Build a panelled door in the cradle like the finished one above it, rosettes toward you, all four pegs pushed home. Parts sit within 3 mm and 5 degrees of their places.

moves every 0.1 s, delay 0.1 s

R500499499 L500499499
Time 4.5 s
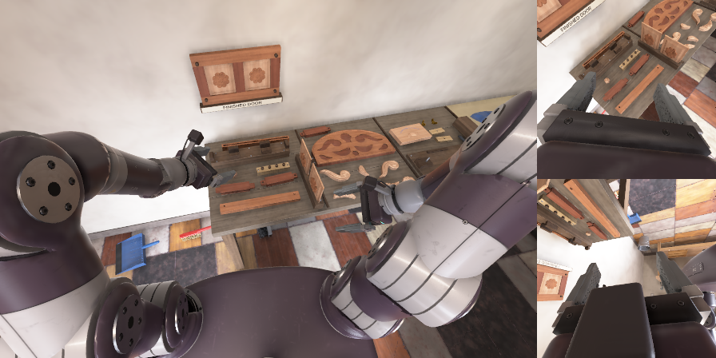C555 R547640323438575520493520402094e561537285 L464625354538562568573524437094e448535272

B502498503
B506494512
R500500501 B511487523
B517481534
B522475545
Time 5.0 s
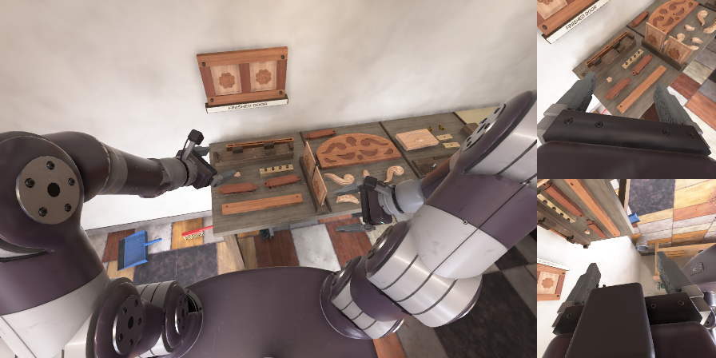C554 R548639324438576521493521402094e562537287 L464625354538562568573524437094e449535273

B527470555
L501501503 B531466563
B535464568
B537461573
B539460577
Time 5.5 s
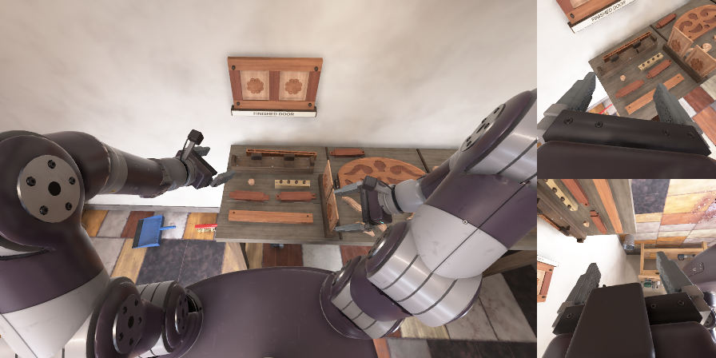C555 R547640323438575520493520402094e559537282 L464625354538562568573525437094e446535272

B540459578
B540459577
B538460574
B535463570
B532466565
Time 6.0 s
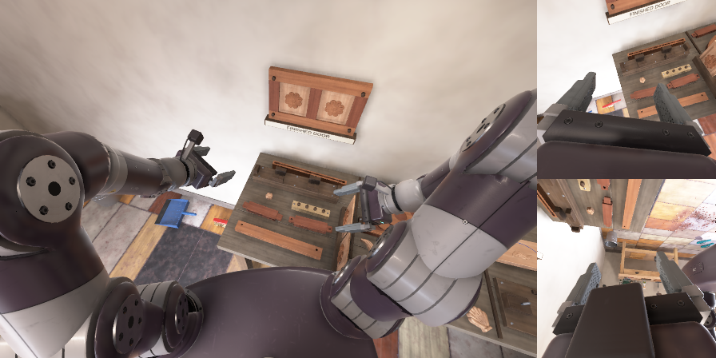C555 R547640323437575520493520402094e559537281 L464625354538563568573524437094e445535271

B529470557
B524474548
L498499498 B519480538
B513485527
B507491515
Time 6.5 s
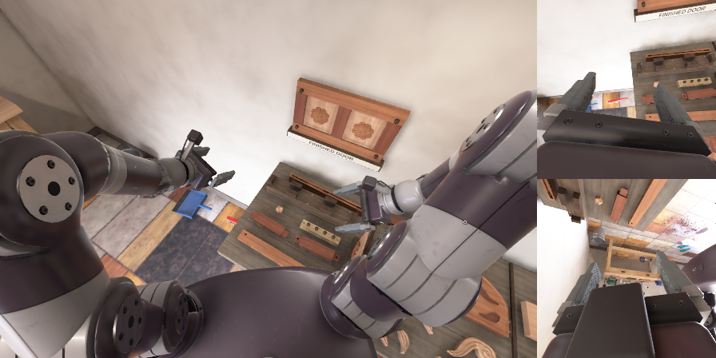C555 R547640323438575520493520402094e559537283 L464625353538563568573524437094e446535271

hold
hold
hold
hold
hold
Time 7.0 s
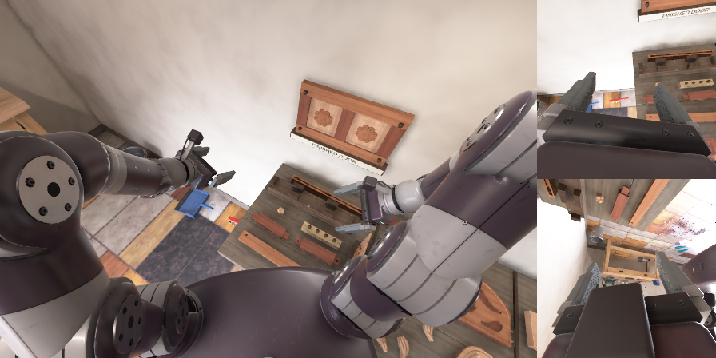C555 R548640323438576520493520402094e561537286 L464625354538562568573524437094e448535272

hold
hold
hold
hold
hold
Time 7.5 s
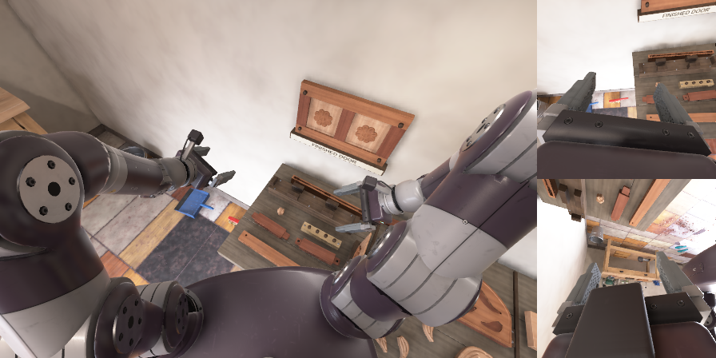C555 R547640323438575520493520402094e561537285 L464625354538563568573524437094e447535272

R502503497499498498500
R507509493498495495500
R513516489497491492500
R520523485496487488500
R529528483496482483500
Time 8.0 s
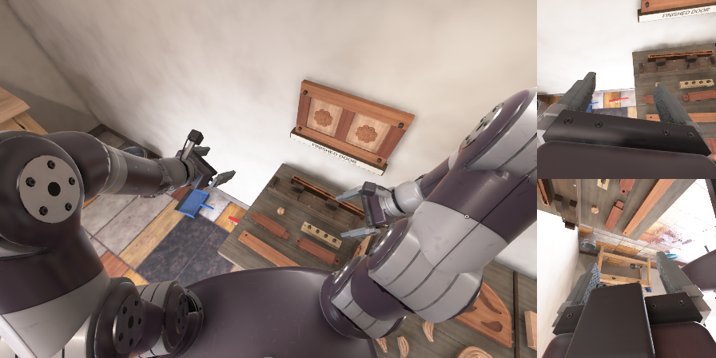C555 R553647319445583509507516402094e563539288 L464625354538563568573524437094e448535272

R538531484496478480500
R545533487498473478500
R552533494500469476500
R557531505503465475500
R556530518506461476500
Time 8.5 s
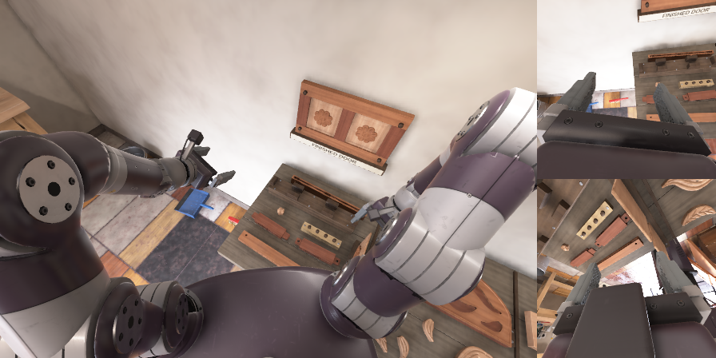C555 R576662314478597490553503415094e568544296 L464625354538563568573524437094e447535272

R550528532510458478500
R539526544513455482500e510520525
R524524553515453487500e509521525
R506523557516453492500
R489522556517454496500e507525522
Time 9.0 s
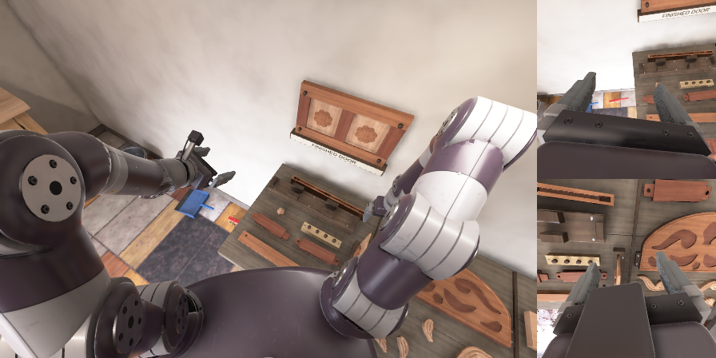C555 R596678335512599510597490480094e575555309 L464626354538563568573524437094e447535272

R473520550517455501500e505525518
R459518539515457506500e505525516
R452515526513460509500e504523515
R450513514511464511500e504522513
R452510505508469512500e502520510 Le500500501
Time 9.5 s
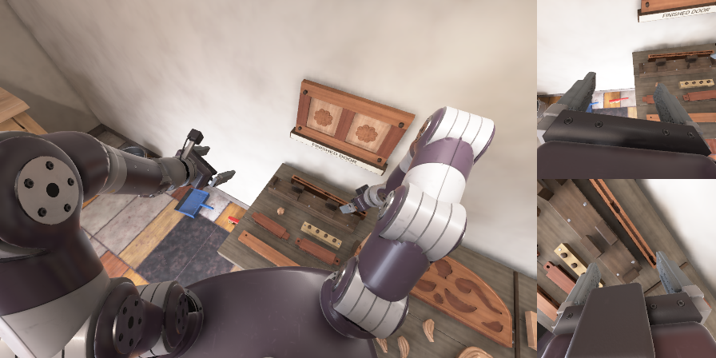C555 R578688357485592536584493554094e577568320 L464625354538563568573524437094e447535271

R458507498506474511500
R465504493504479510500
R474502492503484508500
R484501494502490505500
R493500497
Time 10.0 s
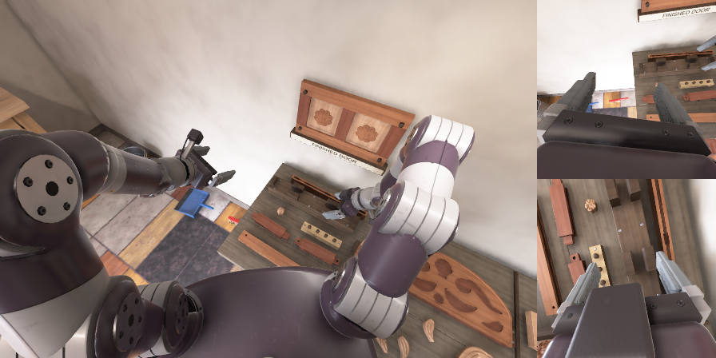C555 R560692356456584531557499582094e578576325 L464625354538563568573524437094e447535271

hold
R499499499
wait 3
R499498498
hold
R499498498
hold
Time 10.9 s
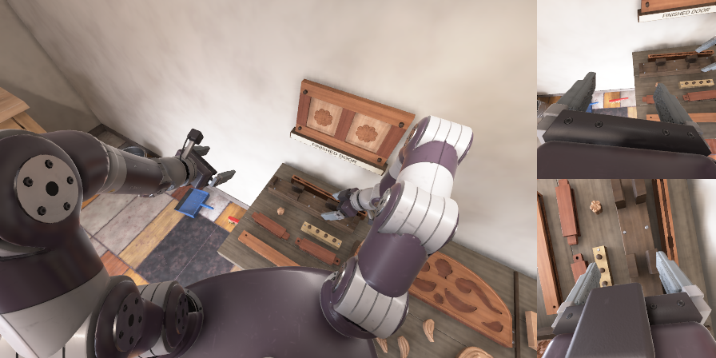C555 R559692355455584531556499583094e578576325 L464625354538563568573524437094e447535271

hold
R504501510501500500496
R509504523501500500466
R511508532
R512513536500500500472
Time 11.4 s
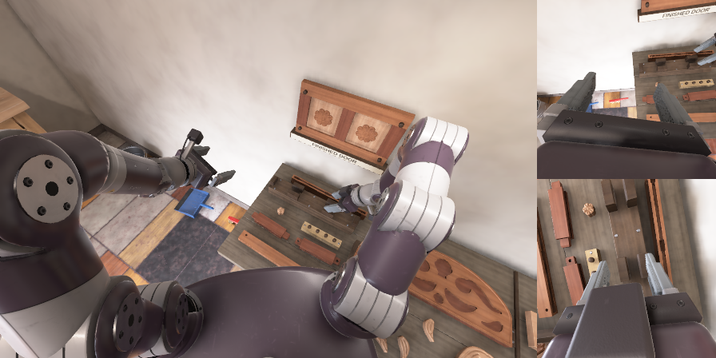C555 R561693362455583531555499583060e579578327 L464625354538563568573524437094e448535272

R512517536
R511520533
R507520525
R504518516
R502517512
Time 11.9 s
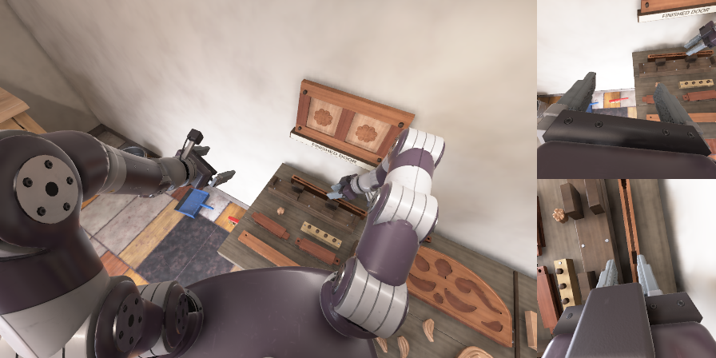C554 R567701379453583529555501584036e580593336 L464625354538562568573525437094e448535274

R502517511502501498500
hold
hold
R502525518505501496500
R503535524507502495500
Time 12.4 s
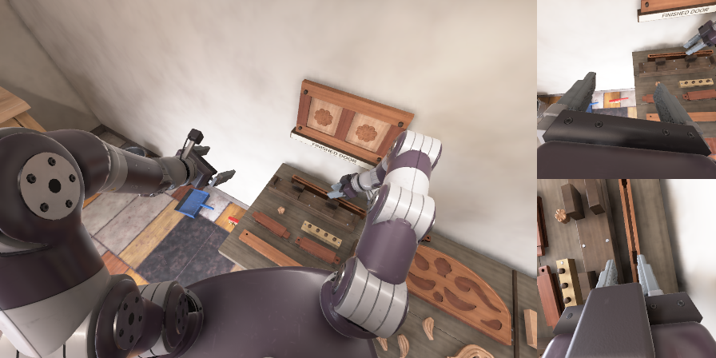C554 R567701380451583527554505584036e581594337 L464625355538562568573524437094e448535275

R502502503500500500500
L502501505
R501502504502500499503
hold
hold
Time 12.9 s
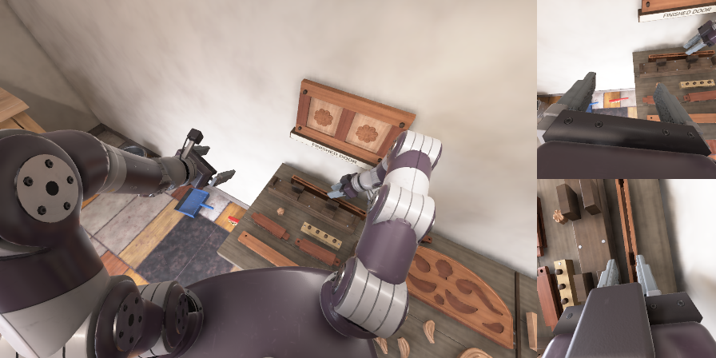C555 R567702378451583525554506584036e579594333 L464625353538563568573524436094e447535270

R499499499503501498496
R500503502504501497500
R501505503505501497500
R501505503504501498500
R501502501502501499500
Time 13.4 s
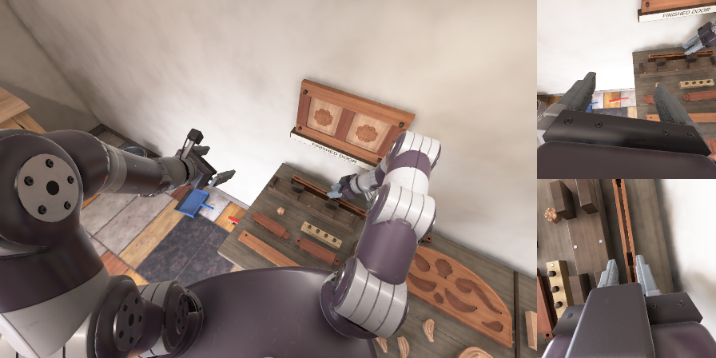C555 R567704379454583531555499583032e580594334 L464625354538563568573524437094e447535271

hold
hold
hold
R495510503
R492521507
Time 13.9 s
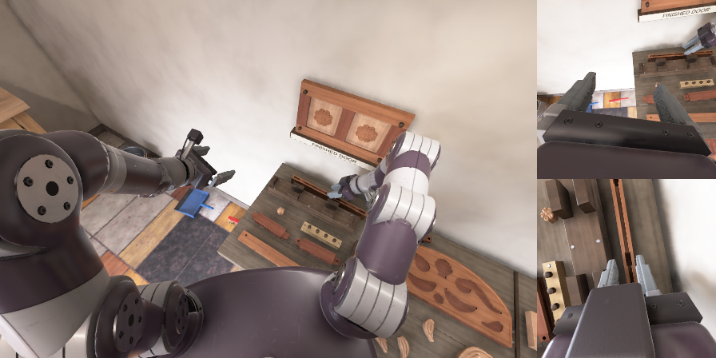C555 R567705380455583532556498583032e580595334 L464625354538563568573524437094e447535272

R492523506
R493518504
R496509502
R498502499
hold
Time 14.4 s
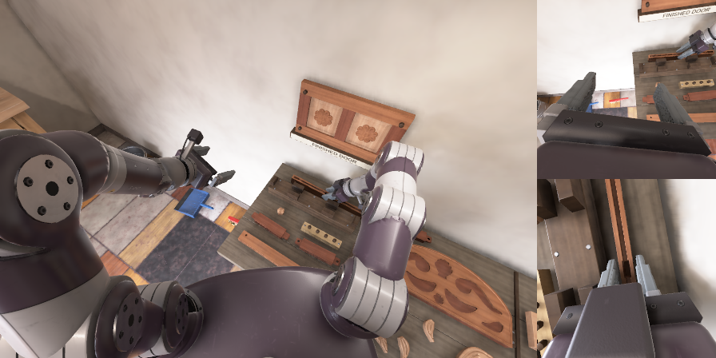C555 R564714383455583532556498583032e578604337 L464625354538563568573524437094e447535271

R499499499500500500468
hold
hold
hold
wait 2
R499487500
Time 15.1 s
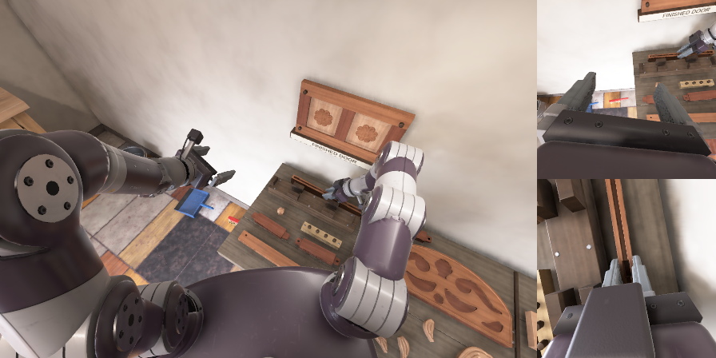C555 R564714383455583532556498583022e578604337 L464625354538563568573524437094e447535271

R499473499
R496464498501500499500
R490461495
R480461491500498500500
R469463486
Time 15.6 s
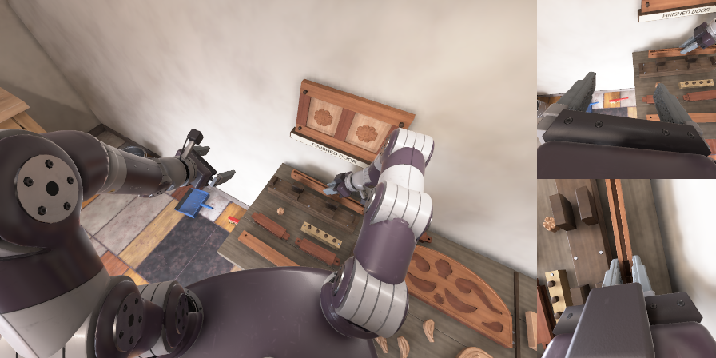C555 R562701382456583533556497583022e575591335 L464625354538563568573524437094e447535271

R462472480499497501500
R461484477499497501500
R473500483499498501500
R488511491
R496510496
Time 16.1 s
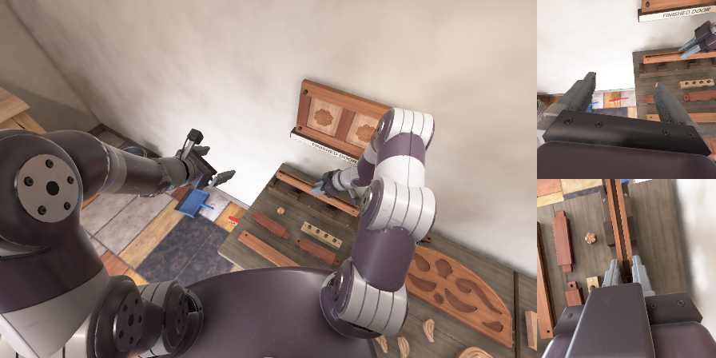C555 R546690373454584530553498585022e566578333 L464625354538563568573524437094e448535272

hold
hold
hold
hold
R500499499
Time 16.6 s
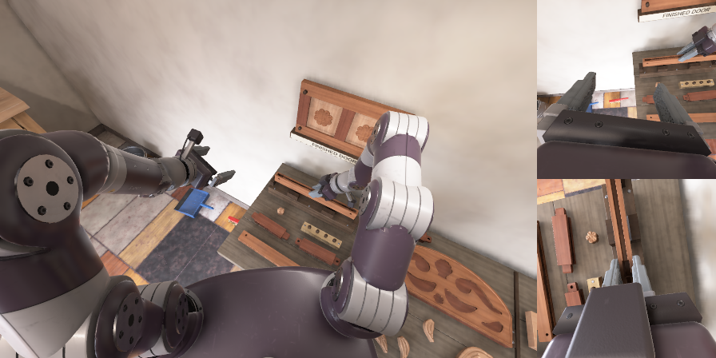C555 R545693372454583530553499585022e565580334 L464625354538563568573524437094e448535271

R500500499
R500501499
R500504499500500501500
R500508498
R500510498
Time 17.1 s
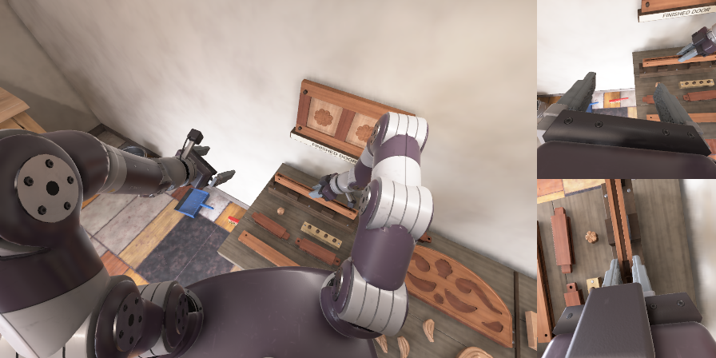C555 R545695372453583530553500585022e566582335 L464625354538563568573524437094e448535271

R500511499
R500512499
R500511499
R499508498
hold
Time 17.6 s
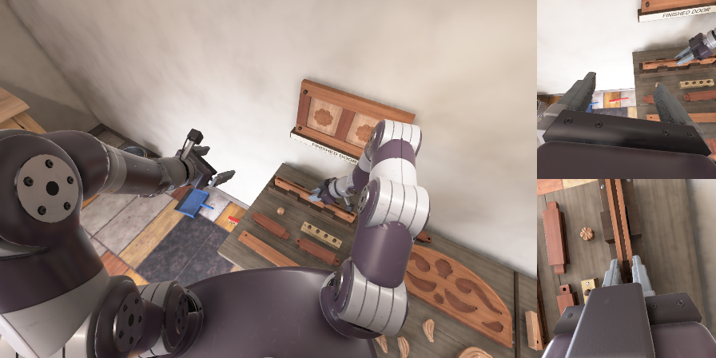C555 R545701372453583530553500585022e566588336 L464625354538563568573524437094e447535271

hold
hold
R499500499500500500516
R499499499
hold
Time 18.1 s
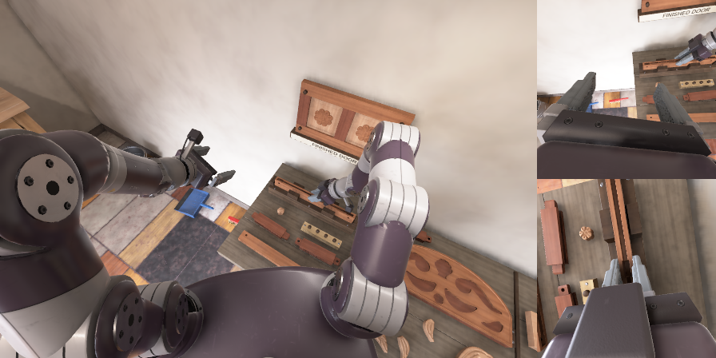C555 R545702372453583530553499585038e566588336 L464625354538563568573524437094e447535272

hold
hold
R501496499
R505485496
R508474493500501500500
R507475490497506502500
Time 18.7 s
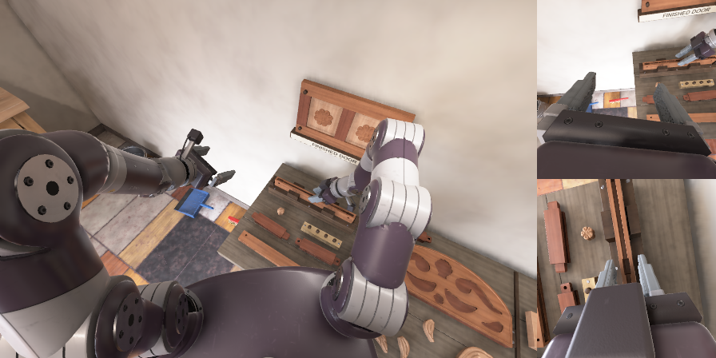C555 R546698371453583530553499585038e567586335 L464625354538563568573524437094e448535271

R503483490494512505500
R500490490492514506500
R498495490491515506500
R497497489491516506500
R497498488491516506500
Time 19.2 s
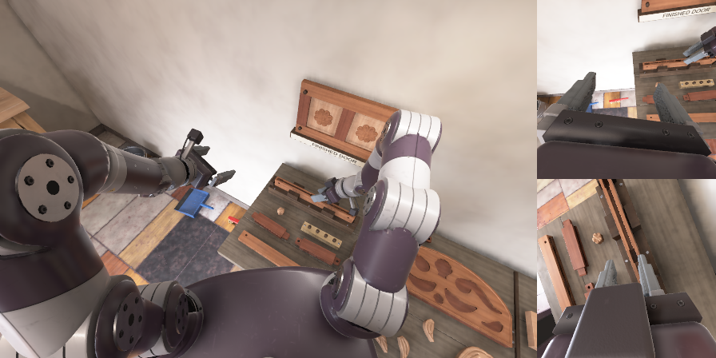C555 R547691367453583531571515569038e568577332 L464625354538563568573524437094e447535272

R497499487491515506500
R497500486491515506503
R497501487491516506500
R497502487491516506500
R498503488491515505500
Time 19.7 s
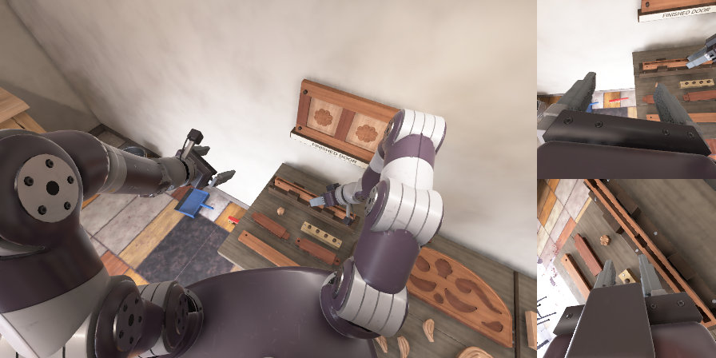C555 R546691360453582531585533541041e569576331 L464625354538563568573524437094e447535272

R498503488491515505500
R498504487491516505500
R498504488491516505504
R499504489491516505500
R499504489491515505500
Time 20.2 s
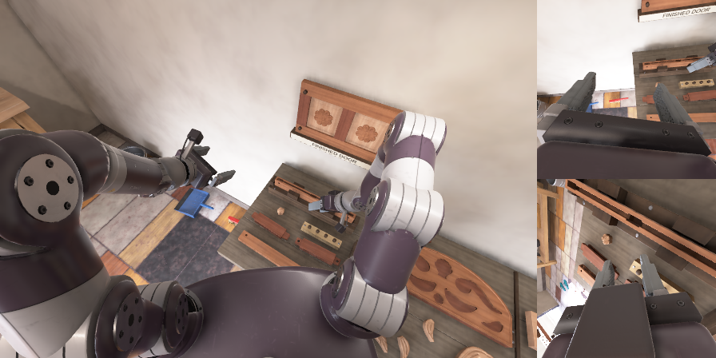C555 R545694354454583531588547504045e570578330 L464625354538563568573524437094e447535272

R499505490491515505500
R499505490491515505503
R499505490491515505500
R500505490491515504500
R500505490491515504500
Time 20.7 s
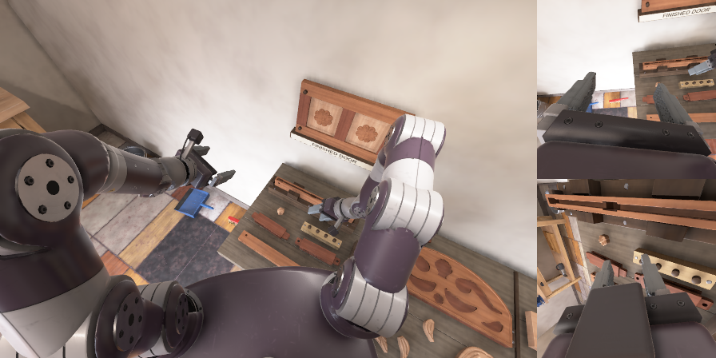C555 R545697349455584530580553471048e572580331 L464625354538563568573524437094e447535272

R499506490491516505503
R499506490492515505500
R500505490492515504500
R500505490491515504500
R499505490491515505503
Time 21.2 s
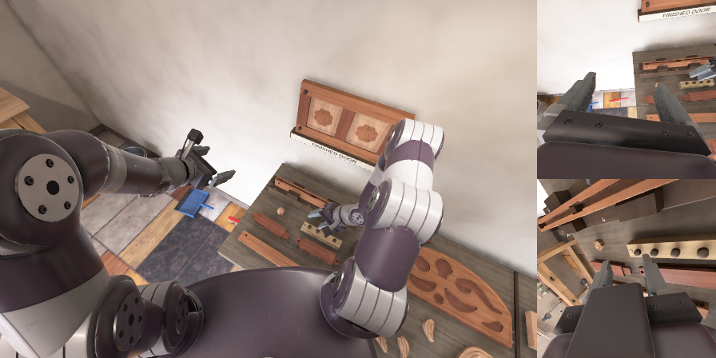C555 R545700344456585529564552444051e573583332 L464625354538563568573524437094e447535272

R499505490492516505500
R500505489491516505500
R500505488491516504500
R499504489491516504503
R499504488491516505500
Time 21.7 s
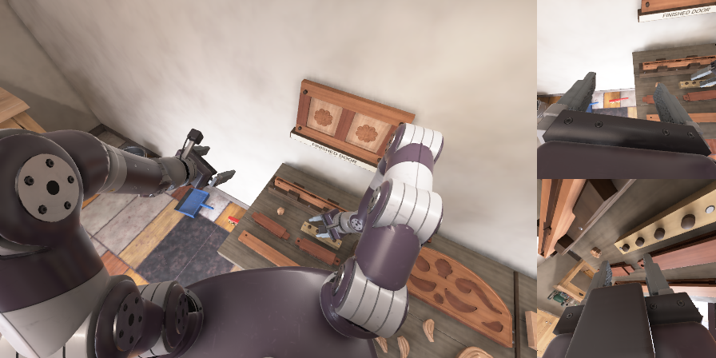C555 R545704338457586528535544418057e575587332 L464625354538563568573524437094e447535272

R500504488491516505500
R500503488491516504500
R499502488491516504500
R499503487492516504500
R499503487492516504500
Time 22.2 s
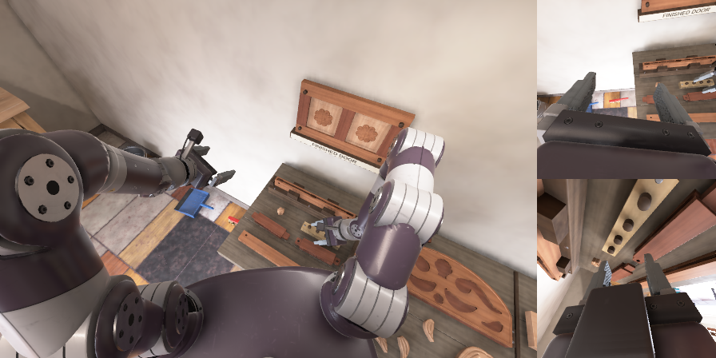C555 R545706333457586526507532406057e577589332 L464625354538563568573524437094e447535272

R500502487491516504500
R500502487491516504500
R499502487491516504500
R499502488491516504500
R499502489492516504500
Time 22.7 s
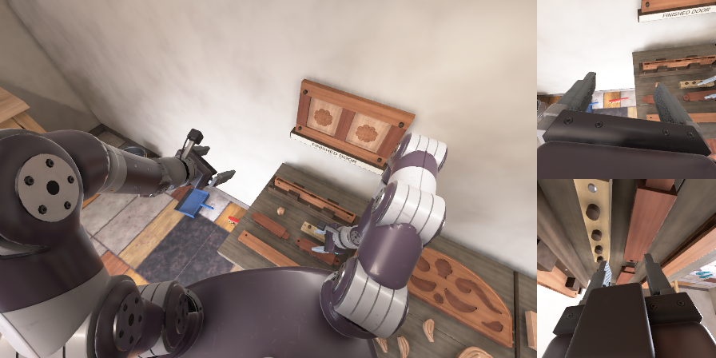C555 R545708326458587525475516404057e580592331 L464625354538563568573524437094e447535272

R499503490492516504500
R499502492493514503500
R499501494495510502500
R499501496497506501500
hold
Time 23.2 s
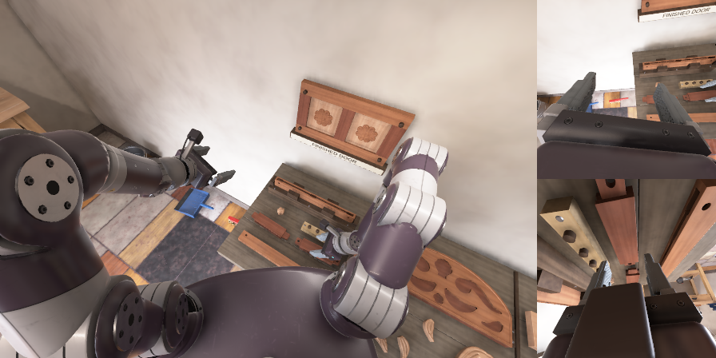C555 R545709322459588524451502413057e582595330 L464625354538563568573524437094e447535272

R500499500
hold
R499501499
R496511501
R493521503
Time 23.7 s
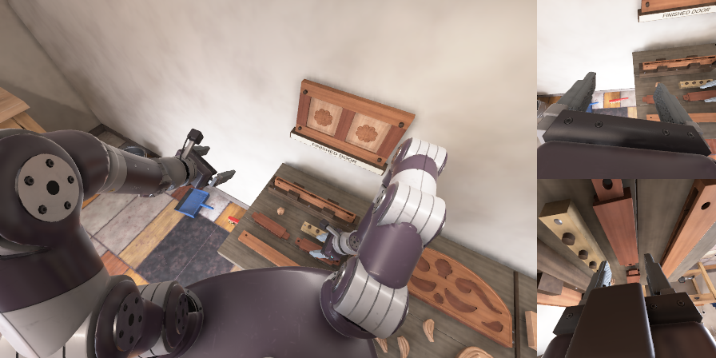C555 R545710323459588524451502413057e582596331 L464625354538563568573524437094e447535272

R493523503499500500500
R494519503
R496510501
R499502499
hold
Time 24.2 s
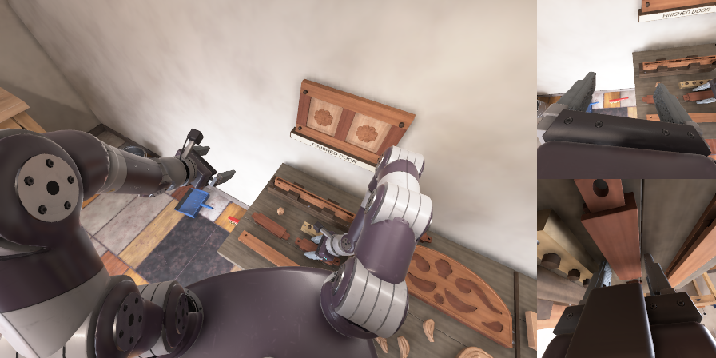C555 R542720324459588523451500413057e578606334 L464625354538563568573524437094e447535271

R500499499501500500460
R500499499500500500460
R500499499500500500460
R499499500500500500490
R499499499500500500490
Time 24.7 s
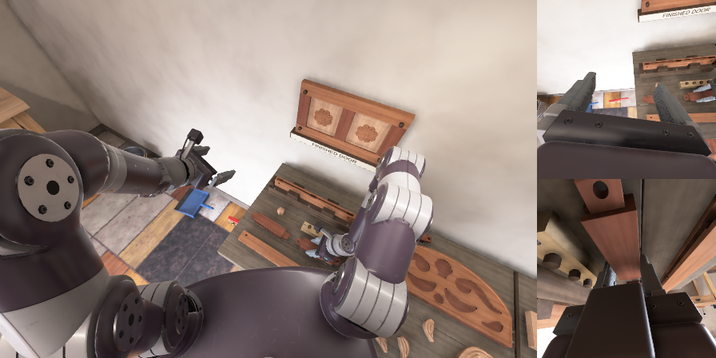C555 R542720324459588524451501413041e578606334 L464625354538563568573524437094e447535272

R500499499500500500490
hold
hold
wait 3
R500489500501498498500
R502479500502496496500
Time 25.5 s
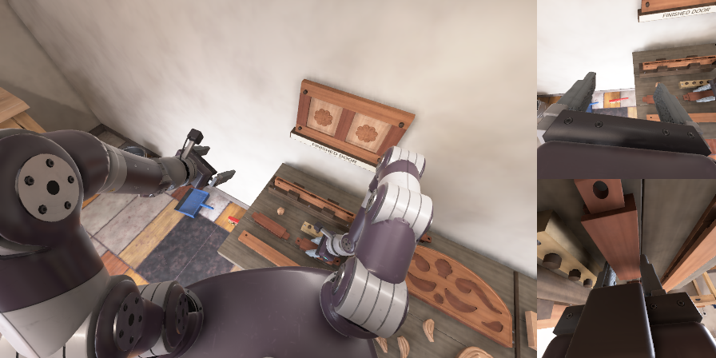C555 R542720324459588524451500413041e578606334 L464625354538563568573524437094e447535272

R504478501502494493500
R505483503503492490500
R508485506504490488500
R510486508505489487500
R512487510505488487500
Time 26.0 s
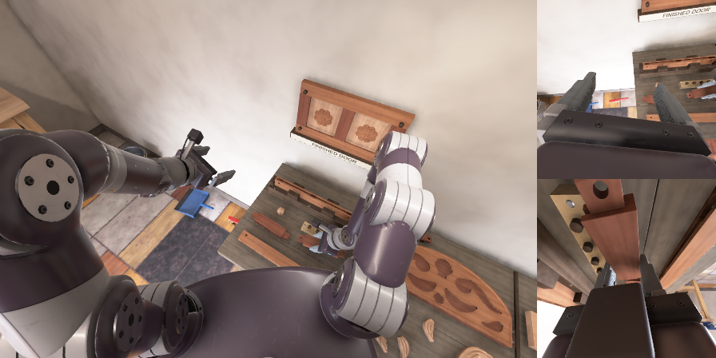C555 R545710326469592524464512408041e572593334 L464625354538563568573524437094e448535272

R513488511505489486500
R514489512505489486500
R514489512505489486500
R515488512505489487500
R515488511505490487500
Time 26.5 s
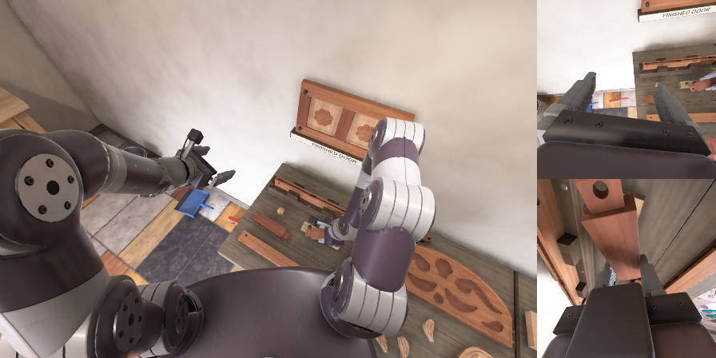C555 R552704333488595528489527404041e564583333 L464625354538563568573524437094e448535272

R513489509505491488500
R512490508505491488500
R513490509505490487500
R514490509505490487500
R515489509505490486500
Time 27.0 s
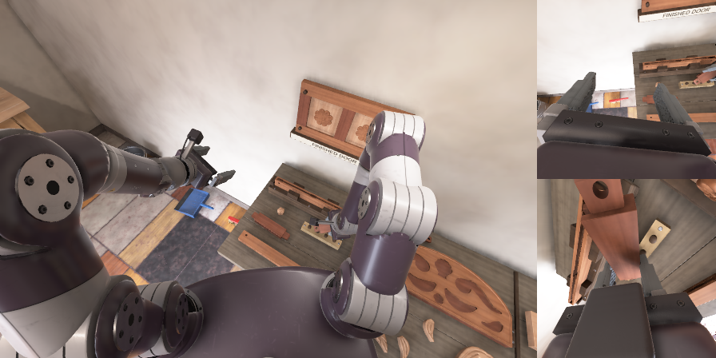C555 R560698339506593537517535408041e561577331 L464625354538563568573524437094e448535272

R514489508505490485500
R513489507505490485500
R512488506505490485500
R512487505505491485500
R511486504505491485500
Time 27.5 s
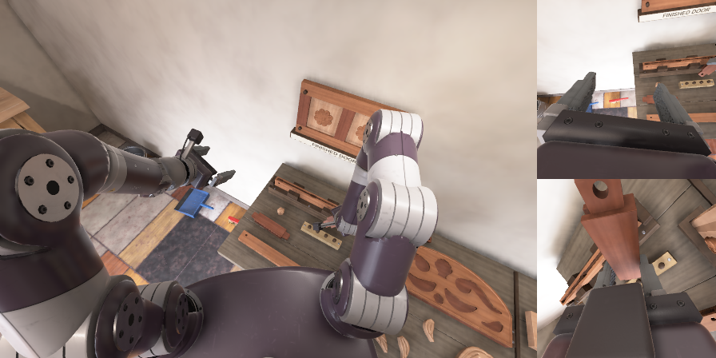C555 R567692343521586546542535416041e559576331 L464625354538563568573524437094e448535272

R511486504504491485500e497503503
R511486504504491485500
R510486505505491484500
R509486504505492484500
R509486504505492484500
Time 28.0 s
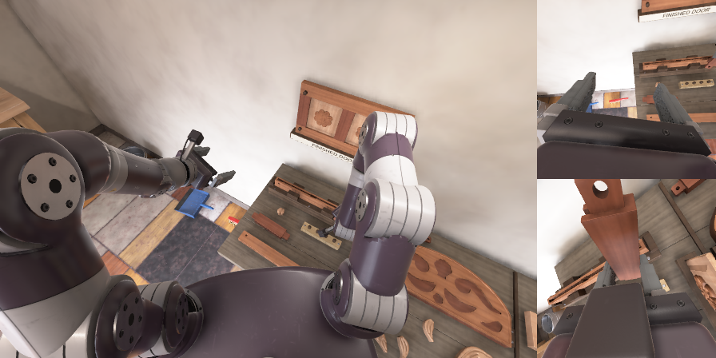C555 R574685346536572559566525429041e556578331 L464626354538563568573524437094e447535272

R509486505505491485500
R509487506505492485500
R509488505504492484500
R507490504504493485500
R505494503504494488500
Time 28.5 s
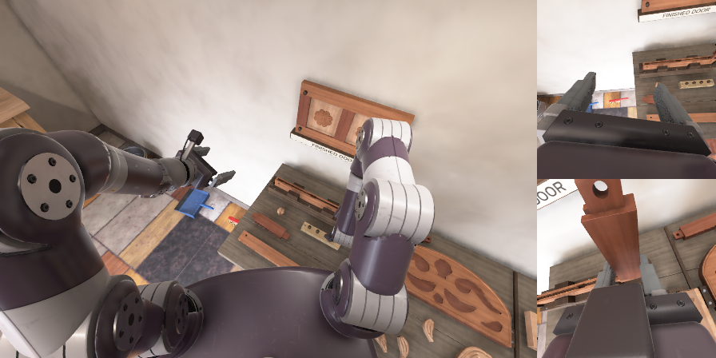C555 R578679349544557569580510441041e558582332 L464626354538563568573524437094e447535272

R504503502503495491500
R502510501502497494500
R501508500
hold
R499500498
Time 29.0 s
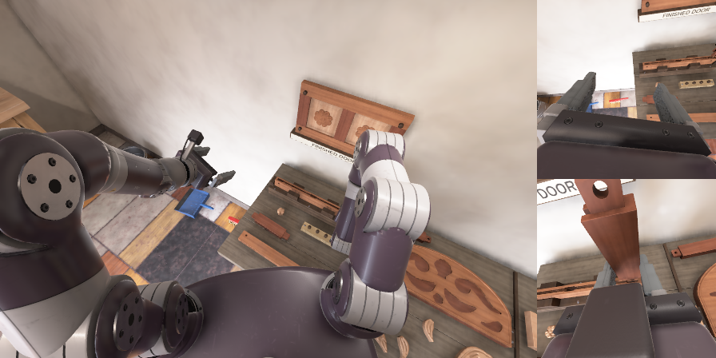C555 R580681351546547575585500448041e559592333 L464626354538563568573524437094e447535272

hold
hold
R500501499
R500503499
R499509499
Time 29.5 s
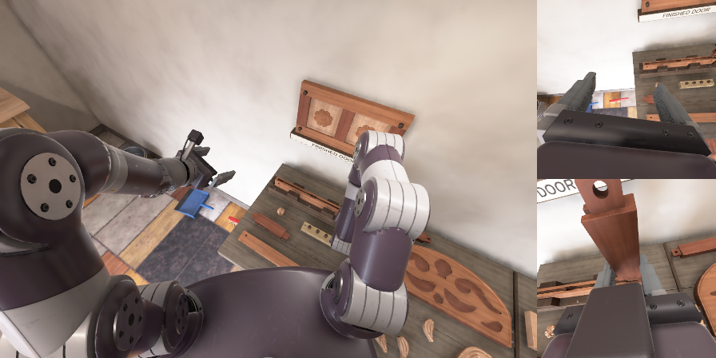C555 R580681351546547575585500447041e560592334 L464626354538563568573524437094e447535272

R499514499
R500517498
R500516498
R499509499
hold
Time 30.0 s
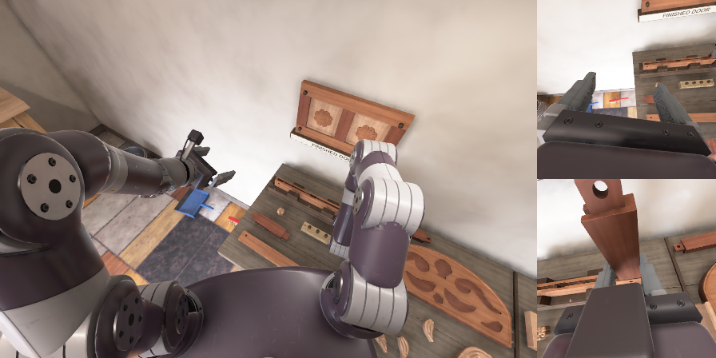C555 R580689351546547575585500447041e560601335 L464626354538563568573524437094e447535272

R499500499500499500500
hold
hold
R500500499500500500517
R499499499
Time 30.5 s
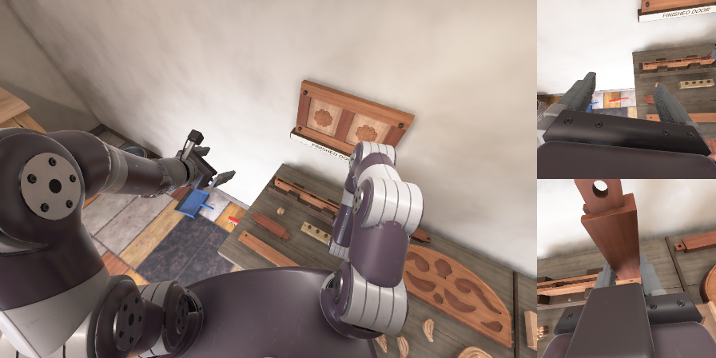C555 R580690351546547576585500448046e560602335 L464626354538563568573524437094e447535272

hold
hold
hold
R499498497
R495494491496500503500
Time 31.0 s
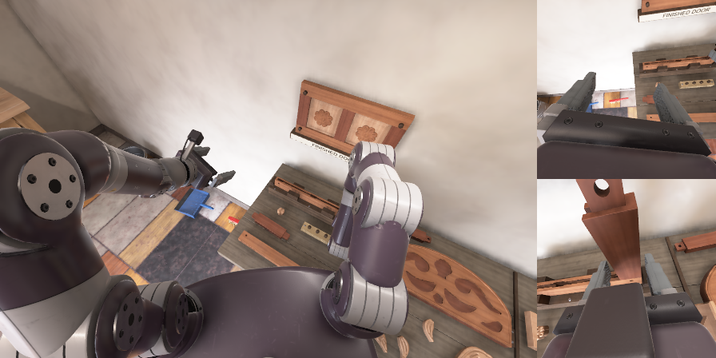C555 R580690351546547576585500448058e560601335 L464626354538563568573524437094e447535272

R491489484491500506500
R491483479488502508500
R494479476487505508500
R504477477488509507500
R516478479490513505500
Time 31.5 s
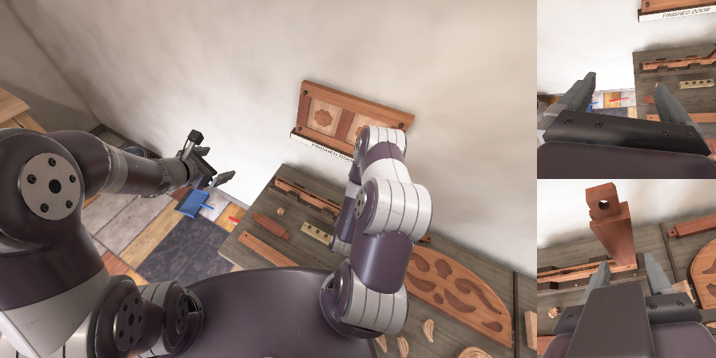C555 R577683342543563565584500445058e558585332 L464626354538563568573524437094e447535272

R529485481494516503500
R538492484496518501500
R543499488497519500500
R544503493498520500500
R542506497498520500500
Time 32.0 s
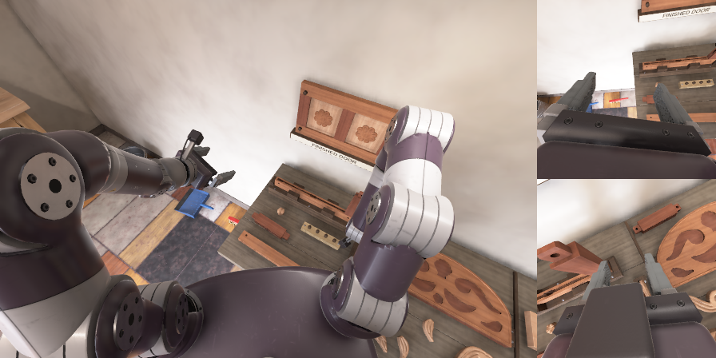C555 R595677333556572541561497421058e569569323 L464626354538562568573524437094e447535272

R540507500498519500503
R539507502499519501500
R539508502499519501500
R538509502499520501500
R538511502500520501500
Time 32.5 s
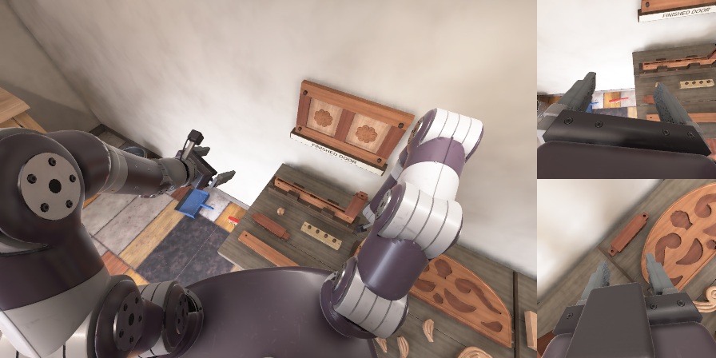C555 R617682334565574517530496405061e579571323 L464626354538563568573524437094e447535272

R537515502501519501500
R535518503501519500503
R530520505501519499500
R525522507501519498500
R521523508501519498500
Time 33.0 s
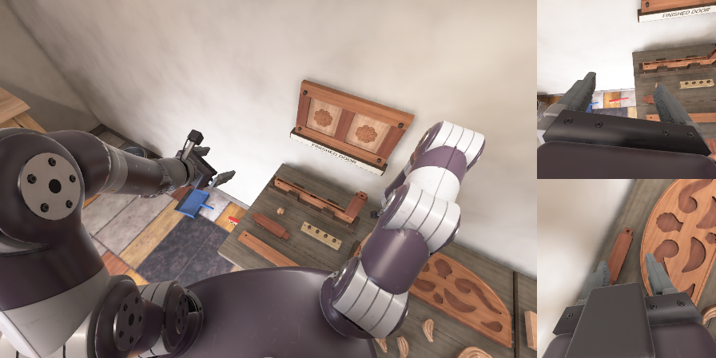C555 R634691335566575497498497400061e586581325 L464626354538563568573524437094e447535272

R517524509502519498500
R514525510502519498500
R512525509501518498500
R509521506501515498500
R506516503501512498500
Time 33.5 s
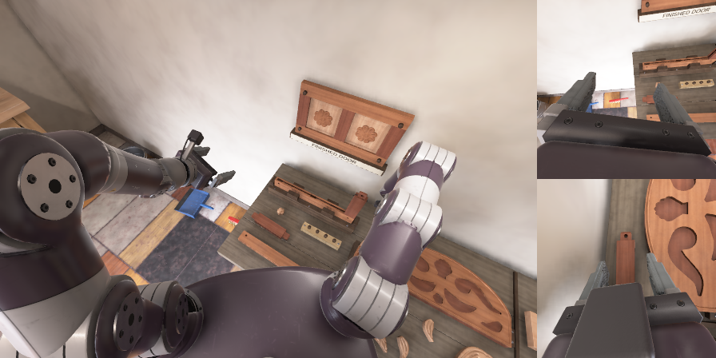C555 R644706341563573473461500408064e589604331 L464626354538563568573524437094e447535272

R503509501
hold
R499499499501500500500
hold
L497500498
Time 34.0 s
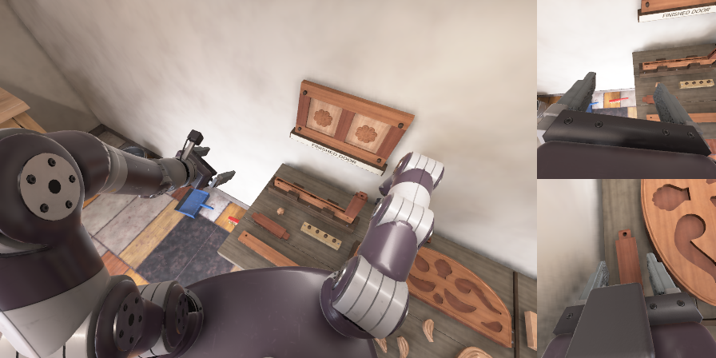C555 R645709342561573468453501412064e589608331 L464626354538563568573524437094e447535272

L487500497
L475499497
L471499497
L473500496
L483499497
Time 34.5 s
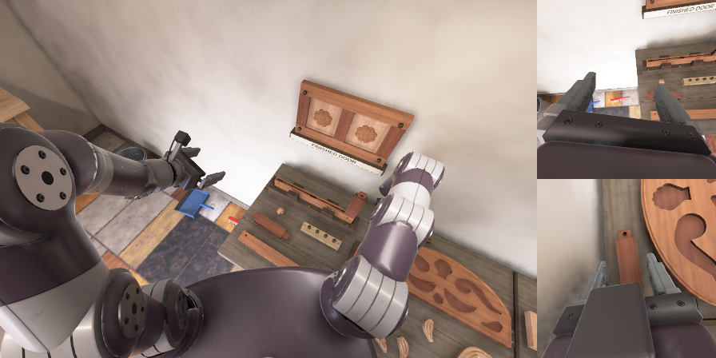C555 R645709342561573469453501412064e589608331 L456626353538562568573524436094e445535273

hold
hold
hold
hold
hold
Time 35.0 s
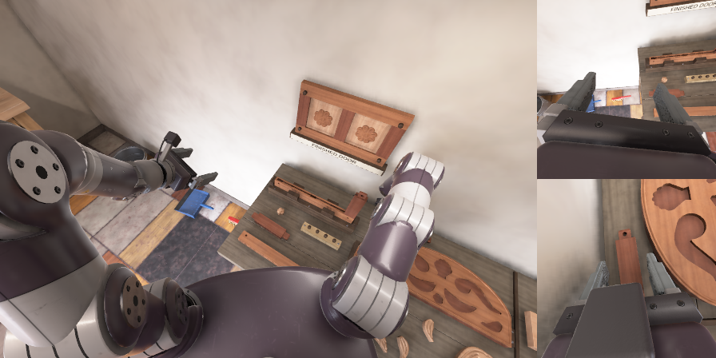C555 R645709342561573469453501412064e589608331 L452626352538563568573524437094e443535273

L498499498
L498499498
hold
hold
R503506497
R507514495
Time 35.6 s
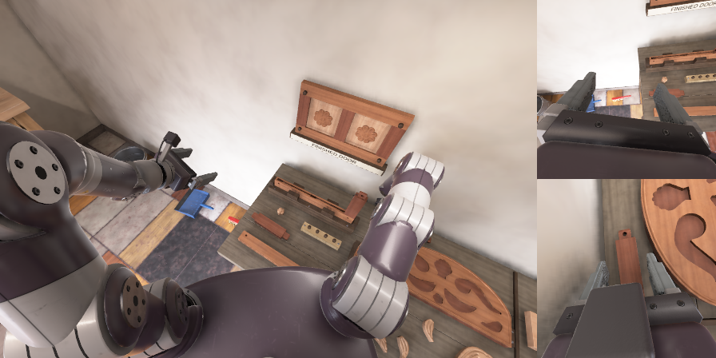C555 R646710342561573469453501412064e590610331 L452625352538563568573524437094e443535273

R509516495
R508515495500500500500 L499499499
R506512495
R504510496500500500500
R502505497
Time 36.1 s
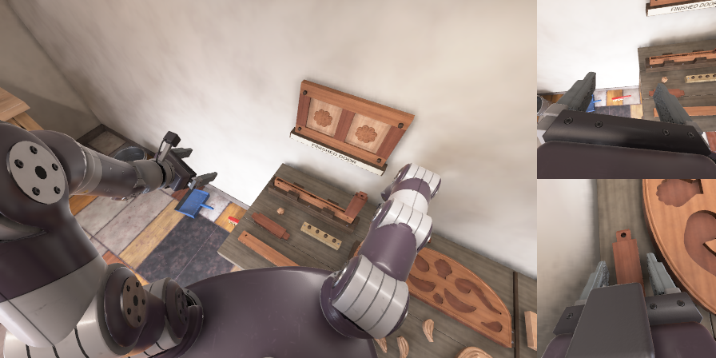C555 R650718339561573468453500412064e592619329 L451625352538563568573524437094e443535273

hold
hold
R499499499500500500460
R499499499500500500460
R499499500500500500460
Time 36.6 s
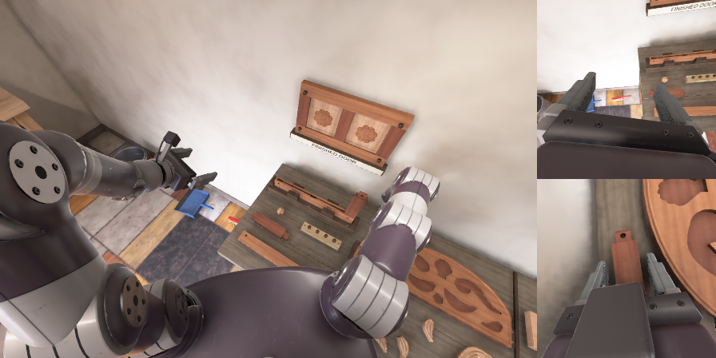C555 R651719339561573468453500412042e592619329 L451625352538563568573524437094e443535273

R499499500500500500490
R499499499500500499490
R500499499500500499490
R500499499
hold
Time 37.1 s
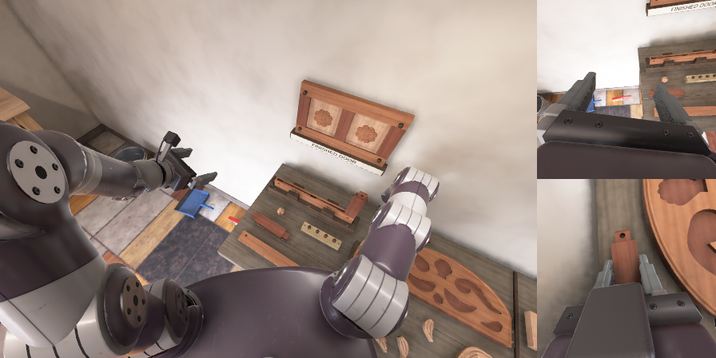C555 R651719339561573468453500412041e592620329 L451625352538563568573524437094e443535273

hold
hold
hold
R495483500503501501500
R490466501506502502500
R480457501510504503500
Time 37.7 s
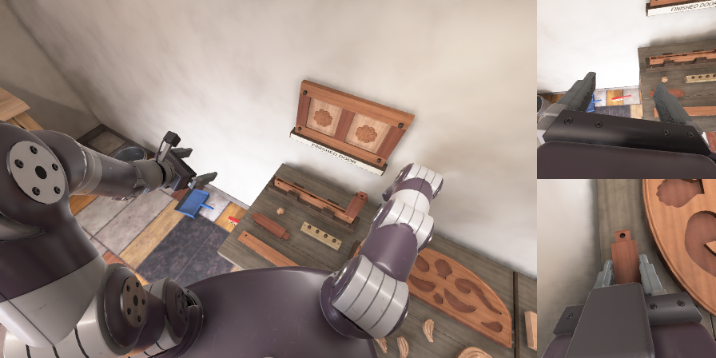C555 R649713339559575471452504412041e592610329 L451625352538563568573524437094e443535273

R471455501513506504500 L498499498500500500500
R466456502514507504500
R464458503514507505500
R463460505514507505500
R462460507514507504500
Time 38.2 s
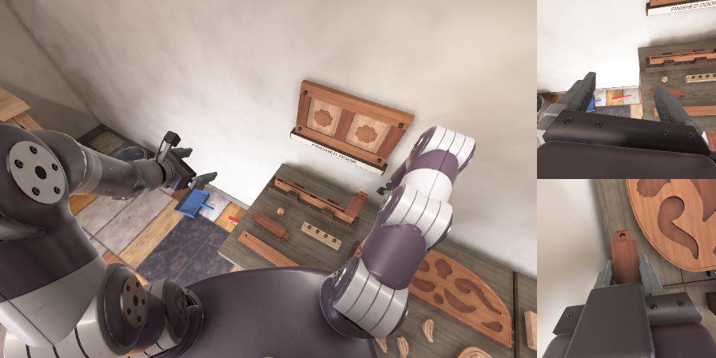C555 R631690342551585486442522422041e584579326 L451625352538563568573524436094e444535273

R462461511515508503500
R463462515515508503500
R463463518516508504500
R462465521516509504500
R461469524516509503500
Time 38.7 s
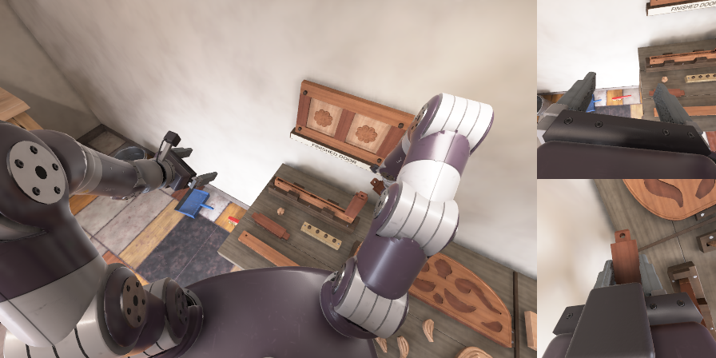C555 R611670351546589504430539440041e570559320 L452625352538563568573524437094e444535273

R459474526516509503500
R457480528516510503500
R454487528515510504500
R453494526514510505500
R454498523513510505500
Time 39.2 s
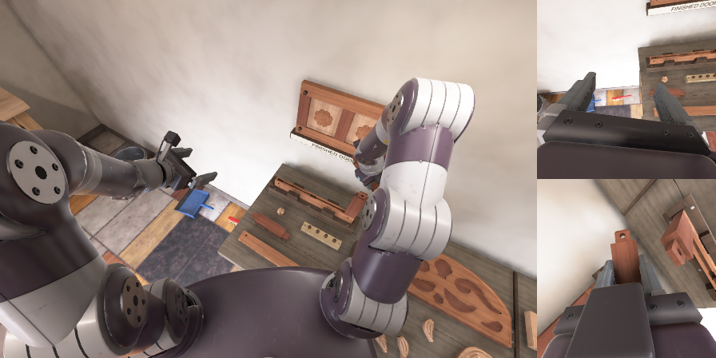C555 R591662365543588519420547464041e558553318 L452625352538563568573524437094e444535273

R455502520512510505500
R456504518512510506500
R458505516511510506500
R459506514511510506500
R459507513511509506500
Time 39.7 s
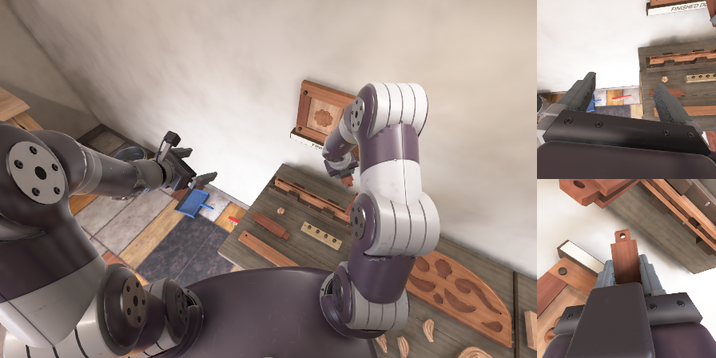C555 R565664376539587531410543493041e542557321 L452625352538563568573524437094e444535273

R459507513511509506500
R459507512511510506500
R459507512512510506500
R459507512512510506500
R459508511512509506500
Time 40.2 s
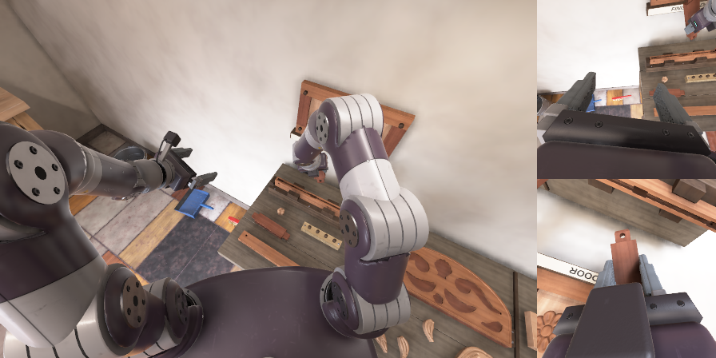C555 R545668383537583541407534516041e532562322 L452625352538563568573524437094e444535273

R459508511513509506500e474517502
R458509510514510507500e474517501
R460509509515510507500e474519502
R463509509515510507500e475521499 Le500500500
R468509508515509507500
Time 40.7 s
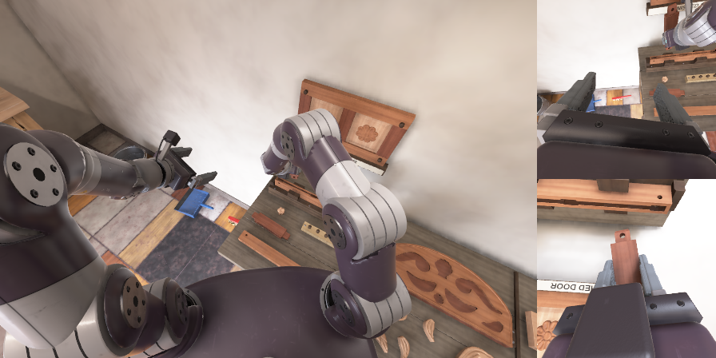C555 R521674389537575555410513542041e516573323 L452625352538563568573524437094e444534272

R474510505513509506500
R483514503510506505500
R492518501506503503500
R497512500503501501500
R500504499
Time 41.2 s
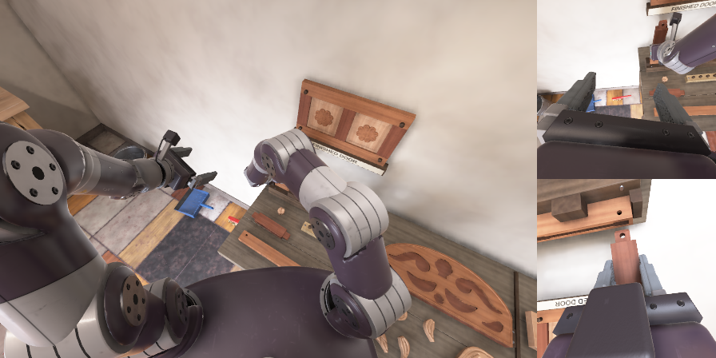C555 R512681391538568562415500552041e509584323 L452625352538563568573524437094e444534272

hold
R502499499
hold
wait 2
R502499499
hold
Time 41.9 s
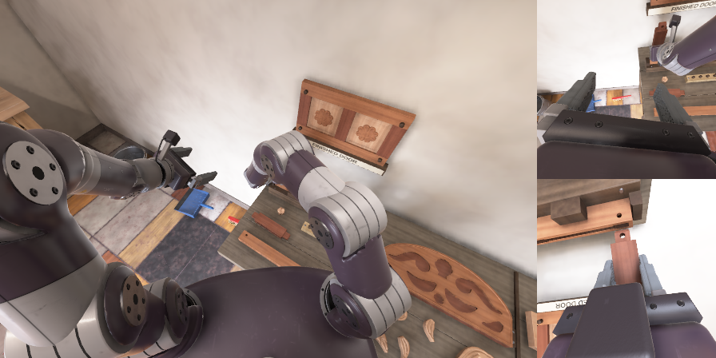C555 R512681391538568563414500552041e509584323 L452625352538563568573524437094e444534272

hold
hold
R501501500
R500503500501500501500
R500509499
R500514498
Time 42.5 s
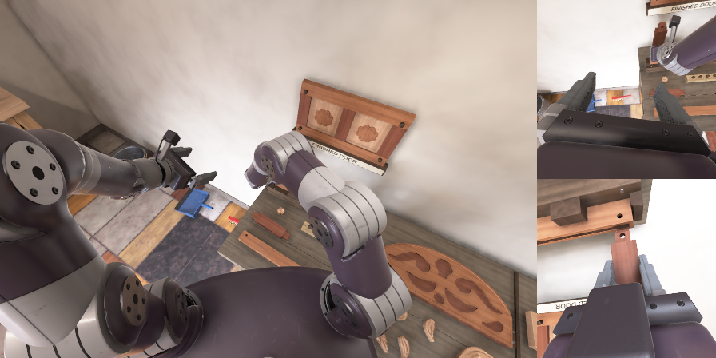C555 R512683392537568563415499552041e509586324 L452625352538563568573524437094e444534272

R501516499
R501516499
R501509499
hold
hold
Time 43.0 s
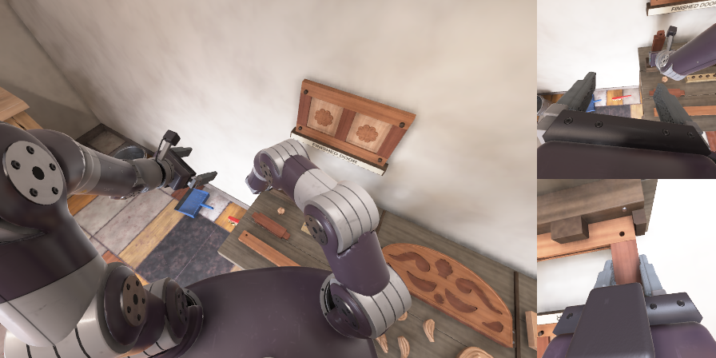C555 R512690392537568563414499552041e508591325 L452625352538563568573524437094e444534272

R501499499500500500517
hold
hold
hold
hold
R499497497
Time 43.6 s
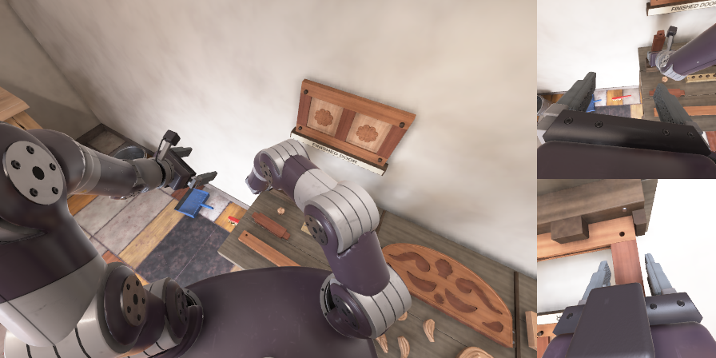C555 R512690392537568563414499552058e508591325 L452625352538563568573524437094e444534272

R494491488
R489487479
R489489478499496498500
R492493481498492497500
R497499487497487496500
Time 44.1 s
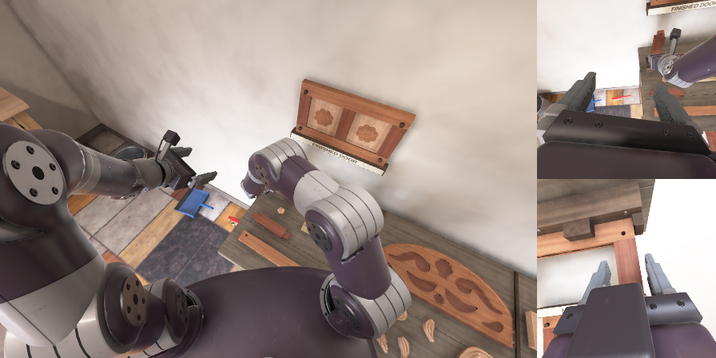C555 R509686385537568564413500550058e506587321 L452625352538563568573524436094e444534272

R501505490497484495500
R503508491497483495500
R503507491496484495500
R503507490497485495500
R503506491497486495500
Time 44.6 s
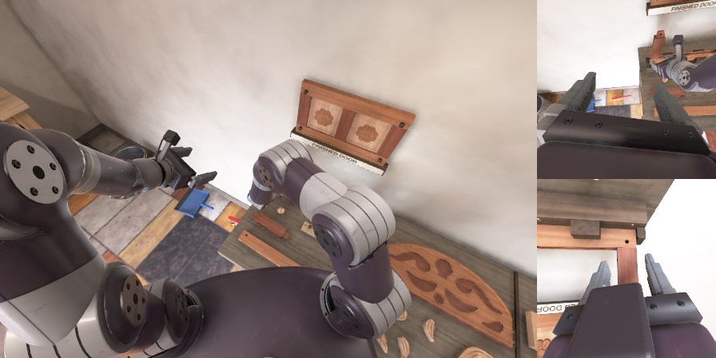C555 R508688379523569569403512520058e509585318 L452625352538563568573524436094e444534272

R503507491497486495500
R503508490497485496503
R503508489497483496500
R504508488497483495500
R505509486497483495500
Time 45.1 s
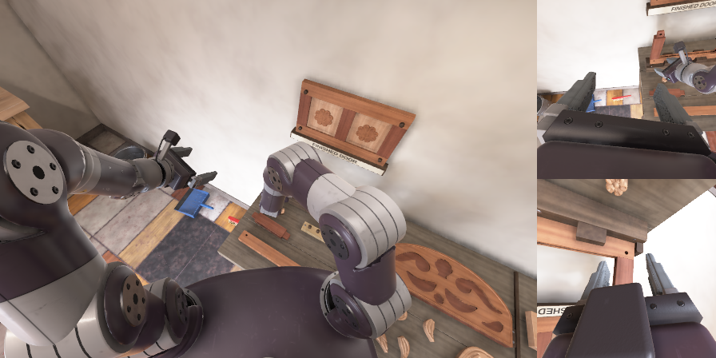C555 R509693374509571569403521491061e514586317 L452625352538563568573524436094e444534273

R504510485497482496500
R504510484497482498500
R503510482498482499503
R503512479498482501500
R502512477497482503500
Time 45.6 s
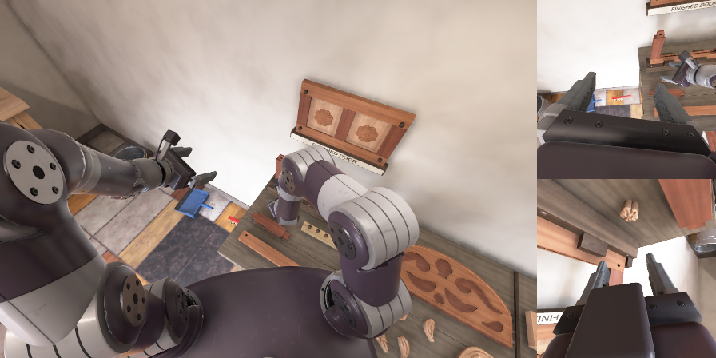C555 R511698367493574567412526461064e520588317 L452625352538563568573524436094e444534273

R501512476497483504500
R499512475497484506500
R497511475496485508500
R497509476495486508500
R496508477495486508500
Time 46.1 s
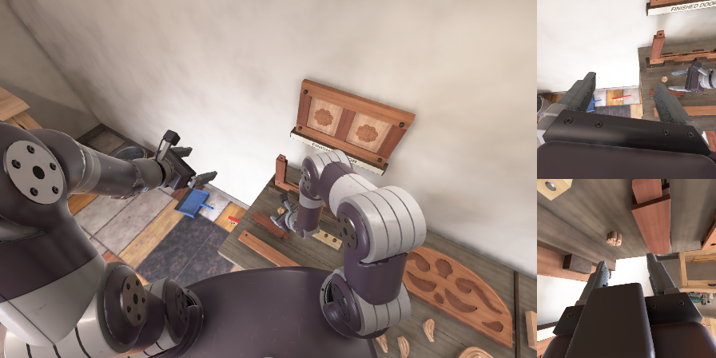C555 R511705354467576556426516435064e531593320 L452625352538563568573524436094e444534273

R496507478496487508500
R497504481496489507500
R498502486497491506500
R499501493498495504500
R499500497
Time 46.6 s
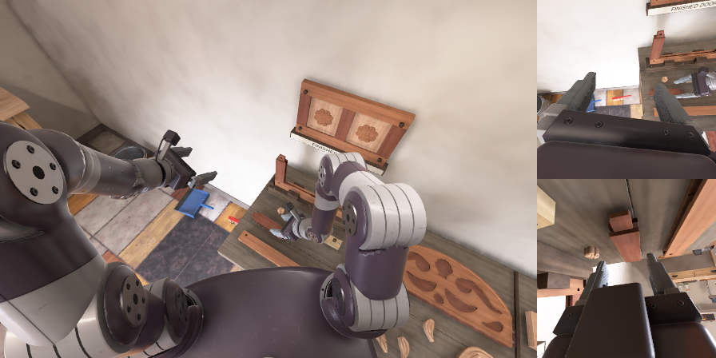C555 R509709344447574541441502419064e540598323 L452625352538563568573524436094e444534273

hold
hold
hold
hold
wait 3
R496507502
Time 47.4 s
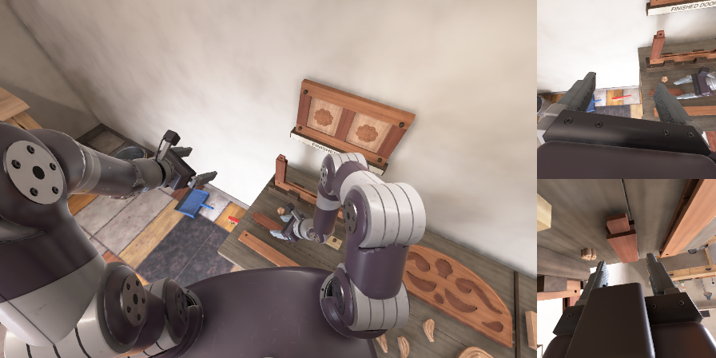C555 R509709343445574539442500418064e541598324 L452625352538563568573524437094e444534273

R493514504
R492516504
R493515504
R494513503500499500500
R496510502
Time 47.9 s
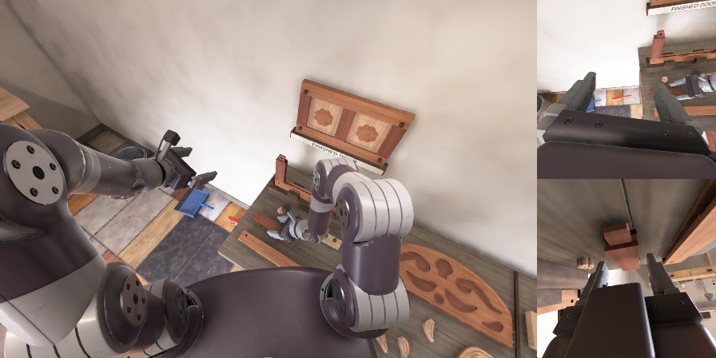C555 R505717346445574539442500418064e537606325 L452625352538563568573524437094e444534272

R498505501
hold
hold
R500499499500500500460
R500500499500500500460
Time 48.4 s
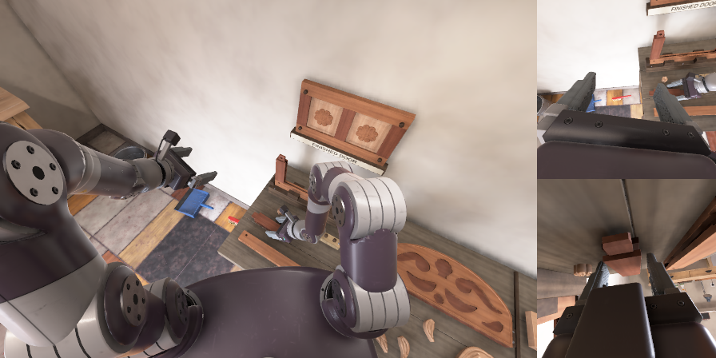C555 R504719346445574539443500418064e536608326 L452625352538563568573524437094e444534273

R500500499501500500460
R500500499500500500490
R500500499500500500490
R501500499500500500490
hold
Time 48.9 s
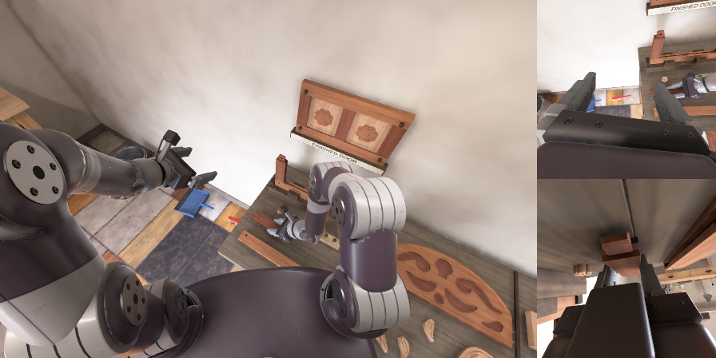C555 R504719347445574539443500418041e536608326 L452625352538563568573524437094e444534273

hold
R500500499
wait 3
R502489500501498497500
R503479501503496494500
R506478502504494490500 L500499498
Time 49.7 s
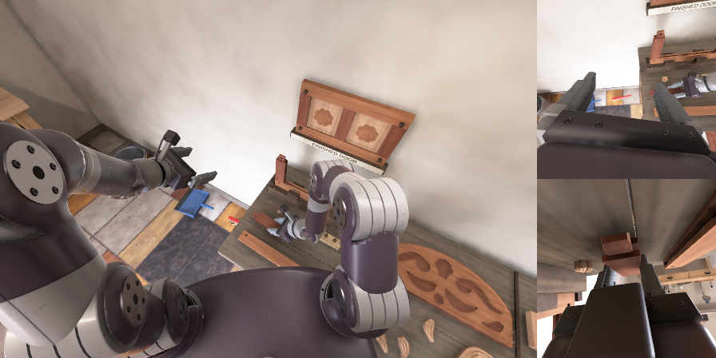C555 R505714347447575539445504416041e536602325 L452625352538563568573524436094e444534272

R508484501505492486500
R510487502505491485500
R512488503505491485500
R513488504505491485500
R513488504505491484500
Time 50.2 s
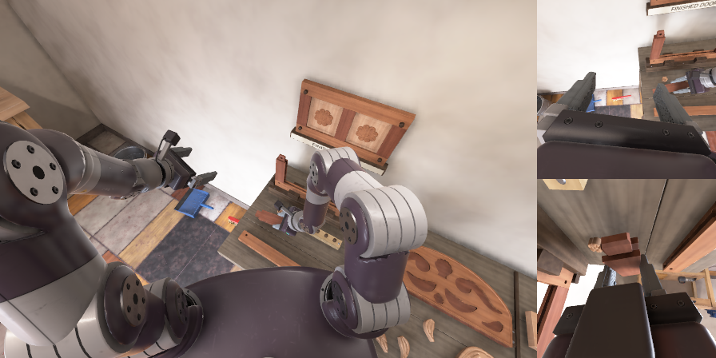C555 R510708348461583539461523411041e534592322 L452625352538563568573524436094e444534273

R513488504505490484500
R513488505505490485500
R514487505504490485500
R515487505504490485500
R515486505504490485500
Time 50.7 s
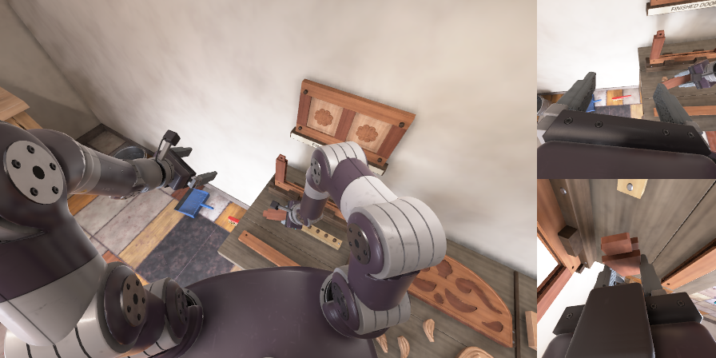C555 R517701351478589540488538408041e533583317 L452625352538563568573524436094e444534273

R515486506504490485500
R514486506504490485500
R514485506504491485500
R515485507504491486500
R515486507504490487500
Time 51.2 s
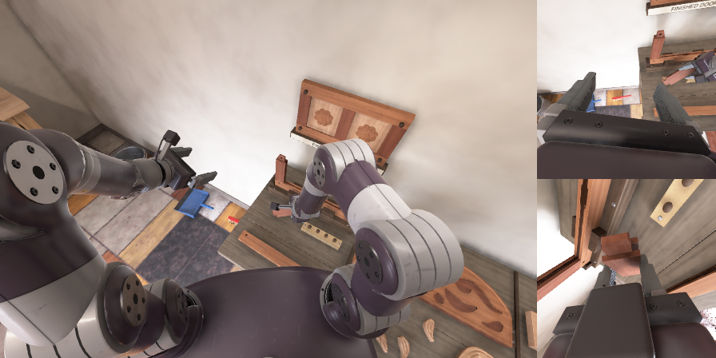C555 R526693355496590544519544412041e532575312 L452625352538563568573524437094e444534273

R514486507503491487500
R512486507503492487500
R512486507503491488500
R512486506502491487500
R513484507502491486500
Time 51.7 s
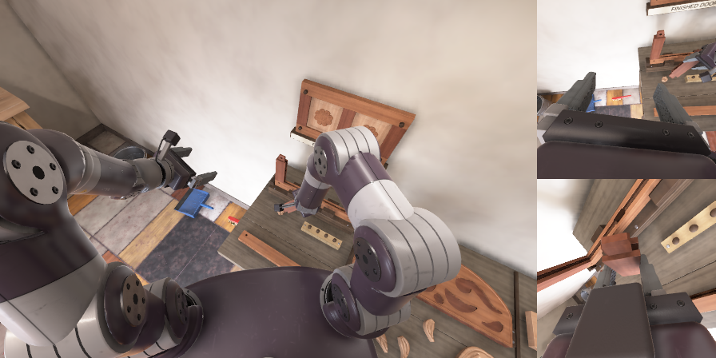C555 R533686358509587549544541420041e531570313 L452625352538563568573524437094e444534273

R513483508503490486500
R513483509503490485500
R513482509502490485500
R513481510502490484500
R512482510502491484500
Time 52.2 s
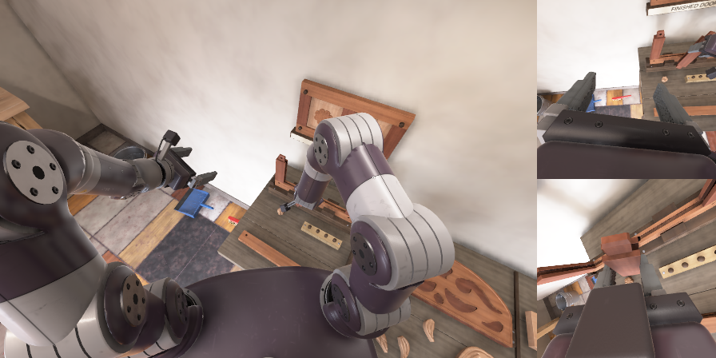C555 R540677364523580556568528432041e531564314 L452625352538563568573524437094e444534273

R511482510501491484500
R511482511501491484500
R510483511501491484500
R509486510501492484500
R506497507501494488500
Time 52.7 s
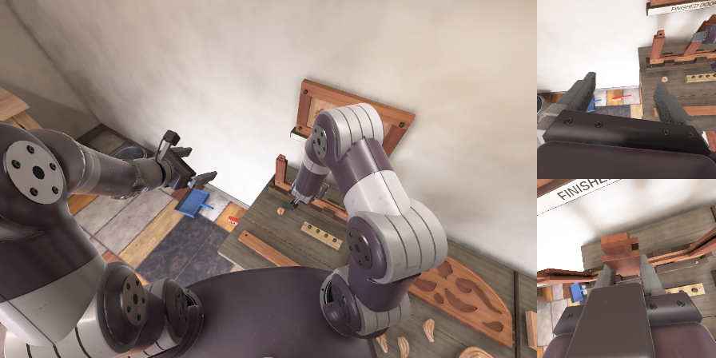C555 R545668370536570561583506445041e530562316 L452625352538563568573524437094e444534273

R503508503501496492500
R501507501
hold
hold
hold
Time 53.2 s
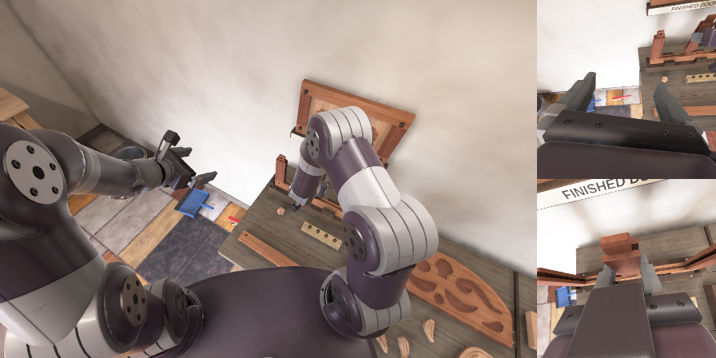C555 R546670371538567563585500448041e528565318 L452625352538563568573524437094e444534272

hold
R500502498
R500505498
R500509498
R501514498501501500500
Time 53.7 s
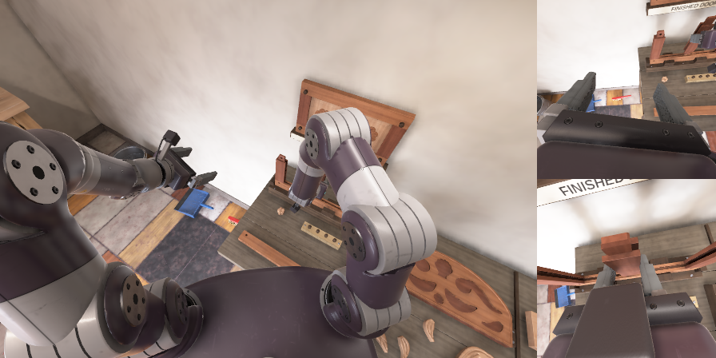C555 R546672371538567563585500448041e528566319 L452625352538563568573524437094e444534273

R501517499
R500516499
R500509499
hold
hold
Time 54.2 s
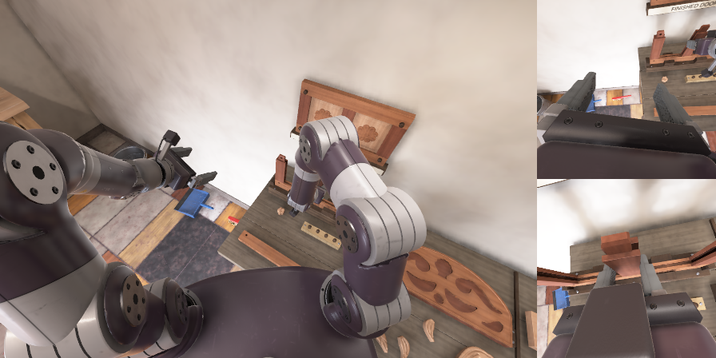C555 R546679371539567564585501447041e526573322 L452625352538563568573524437094e444534273

hold
R500500499500500500517
hold
R500499500
hold
hold
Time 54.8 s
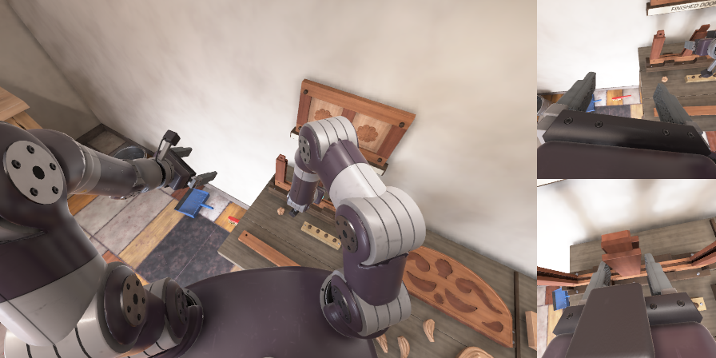C555 R546679371539566564585500447058e526573322 L452625352538563568573524437094e444534272

R500497496
R494492487
R488487476
R489487464
R494490456
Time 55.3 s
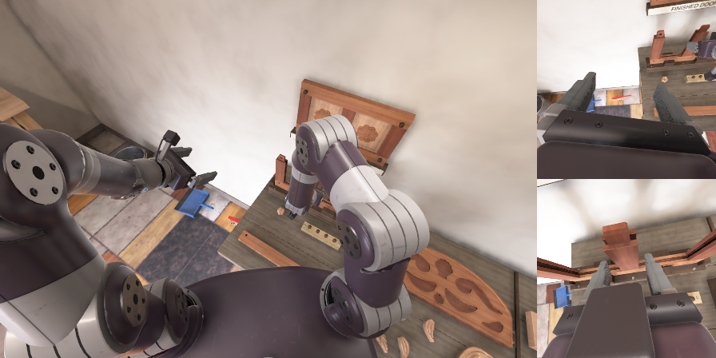C555 R543676366539567564585501447058e524570318 L452625352538563568573524436094e444534272

R499495458
R503498467
R503500481
hold
hold
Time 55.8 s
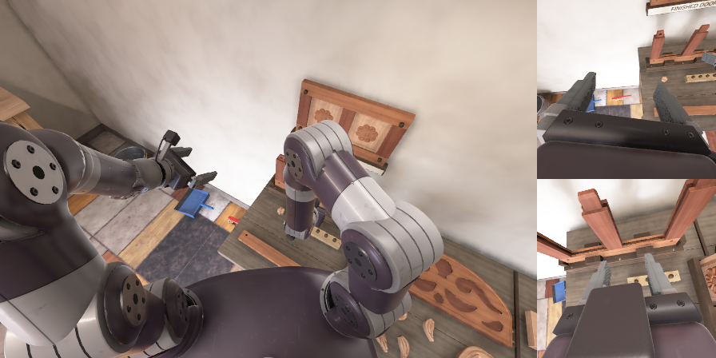C555 R542674348539566564585501447058e519567311 L452625353538563568573524436094e444534273

hold
hold
B499500494
B498501483
B497502471
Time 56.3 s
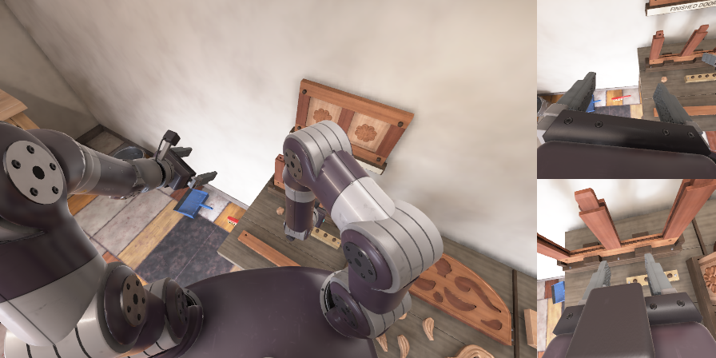C555 R542674348539567563585500447058e519567311 L452625352538563568573524436094e444534272

B496502460
B495503451
B494504442
B494504434
B493504428
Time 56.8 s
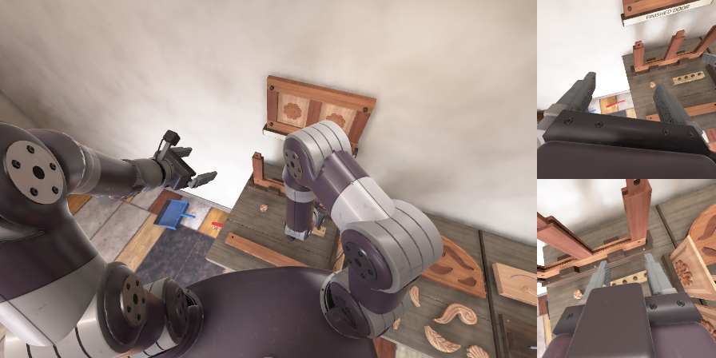C555 R542674348539567563585500447058e517567312 L452625352538563568573524436094e444534272

B492504425
B492505423
B493505423
B493505425
B493504429
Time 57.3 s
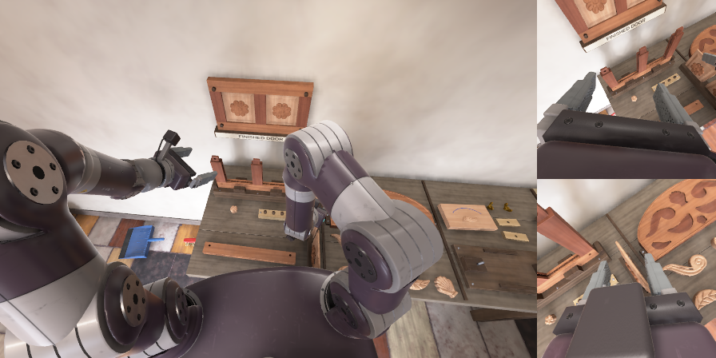C555 R542674348539567564585501447058e517567312 L452625353538563568573524437094e443534272

B493504434
B494503441
B495503450
B496502461
B497502472
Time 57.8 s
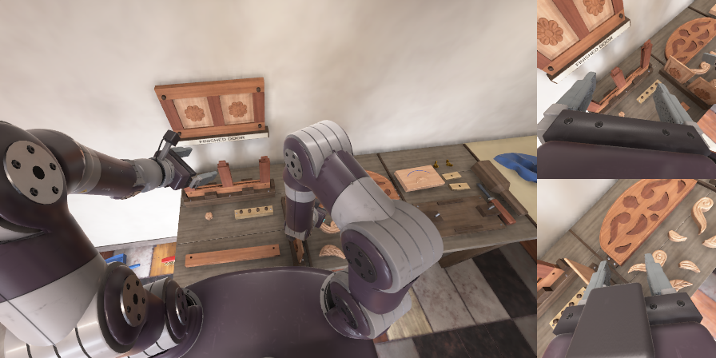C555 R542674348539567564585501447058e518567312 L451625352538563568573524437094e444534272

B499501483
hold
hold
hold
hold
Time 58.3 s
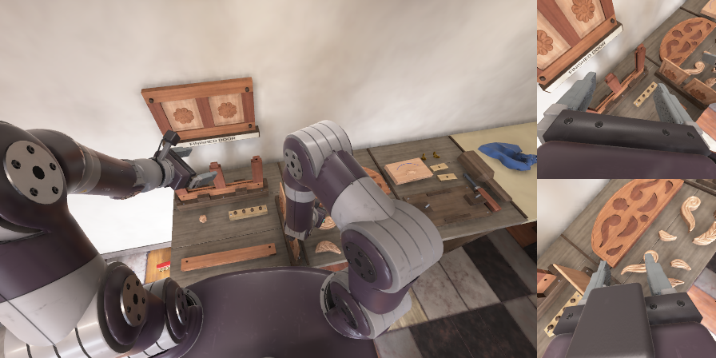C555 R542674348539567564585500447058e519567311 L452625352538563568573524437094e444534273

hold
R512496500
R525493502
R536491502
R542489503
R545488503
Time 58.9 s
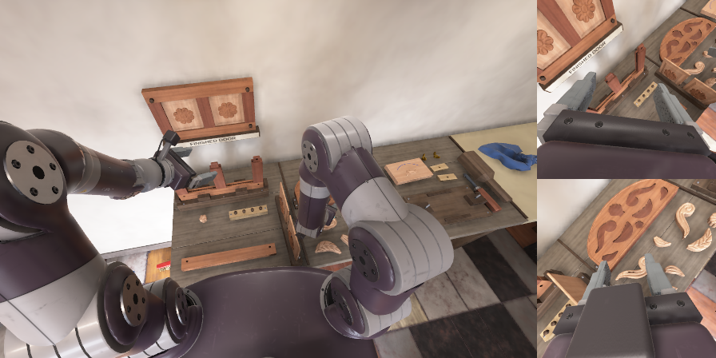C555 R554671349539567563585500447058e533564312 L452625352538563568573524436094e444534273

R545488503
R543488503
R541488504
R535490503
R526493501
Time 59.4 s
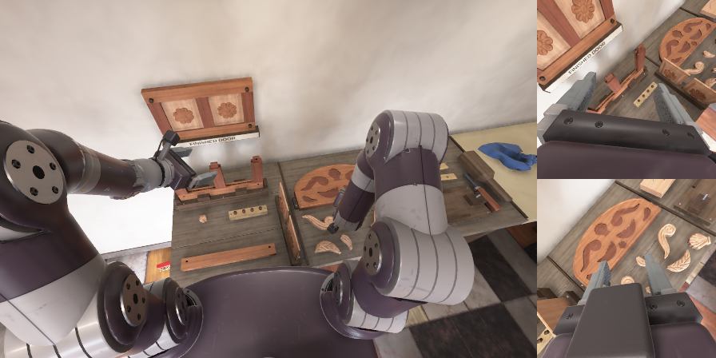C555 R575666351539567564585500448058e551559309 L451625352538563568573524436094e444534273

R514496500
hold
hold
hold
hold
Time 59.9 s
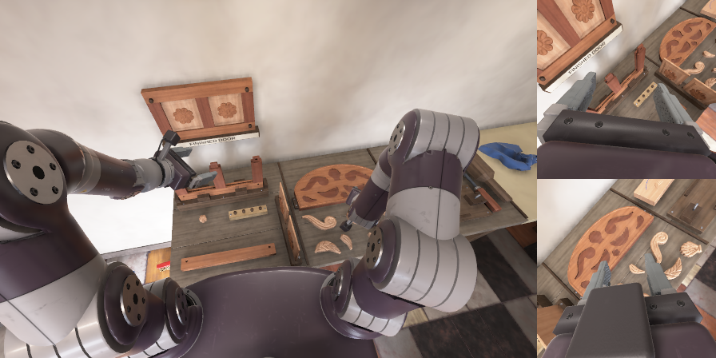C555 R582664352539566564585500447058e557558307 L451625352538563568573524436094e444534273

hold
R499499499
hold
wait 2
L501500499
L504503501500502503500
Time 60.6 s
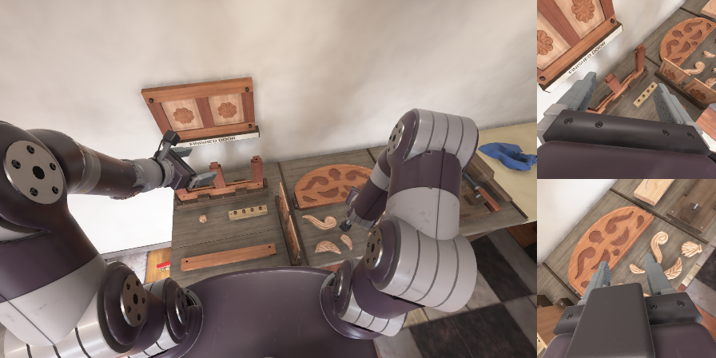C555 R582664351539566564585500447058e556558307 L452625352538563568573524437094e444534273

L510508503499506507500
L518515505499511511500
L525522506499516515500
L533527506499520519500
L541532503499524522500
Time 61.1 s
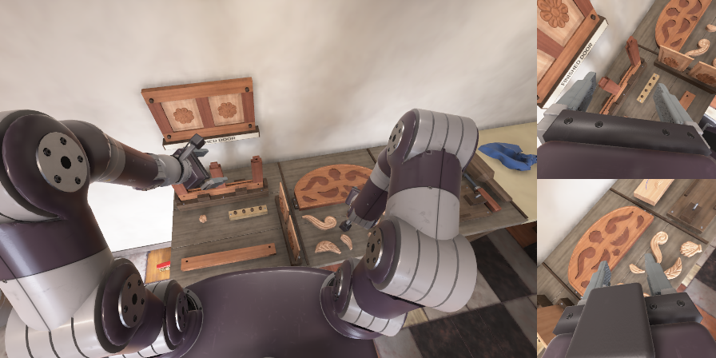C555 R582664351539566564585500447058e556558307 L461633355537571559554536424094e445536279

L548536499499529525500e523512529
L553538494500533528500e531514529
L555539488501535530500e539516525
L556539481502537530500e545519519
L555536475502539530500
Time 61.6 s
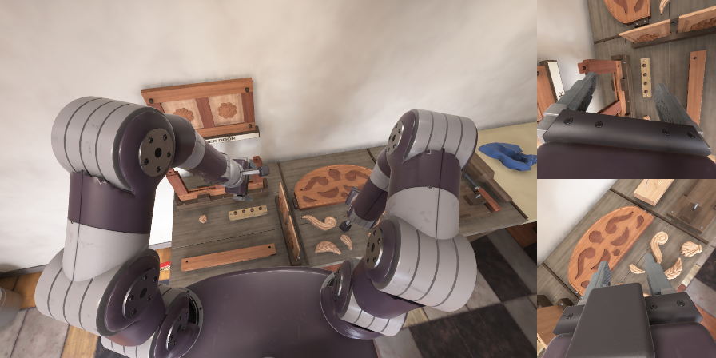C555 R582664351539566563585500447058e556558307 L491656352522589539473544414094e464546295

L551534469502539529500
L546530467503537527500
R499499499e500500501 L539526466504534525500e546522489
L532521467503530522500e539520485
L524516470503526519500
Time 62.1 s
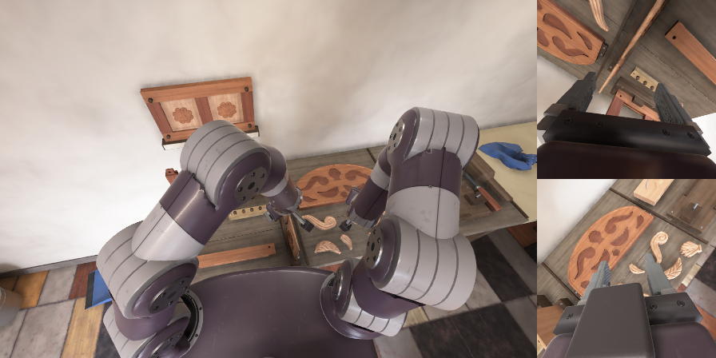C555 R582663351539566563585500447058e556557307 L512670337501593536414519452094e486554294

L517512475502521514500
L511509482502514510500
L506504489501508505500
L502501495500503502500
hold
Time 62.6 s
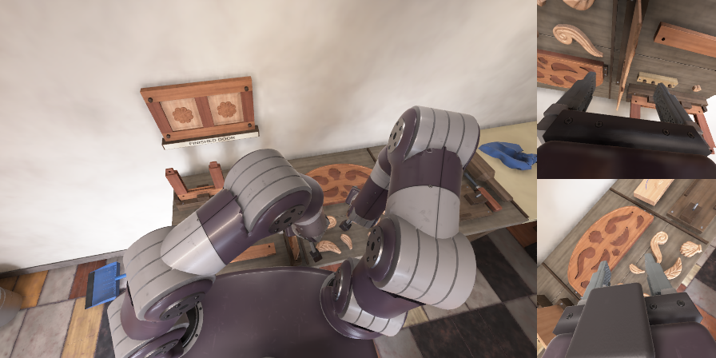C555 R582663352539566564585500447058e556557307 L520675328492591540402501480094e499560288

hold
L498511503500500499460
L498521506500500498460
L498522507501500499460
L499518505501500499474
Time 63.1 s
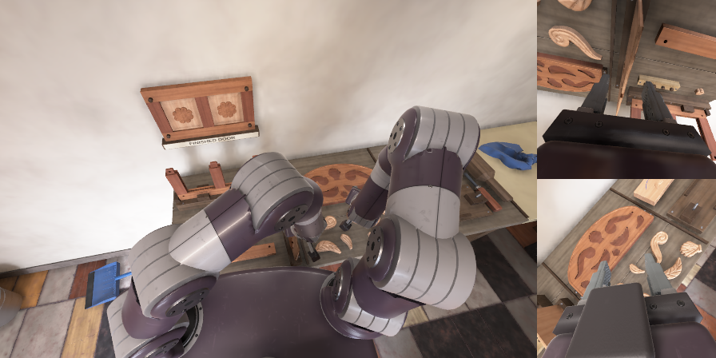C555 R582663351539566564585500447058e556557307 L520682330493591540402501480042e501566291

L499510502
hold
L499499499500500500500
L499499499500500500472
hold
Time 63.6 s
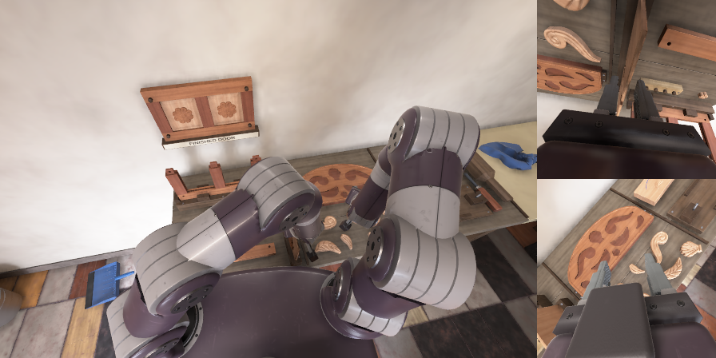C555 R582663352539566564585500447058e556557307 L520685331493591540402502479013e502568292

hold
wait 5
L500499500
hold
hold
L500486500
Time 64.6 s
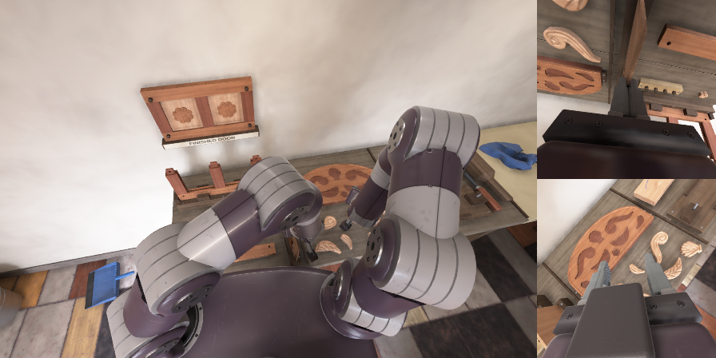C555 R582663352539566564585500447058e556557307 L520685331493591540402501480005e502568292

L499472500
L494468502500496500500
L487469505500491500500
L476472511501486501500
L466475517501483502500
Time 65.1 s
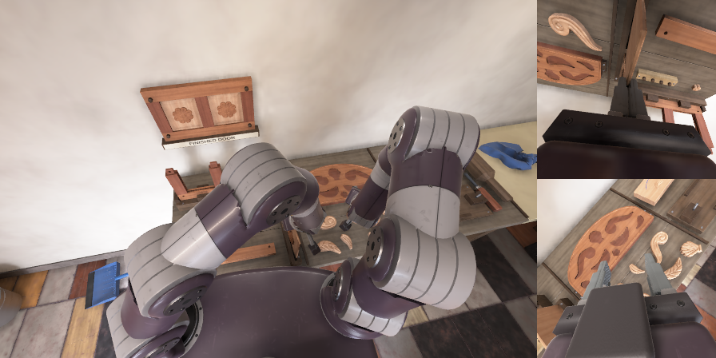C555 R582663352539566564585500447058e556557307 L516671333490591540404502471005e495556291

L459477520501481502500
L456476522501480501500
L455475522500480501500
L454475522500480502500
L453475521501480502500
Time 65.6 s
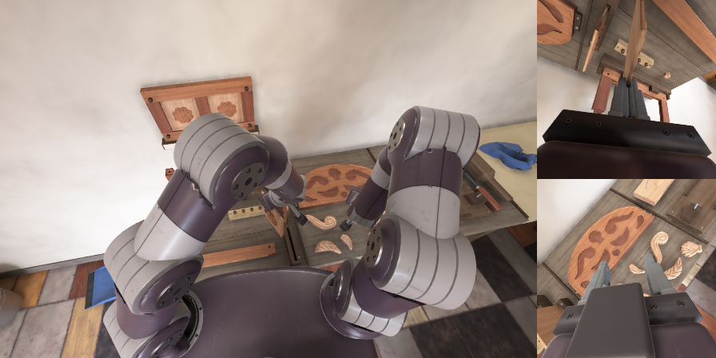C555 R582663351539566564585500447058e556557307 L494658345475591534420500440005e481549295

L453474521501481501500
L453474521501481501500
L453474521501480502500
L453474520500480502500
L454474520500481501500
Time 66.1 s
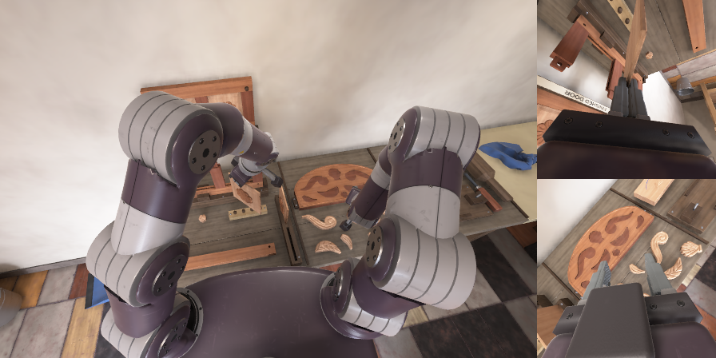C555 R582663351539566564585500447058e556557307 L472646355464590524444500417005e471545298

L454474520501481501500
L453473520501480501500
L453473519501481501500
L453474519501481501500
L454474518501481501500
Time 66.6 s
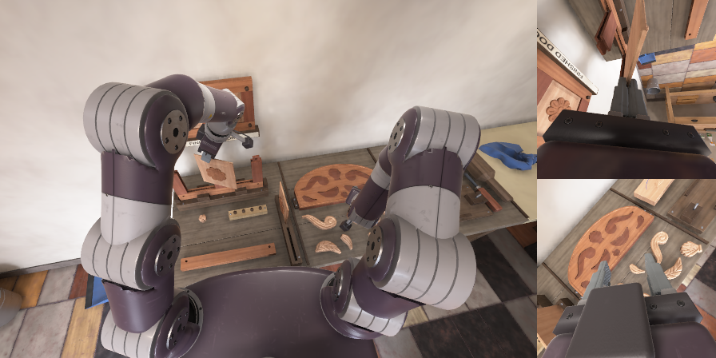C555 R582663351539566564585500447058e556557307 L445631367457590508480499402005e458546304

L455474518501481500500
L459475517500481499500
L465479514500482498500
L477492509501486498500
L488505504501492498500
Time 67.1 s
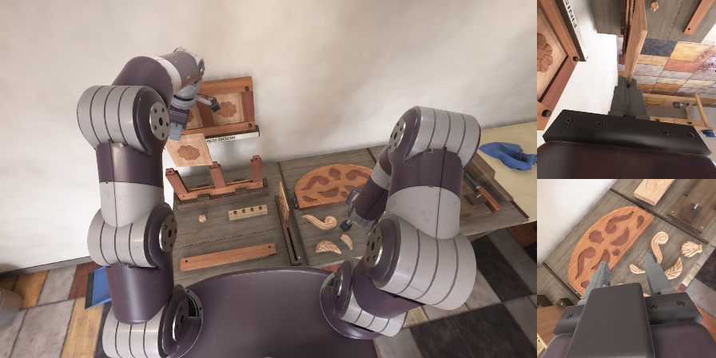C555 R582663351539566564585500447058e557557307 L424619376459591493515499401005e449553313

L496506501500496499500
L499501499500499500500
hold
hold
hold
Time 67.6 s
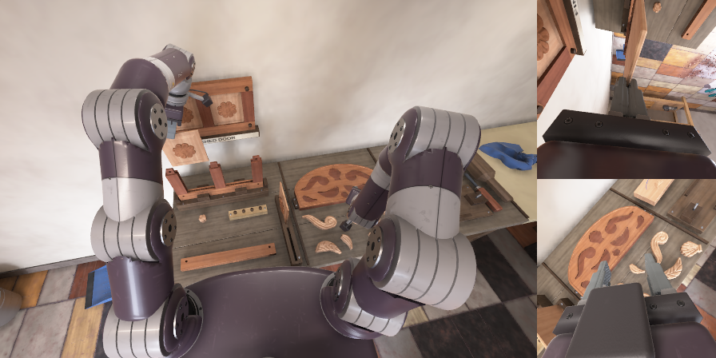C555 R582663351539566564585500447058e556557307 L422622377460591491520499402005e448555315

hold
L500508499500500501500
L500518498499500501500
L500522498
L500524499
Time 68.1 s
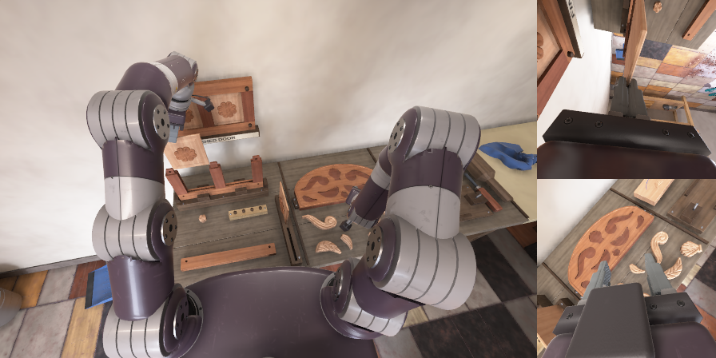C555 R582663351539566564585500447058e556557307 L422628377459591490520498402005e448557317

L500529499
L500534498
L500537498
L500537499
L500537499
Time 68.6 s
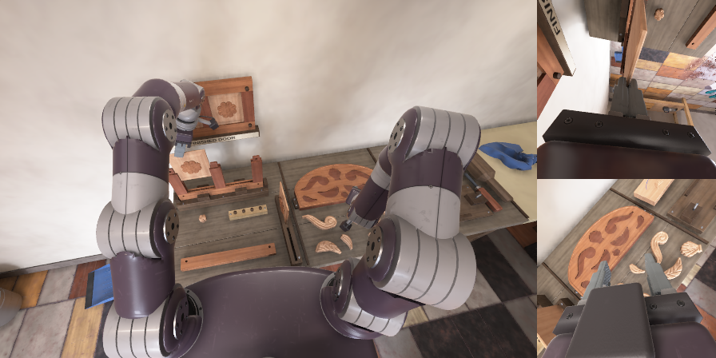C555 R582663351539566564585500447058e556557307 L422647377459591490520498402005e448563322

L500537499
L500532499
L499526499
L500521499
L500516498
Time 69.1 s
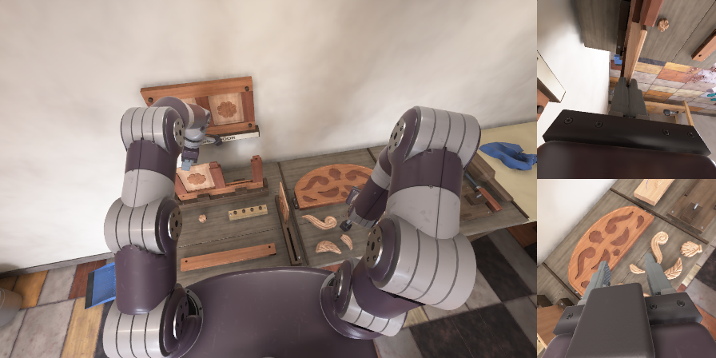C555 R582663351539566564585500447058e556557306 L422663377460591490520498402005e448570326

L500509498
hold
hold
hold
R486502507500496500500 L499501500500500500517
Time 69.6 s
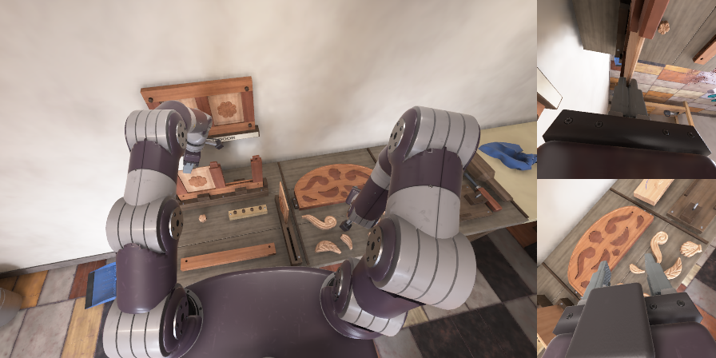C555 R582663351539566564585500447058e556557307 L422666377459591490520499402005e448573327

R473506514499492500497
R463510518498489501500 L499500499
R456513519497486501500
R451513514497484501491
R449511510497484502484 L501496499
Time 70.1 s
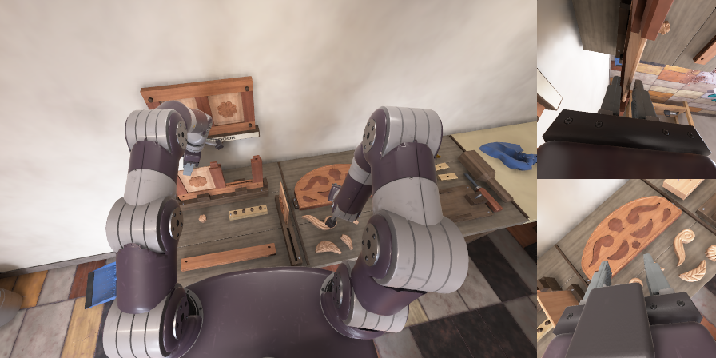C555 R562669360525569568594499466046e546561313 L423666377459591490520499402022e448573327

R447508506497484502500 L504485500
R447506503497483501492 L503473500
R447505500497483501500 L489469498
R446505498497483501497 L472471496
R446503495497483501500 L459476495
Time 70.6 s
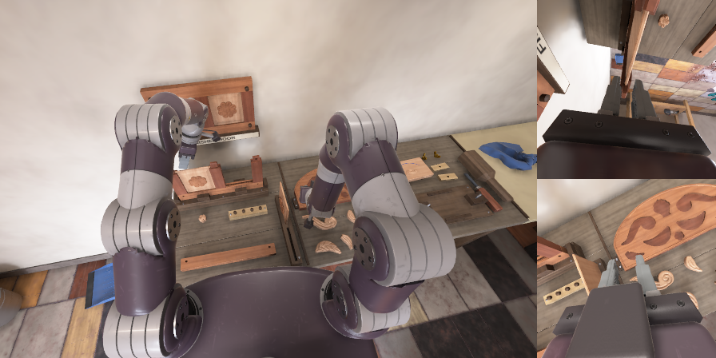C555 R536673362506573568600499493028e535563315 L420655377459591491520499402022e448568324

R448502493497483501500 L455480495
R459500492498485500500 L462484495
R473499492499487500500 L472487496
R488498494 L486492497
R497499497 L497497498
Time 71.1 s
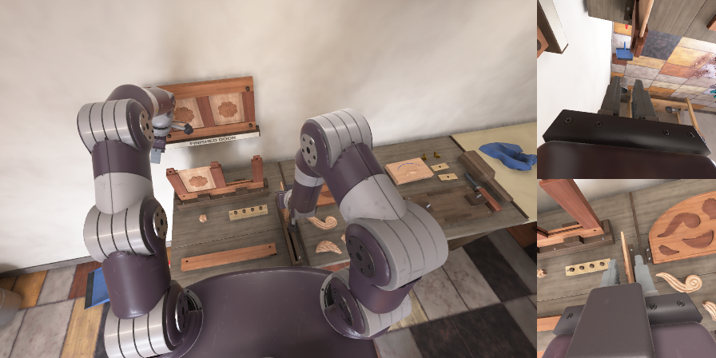C555 R515674359489576565598498519028e526562312 L401647375460591490520499402022e438563321

L501499499
hold
hold
hold
R501498499
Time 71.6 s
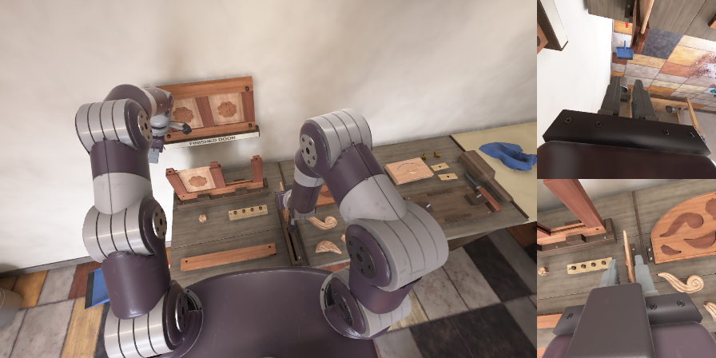C555 R515674359488576564598499519028e525562312 L400647375459591490520499402022e437563320

L502499498
hold
hold
hold
R500509504
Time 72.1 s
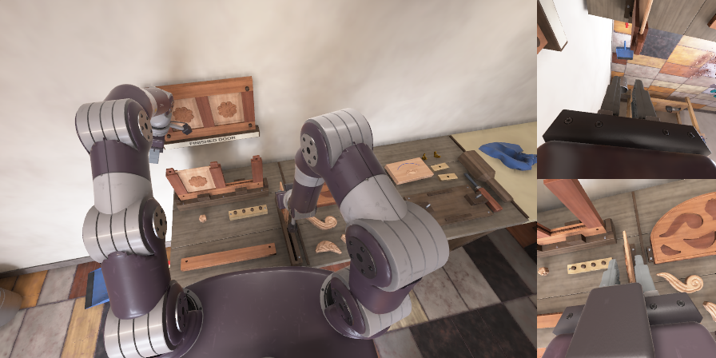C555 R515674359488576564598499519028e525562312 L401647375459591490520499402022e437563320

R500519509500499500500
R500521509
R500517507
R500509503 L501499499
hold
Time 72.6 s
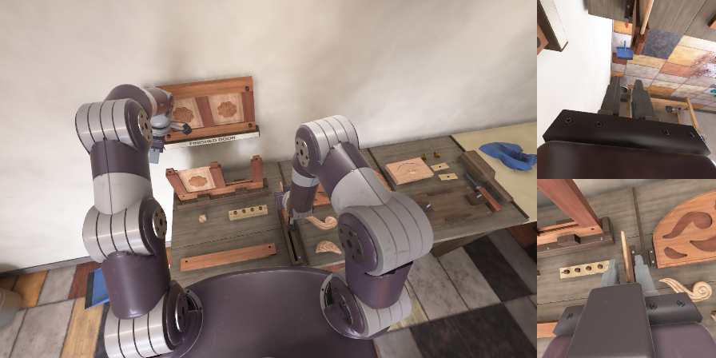C555 R514682363488576564598499520028e524570318 L401647375459591490520499402022e437563320

hold
R501499499500500500472
hold
hold
hold
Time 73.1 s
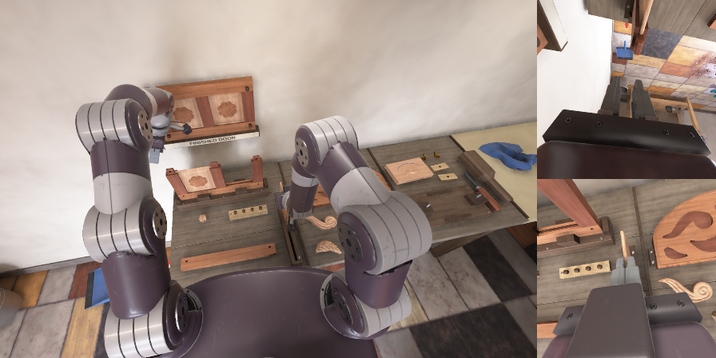C555 R515683364488576564598499520004e524571318 L401647375459591490520499402022e437563320

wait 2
R500486499
R500473499
R499470500500498501500
R496473502501495501500
R491479506501490502500
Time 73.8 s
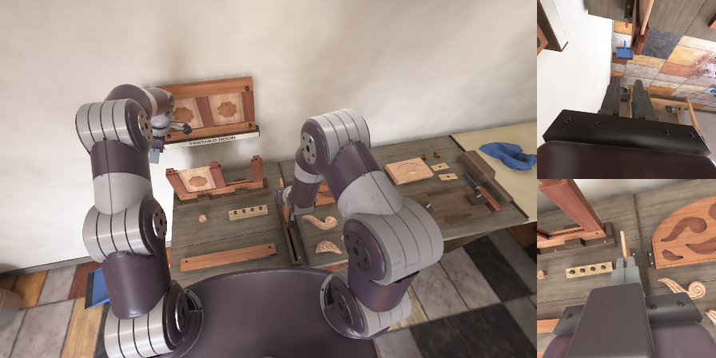C555 R514674363487576564598499521004e526563314 L401647375459591490520499402022e438563320

R486484509501485503500
R484486510501483504500
R483485509502483504500
R483483506502483503500
R482481504502483503500
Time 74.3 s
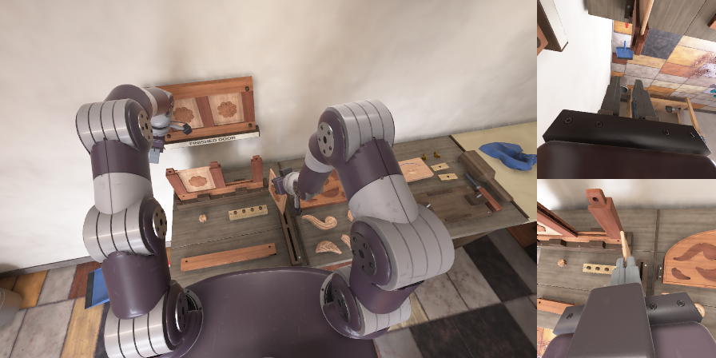C555 R506664368465573559588503548004e532557312 L401647375459591490520499402022e437563320

R482481504502484503500
R482481504502484502500
R482480504502484501500
R482480504502484501500
R483479505502485501500
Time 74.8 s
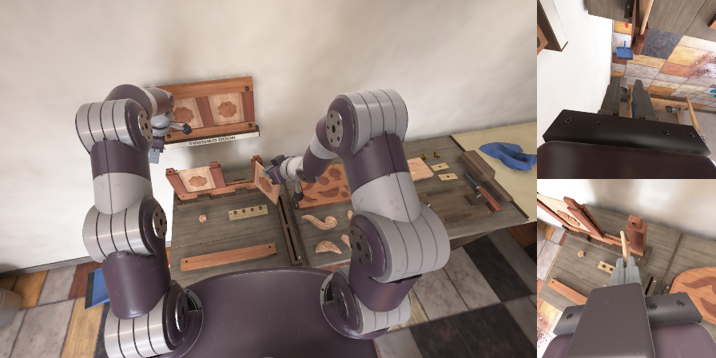C555 R497655371448570549571504570004e534553312 L401647375459591490520499402022e437563320

R483479506502485501500
R482478507502484500500
R482476508502484500500
R481473509501483500500
R480471509501481499500
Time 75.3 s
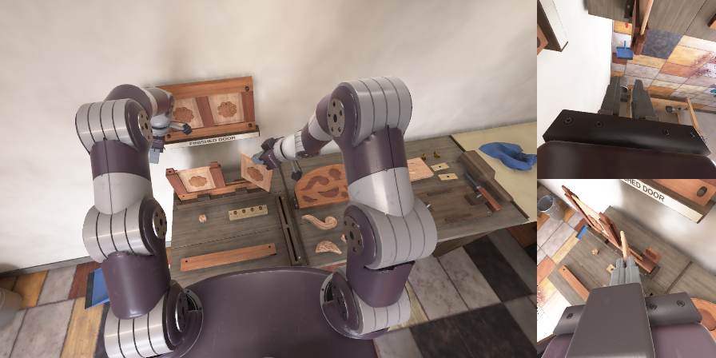C555 R486642375435569532545501589004e533549314 L401647375459591490520499402022e437563320

R480470509501481498500
R481470510500481498500
R481470510500481498500
R482471509500482498500
R483473508500483497500
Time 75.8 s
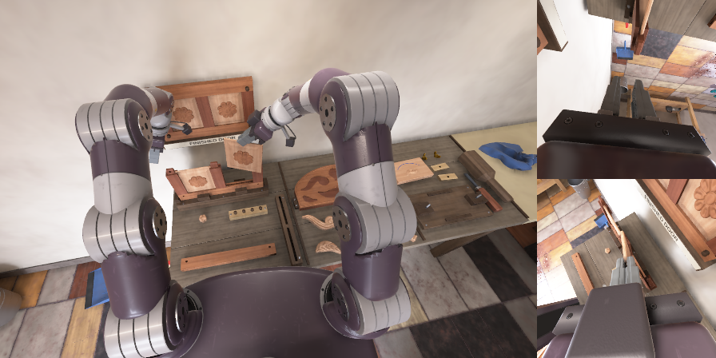C555 R476627381431572510514500599004e531551318 L401647375459591490520499402022e437563320

R484477508500485497500
R486481507501486498500
R488485505501488499500
R492497503501491500500
R495508501501494500500
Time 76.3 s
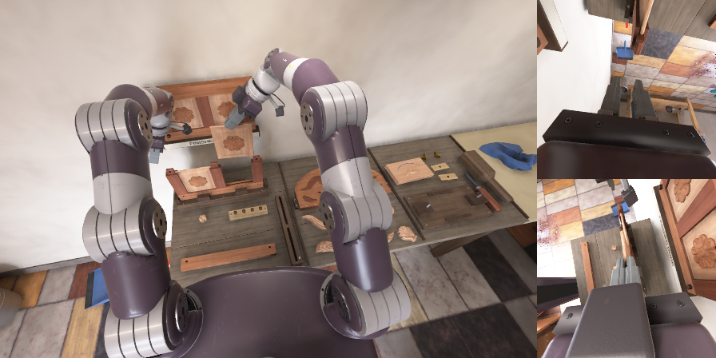C555 R468616385435576491486500599004e526560326 L401647375459591490520499402022e438563320

R498508499
hold
hold
hold
hold
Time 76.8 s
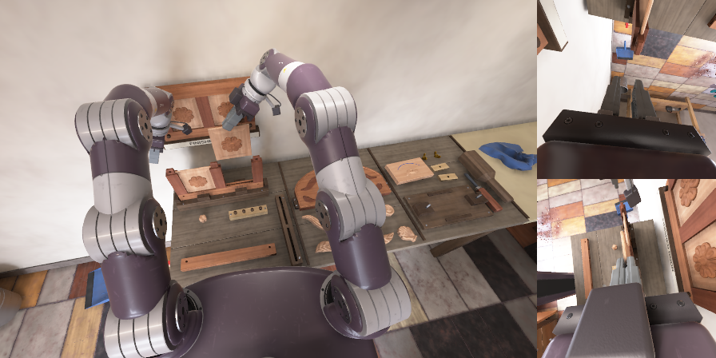C555 R466619386436576488481499598004e524563328 L401647375459591490520499402022e438563320

hold
R502508499
R502517499
R502521499
R502523498
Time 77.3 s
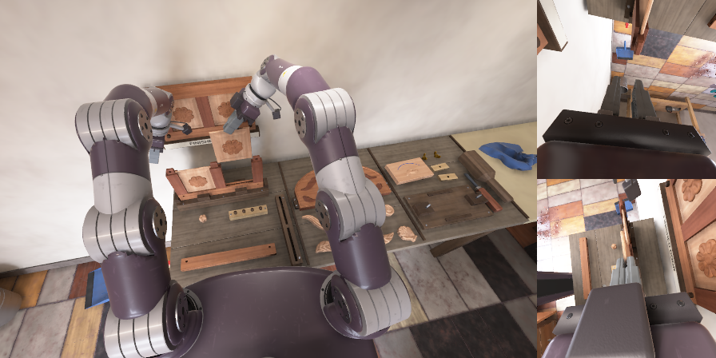C555 R466624386436576488480499598004e524564329 L401647375459591490520499402022e438563320

R501529498
R501534498
R501537498
R501537499500500500500
R501538499
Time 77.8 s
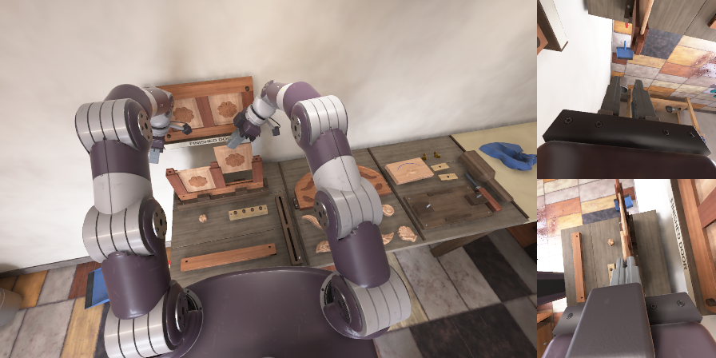C555 R466642386436576488480499598004e523570332 L401647375459591490520499402022e438563320

R501537499
R501532498
R501526498
R501521499
R501516499
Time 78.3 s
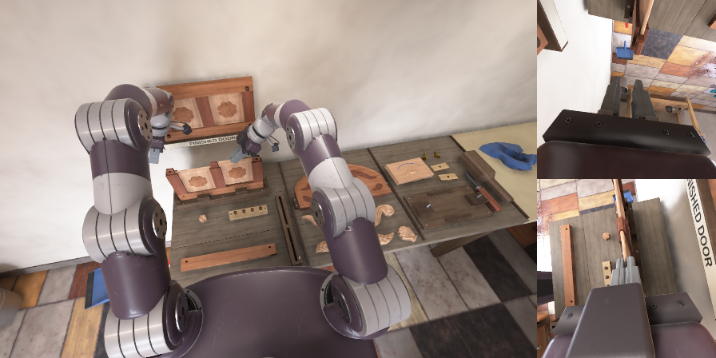C555 R466661386436576488480500598004e522582337 L401647375459591490520499402022e438563320

R501509499
hold
hold
hold
R501499499500500500517 L513507491500499501500
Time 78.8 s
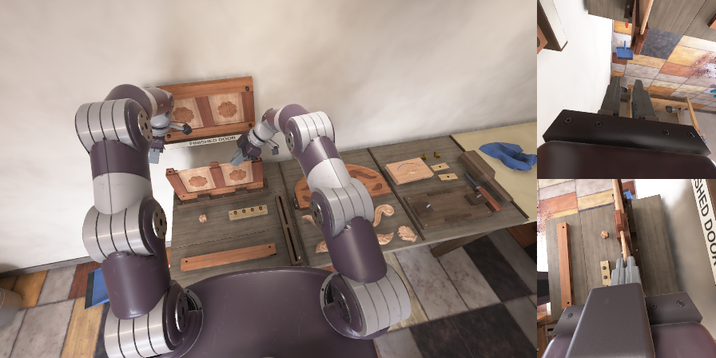C555 R466663386436576488480499598004e521583338 L401647375459591490520499402022e438563320

L527516482499499502503
R501498499 L536522476
L539525473499500501506
L539527472498500502500
R501497499 L538529472498499501506
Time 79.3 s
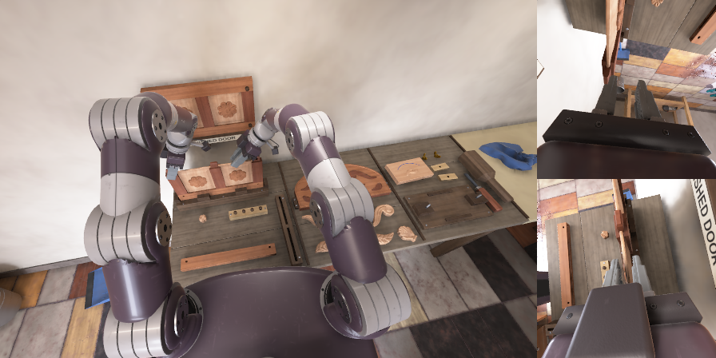C555 R466663386436576488480499598021e521583338 L419659363456589488521497402031e447561319

R507487500 L537531473499499501500
R514475500 L536531473499500501507
R523467495 L536531473499500501500
R530465489 L536531473500500501506
R534466485 L537531472500500501500
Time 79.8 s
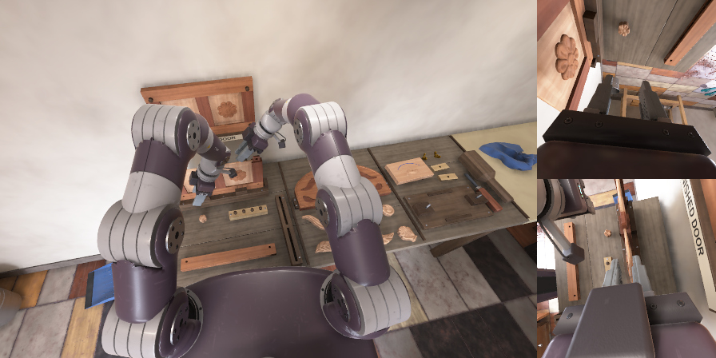C555 R474652385436576488481499598021e525576335 L437675350454588487521496402050e458565320

R536468482 L536531472500501501508
R536468482 L535532472
R535469482 L534531472500500501506
R529474484 L534531471
R522481488 L533531469500500500500
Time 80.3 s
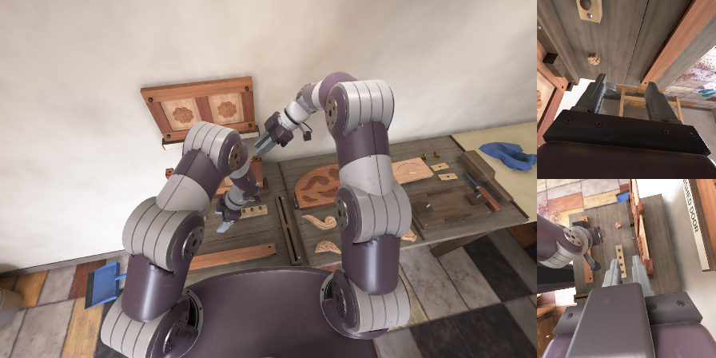C555 R494634376436576489481499598021e537556324 L457694334450586487520497402064e478579321

R512490493 L531530467501501500500
R503496496 L529528466502501500500
L524524468502501499500
L518520473502501498500
L510512484501501498500
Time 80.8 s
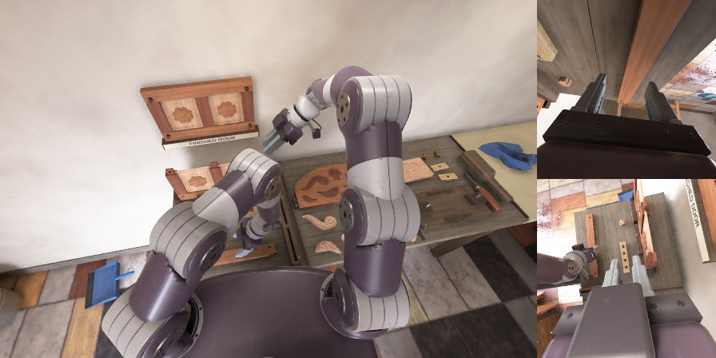C555 R497632375436576488481499598021e539554322 L471707319449586490519500402064e492589315

hold
hold
L499499499
hold
hold
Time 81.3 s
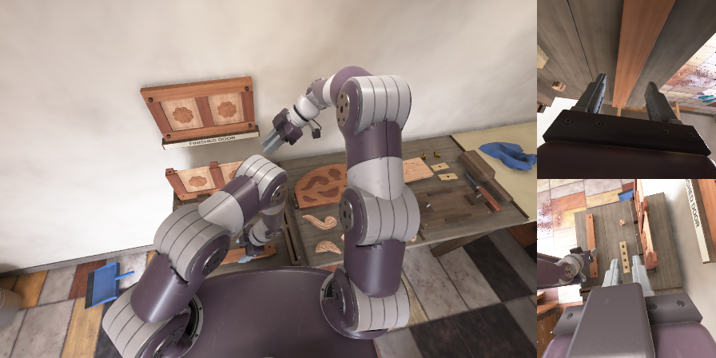C555 R497632375436576488480499598021e539554322 L473709316450586491518500402064e495591313

hold
hold
hold
L495511499
L491523498
L491524498
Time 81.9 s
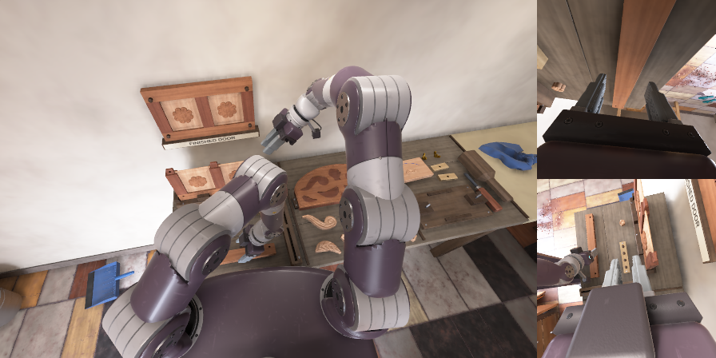C555 R497632375436576488480499598021e539554323 L472711316451586491518500402064e495593314

L493519498
R499499498 L495510498
L498503499
hold
L500499499500500500460
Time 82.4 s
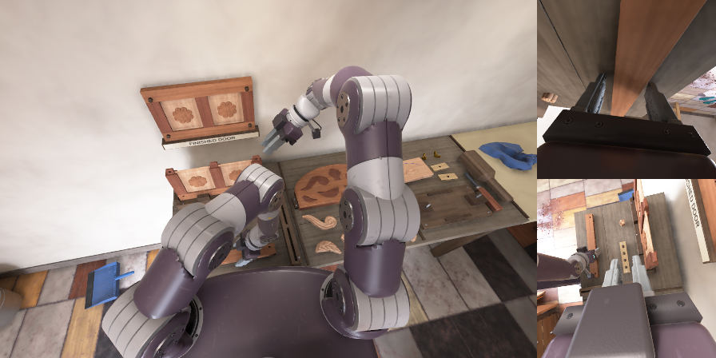C555 R497632374436576488480499598021e539554322 L469720316450586491518500402064e494601315

L499499499500500500460
L499500499500500500460
L499500499500500500460
hold
hold
R499499499
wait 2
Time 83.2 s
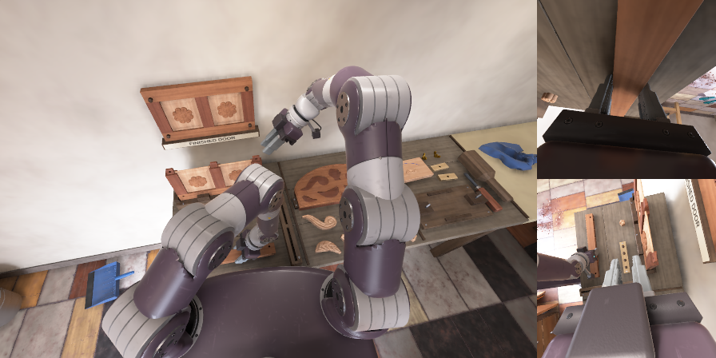C555 R497632375436576488480499598021e539554323 L469720316450586491518500402041e494601315

L499486501500503502500
L497474504499506505500
L494473507499510509500
L491477509499513511500
L489479511498514512500
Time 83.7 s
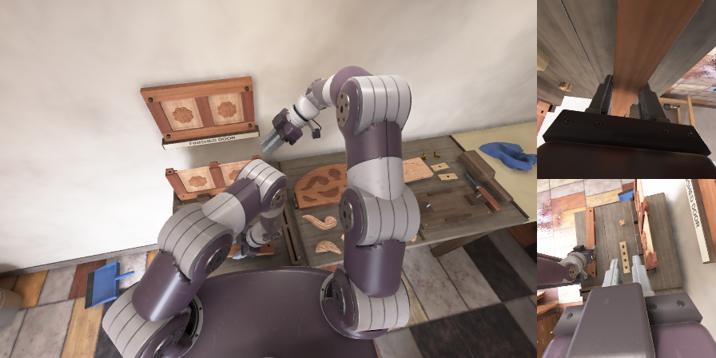C555 R497632375436576488480499598021e539554323 L467709319440580497504500400041e496594313

L488480513498514513500
L488480514499515513500
L489480514499515512500
L489480514498514512500
L489480515498514513500
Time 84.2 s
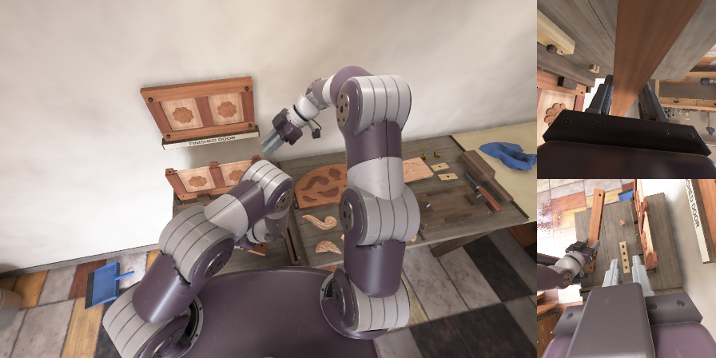C555 R497632375436576488480499598021e539554322 L461700326426567512479494402041e498593311

L489480515499514513500
L489480515499514513500
L489480516498514513500
L490480516498514513500
L490480515498514512500
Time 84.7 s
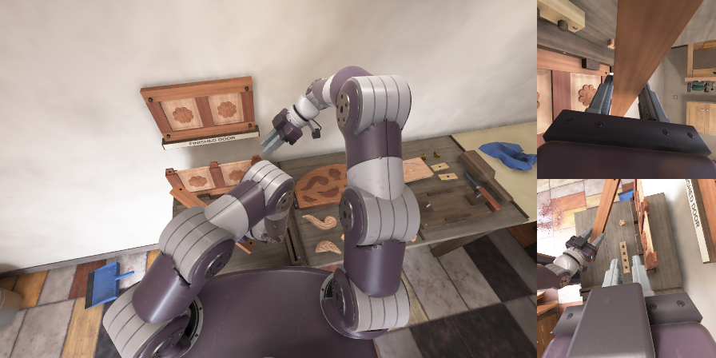C555 R497632375436576488480499598021e539554323 L456689335418549530457483412041e499593311

L491480515498514512500
L491480515499514513500
L492480516499514513500
L492480516498514513500
L492480516498513513500
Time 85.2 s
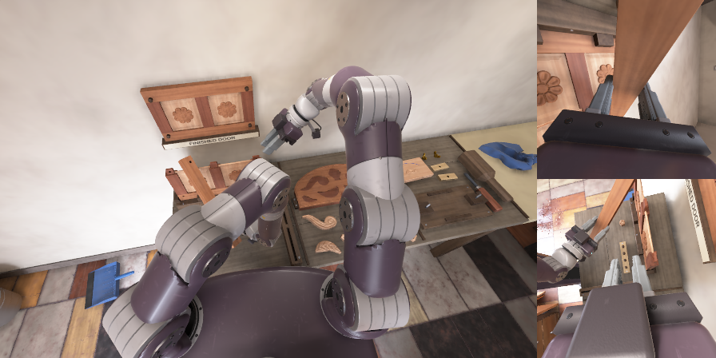C555 R497632375436576488480499598021e539554322 L451678346421530553439465429041e496592312

L492480515499513513500
L493480515499514513500
L494481515498514513500
L494482515498513513500
L494482515498513513500
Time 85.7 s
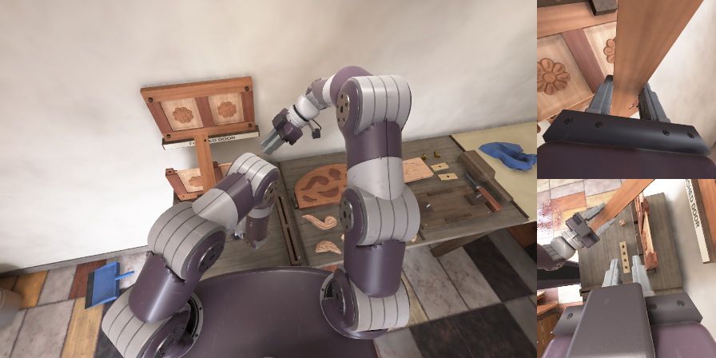C555 R497632375436576488480499598021e539554323 L447668355432515572434447448041e490591315

L495483515498513513500
L495484515498513512500
L495484515499514512500
L495484515499514513500
L495485514498513513500
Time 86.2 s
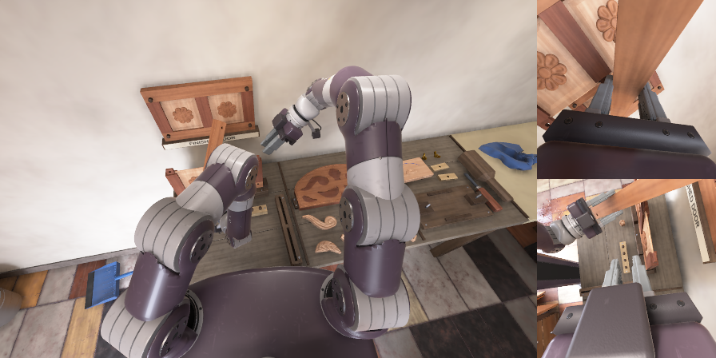C555 R497632374436576488480499598021e539554322 L445659364451504587437429468041e478589321

L496485514498513512500
L497486513499513512500
L497488511499511511500
L497489510499510510500
L497489510499511511500
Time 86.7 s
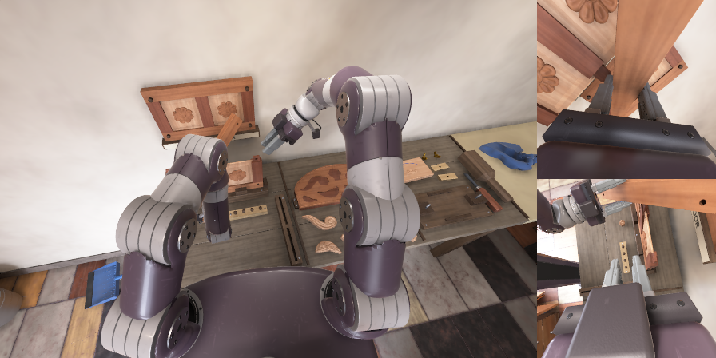C555 R497632374436576488480499598021e539554322 L444653370470499595448417483041e466587325

R498499499 L497489511499513512500
R488496503 L496490510500513513500
R476494507500500501506 L496490509501513513500
R464496508 L497491508501513513500
R457498508500500500506 L497493508501514513500
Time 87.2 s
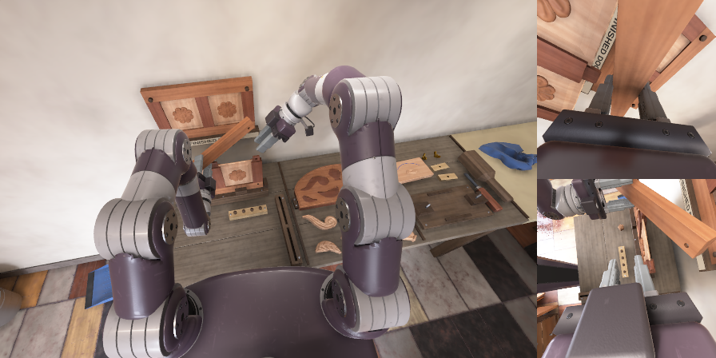C555 R490630377435575487480500598027e536555323 L443648376495496600466406495041e448583326

R455499508 L497494507501514512500
R454499508501500500506 L497494505501513512500
R454499507 L498495504500513513500
R456501506 L498496504500513513500
R463502505 L498497503501512511500
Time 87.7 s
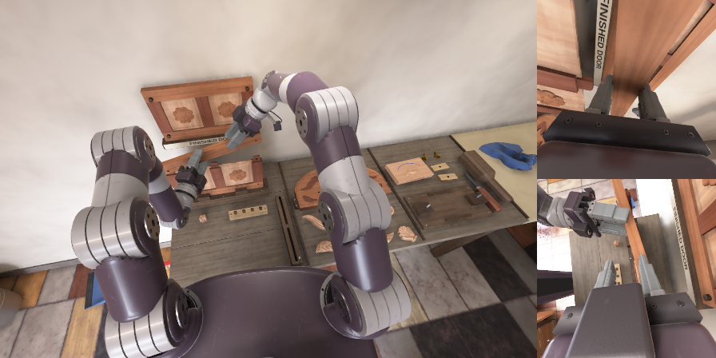C555 R465630382436576487480500598039e524563327 L442646380521497598489401500041e431580322

R471504504500501500500 L499498502500509508500
R485502502 L500498500500504504500
R496500499
hold
L502499499
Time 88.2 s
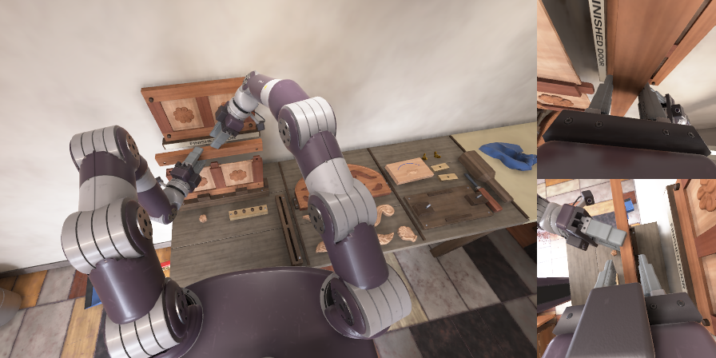C555 R454632383436576487481500598039e517570329 L442646380532500595499400500041e425577320

R502499499
hold
R502500500
R503500500
R503499499
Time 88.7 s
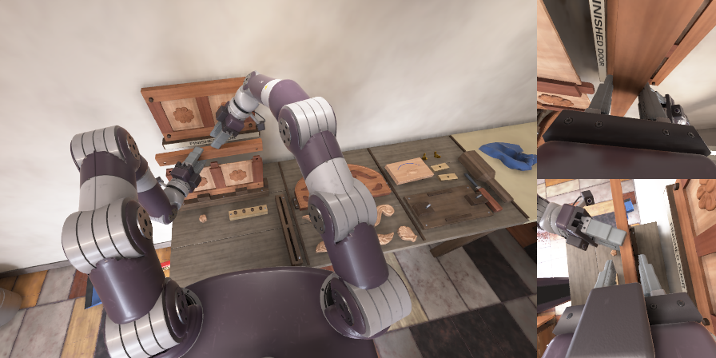C555 R455632384436576488481500598039e518570330 L441646381532500595499400500041e425578320

hold
L501498499
hold
R499504498501500500500
R495514497502499500500
R492520497
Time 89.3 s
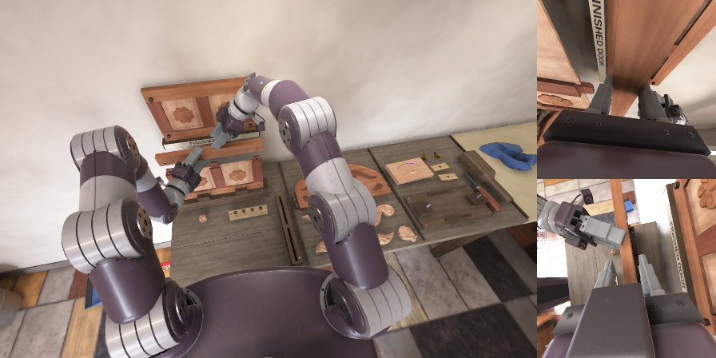C555 R454635383436576488480498598039e517571330 L441646381532500595499400500041e425578320

R491519497
R494512497
R498505498
hold
hold
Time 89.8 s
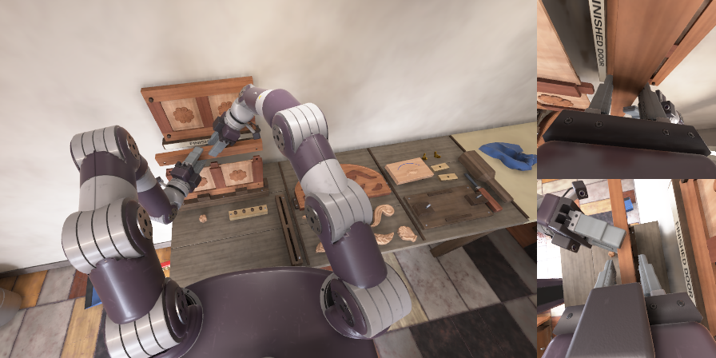C555 R451641383436576488480498598039e515574331 L441646381532500595499400500041e425578320

R502499499501500500461
hold
hold
L501499498500501500500
hold
hold
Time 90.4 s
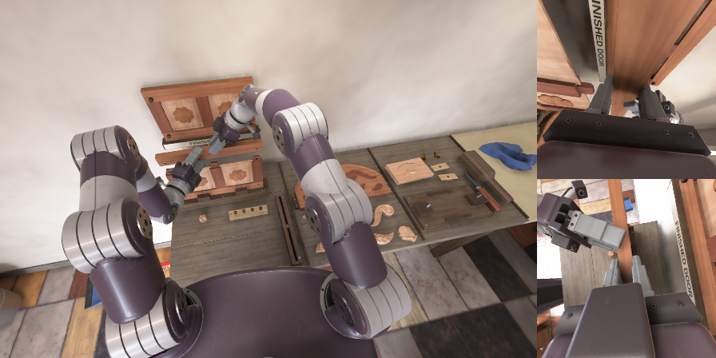C555 R451641383436576489480498598021e515574331 L441646381532500595499400500041e425578320

L501499499500500500516
hold
L500500499
hold
hold
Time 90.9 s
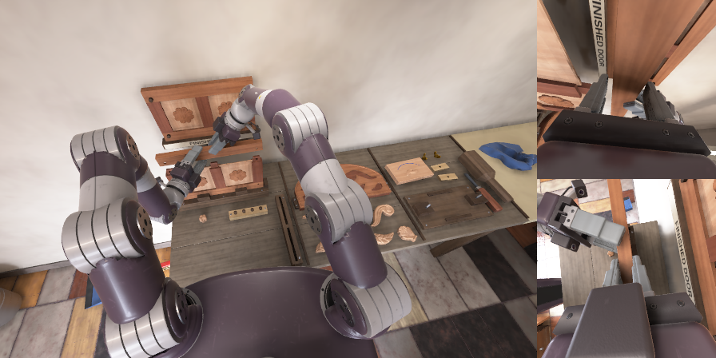C555 R451641383437576489480497598021e515574331 L441646381532500595499400500057e425578320

L501498496
L499499483
L497500471
L498504472497500497500
L500510480493500494500
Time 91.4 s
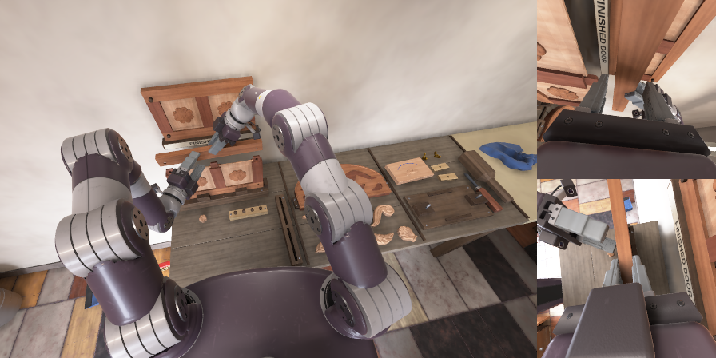C555 R451641383436576489480497598021e515574331 L440646373532500595498400501057e422578318

L503520489488500492500
L506526495485500491497
L508528497484499490500
L508527496483498490500
L509526495483498491500
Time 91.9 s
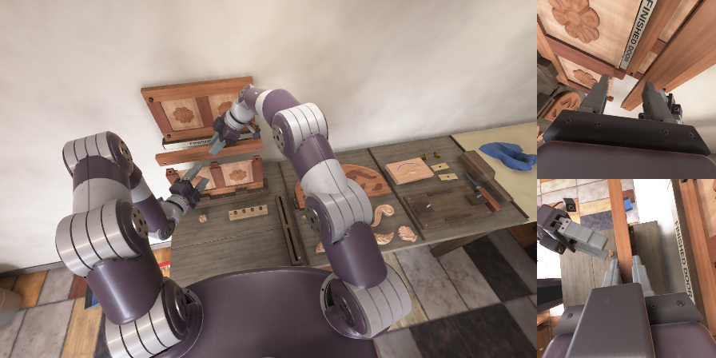C555 R451641383437576489480497598021e515574331 L442660368532520593479406528054e422580319

L509525495483498491495
L509523496483498491500
L509523496483497492496
L511523495483497492500
L511522493483497491497
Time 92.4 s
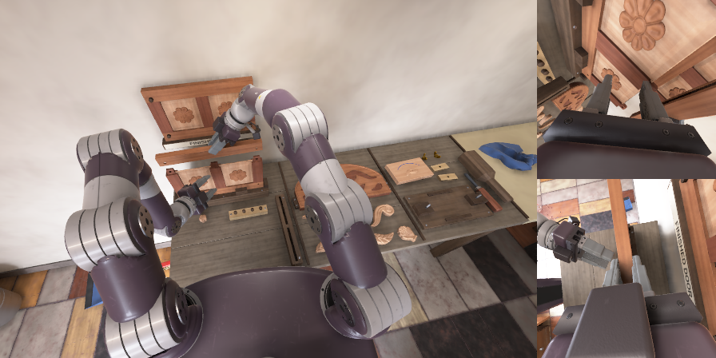C555 R451641383437576489480497598021e515574331 L447673367533541585464422551045e425581321

L511521493483497491500
L511521493483497492497
L512521492483497492500
L513521492483497492497
L513521492483496492500
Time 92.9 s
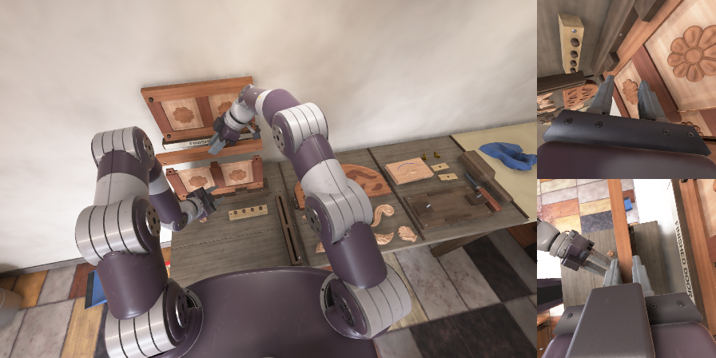C555 R451641383437576489480497598021e515574331 L452685363537560571449449570036e430581324

L513521492483496492500
L514521491483496492500
L513521491484496492500
L513520492484496493500
L513519492485496493500
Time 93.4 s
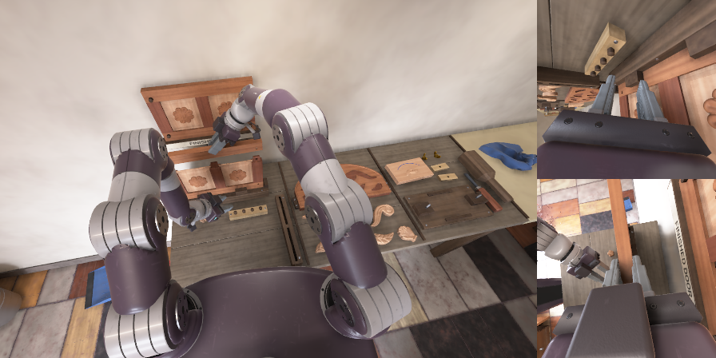C555 R451641383437576489480497598021e515574331 L460699359543575551437484576036e435586328

L511517493487497494500
L509513495490497496500
L505506497494498498500
L502501499
hold
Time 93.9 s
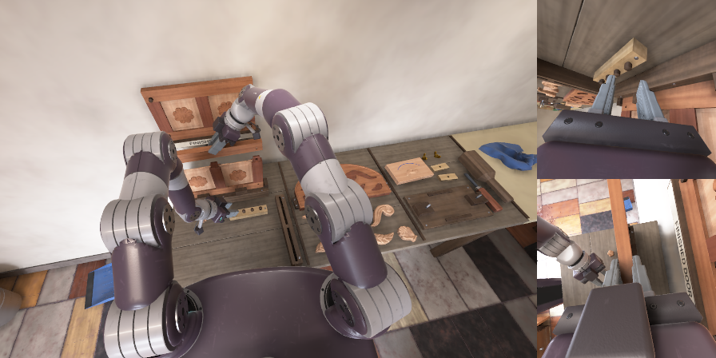C555 R451641383437576489480497598021e515574330 L463705357546579541433500575036e437590330

hold
R500507498499500501500
R500516498498501501500
R500515499
R500510499499501500500
R501509498
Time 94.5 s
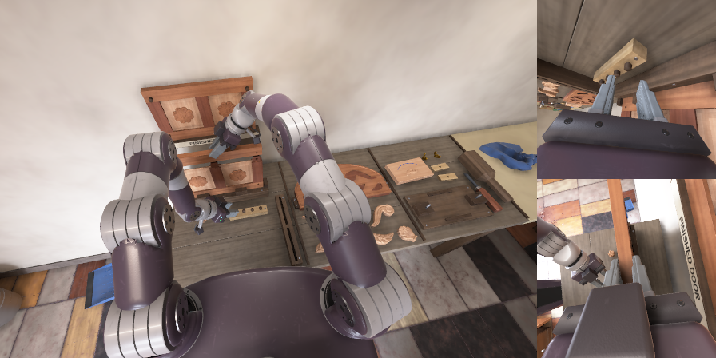C555 R450646383436576488480499598021e514577332 L463705357546579541433500575036e437590330

R501511498
R501511499
R501511499
R502511499
R501510499
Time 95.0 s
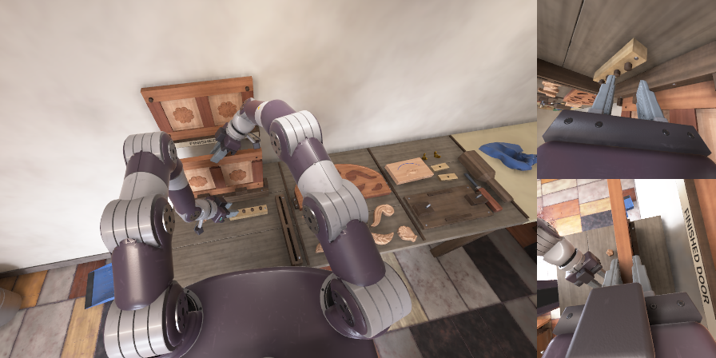C555 R450654383436576488481500598021e513581333 L463705357546579541433500575036e437590330

R501506499
R501501498
hold
hold
L504508502
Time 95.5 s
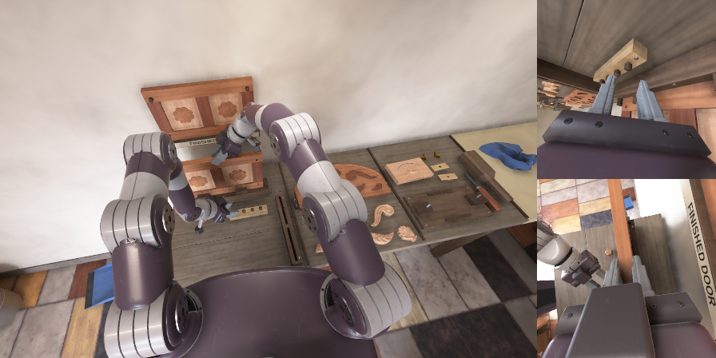C555 R450656383436576488481499598021e513582334 L463705357546579541433500575036e437590331

L507516504
L508517504
L506514504
L503507502
L501501500500500500500
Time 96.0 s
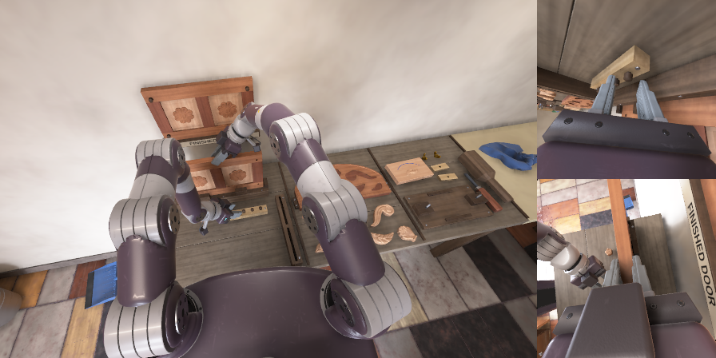C555 R450656383436576488481500598021e513582334 L466712360546579541434500575036e440598333

hold
L501499499500500500463
hold
hold
hold
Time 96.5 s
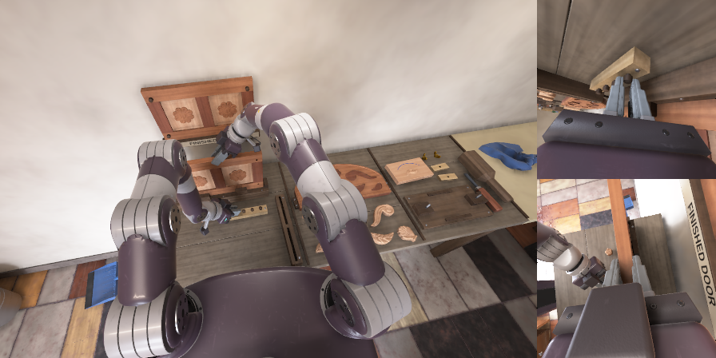C555 R450656383436576488481500598021e513582334 L466712360546579541434500575012e440598333

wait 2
L500486499
L500474499
L498474500503502501500
L494482502507504503500
L487490503511506505500
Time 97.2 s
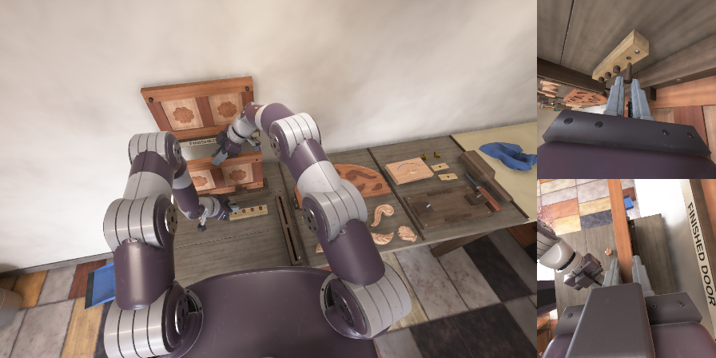C555 R450656383436576488481499598021e513582334 L465703360546578542435497576012e439590331

R501500499 L481496503513508507500
L477500501515508508500
L476501500516508509500
L477501498516508509500
L477501498515507509500
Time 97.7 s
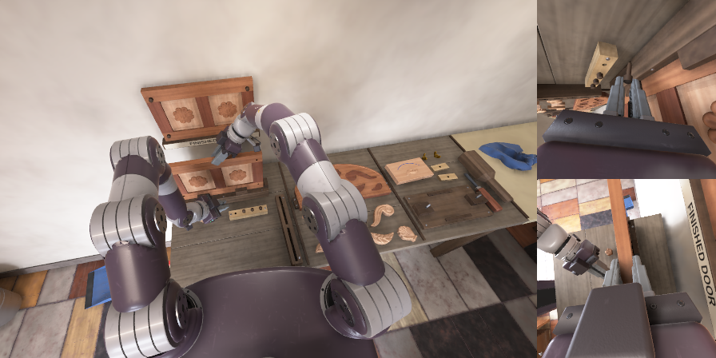C555 R450656383436576488481500598021e513582334 L454702361543571555449468580012e431592328

L477500497515506509500
L478500496516507509500
L479500496516507510500
L480500495516506510500
L480499495515506510500
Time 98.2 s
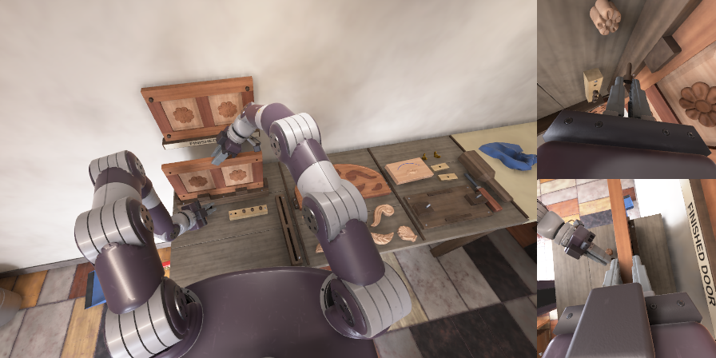C555 R450656383436576488481500598021e513582334 L442703360540560569468438572012e418599324

L481499495515506510500e475516491
Re498501501 L481499495515506509500e476518489
L481499495516505510500
L482499496516505510500
L483499496515505510500
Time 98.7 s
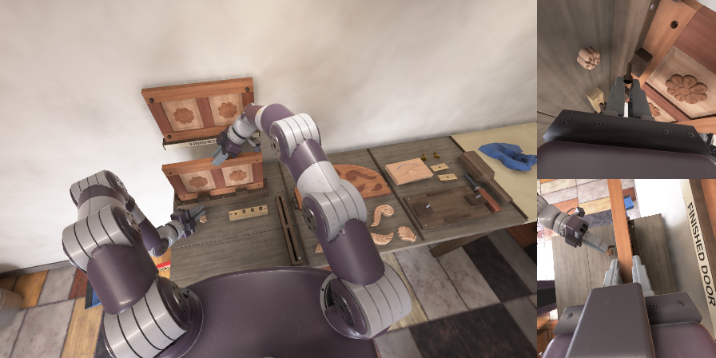C555 R450656383436576488481500598021e513582334 L431704357539545580488416553012e405608317

L483499497515505510500
L483500499516505510500
L484500499516505510500
L485499499515505511500
L486499499515505511500
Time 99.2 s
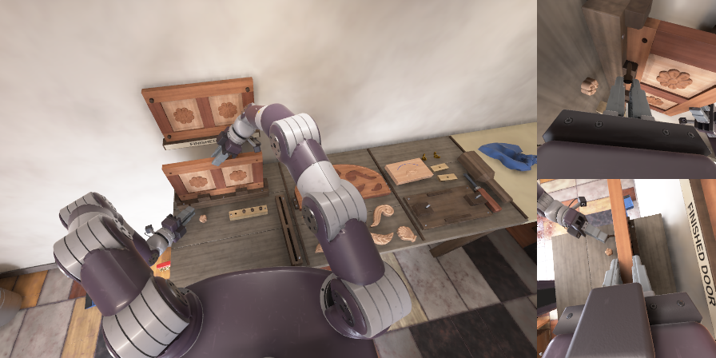C555 R451656383436576488481500598021e514582334 L420704357540526588512404523012e395620307

L488499501514505510500
L491499508511503507500
L494499515507502504500
L497499511
hold
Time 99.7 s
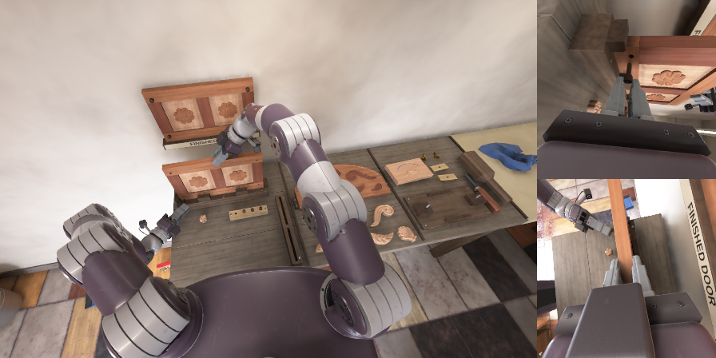C555 R451656383436576488481500598021e514582334 L415704361543516589524403505012e394626305

hold
hold
L501499501
L501499504501499500500
L500499507
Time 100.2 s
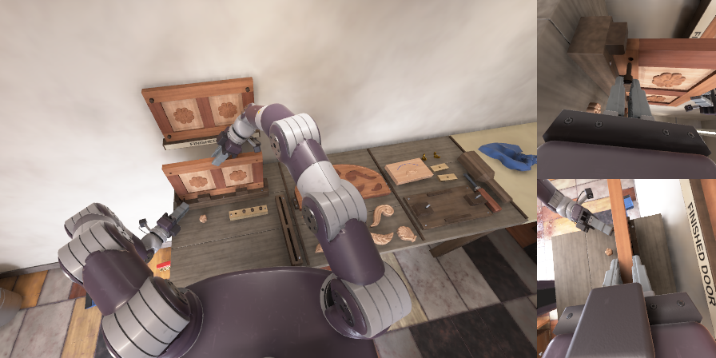C555 R450656383436576488481500598021e513582334 L415704362543516589524403505012e395626306

L499499510
L499499511
L499499511
L498499511
L498499511
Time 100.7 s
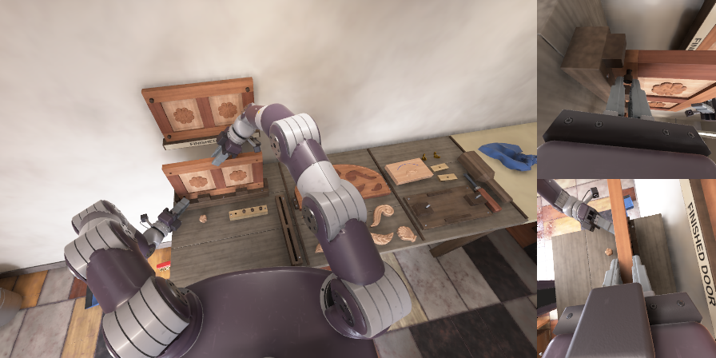C555 R450656383436576488481500598021e513582334 L414704368543515589524403505012e397627308

hold
L501499502
hold
hold
L501499500500500500510
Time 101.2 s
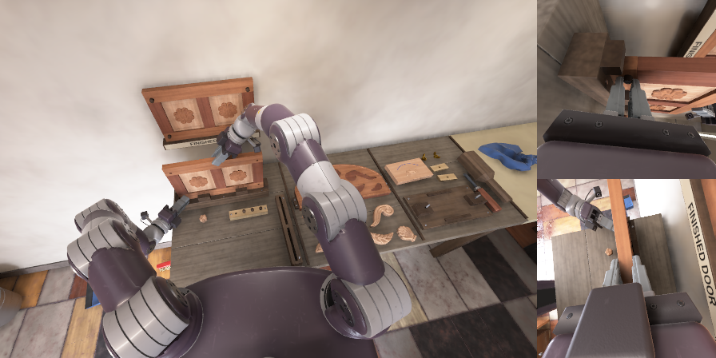C555 R450656384436576488481499598021e513582335 L414704370542515589524403505012e398628310

L501499500500500500507
L501500499
hold
hold
L500498496
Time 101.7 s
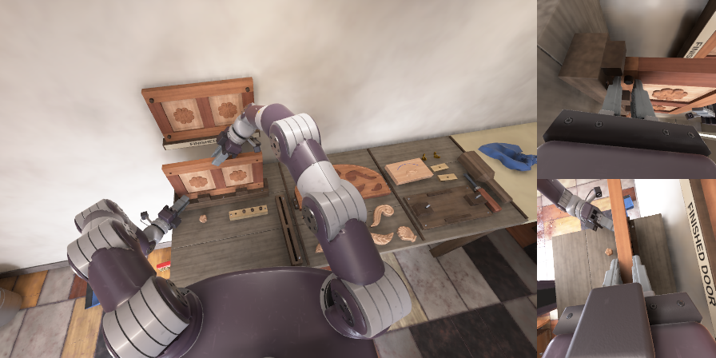C555 R450656383436576488481500598021e514582334 L414704370543515589524403505019e398628309

L498497484
L497496474498500499500
L502496479492500497500
L510498489487500495500
L517498496484501494500
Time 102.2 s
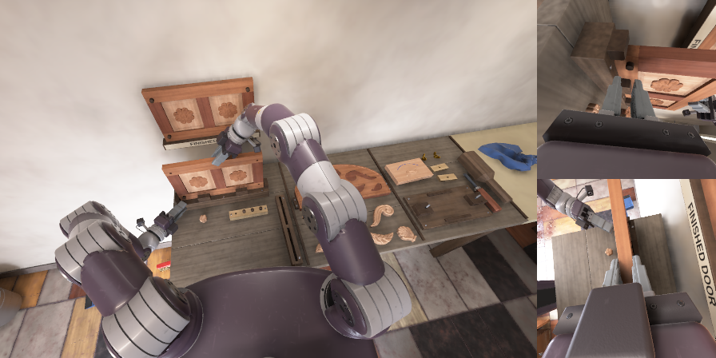C555 R451656383436576488481500598021e514582335 L414703361543523587520403516019e394622306

L520498499482501493503
L521499500482500494500
L522499499482500494500
L523498499482500494500
L523498499482500494504
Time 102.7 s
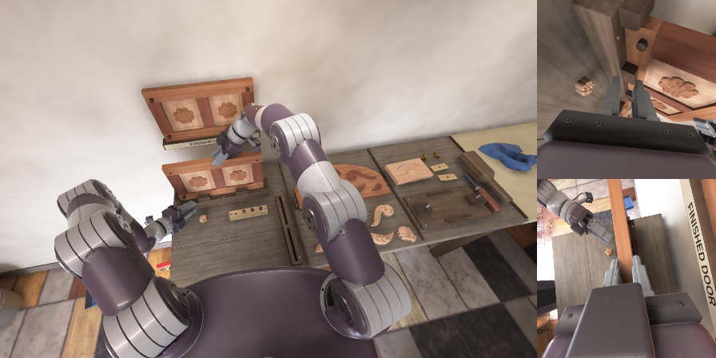C555 R450656383436576488481500598021e513582334 L425703361547545576508412547022e401608314

L524498499482500494500
L525498499482499494500
L526499499482499494500
L526499499482499495505
L527499500482499495500
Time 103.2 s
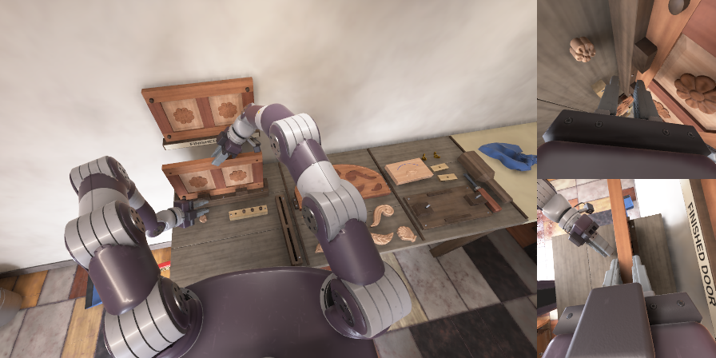C555 R450656383436576488481500598021e513582334 L439703361552563558498433574031e412598321

L528500500482498495500
L529501500482498495500
L529500499482498495504
L530500498483497496500
L530501498483497496500
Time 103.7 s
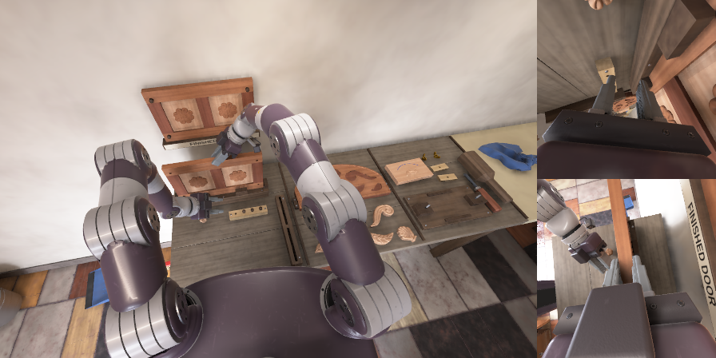C555 R450656383436576488481500598021e513582334 L452703361555573539490459591035e422593327

L529501498484497496500
L528500498485497496500
L526500498485497496500
L523501497486497497500
L519502497488497497500
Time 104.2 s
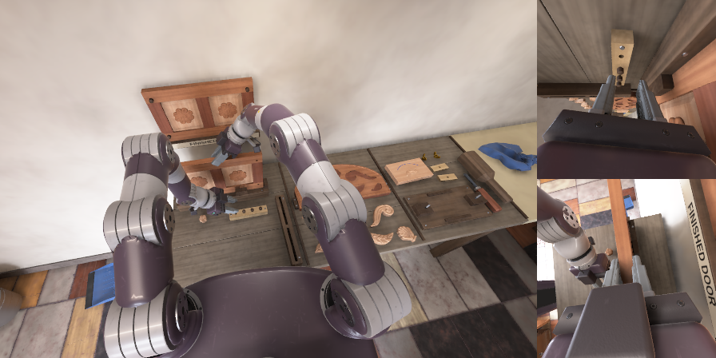C555 R450656383436576488481500598021e513582334 L467704360559578520483488598035e435592332

L515502498490497497500
L508501499494498499500
L503500498
hold
hold
L505507500500500499500
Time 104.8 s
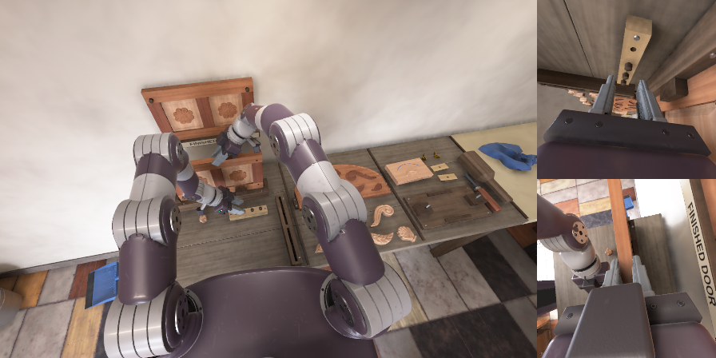C555 R450656383436576488481500598021e513582334 L472705360560579512479500598035e440593333

L508516501
L509517501
L507514501
L504508499
L502502499
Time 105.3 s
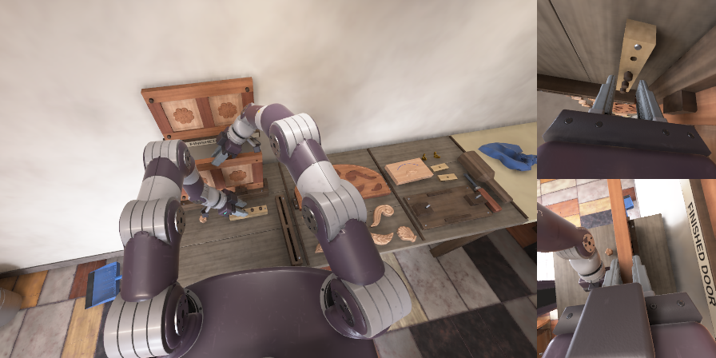C555 R450656383436576488481500598021e513582334 L475712360561578512480501598035e442600335

L501499499
L501499499500500500464
hold
hold
hold
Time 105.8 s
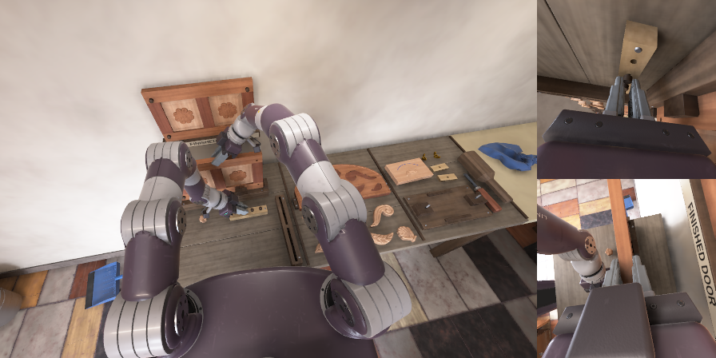C555 R450656383436576488481500598021e513582334 L475713360561578512479501598012e442601335

hold
hold
L501486499
L501474500
L501473500502501500500
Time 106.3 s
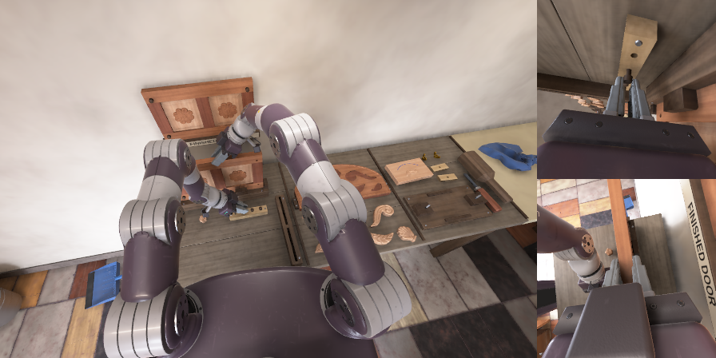C555 R450656383436576488481500598021e513582334 L475708360561578513479500598012e442596334

L502478502505502501500
L504483505510502502500
L507486507514503503500
L508487508517503504500
L508486509517503504500
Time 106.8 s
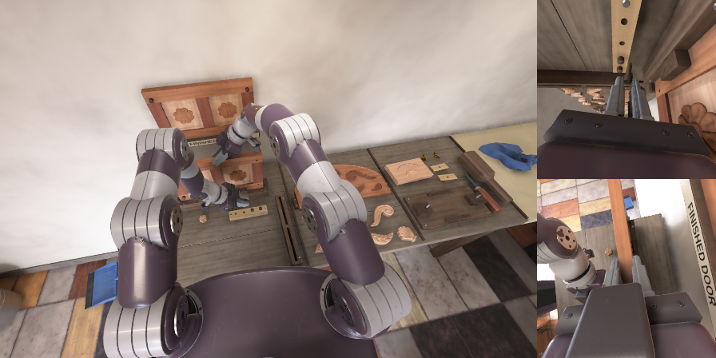C555 R450656383436576488481500598021e513582334 L478699364558577526484480597012e445587331

L508486510517503504500
L509486509518503505500
L509486509518503505500
Re500503501 L509486509518503505500e510495499
L510486508518503505500
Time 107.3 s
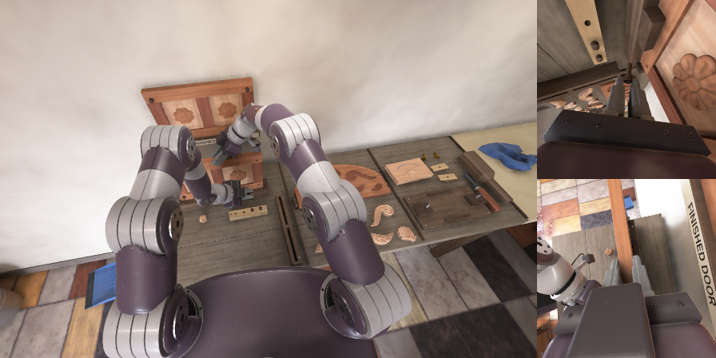C555 R450656383436576488481500598021e513582334 L482691369554570547493449585012e451583329

L509486507518503505500
L509485506518503505500
L510485506518502505500
L510485505518502505500
L510484504519502505500
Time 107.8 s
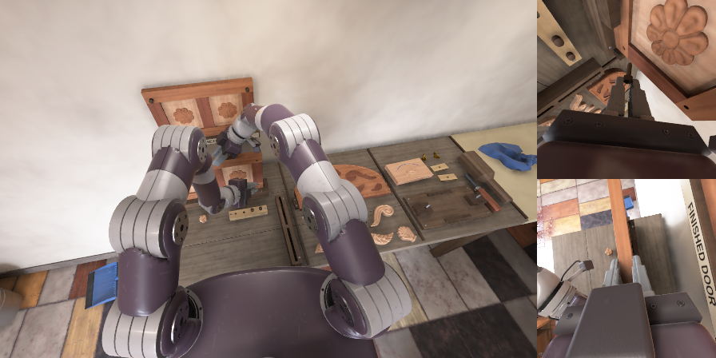C555 R450657383436576488481500598021e513582334 L486685373551558564502425566012e456582327

L509483502518501506500
L509481500518501506500
L508479499518501506500
L507479498518500506500
L507478497518500506500
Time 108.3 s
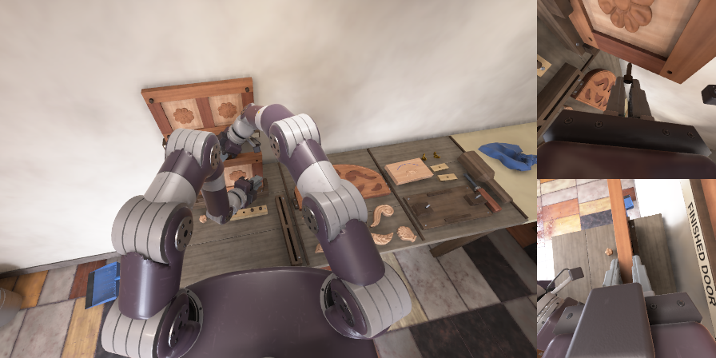C555 R450657383436576488481500598021e513582334 L491674374546537581514407535012e464583325

L506478497518500506500
L505480496516500506500
L505483497515500505500
L502488505511500503500
L499493513506500502500
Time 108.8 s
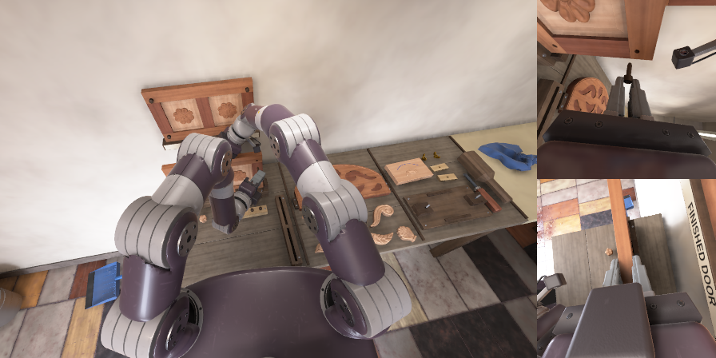C555 R450657383436576488481500598021e513582334 L493665373543519588524403509012e469585323

L498497510503500501500
hold
hold
hold
L500500502499500500500
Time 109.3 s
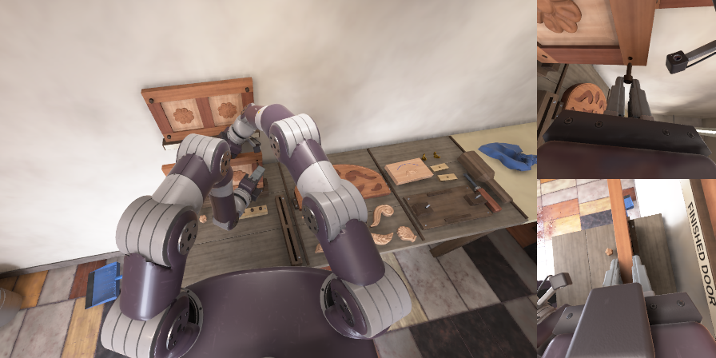C555 R450657383436576488481500598021e513582334 L492663377543516589525403505012e468586324

L500500505
L499499507
L498499509
L498499511
L498499511
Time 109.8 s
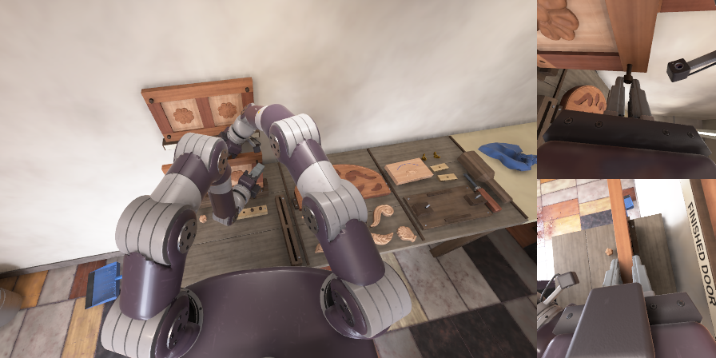C555 R450657383436576488481500598021e513582334 L492664381543517589525403506012e466586324

L498499511
L498499510
L499499506
hold
hold
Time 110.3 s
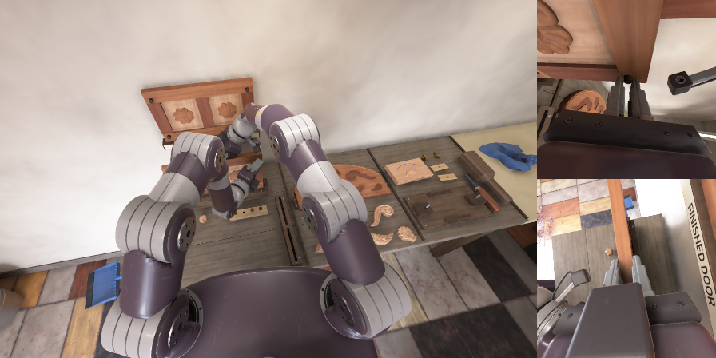C555 R450656383436576487480500598021e513583334 L491664386543517589525403506012e464586325

hold
L500499499500500500510
L500499499500500500507
hold
hold
hold
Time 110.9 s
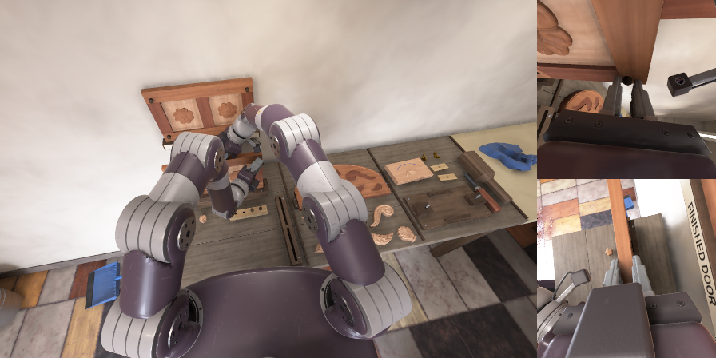C555 R450657383436576488481500598021e513582334 L491664386543517589525403506019e464586326

L500499496
L497498484
L494498474499500499500
L494502478494500497500
L496507489488500495500
L496513495484500494500
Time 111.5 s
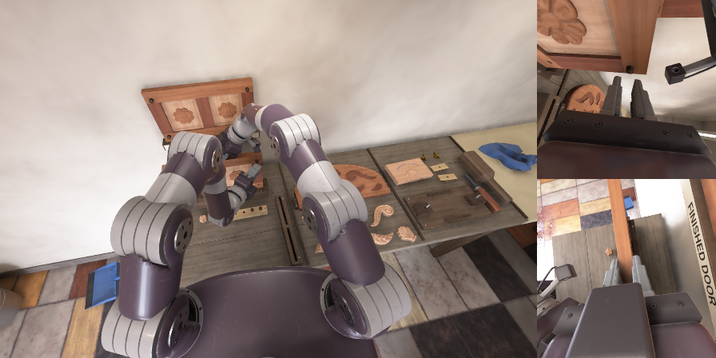C555 R450657383436576488481500598021e513582334 L488664377544521588522403512019e463583324

L495516497483499494503
L495517496482499494500
L495517496482500494504
L495517495482500494500
L495517494482499494500
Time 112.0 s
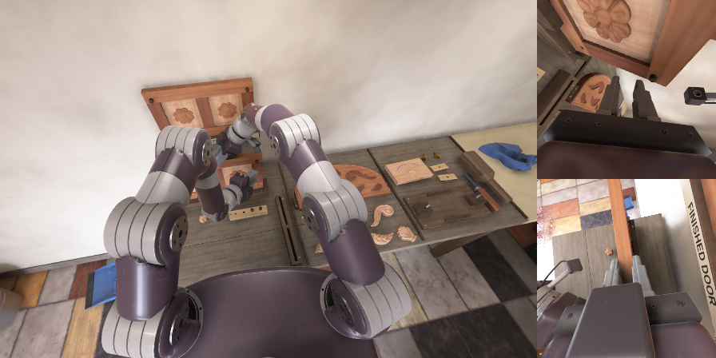C555 R450657383436576488481500598021e513582334 L486673376547543577510410543024e458580325

L495517494482499495500
L495517494482499495504
L496517493481498495500
L496518492481498495503
L497517492482498495500
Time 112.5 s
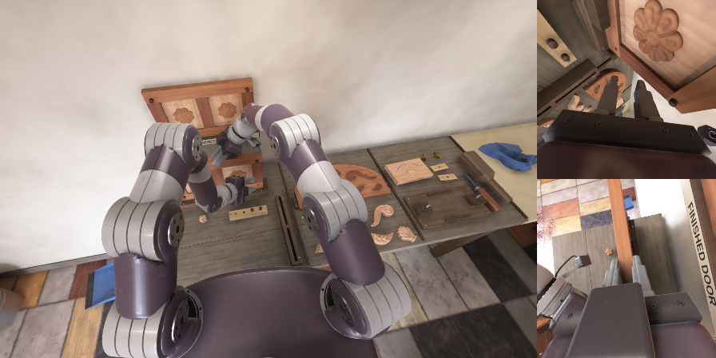C555 R450657383436576488481500598021e513582334 L483682373550560563501428569028e454579326

L497518491482498495500
L497518490482497495500
L497518490482497495504
L498517490482497495500
L498516490483497495500
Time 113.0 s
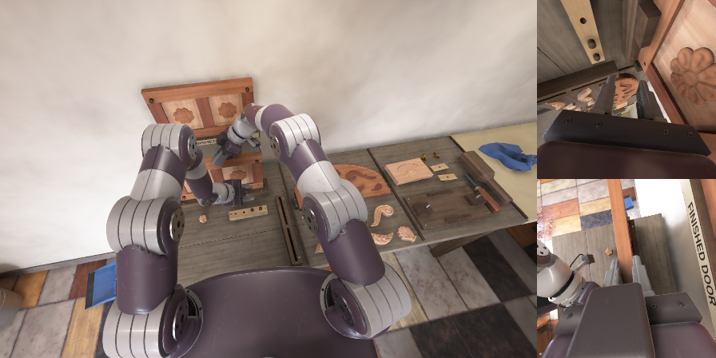C555 R450657383436576488481500598021e513582334 L481693368554573542491455589035e450583329

L499516489483497496500
L499515490484497496500
L499513491486497496500
L499512491487497497500
L500510493488498497500
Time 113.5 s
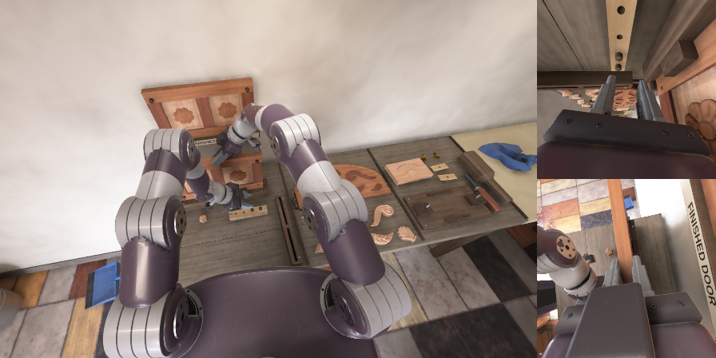C555 R450657383436576488481500598021e513582334 L480701364559578522483485597035e447589332

L501508494489498497500
L501505496493498499500
hold
L501499499500500500500
hold
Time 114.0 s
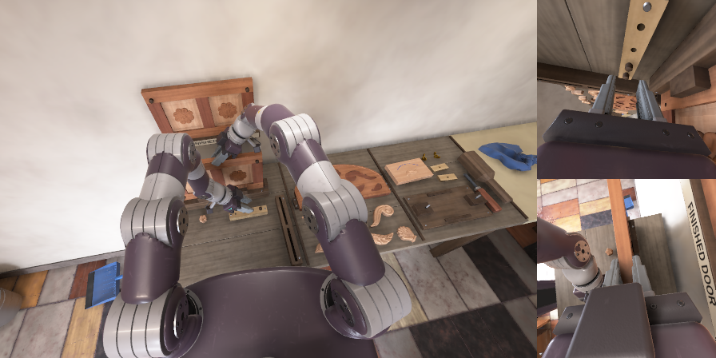C555 R450657383436576488481500598021e513582334 L480705361561579512479501598035e446594334

L501500500
L505508501
L509515501
L509517500
L507514501
L505507500
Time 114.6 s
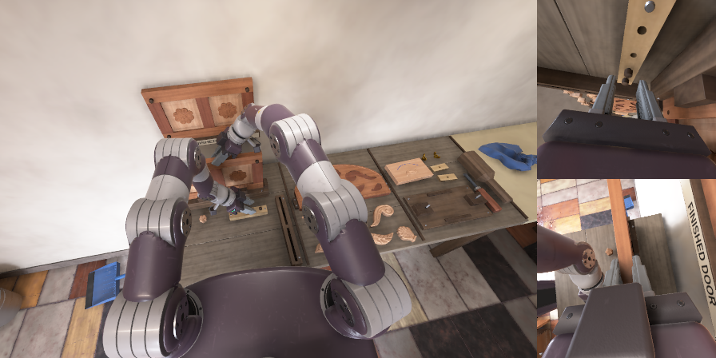C555 R450657383436576488481500598021e513582334 L483712362561579512480501598035e449601335

L502502499
hold
L500499499500500500464
hold
hold
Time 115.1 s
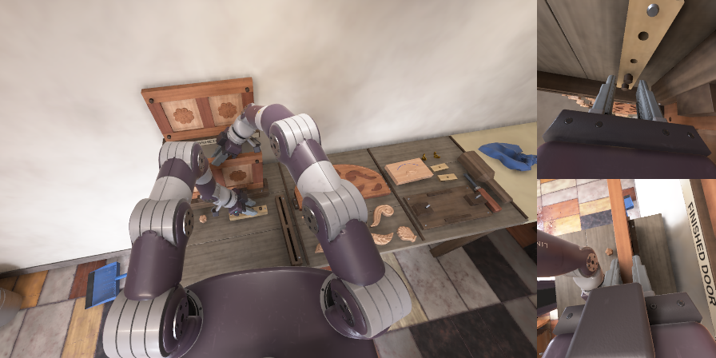C555 R450657383436576488481500598021e513582334 L484713362561579512480501598024e449601335

hold
hold
hold
L501486499
L501474499
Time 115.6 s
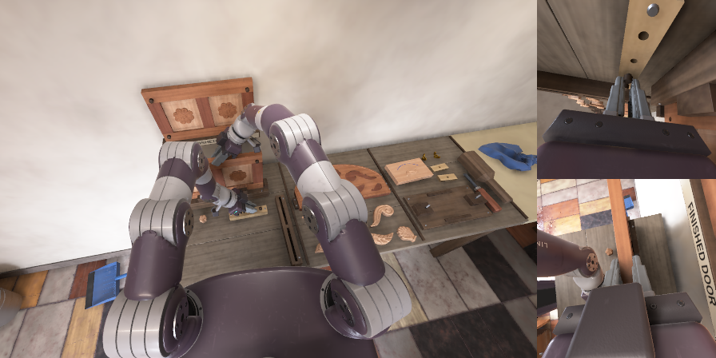C555 R450657383436576488481500598021e513582334 L484711362561578512479501598012e449599335

L501474499503501500500
L501481501506502501500
L501490503509502502500
L502496504511502503500
L503499504513503503500
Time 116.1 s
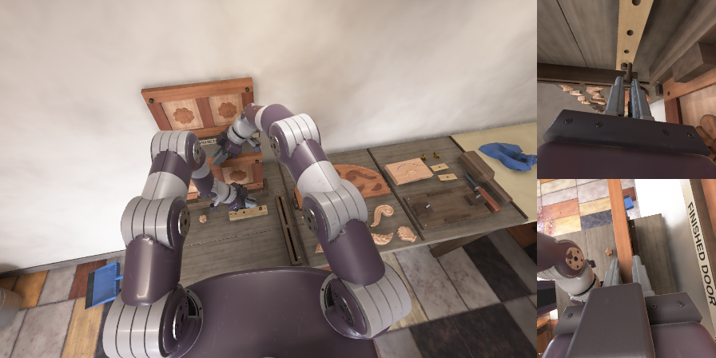C555 R450657383436576488481500598021e513582334 L484703364559578520482488598012e450591333

L504499504514503503500
L504499505514503503500
L504500505515503503500
L504501505517503504500
Re500503501 L505500506518503505500e509508501
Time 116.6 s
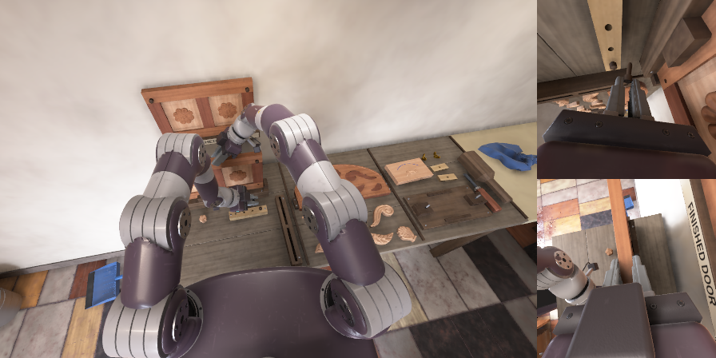C555 R450657383436576488481500598021e513582334 L486703367556574538490460591012e453592332

L505500505519502505500
L505500504519502505500
L505499503519502505500
L506499503519502506500
L506499502519502506500
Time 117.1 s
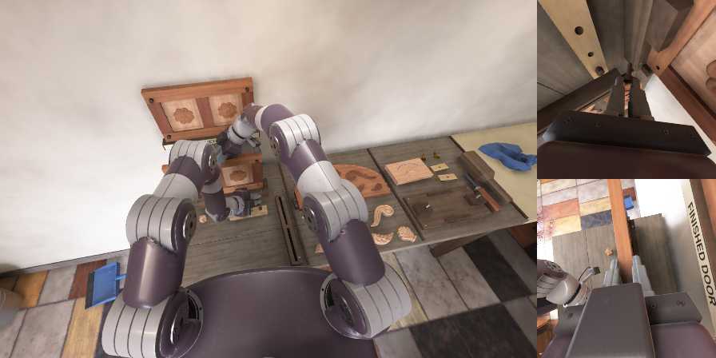C555 R450656383436576488481500598021e513583334 L489703369552563558498434575012e458597331

L506499502518501506500
L505500502518501506500
L505500501518501506500
L504499502519501506500
L504500501519501506500
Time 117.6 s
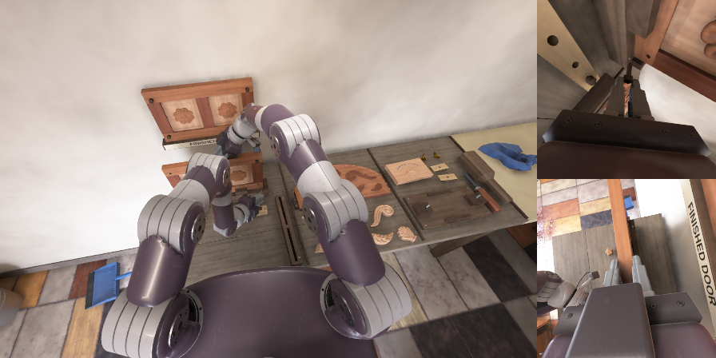C555 R450656383436576488481500598021e513583334 L491703371547544577510411545012e465609330

L504500501518500506500
L504500501518500507500
L504501501518500507500
L502501502517500506500
L500500509513500504500
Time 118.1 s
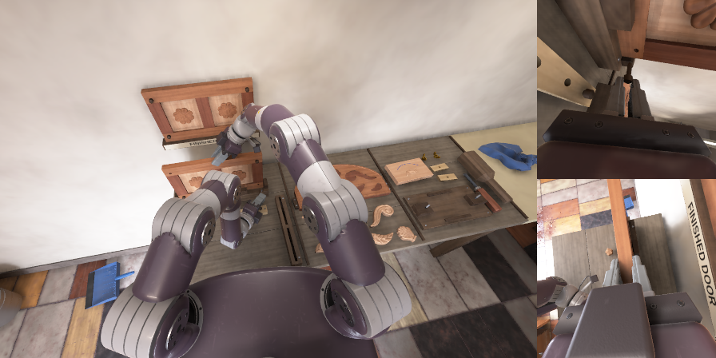C555 R450656383436576488481500598021e513583334 L493704372544524587521404516012e469620327

L498499515508500503500
L498500510
L499499503
L500499500500500500500
hold
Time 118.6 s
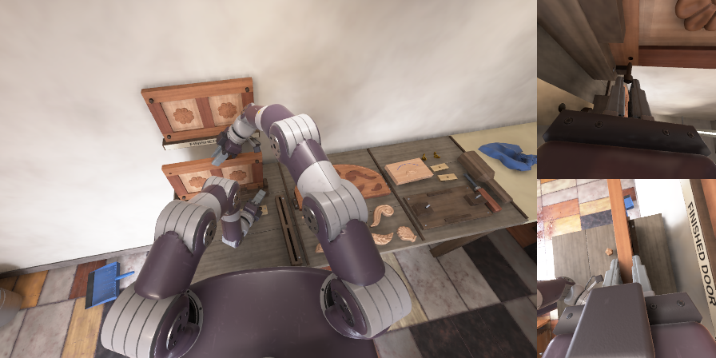C555 R450656383436576488481500598021e513583334 L493704377543517589525403506012e468626327

hold
L500499500
L500499502499499500500
L499499506
L498499510
L497499511
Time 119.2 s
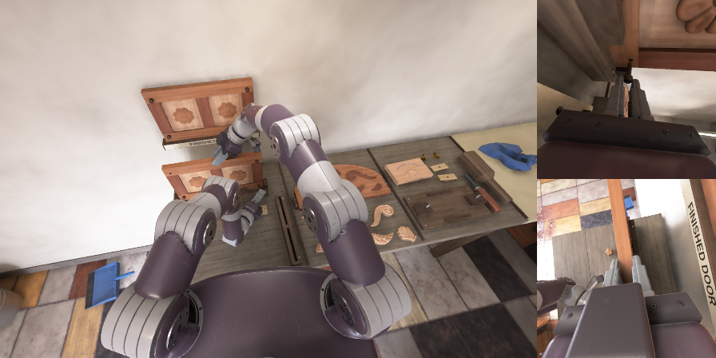C555 R450656383436576488481500598021e513583334 L492704379542517589525403507012e468625327

L497499511
L498499511
L498499510
L499499506
hold
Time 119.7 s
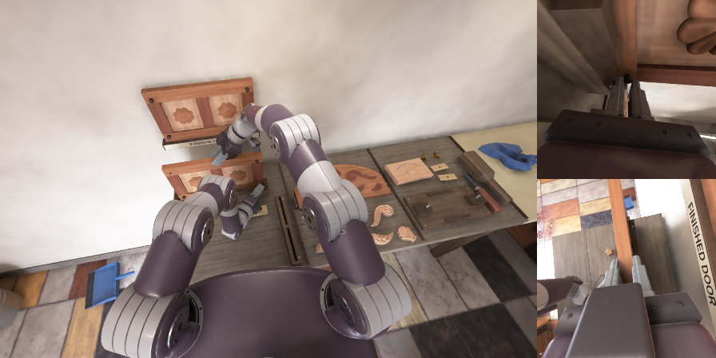C555 R450656383436576488481500598021e513583334 L491704385542518589525403507012e466625328

hold
L501499500500500500510
L501499499500500500507
hold
hold
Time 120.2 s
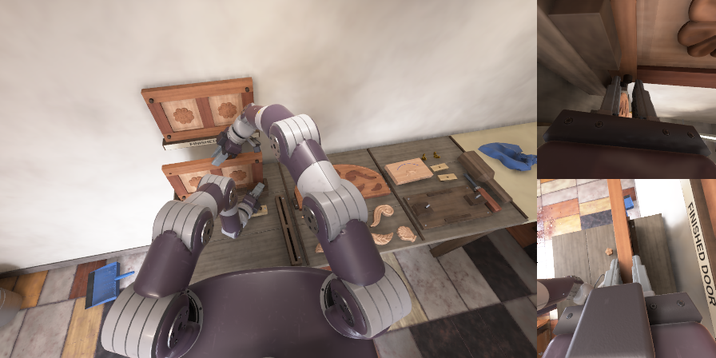C555 R450656383436576487481500598021e513583334 L491704385542518589525403508019e466625328

hold
L500499496
L496497484500500499500
L494496473498500499500
L495497477492500497500
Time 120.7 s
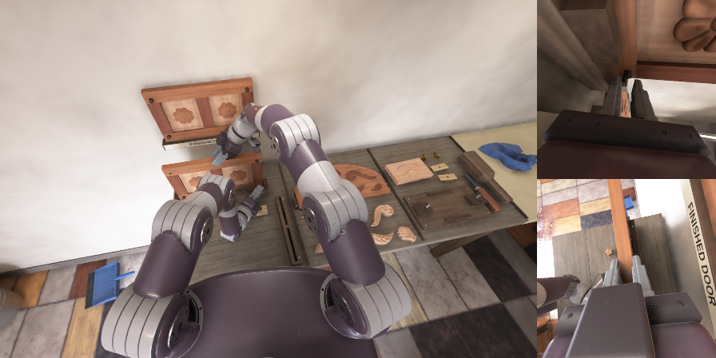C555 R450656383436576487481500598021e513583334 L489703379542519589524403509019e465624328

L497498487486500495500
L498500494483500493500
L498501497482500493503
L498501497481500493500
L499501497481499494500
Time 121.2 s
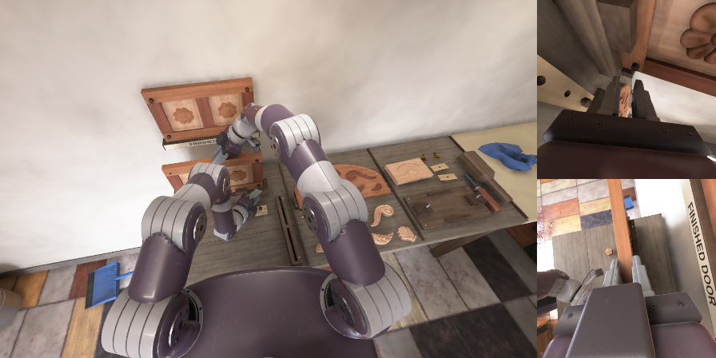C555 R450656383436576488481500598021e513583334 L488704375545537581514407535022e463615329

L499501497482499494500
L499500497482499494505
L499500496482499494500
L500500495482499494500
L500500495482499494500
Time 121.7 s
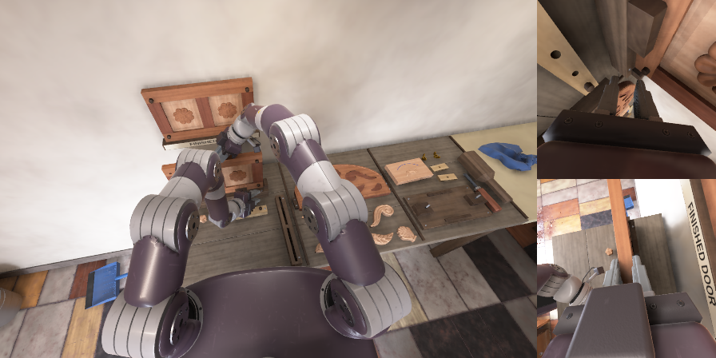C555 R450656383436576488481500598021e513583334 L487704373549559564501426567027e458602331

L500500494481499495504
L500499494481498495500
L500499493482498495500
L502500492483498495500
L502500491483498495505
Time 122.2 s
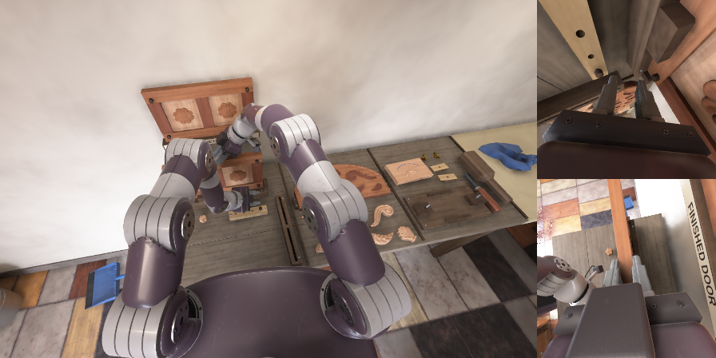C555 R450656383436576488481500598021e513583334 L487704371554571546493450586031e456596332

L502500491483497496500
L502500491484497496500
L502500491485497496500
L502500491486497496500
L503500492487497497500
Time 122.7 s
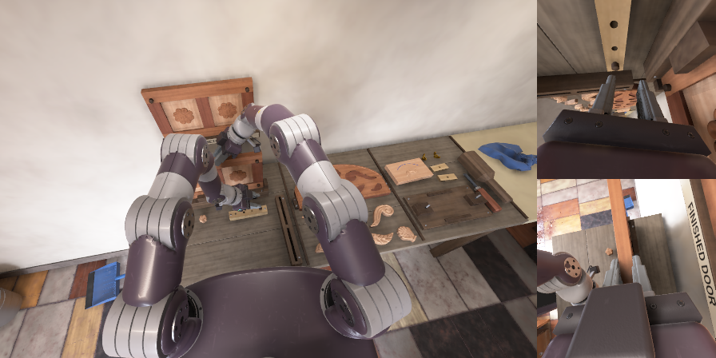C555 R450656383436576488481500598021e513583334 L488705366557578526485478596036e454593333

L502500493488497497500
L502500494489498497500
L502500495490498498500
L501500496493499499500
hold
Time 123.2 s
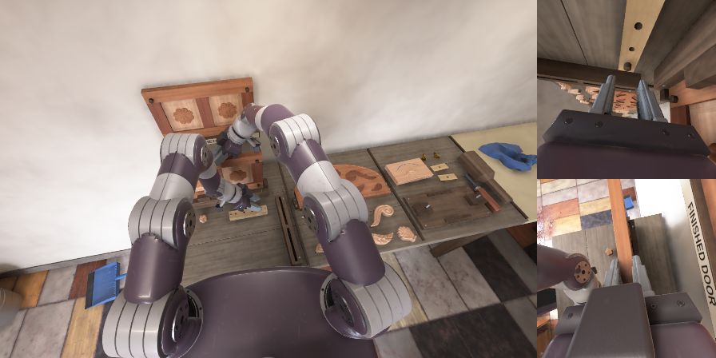C555 R450656383436576488481500598021e513583334 L489705363560579512480500598036e453594334

hold
hold
L505508500
L509516501
L509517501499500500500
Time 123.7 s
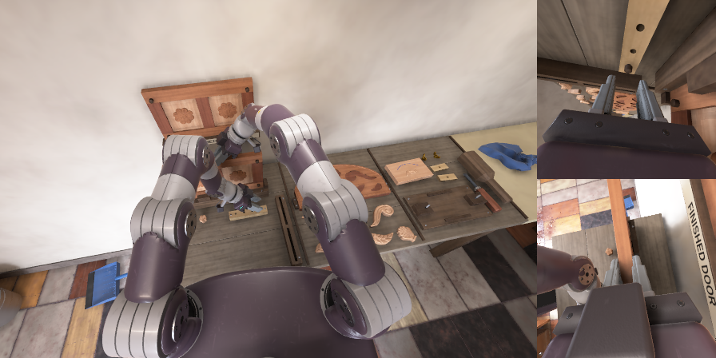C555 R450656383436576488481500598021e513583334 L490708364560579512480501598036e454595334

L507514501
L504508500500499500500
hold
hold
L501499499501500500464
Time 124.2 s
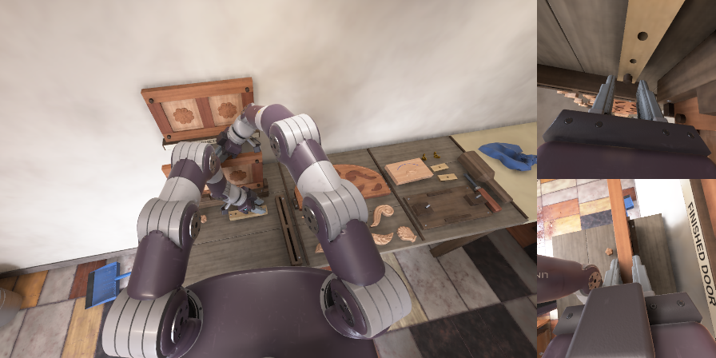C555 R450656383436576488481500598021e513583334 L492713364560579512479502598036e456602335

hold
L500499499500500500500
L500499499
hold
hold
L500486499
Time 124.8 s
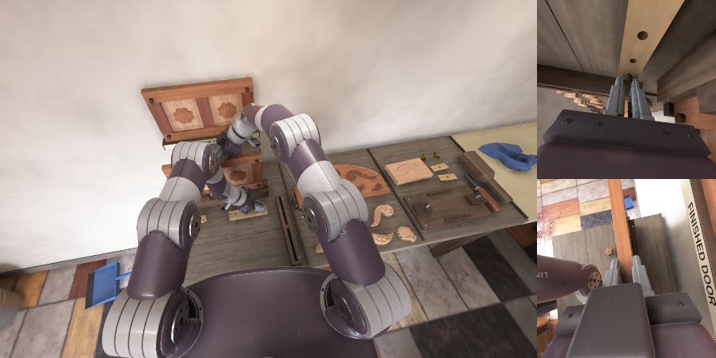C555 R450656383436576488481500598021e513583334 L492713364560579512479501598012e456602335

L500474499501500500500
L496472499503502501500
L490476500506504502500
L480481501511505504500
L471485501514506505500
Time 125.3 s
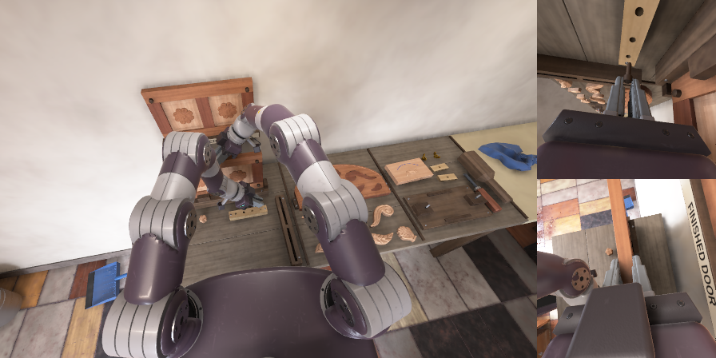C555 R450656383436576488481500598021e513583334 L489701365559579516483493598012e453589333

L466487500515506505500
L464487500516506506500
L463486500516506506500
L463486500516506506500
L462486500517506507500
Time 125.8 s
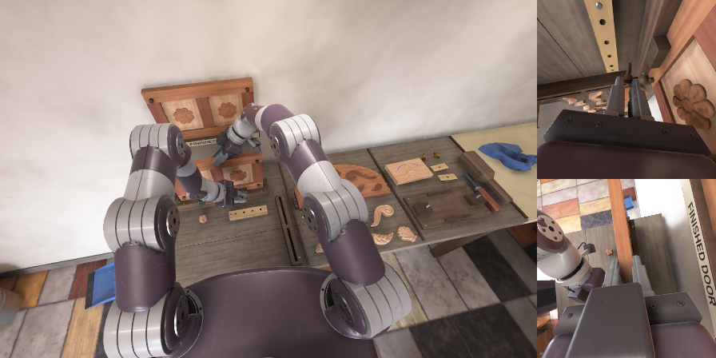C555 R450656383436576488481500598021e513583334 L472695365554578531495467594012e442583329

Re500503501 L463486499517506507500e472491492
L464486499517506507500
L464487499517505507500
L466487498517505506500
L467486497517505506500
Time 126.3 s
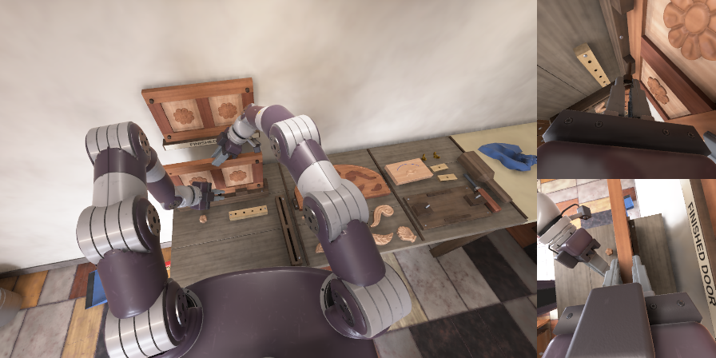C555 R450657383436576488481500598021e513583334 L450687365549571551511437577012e424578322

L468486496517504507500
L469485495517504508500
L471484494517504508500
L473482493517503508500
L474481493517502508500
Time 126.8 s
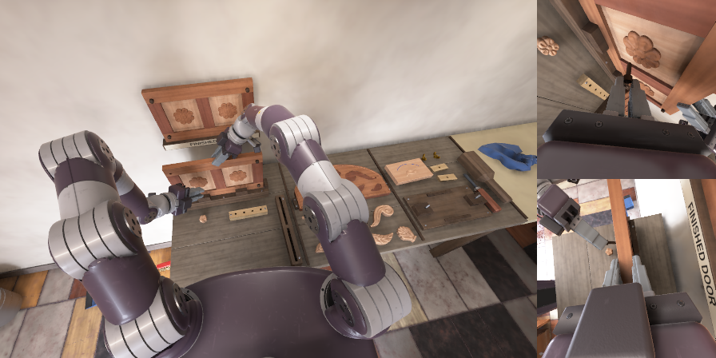C555 R450657383436576488481500598021e513583334 L434680363545559566525420554012e413577315

L475480492517502508500
L478480492517502508500
L480480492517501508500
L482481492517500508500
L486484494515500508500
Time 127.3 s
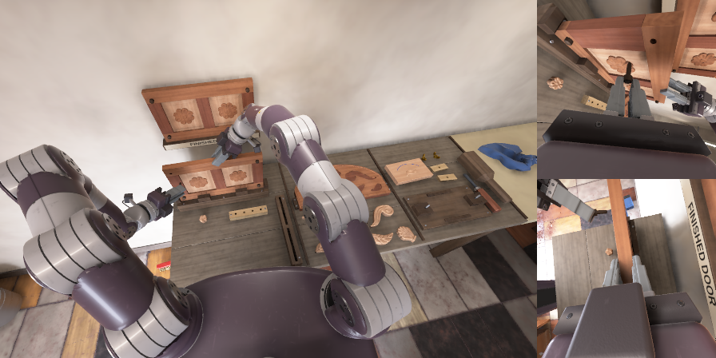C555 R450657383436576488481500598021e513583334 L421670359540542581540412526012e403577305

L490489503511501506500
L494494511507501503500
L497497510
hold
hold
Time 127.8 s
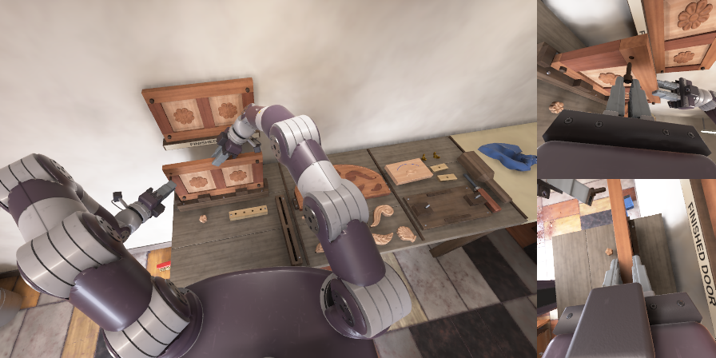C555 R451657383436576487481500598021e514583334 L415665361538531587548413510012e400579303

hold
hold
L501499501
L501499503501499500500
L500499506
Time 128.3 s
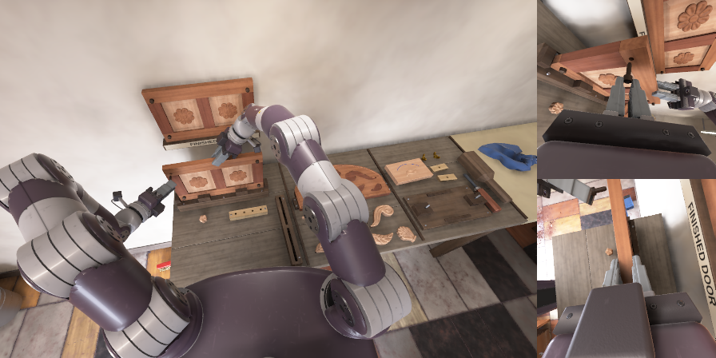C555 R450657383436576488481500598021e513583334 L415665361537531587548413510012e401579303

L499498510
L499498511
L499499511
L499499511
L499499510
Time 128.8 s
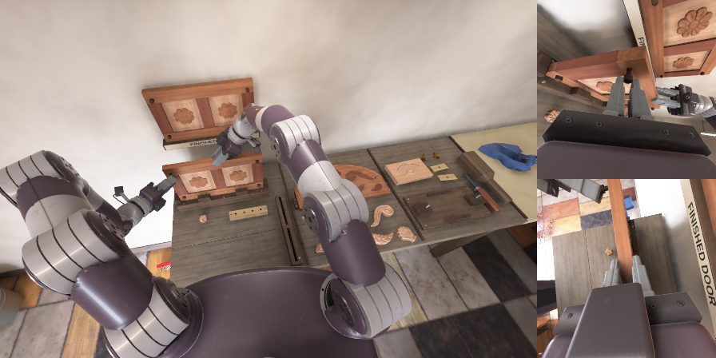C555 R450657383436576488481500598021e513583334 L414665367537530588548413510012e402580306

L499499506
hold
hold
R501500499500500500517 L500500499500500500510
R501499500 L500500499500500500507
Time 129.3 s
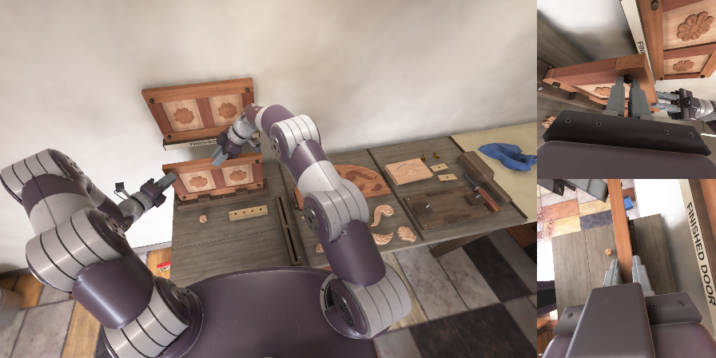C555 R450657383436576488481500598021e513583334 L413664370537530588548413510012e402580307

hold
hold
R502498498
R503496498 L502498496
R507487500 L500496485
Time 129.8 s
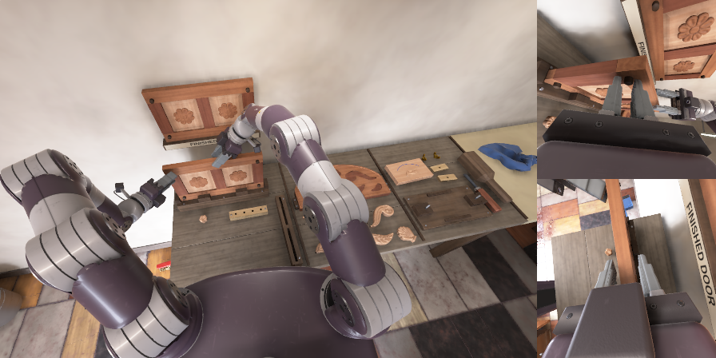C555 R451657383436576488481500598038e514583334 L413665369537530588548413510019e403580307

R511476501 L497494473500500500531
R511465501 L498494462
R509458500500500500512 L502496456
R506454499 L504498460
R502454499e502490496 L504498470e487499485
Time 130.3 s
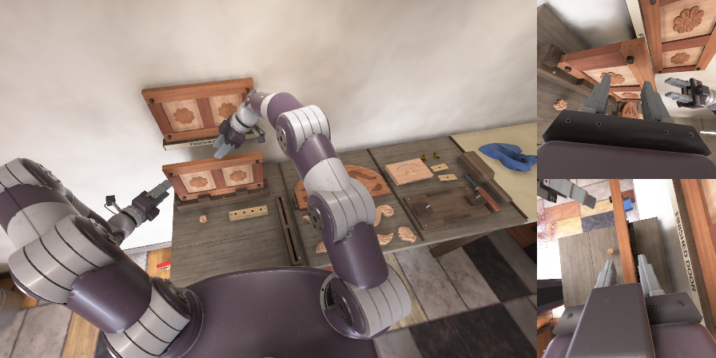C555 R455640384436576488482500598050e518572331 L413663352536530588548413510050e397577295

R501462500e502489496 L503499484e493500494
R501472500e500493498 L502500495e497501498
R501484500e500495499
Re500500500
L501498498
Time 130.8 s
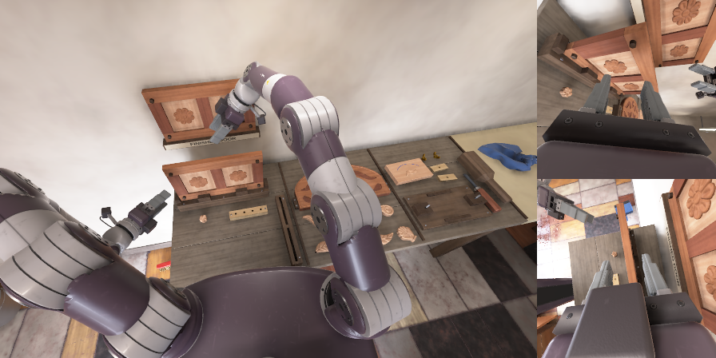C555 R455626384436576488482500598050e518569329 L413663347537530588547413510050e394577294

hold
hold
hold
hold
hold
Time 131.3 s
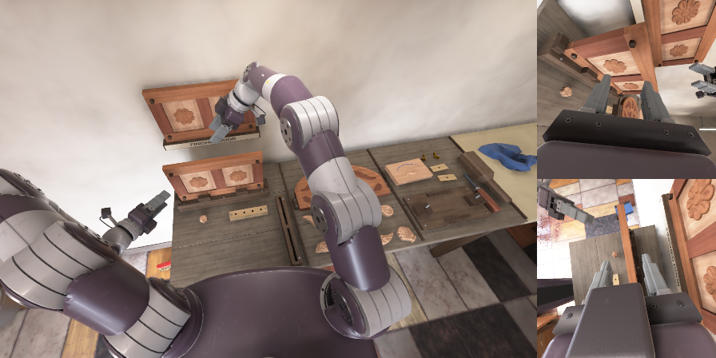C555 R455626384436576488482500598050e518569329 L413663346537530588547413510050e394577293

hold
hold
hold
hold
hold
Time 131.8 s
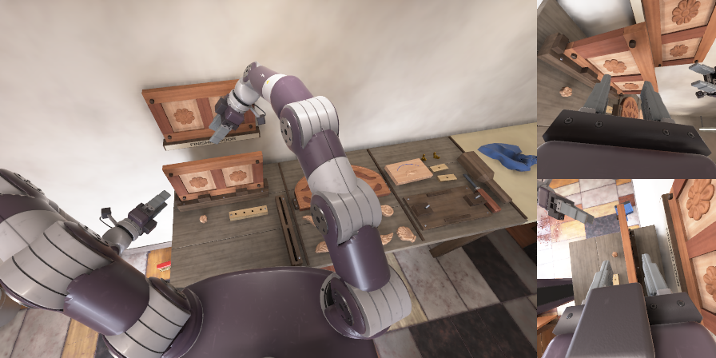C555 R455626384436576488482500598050e518569329 L413663346537530588547413510050e394577293

done
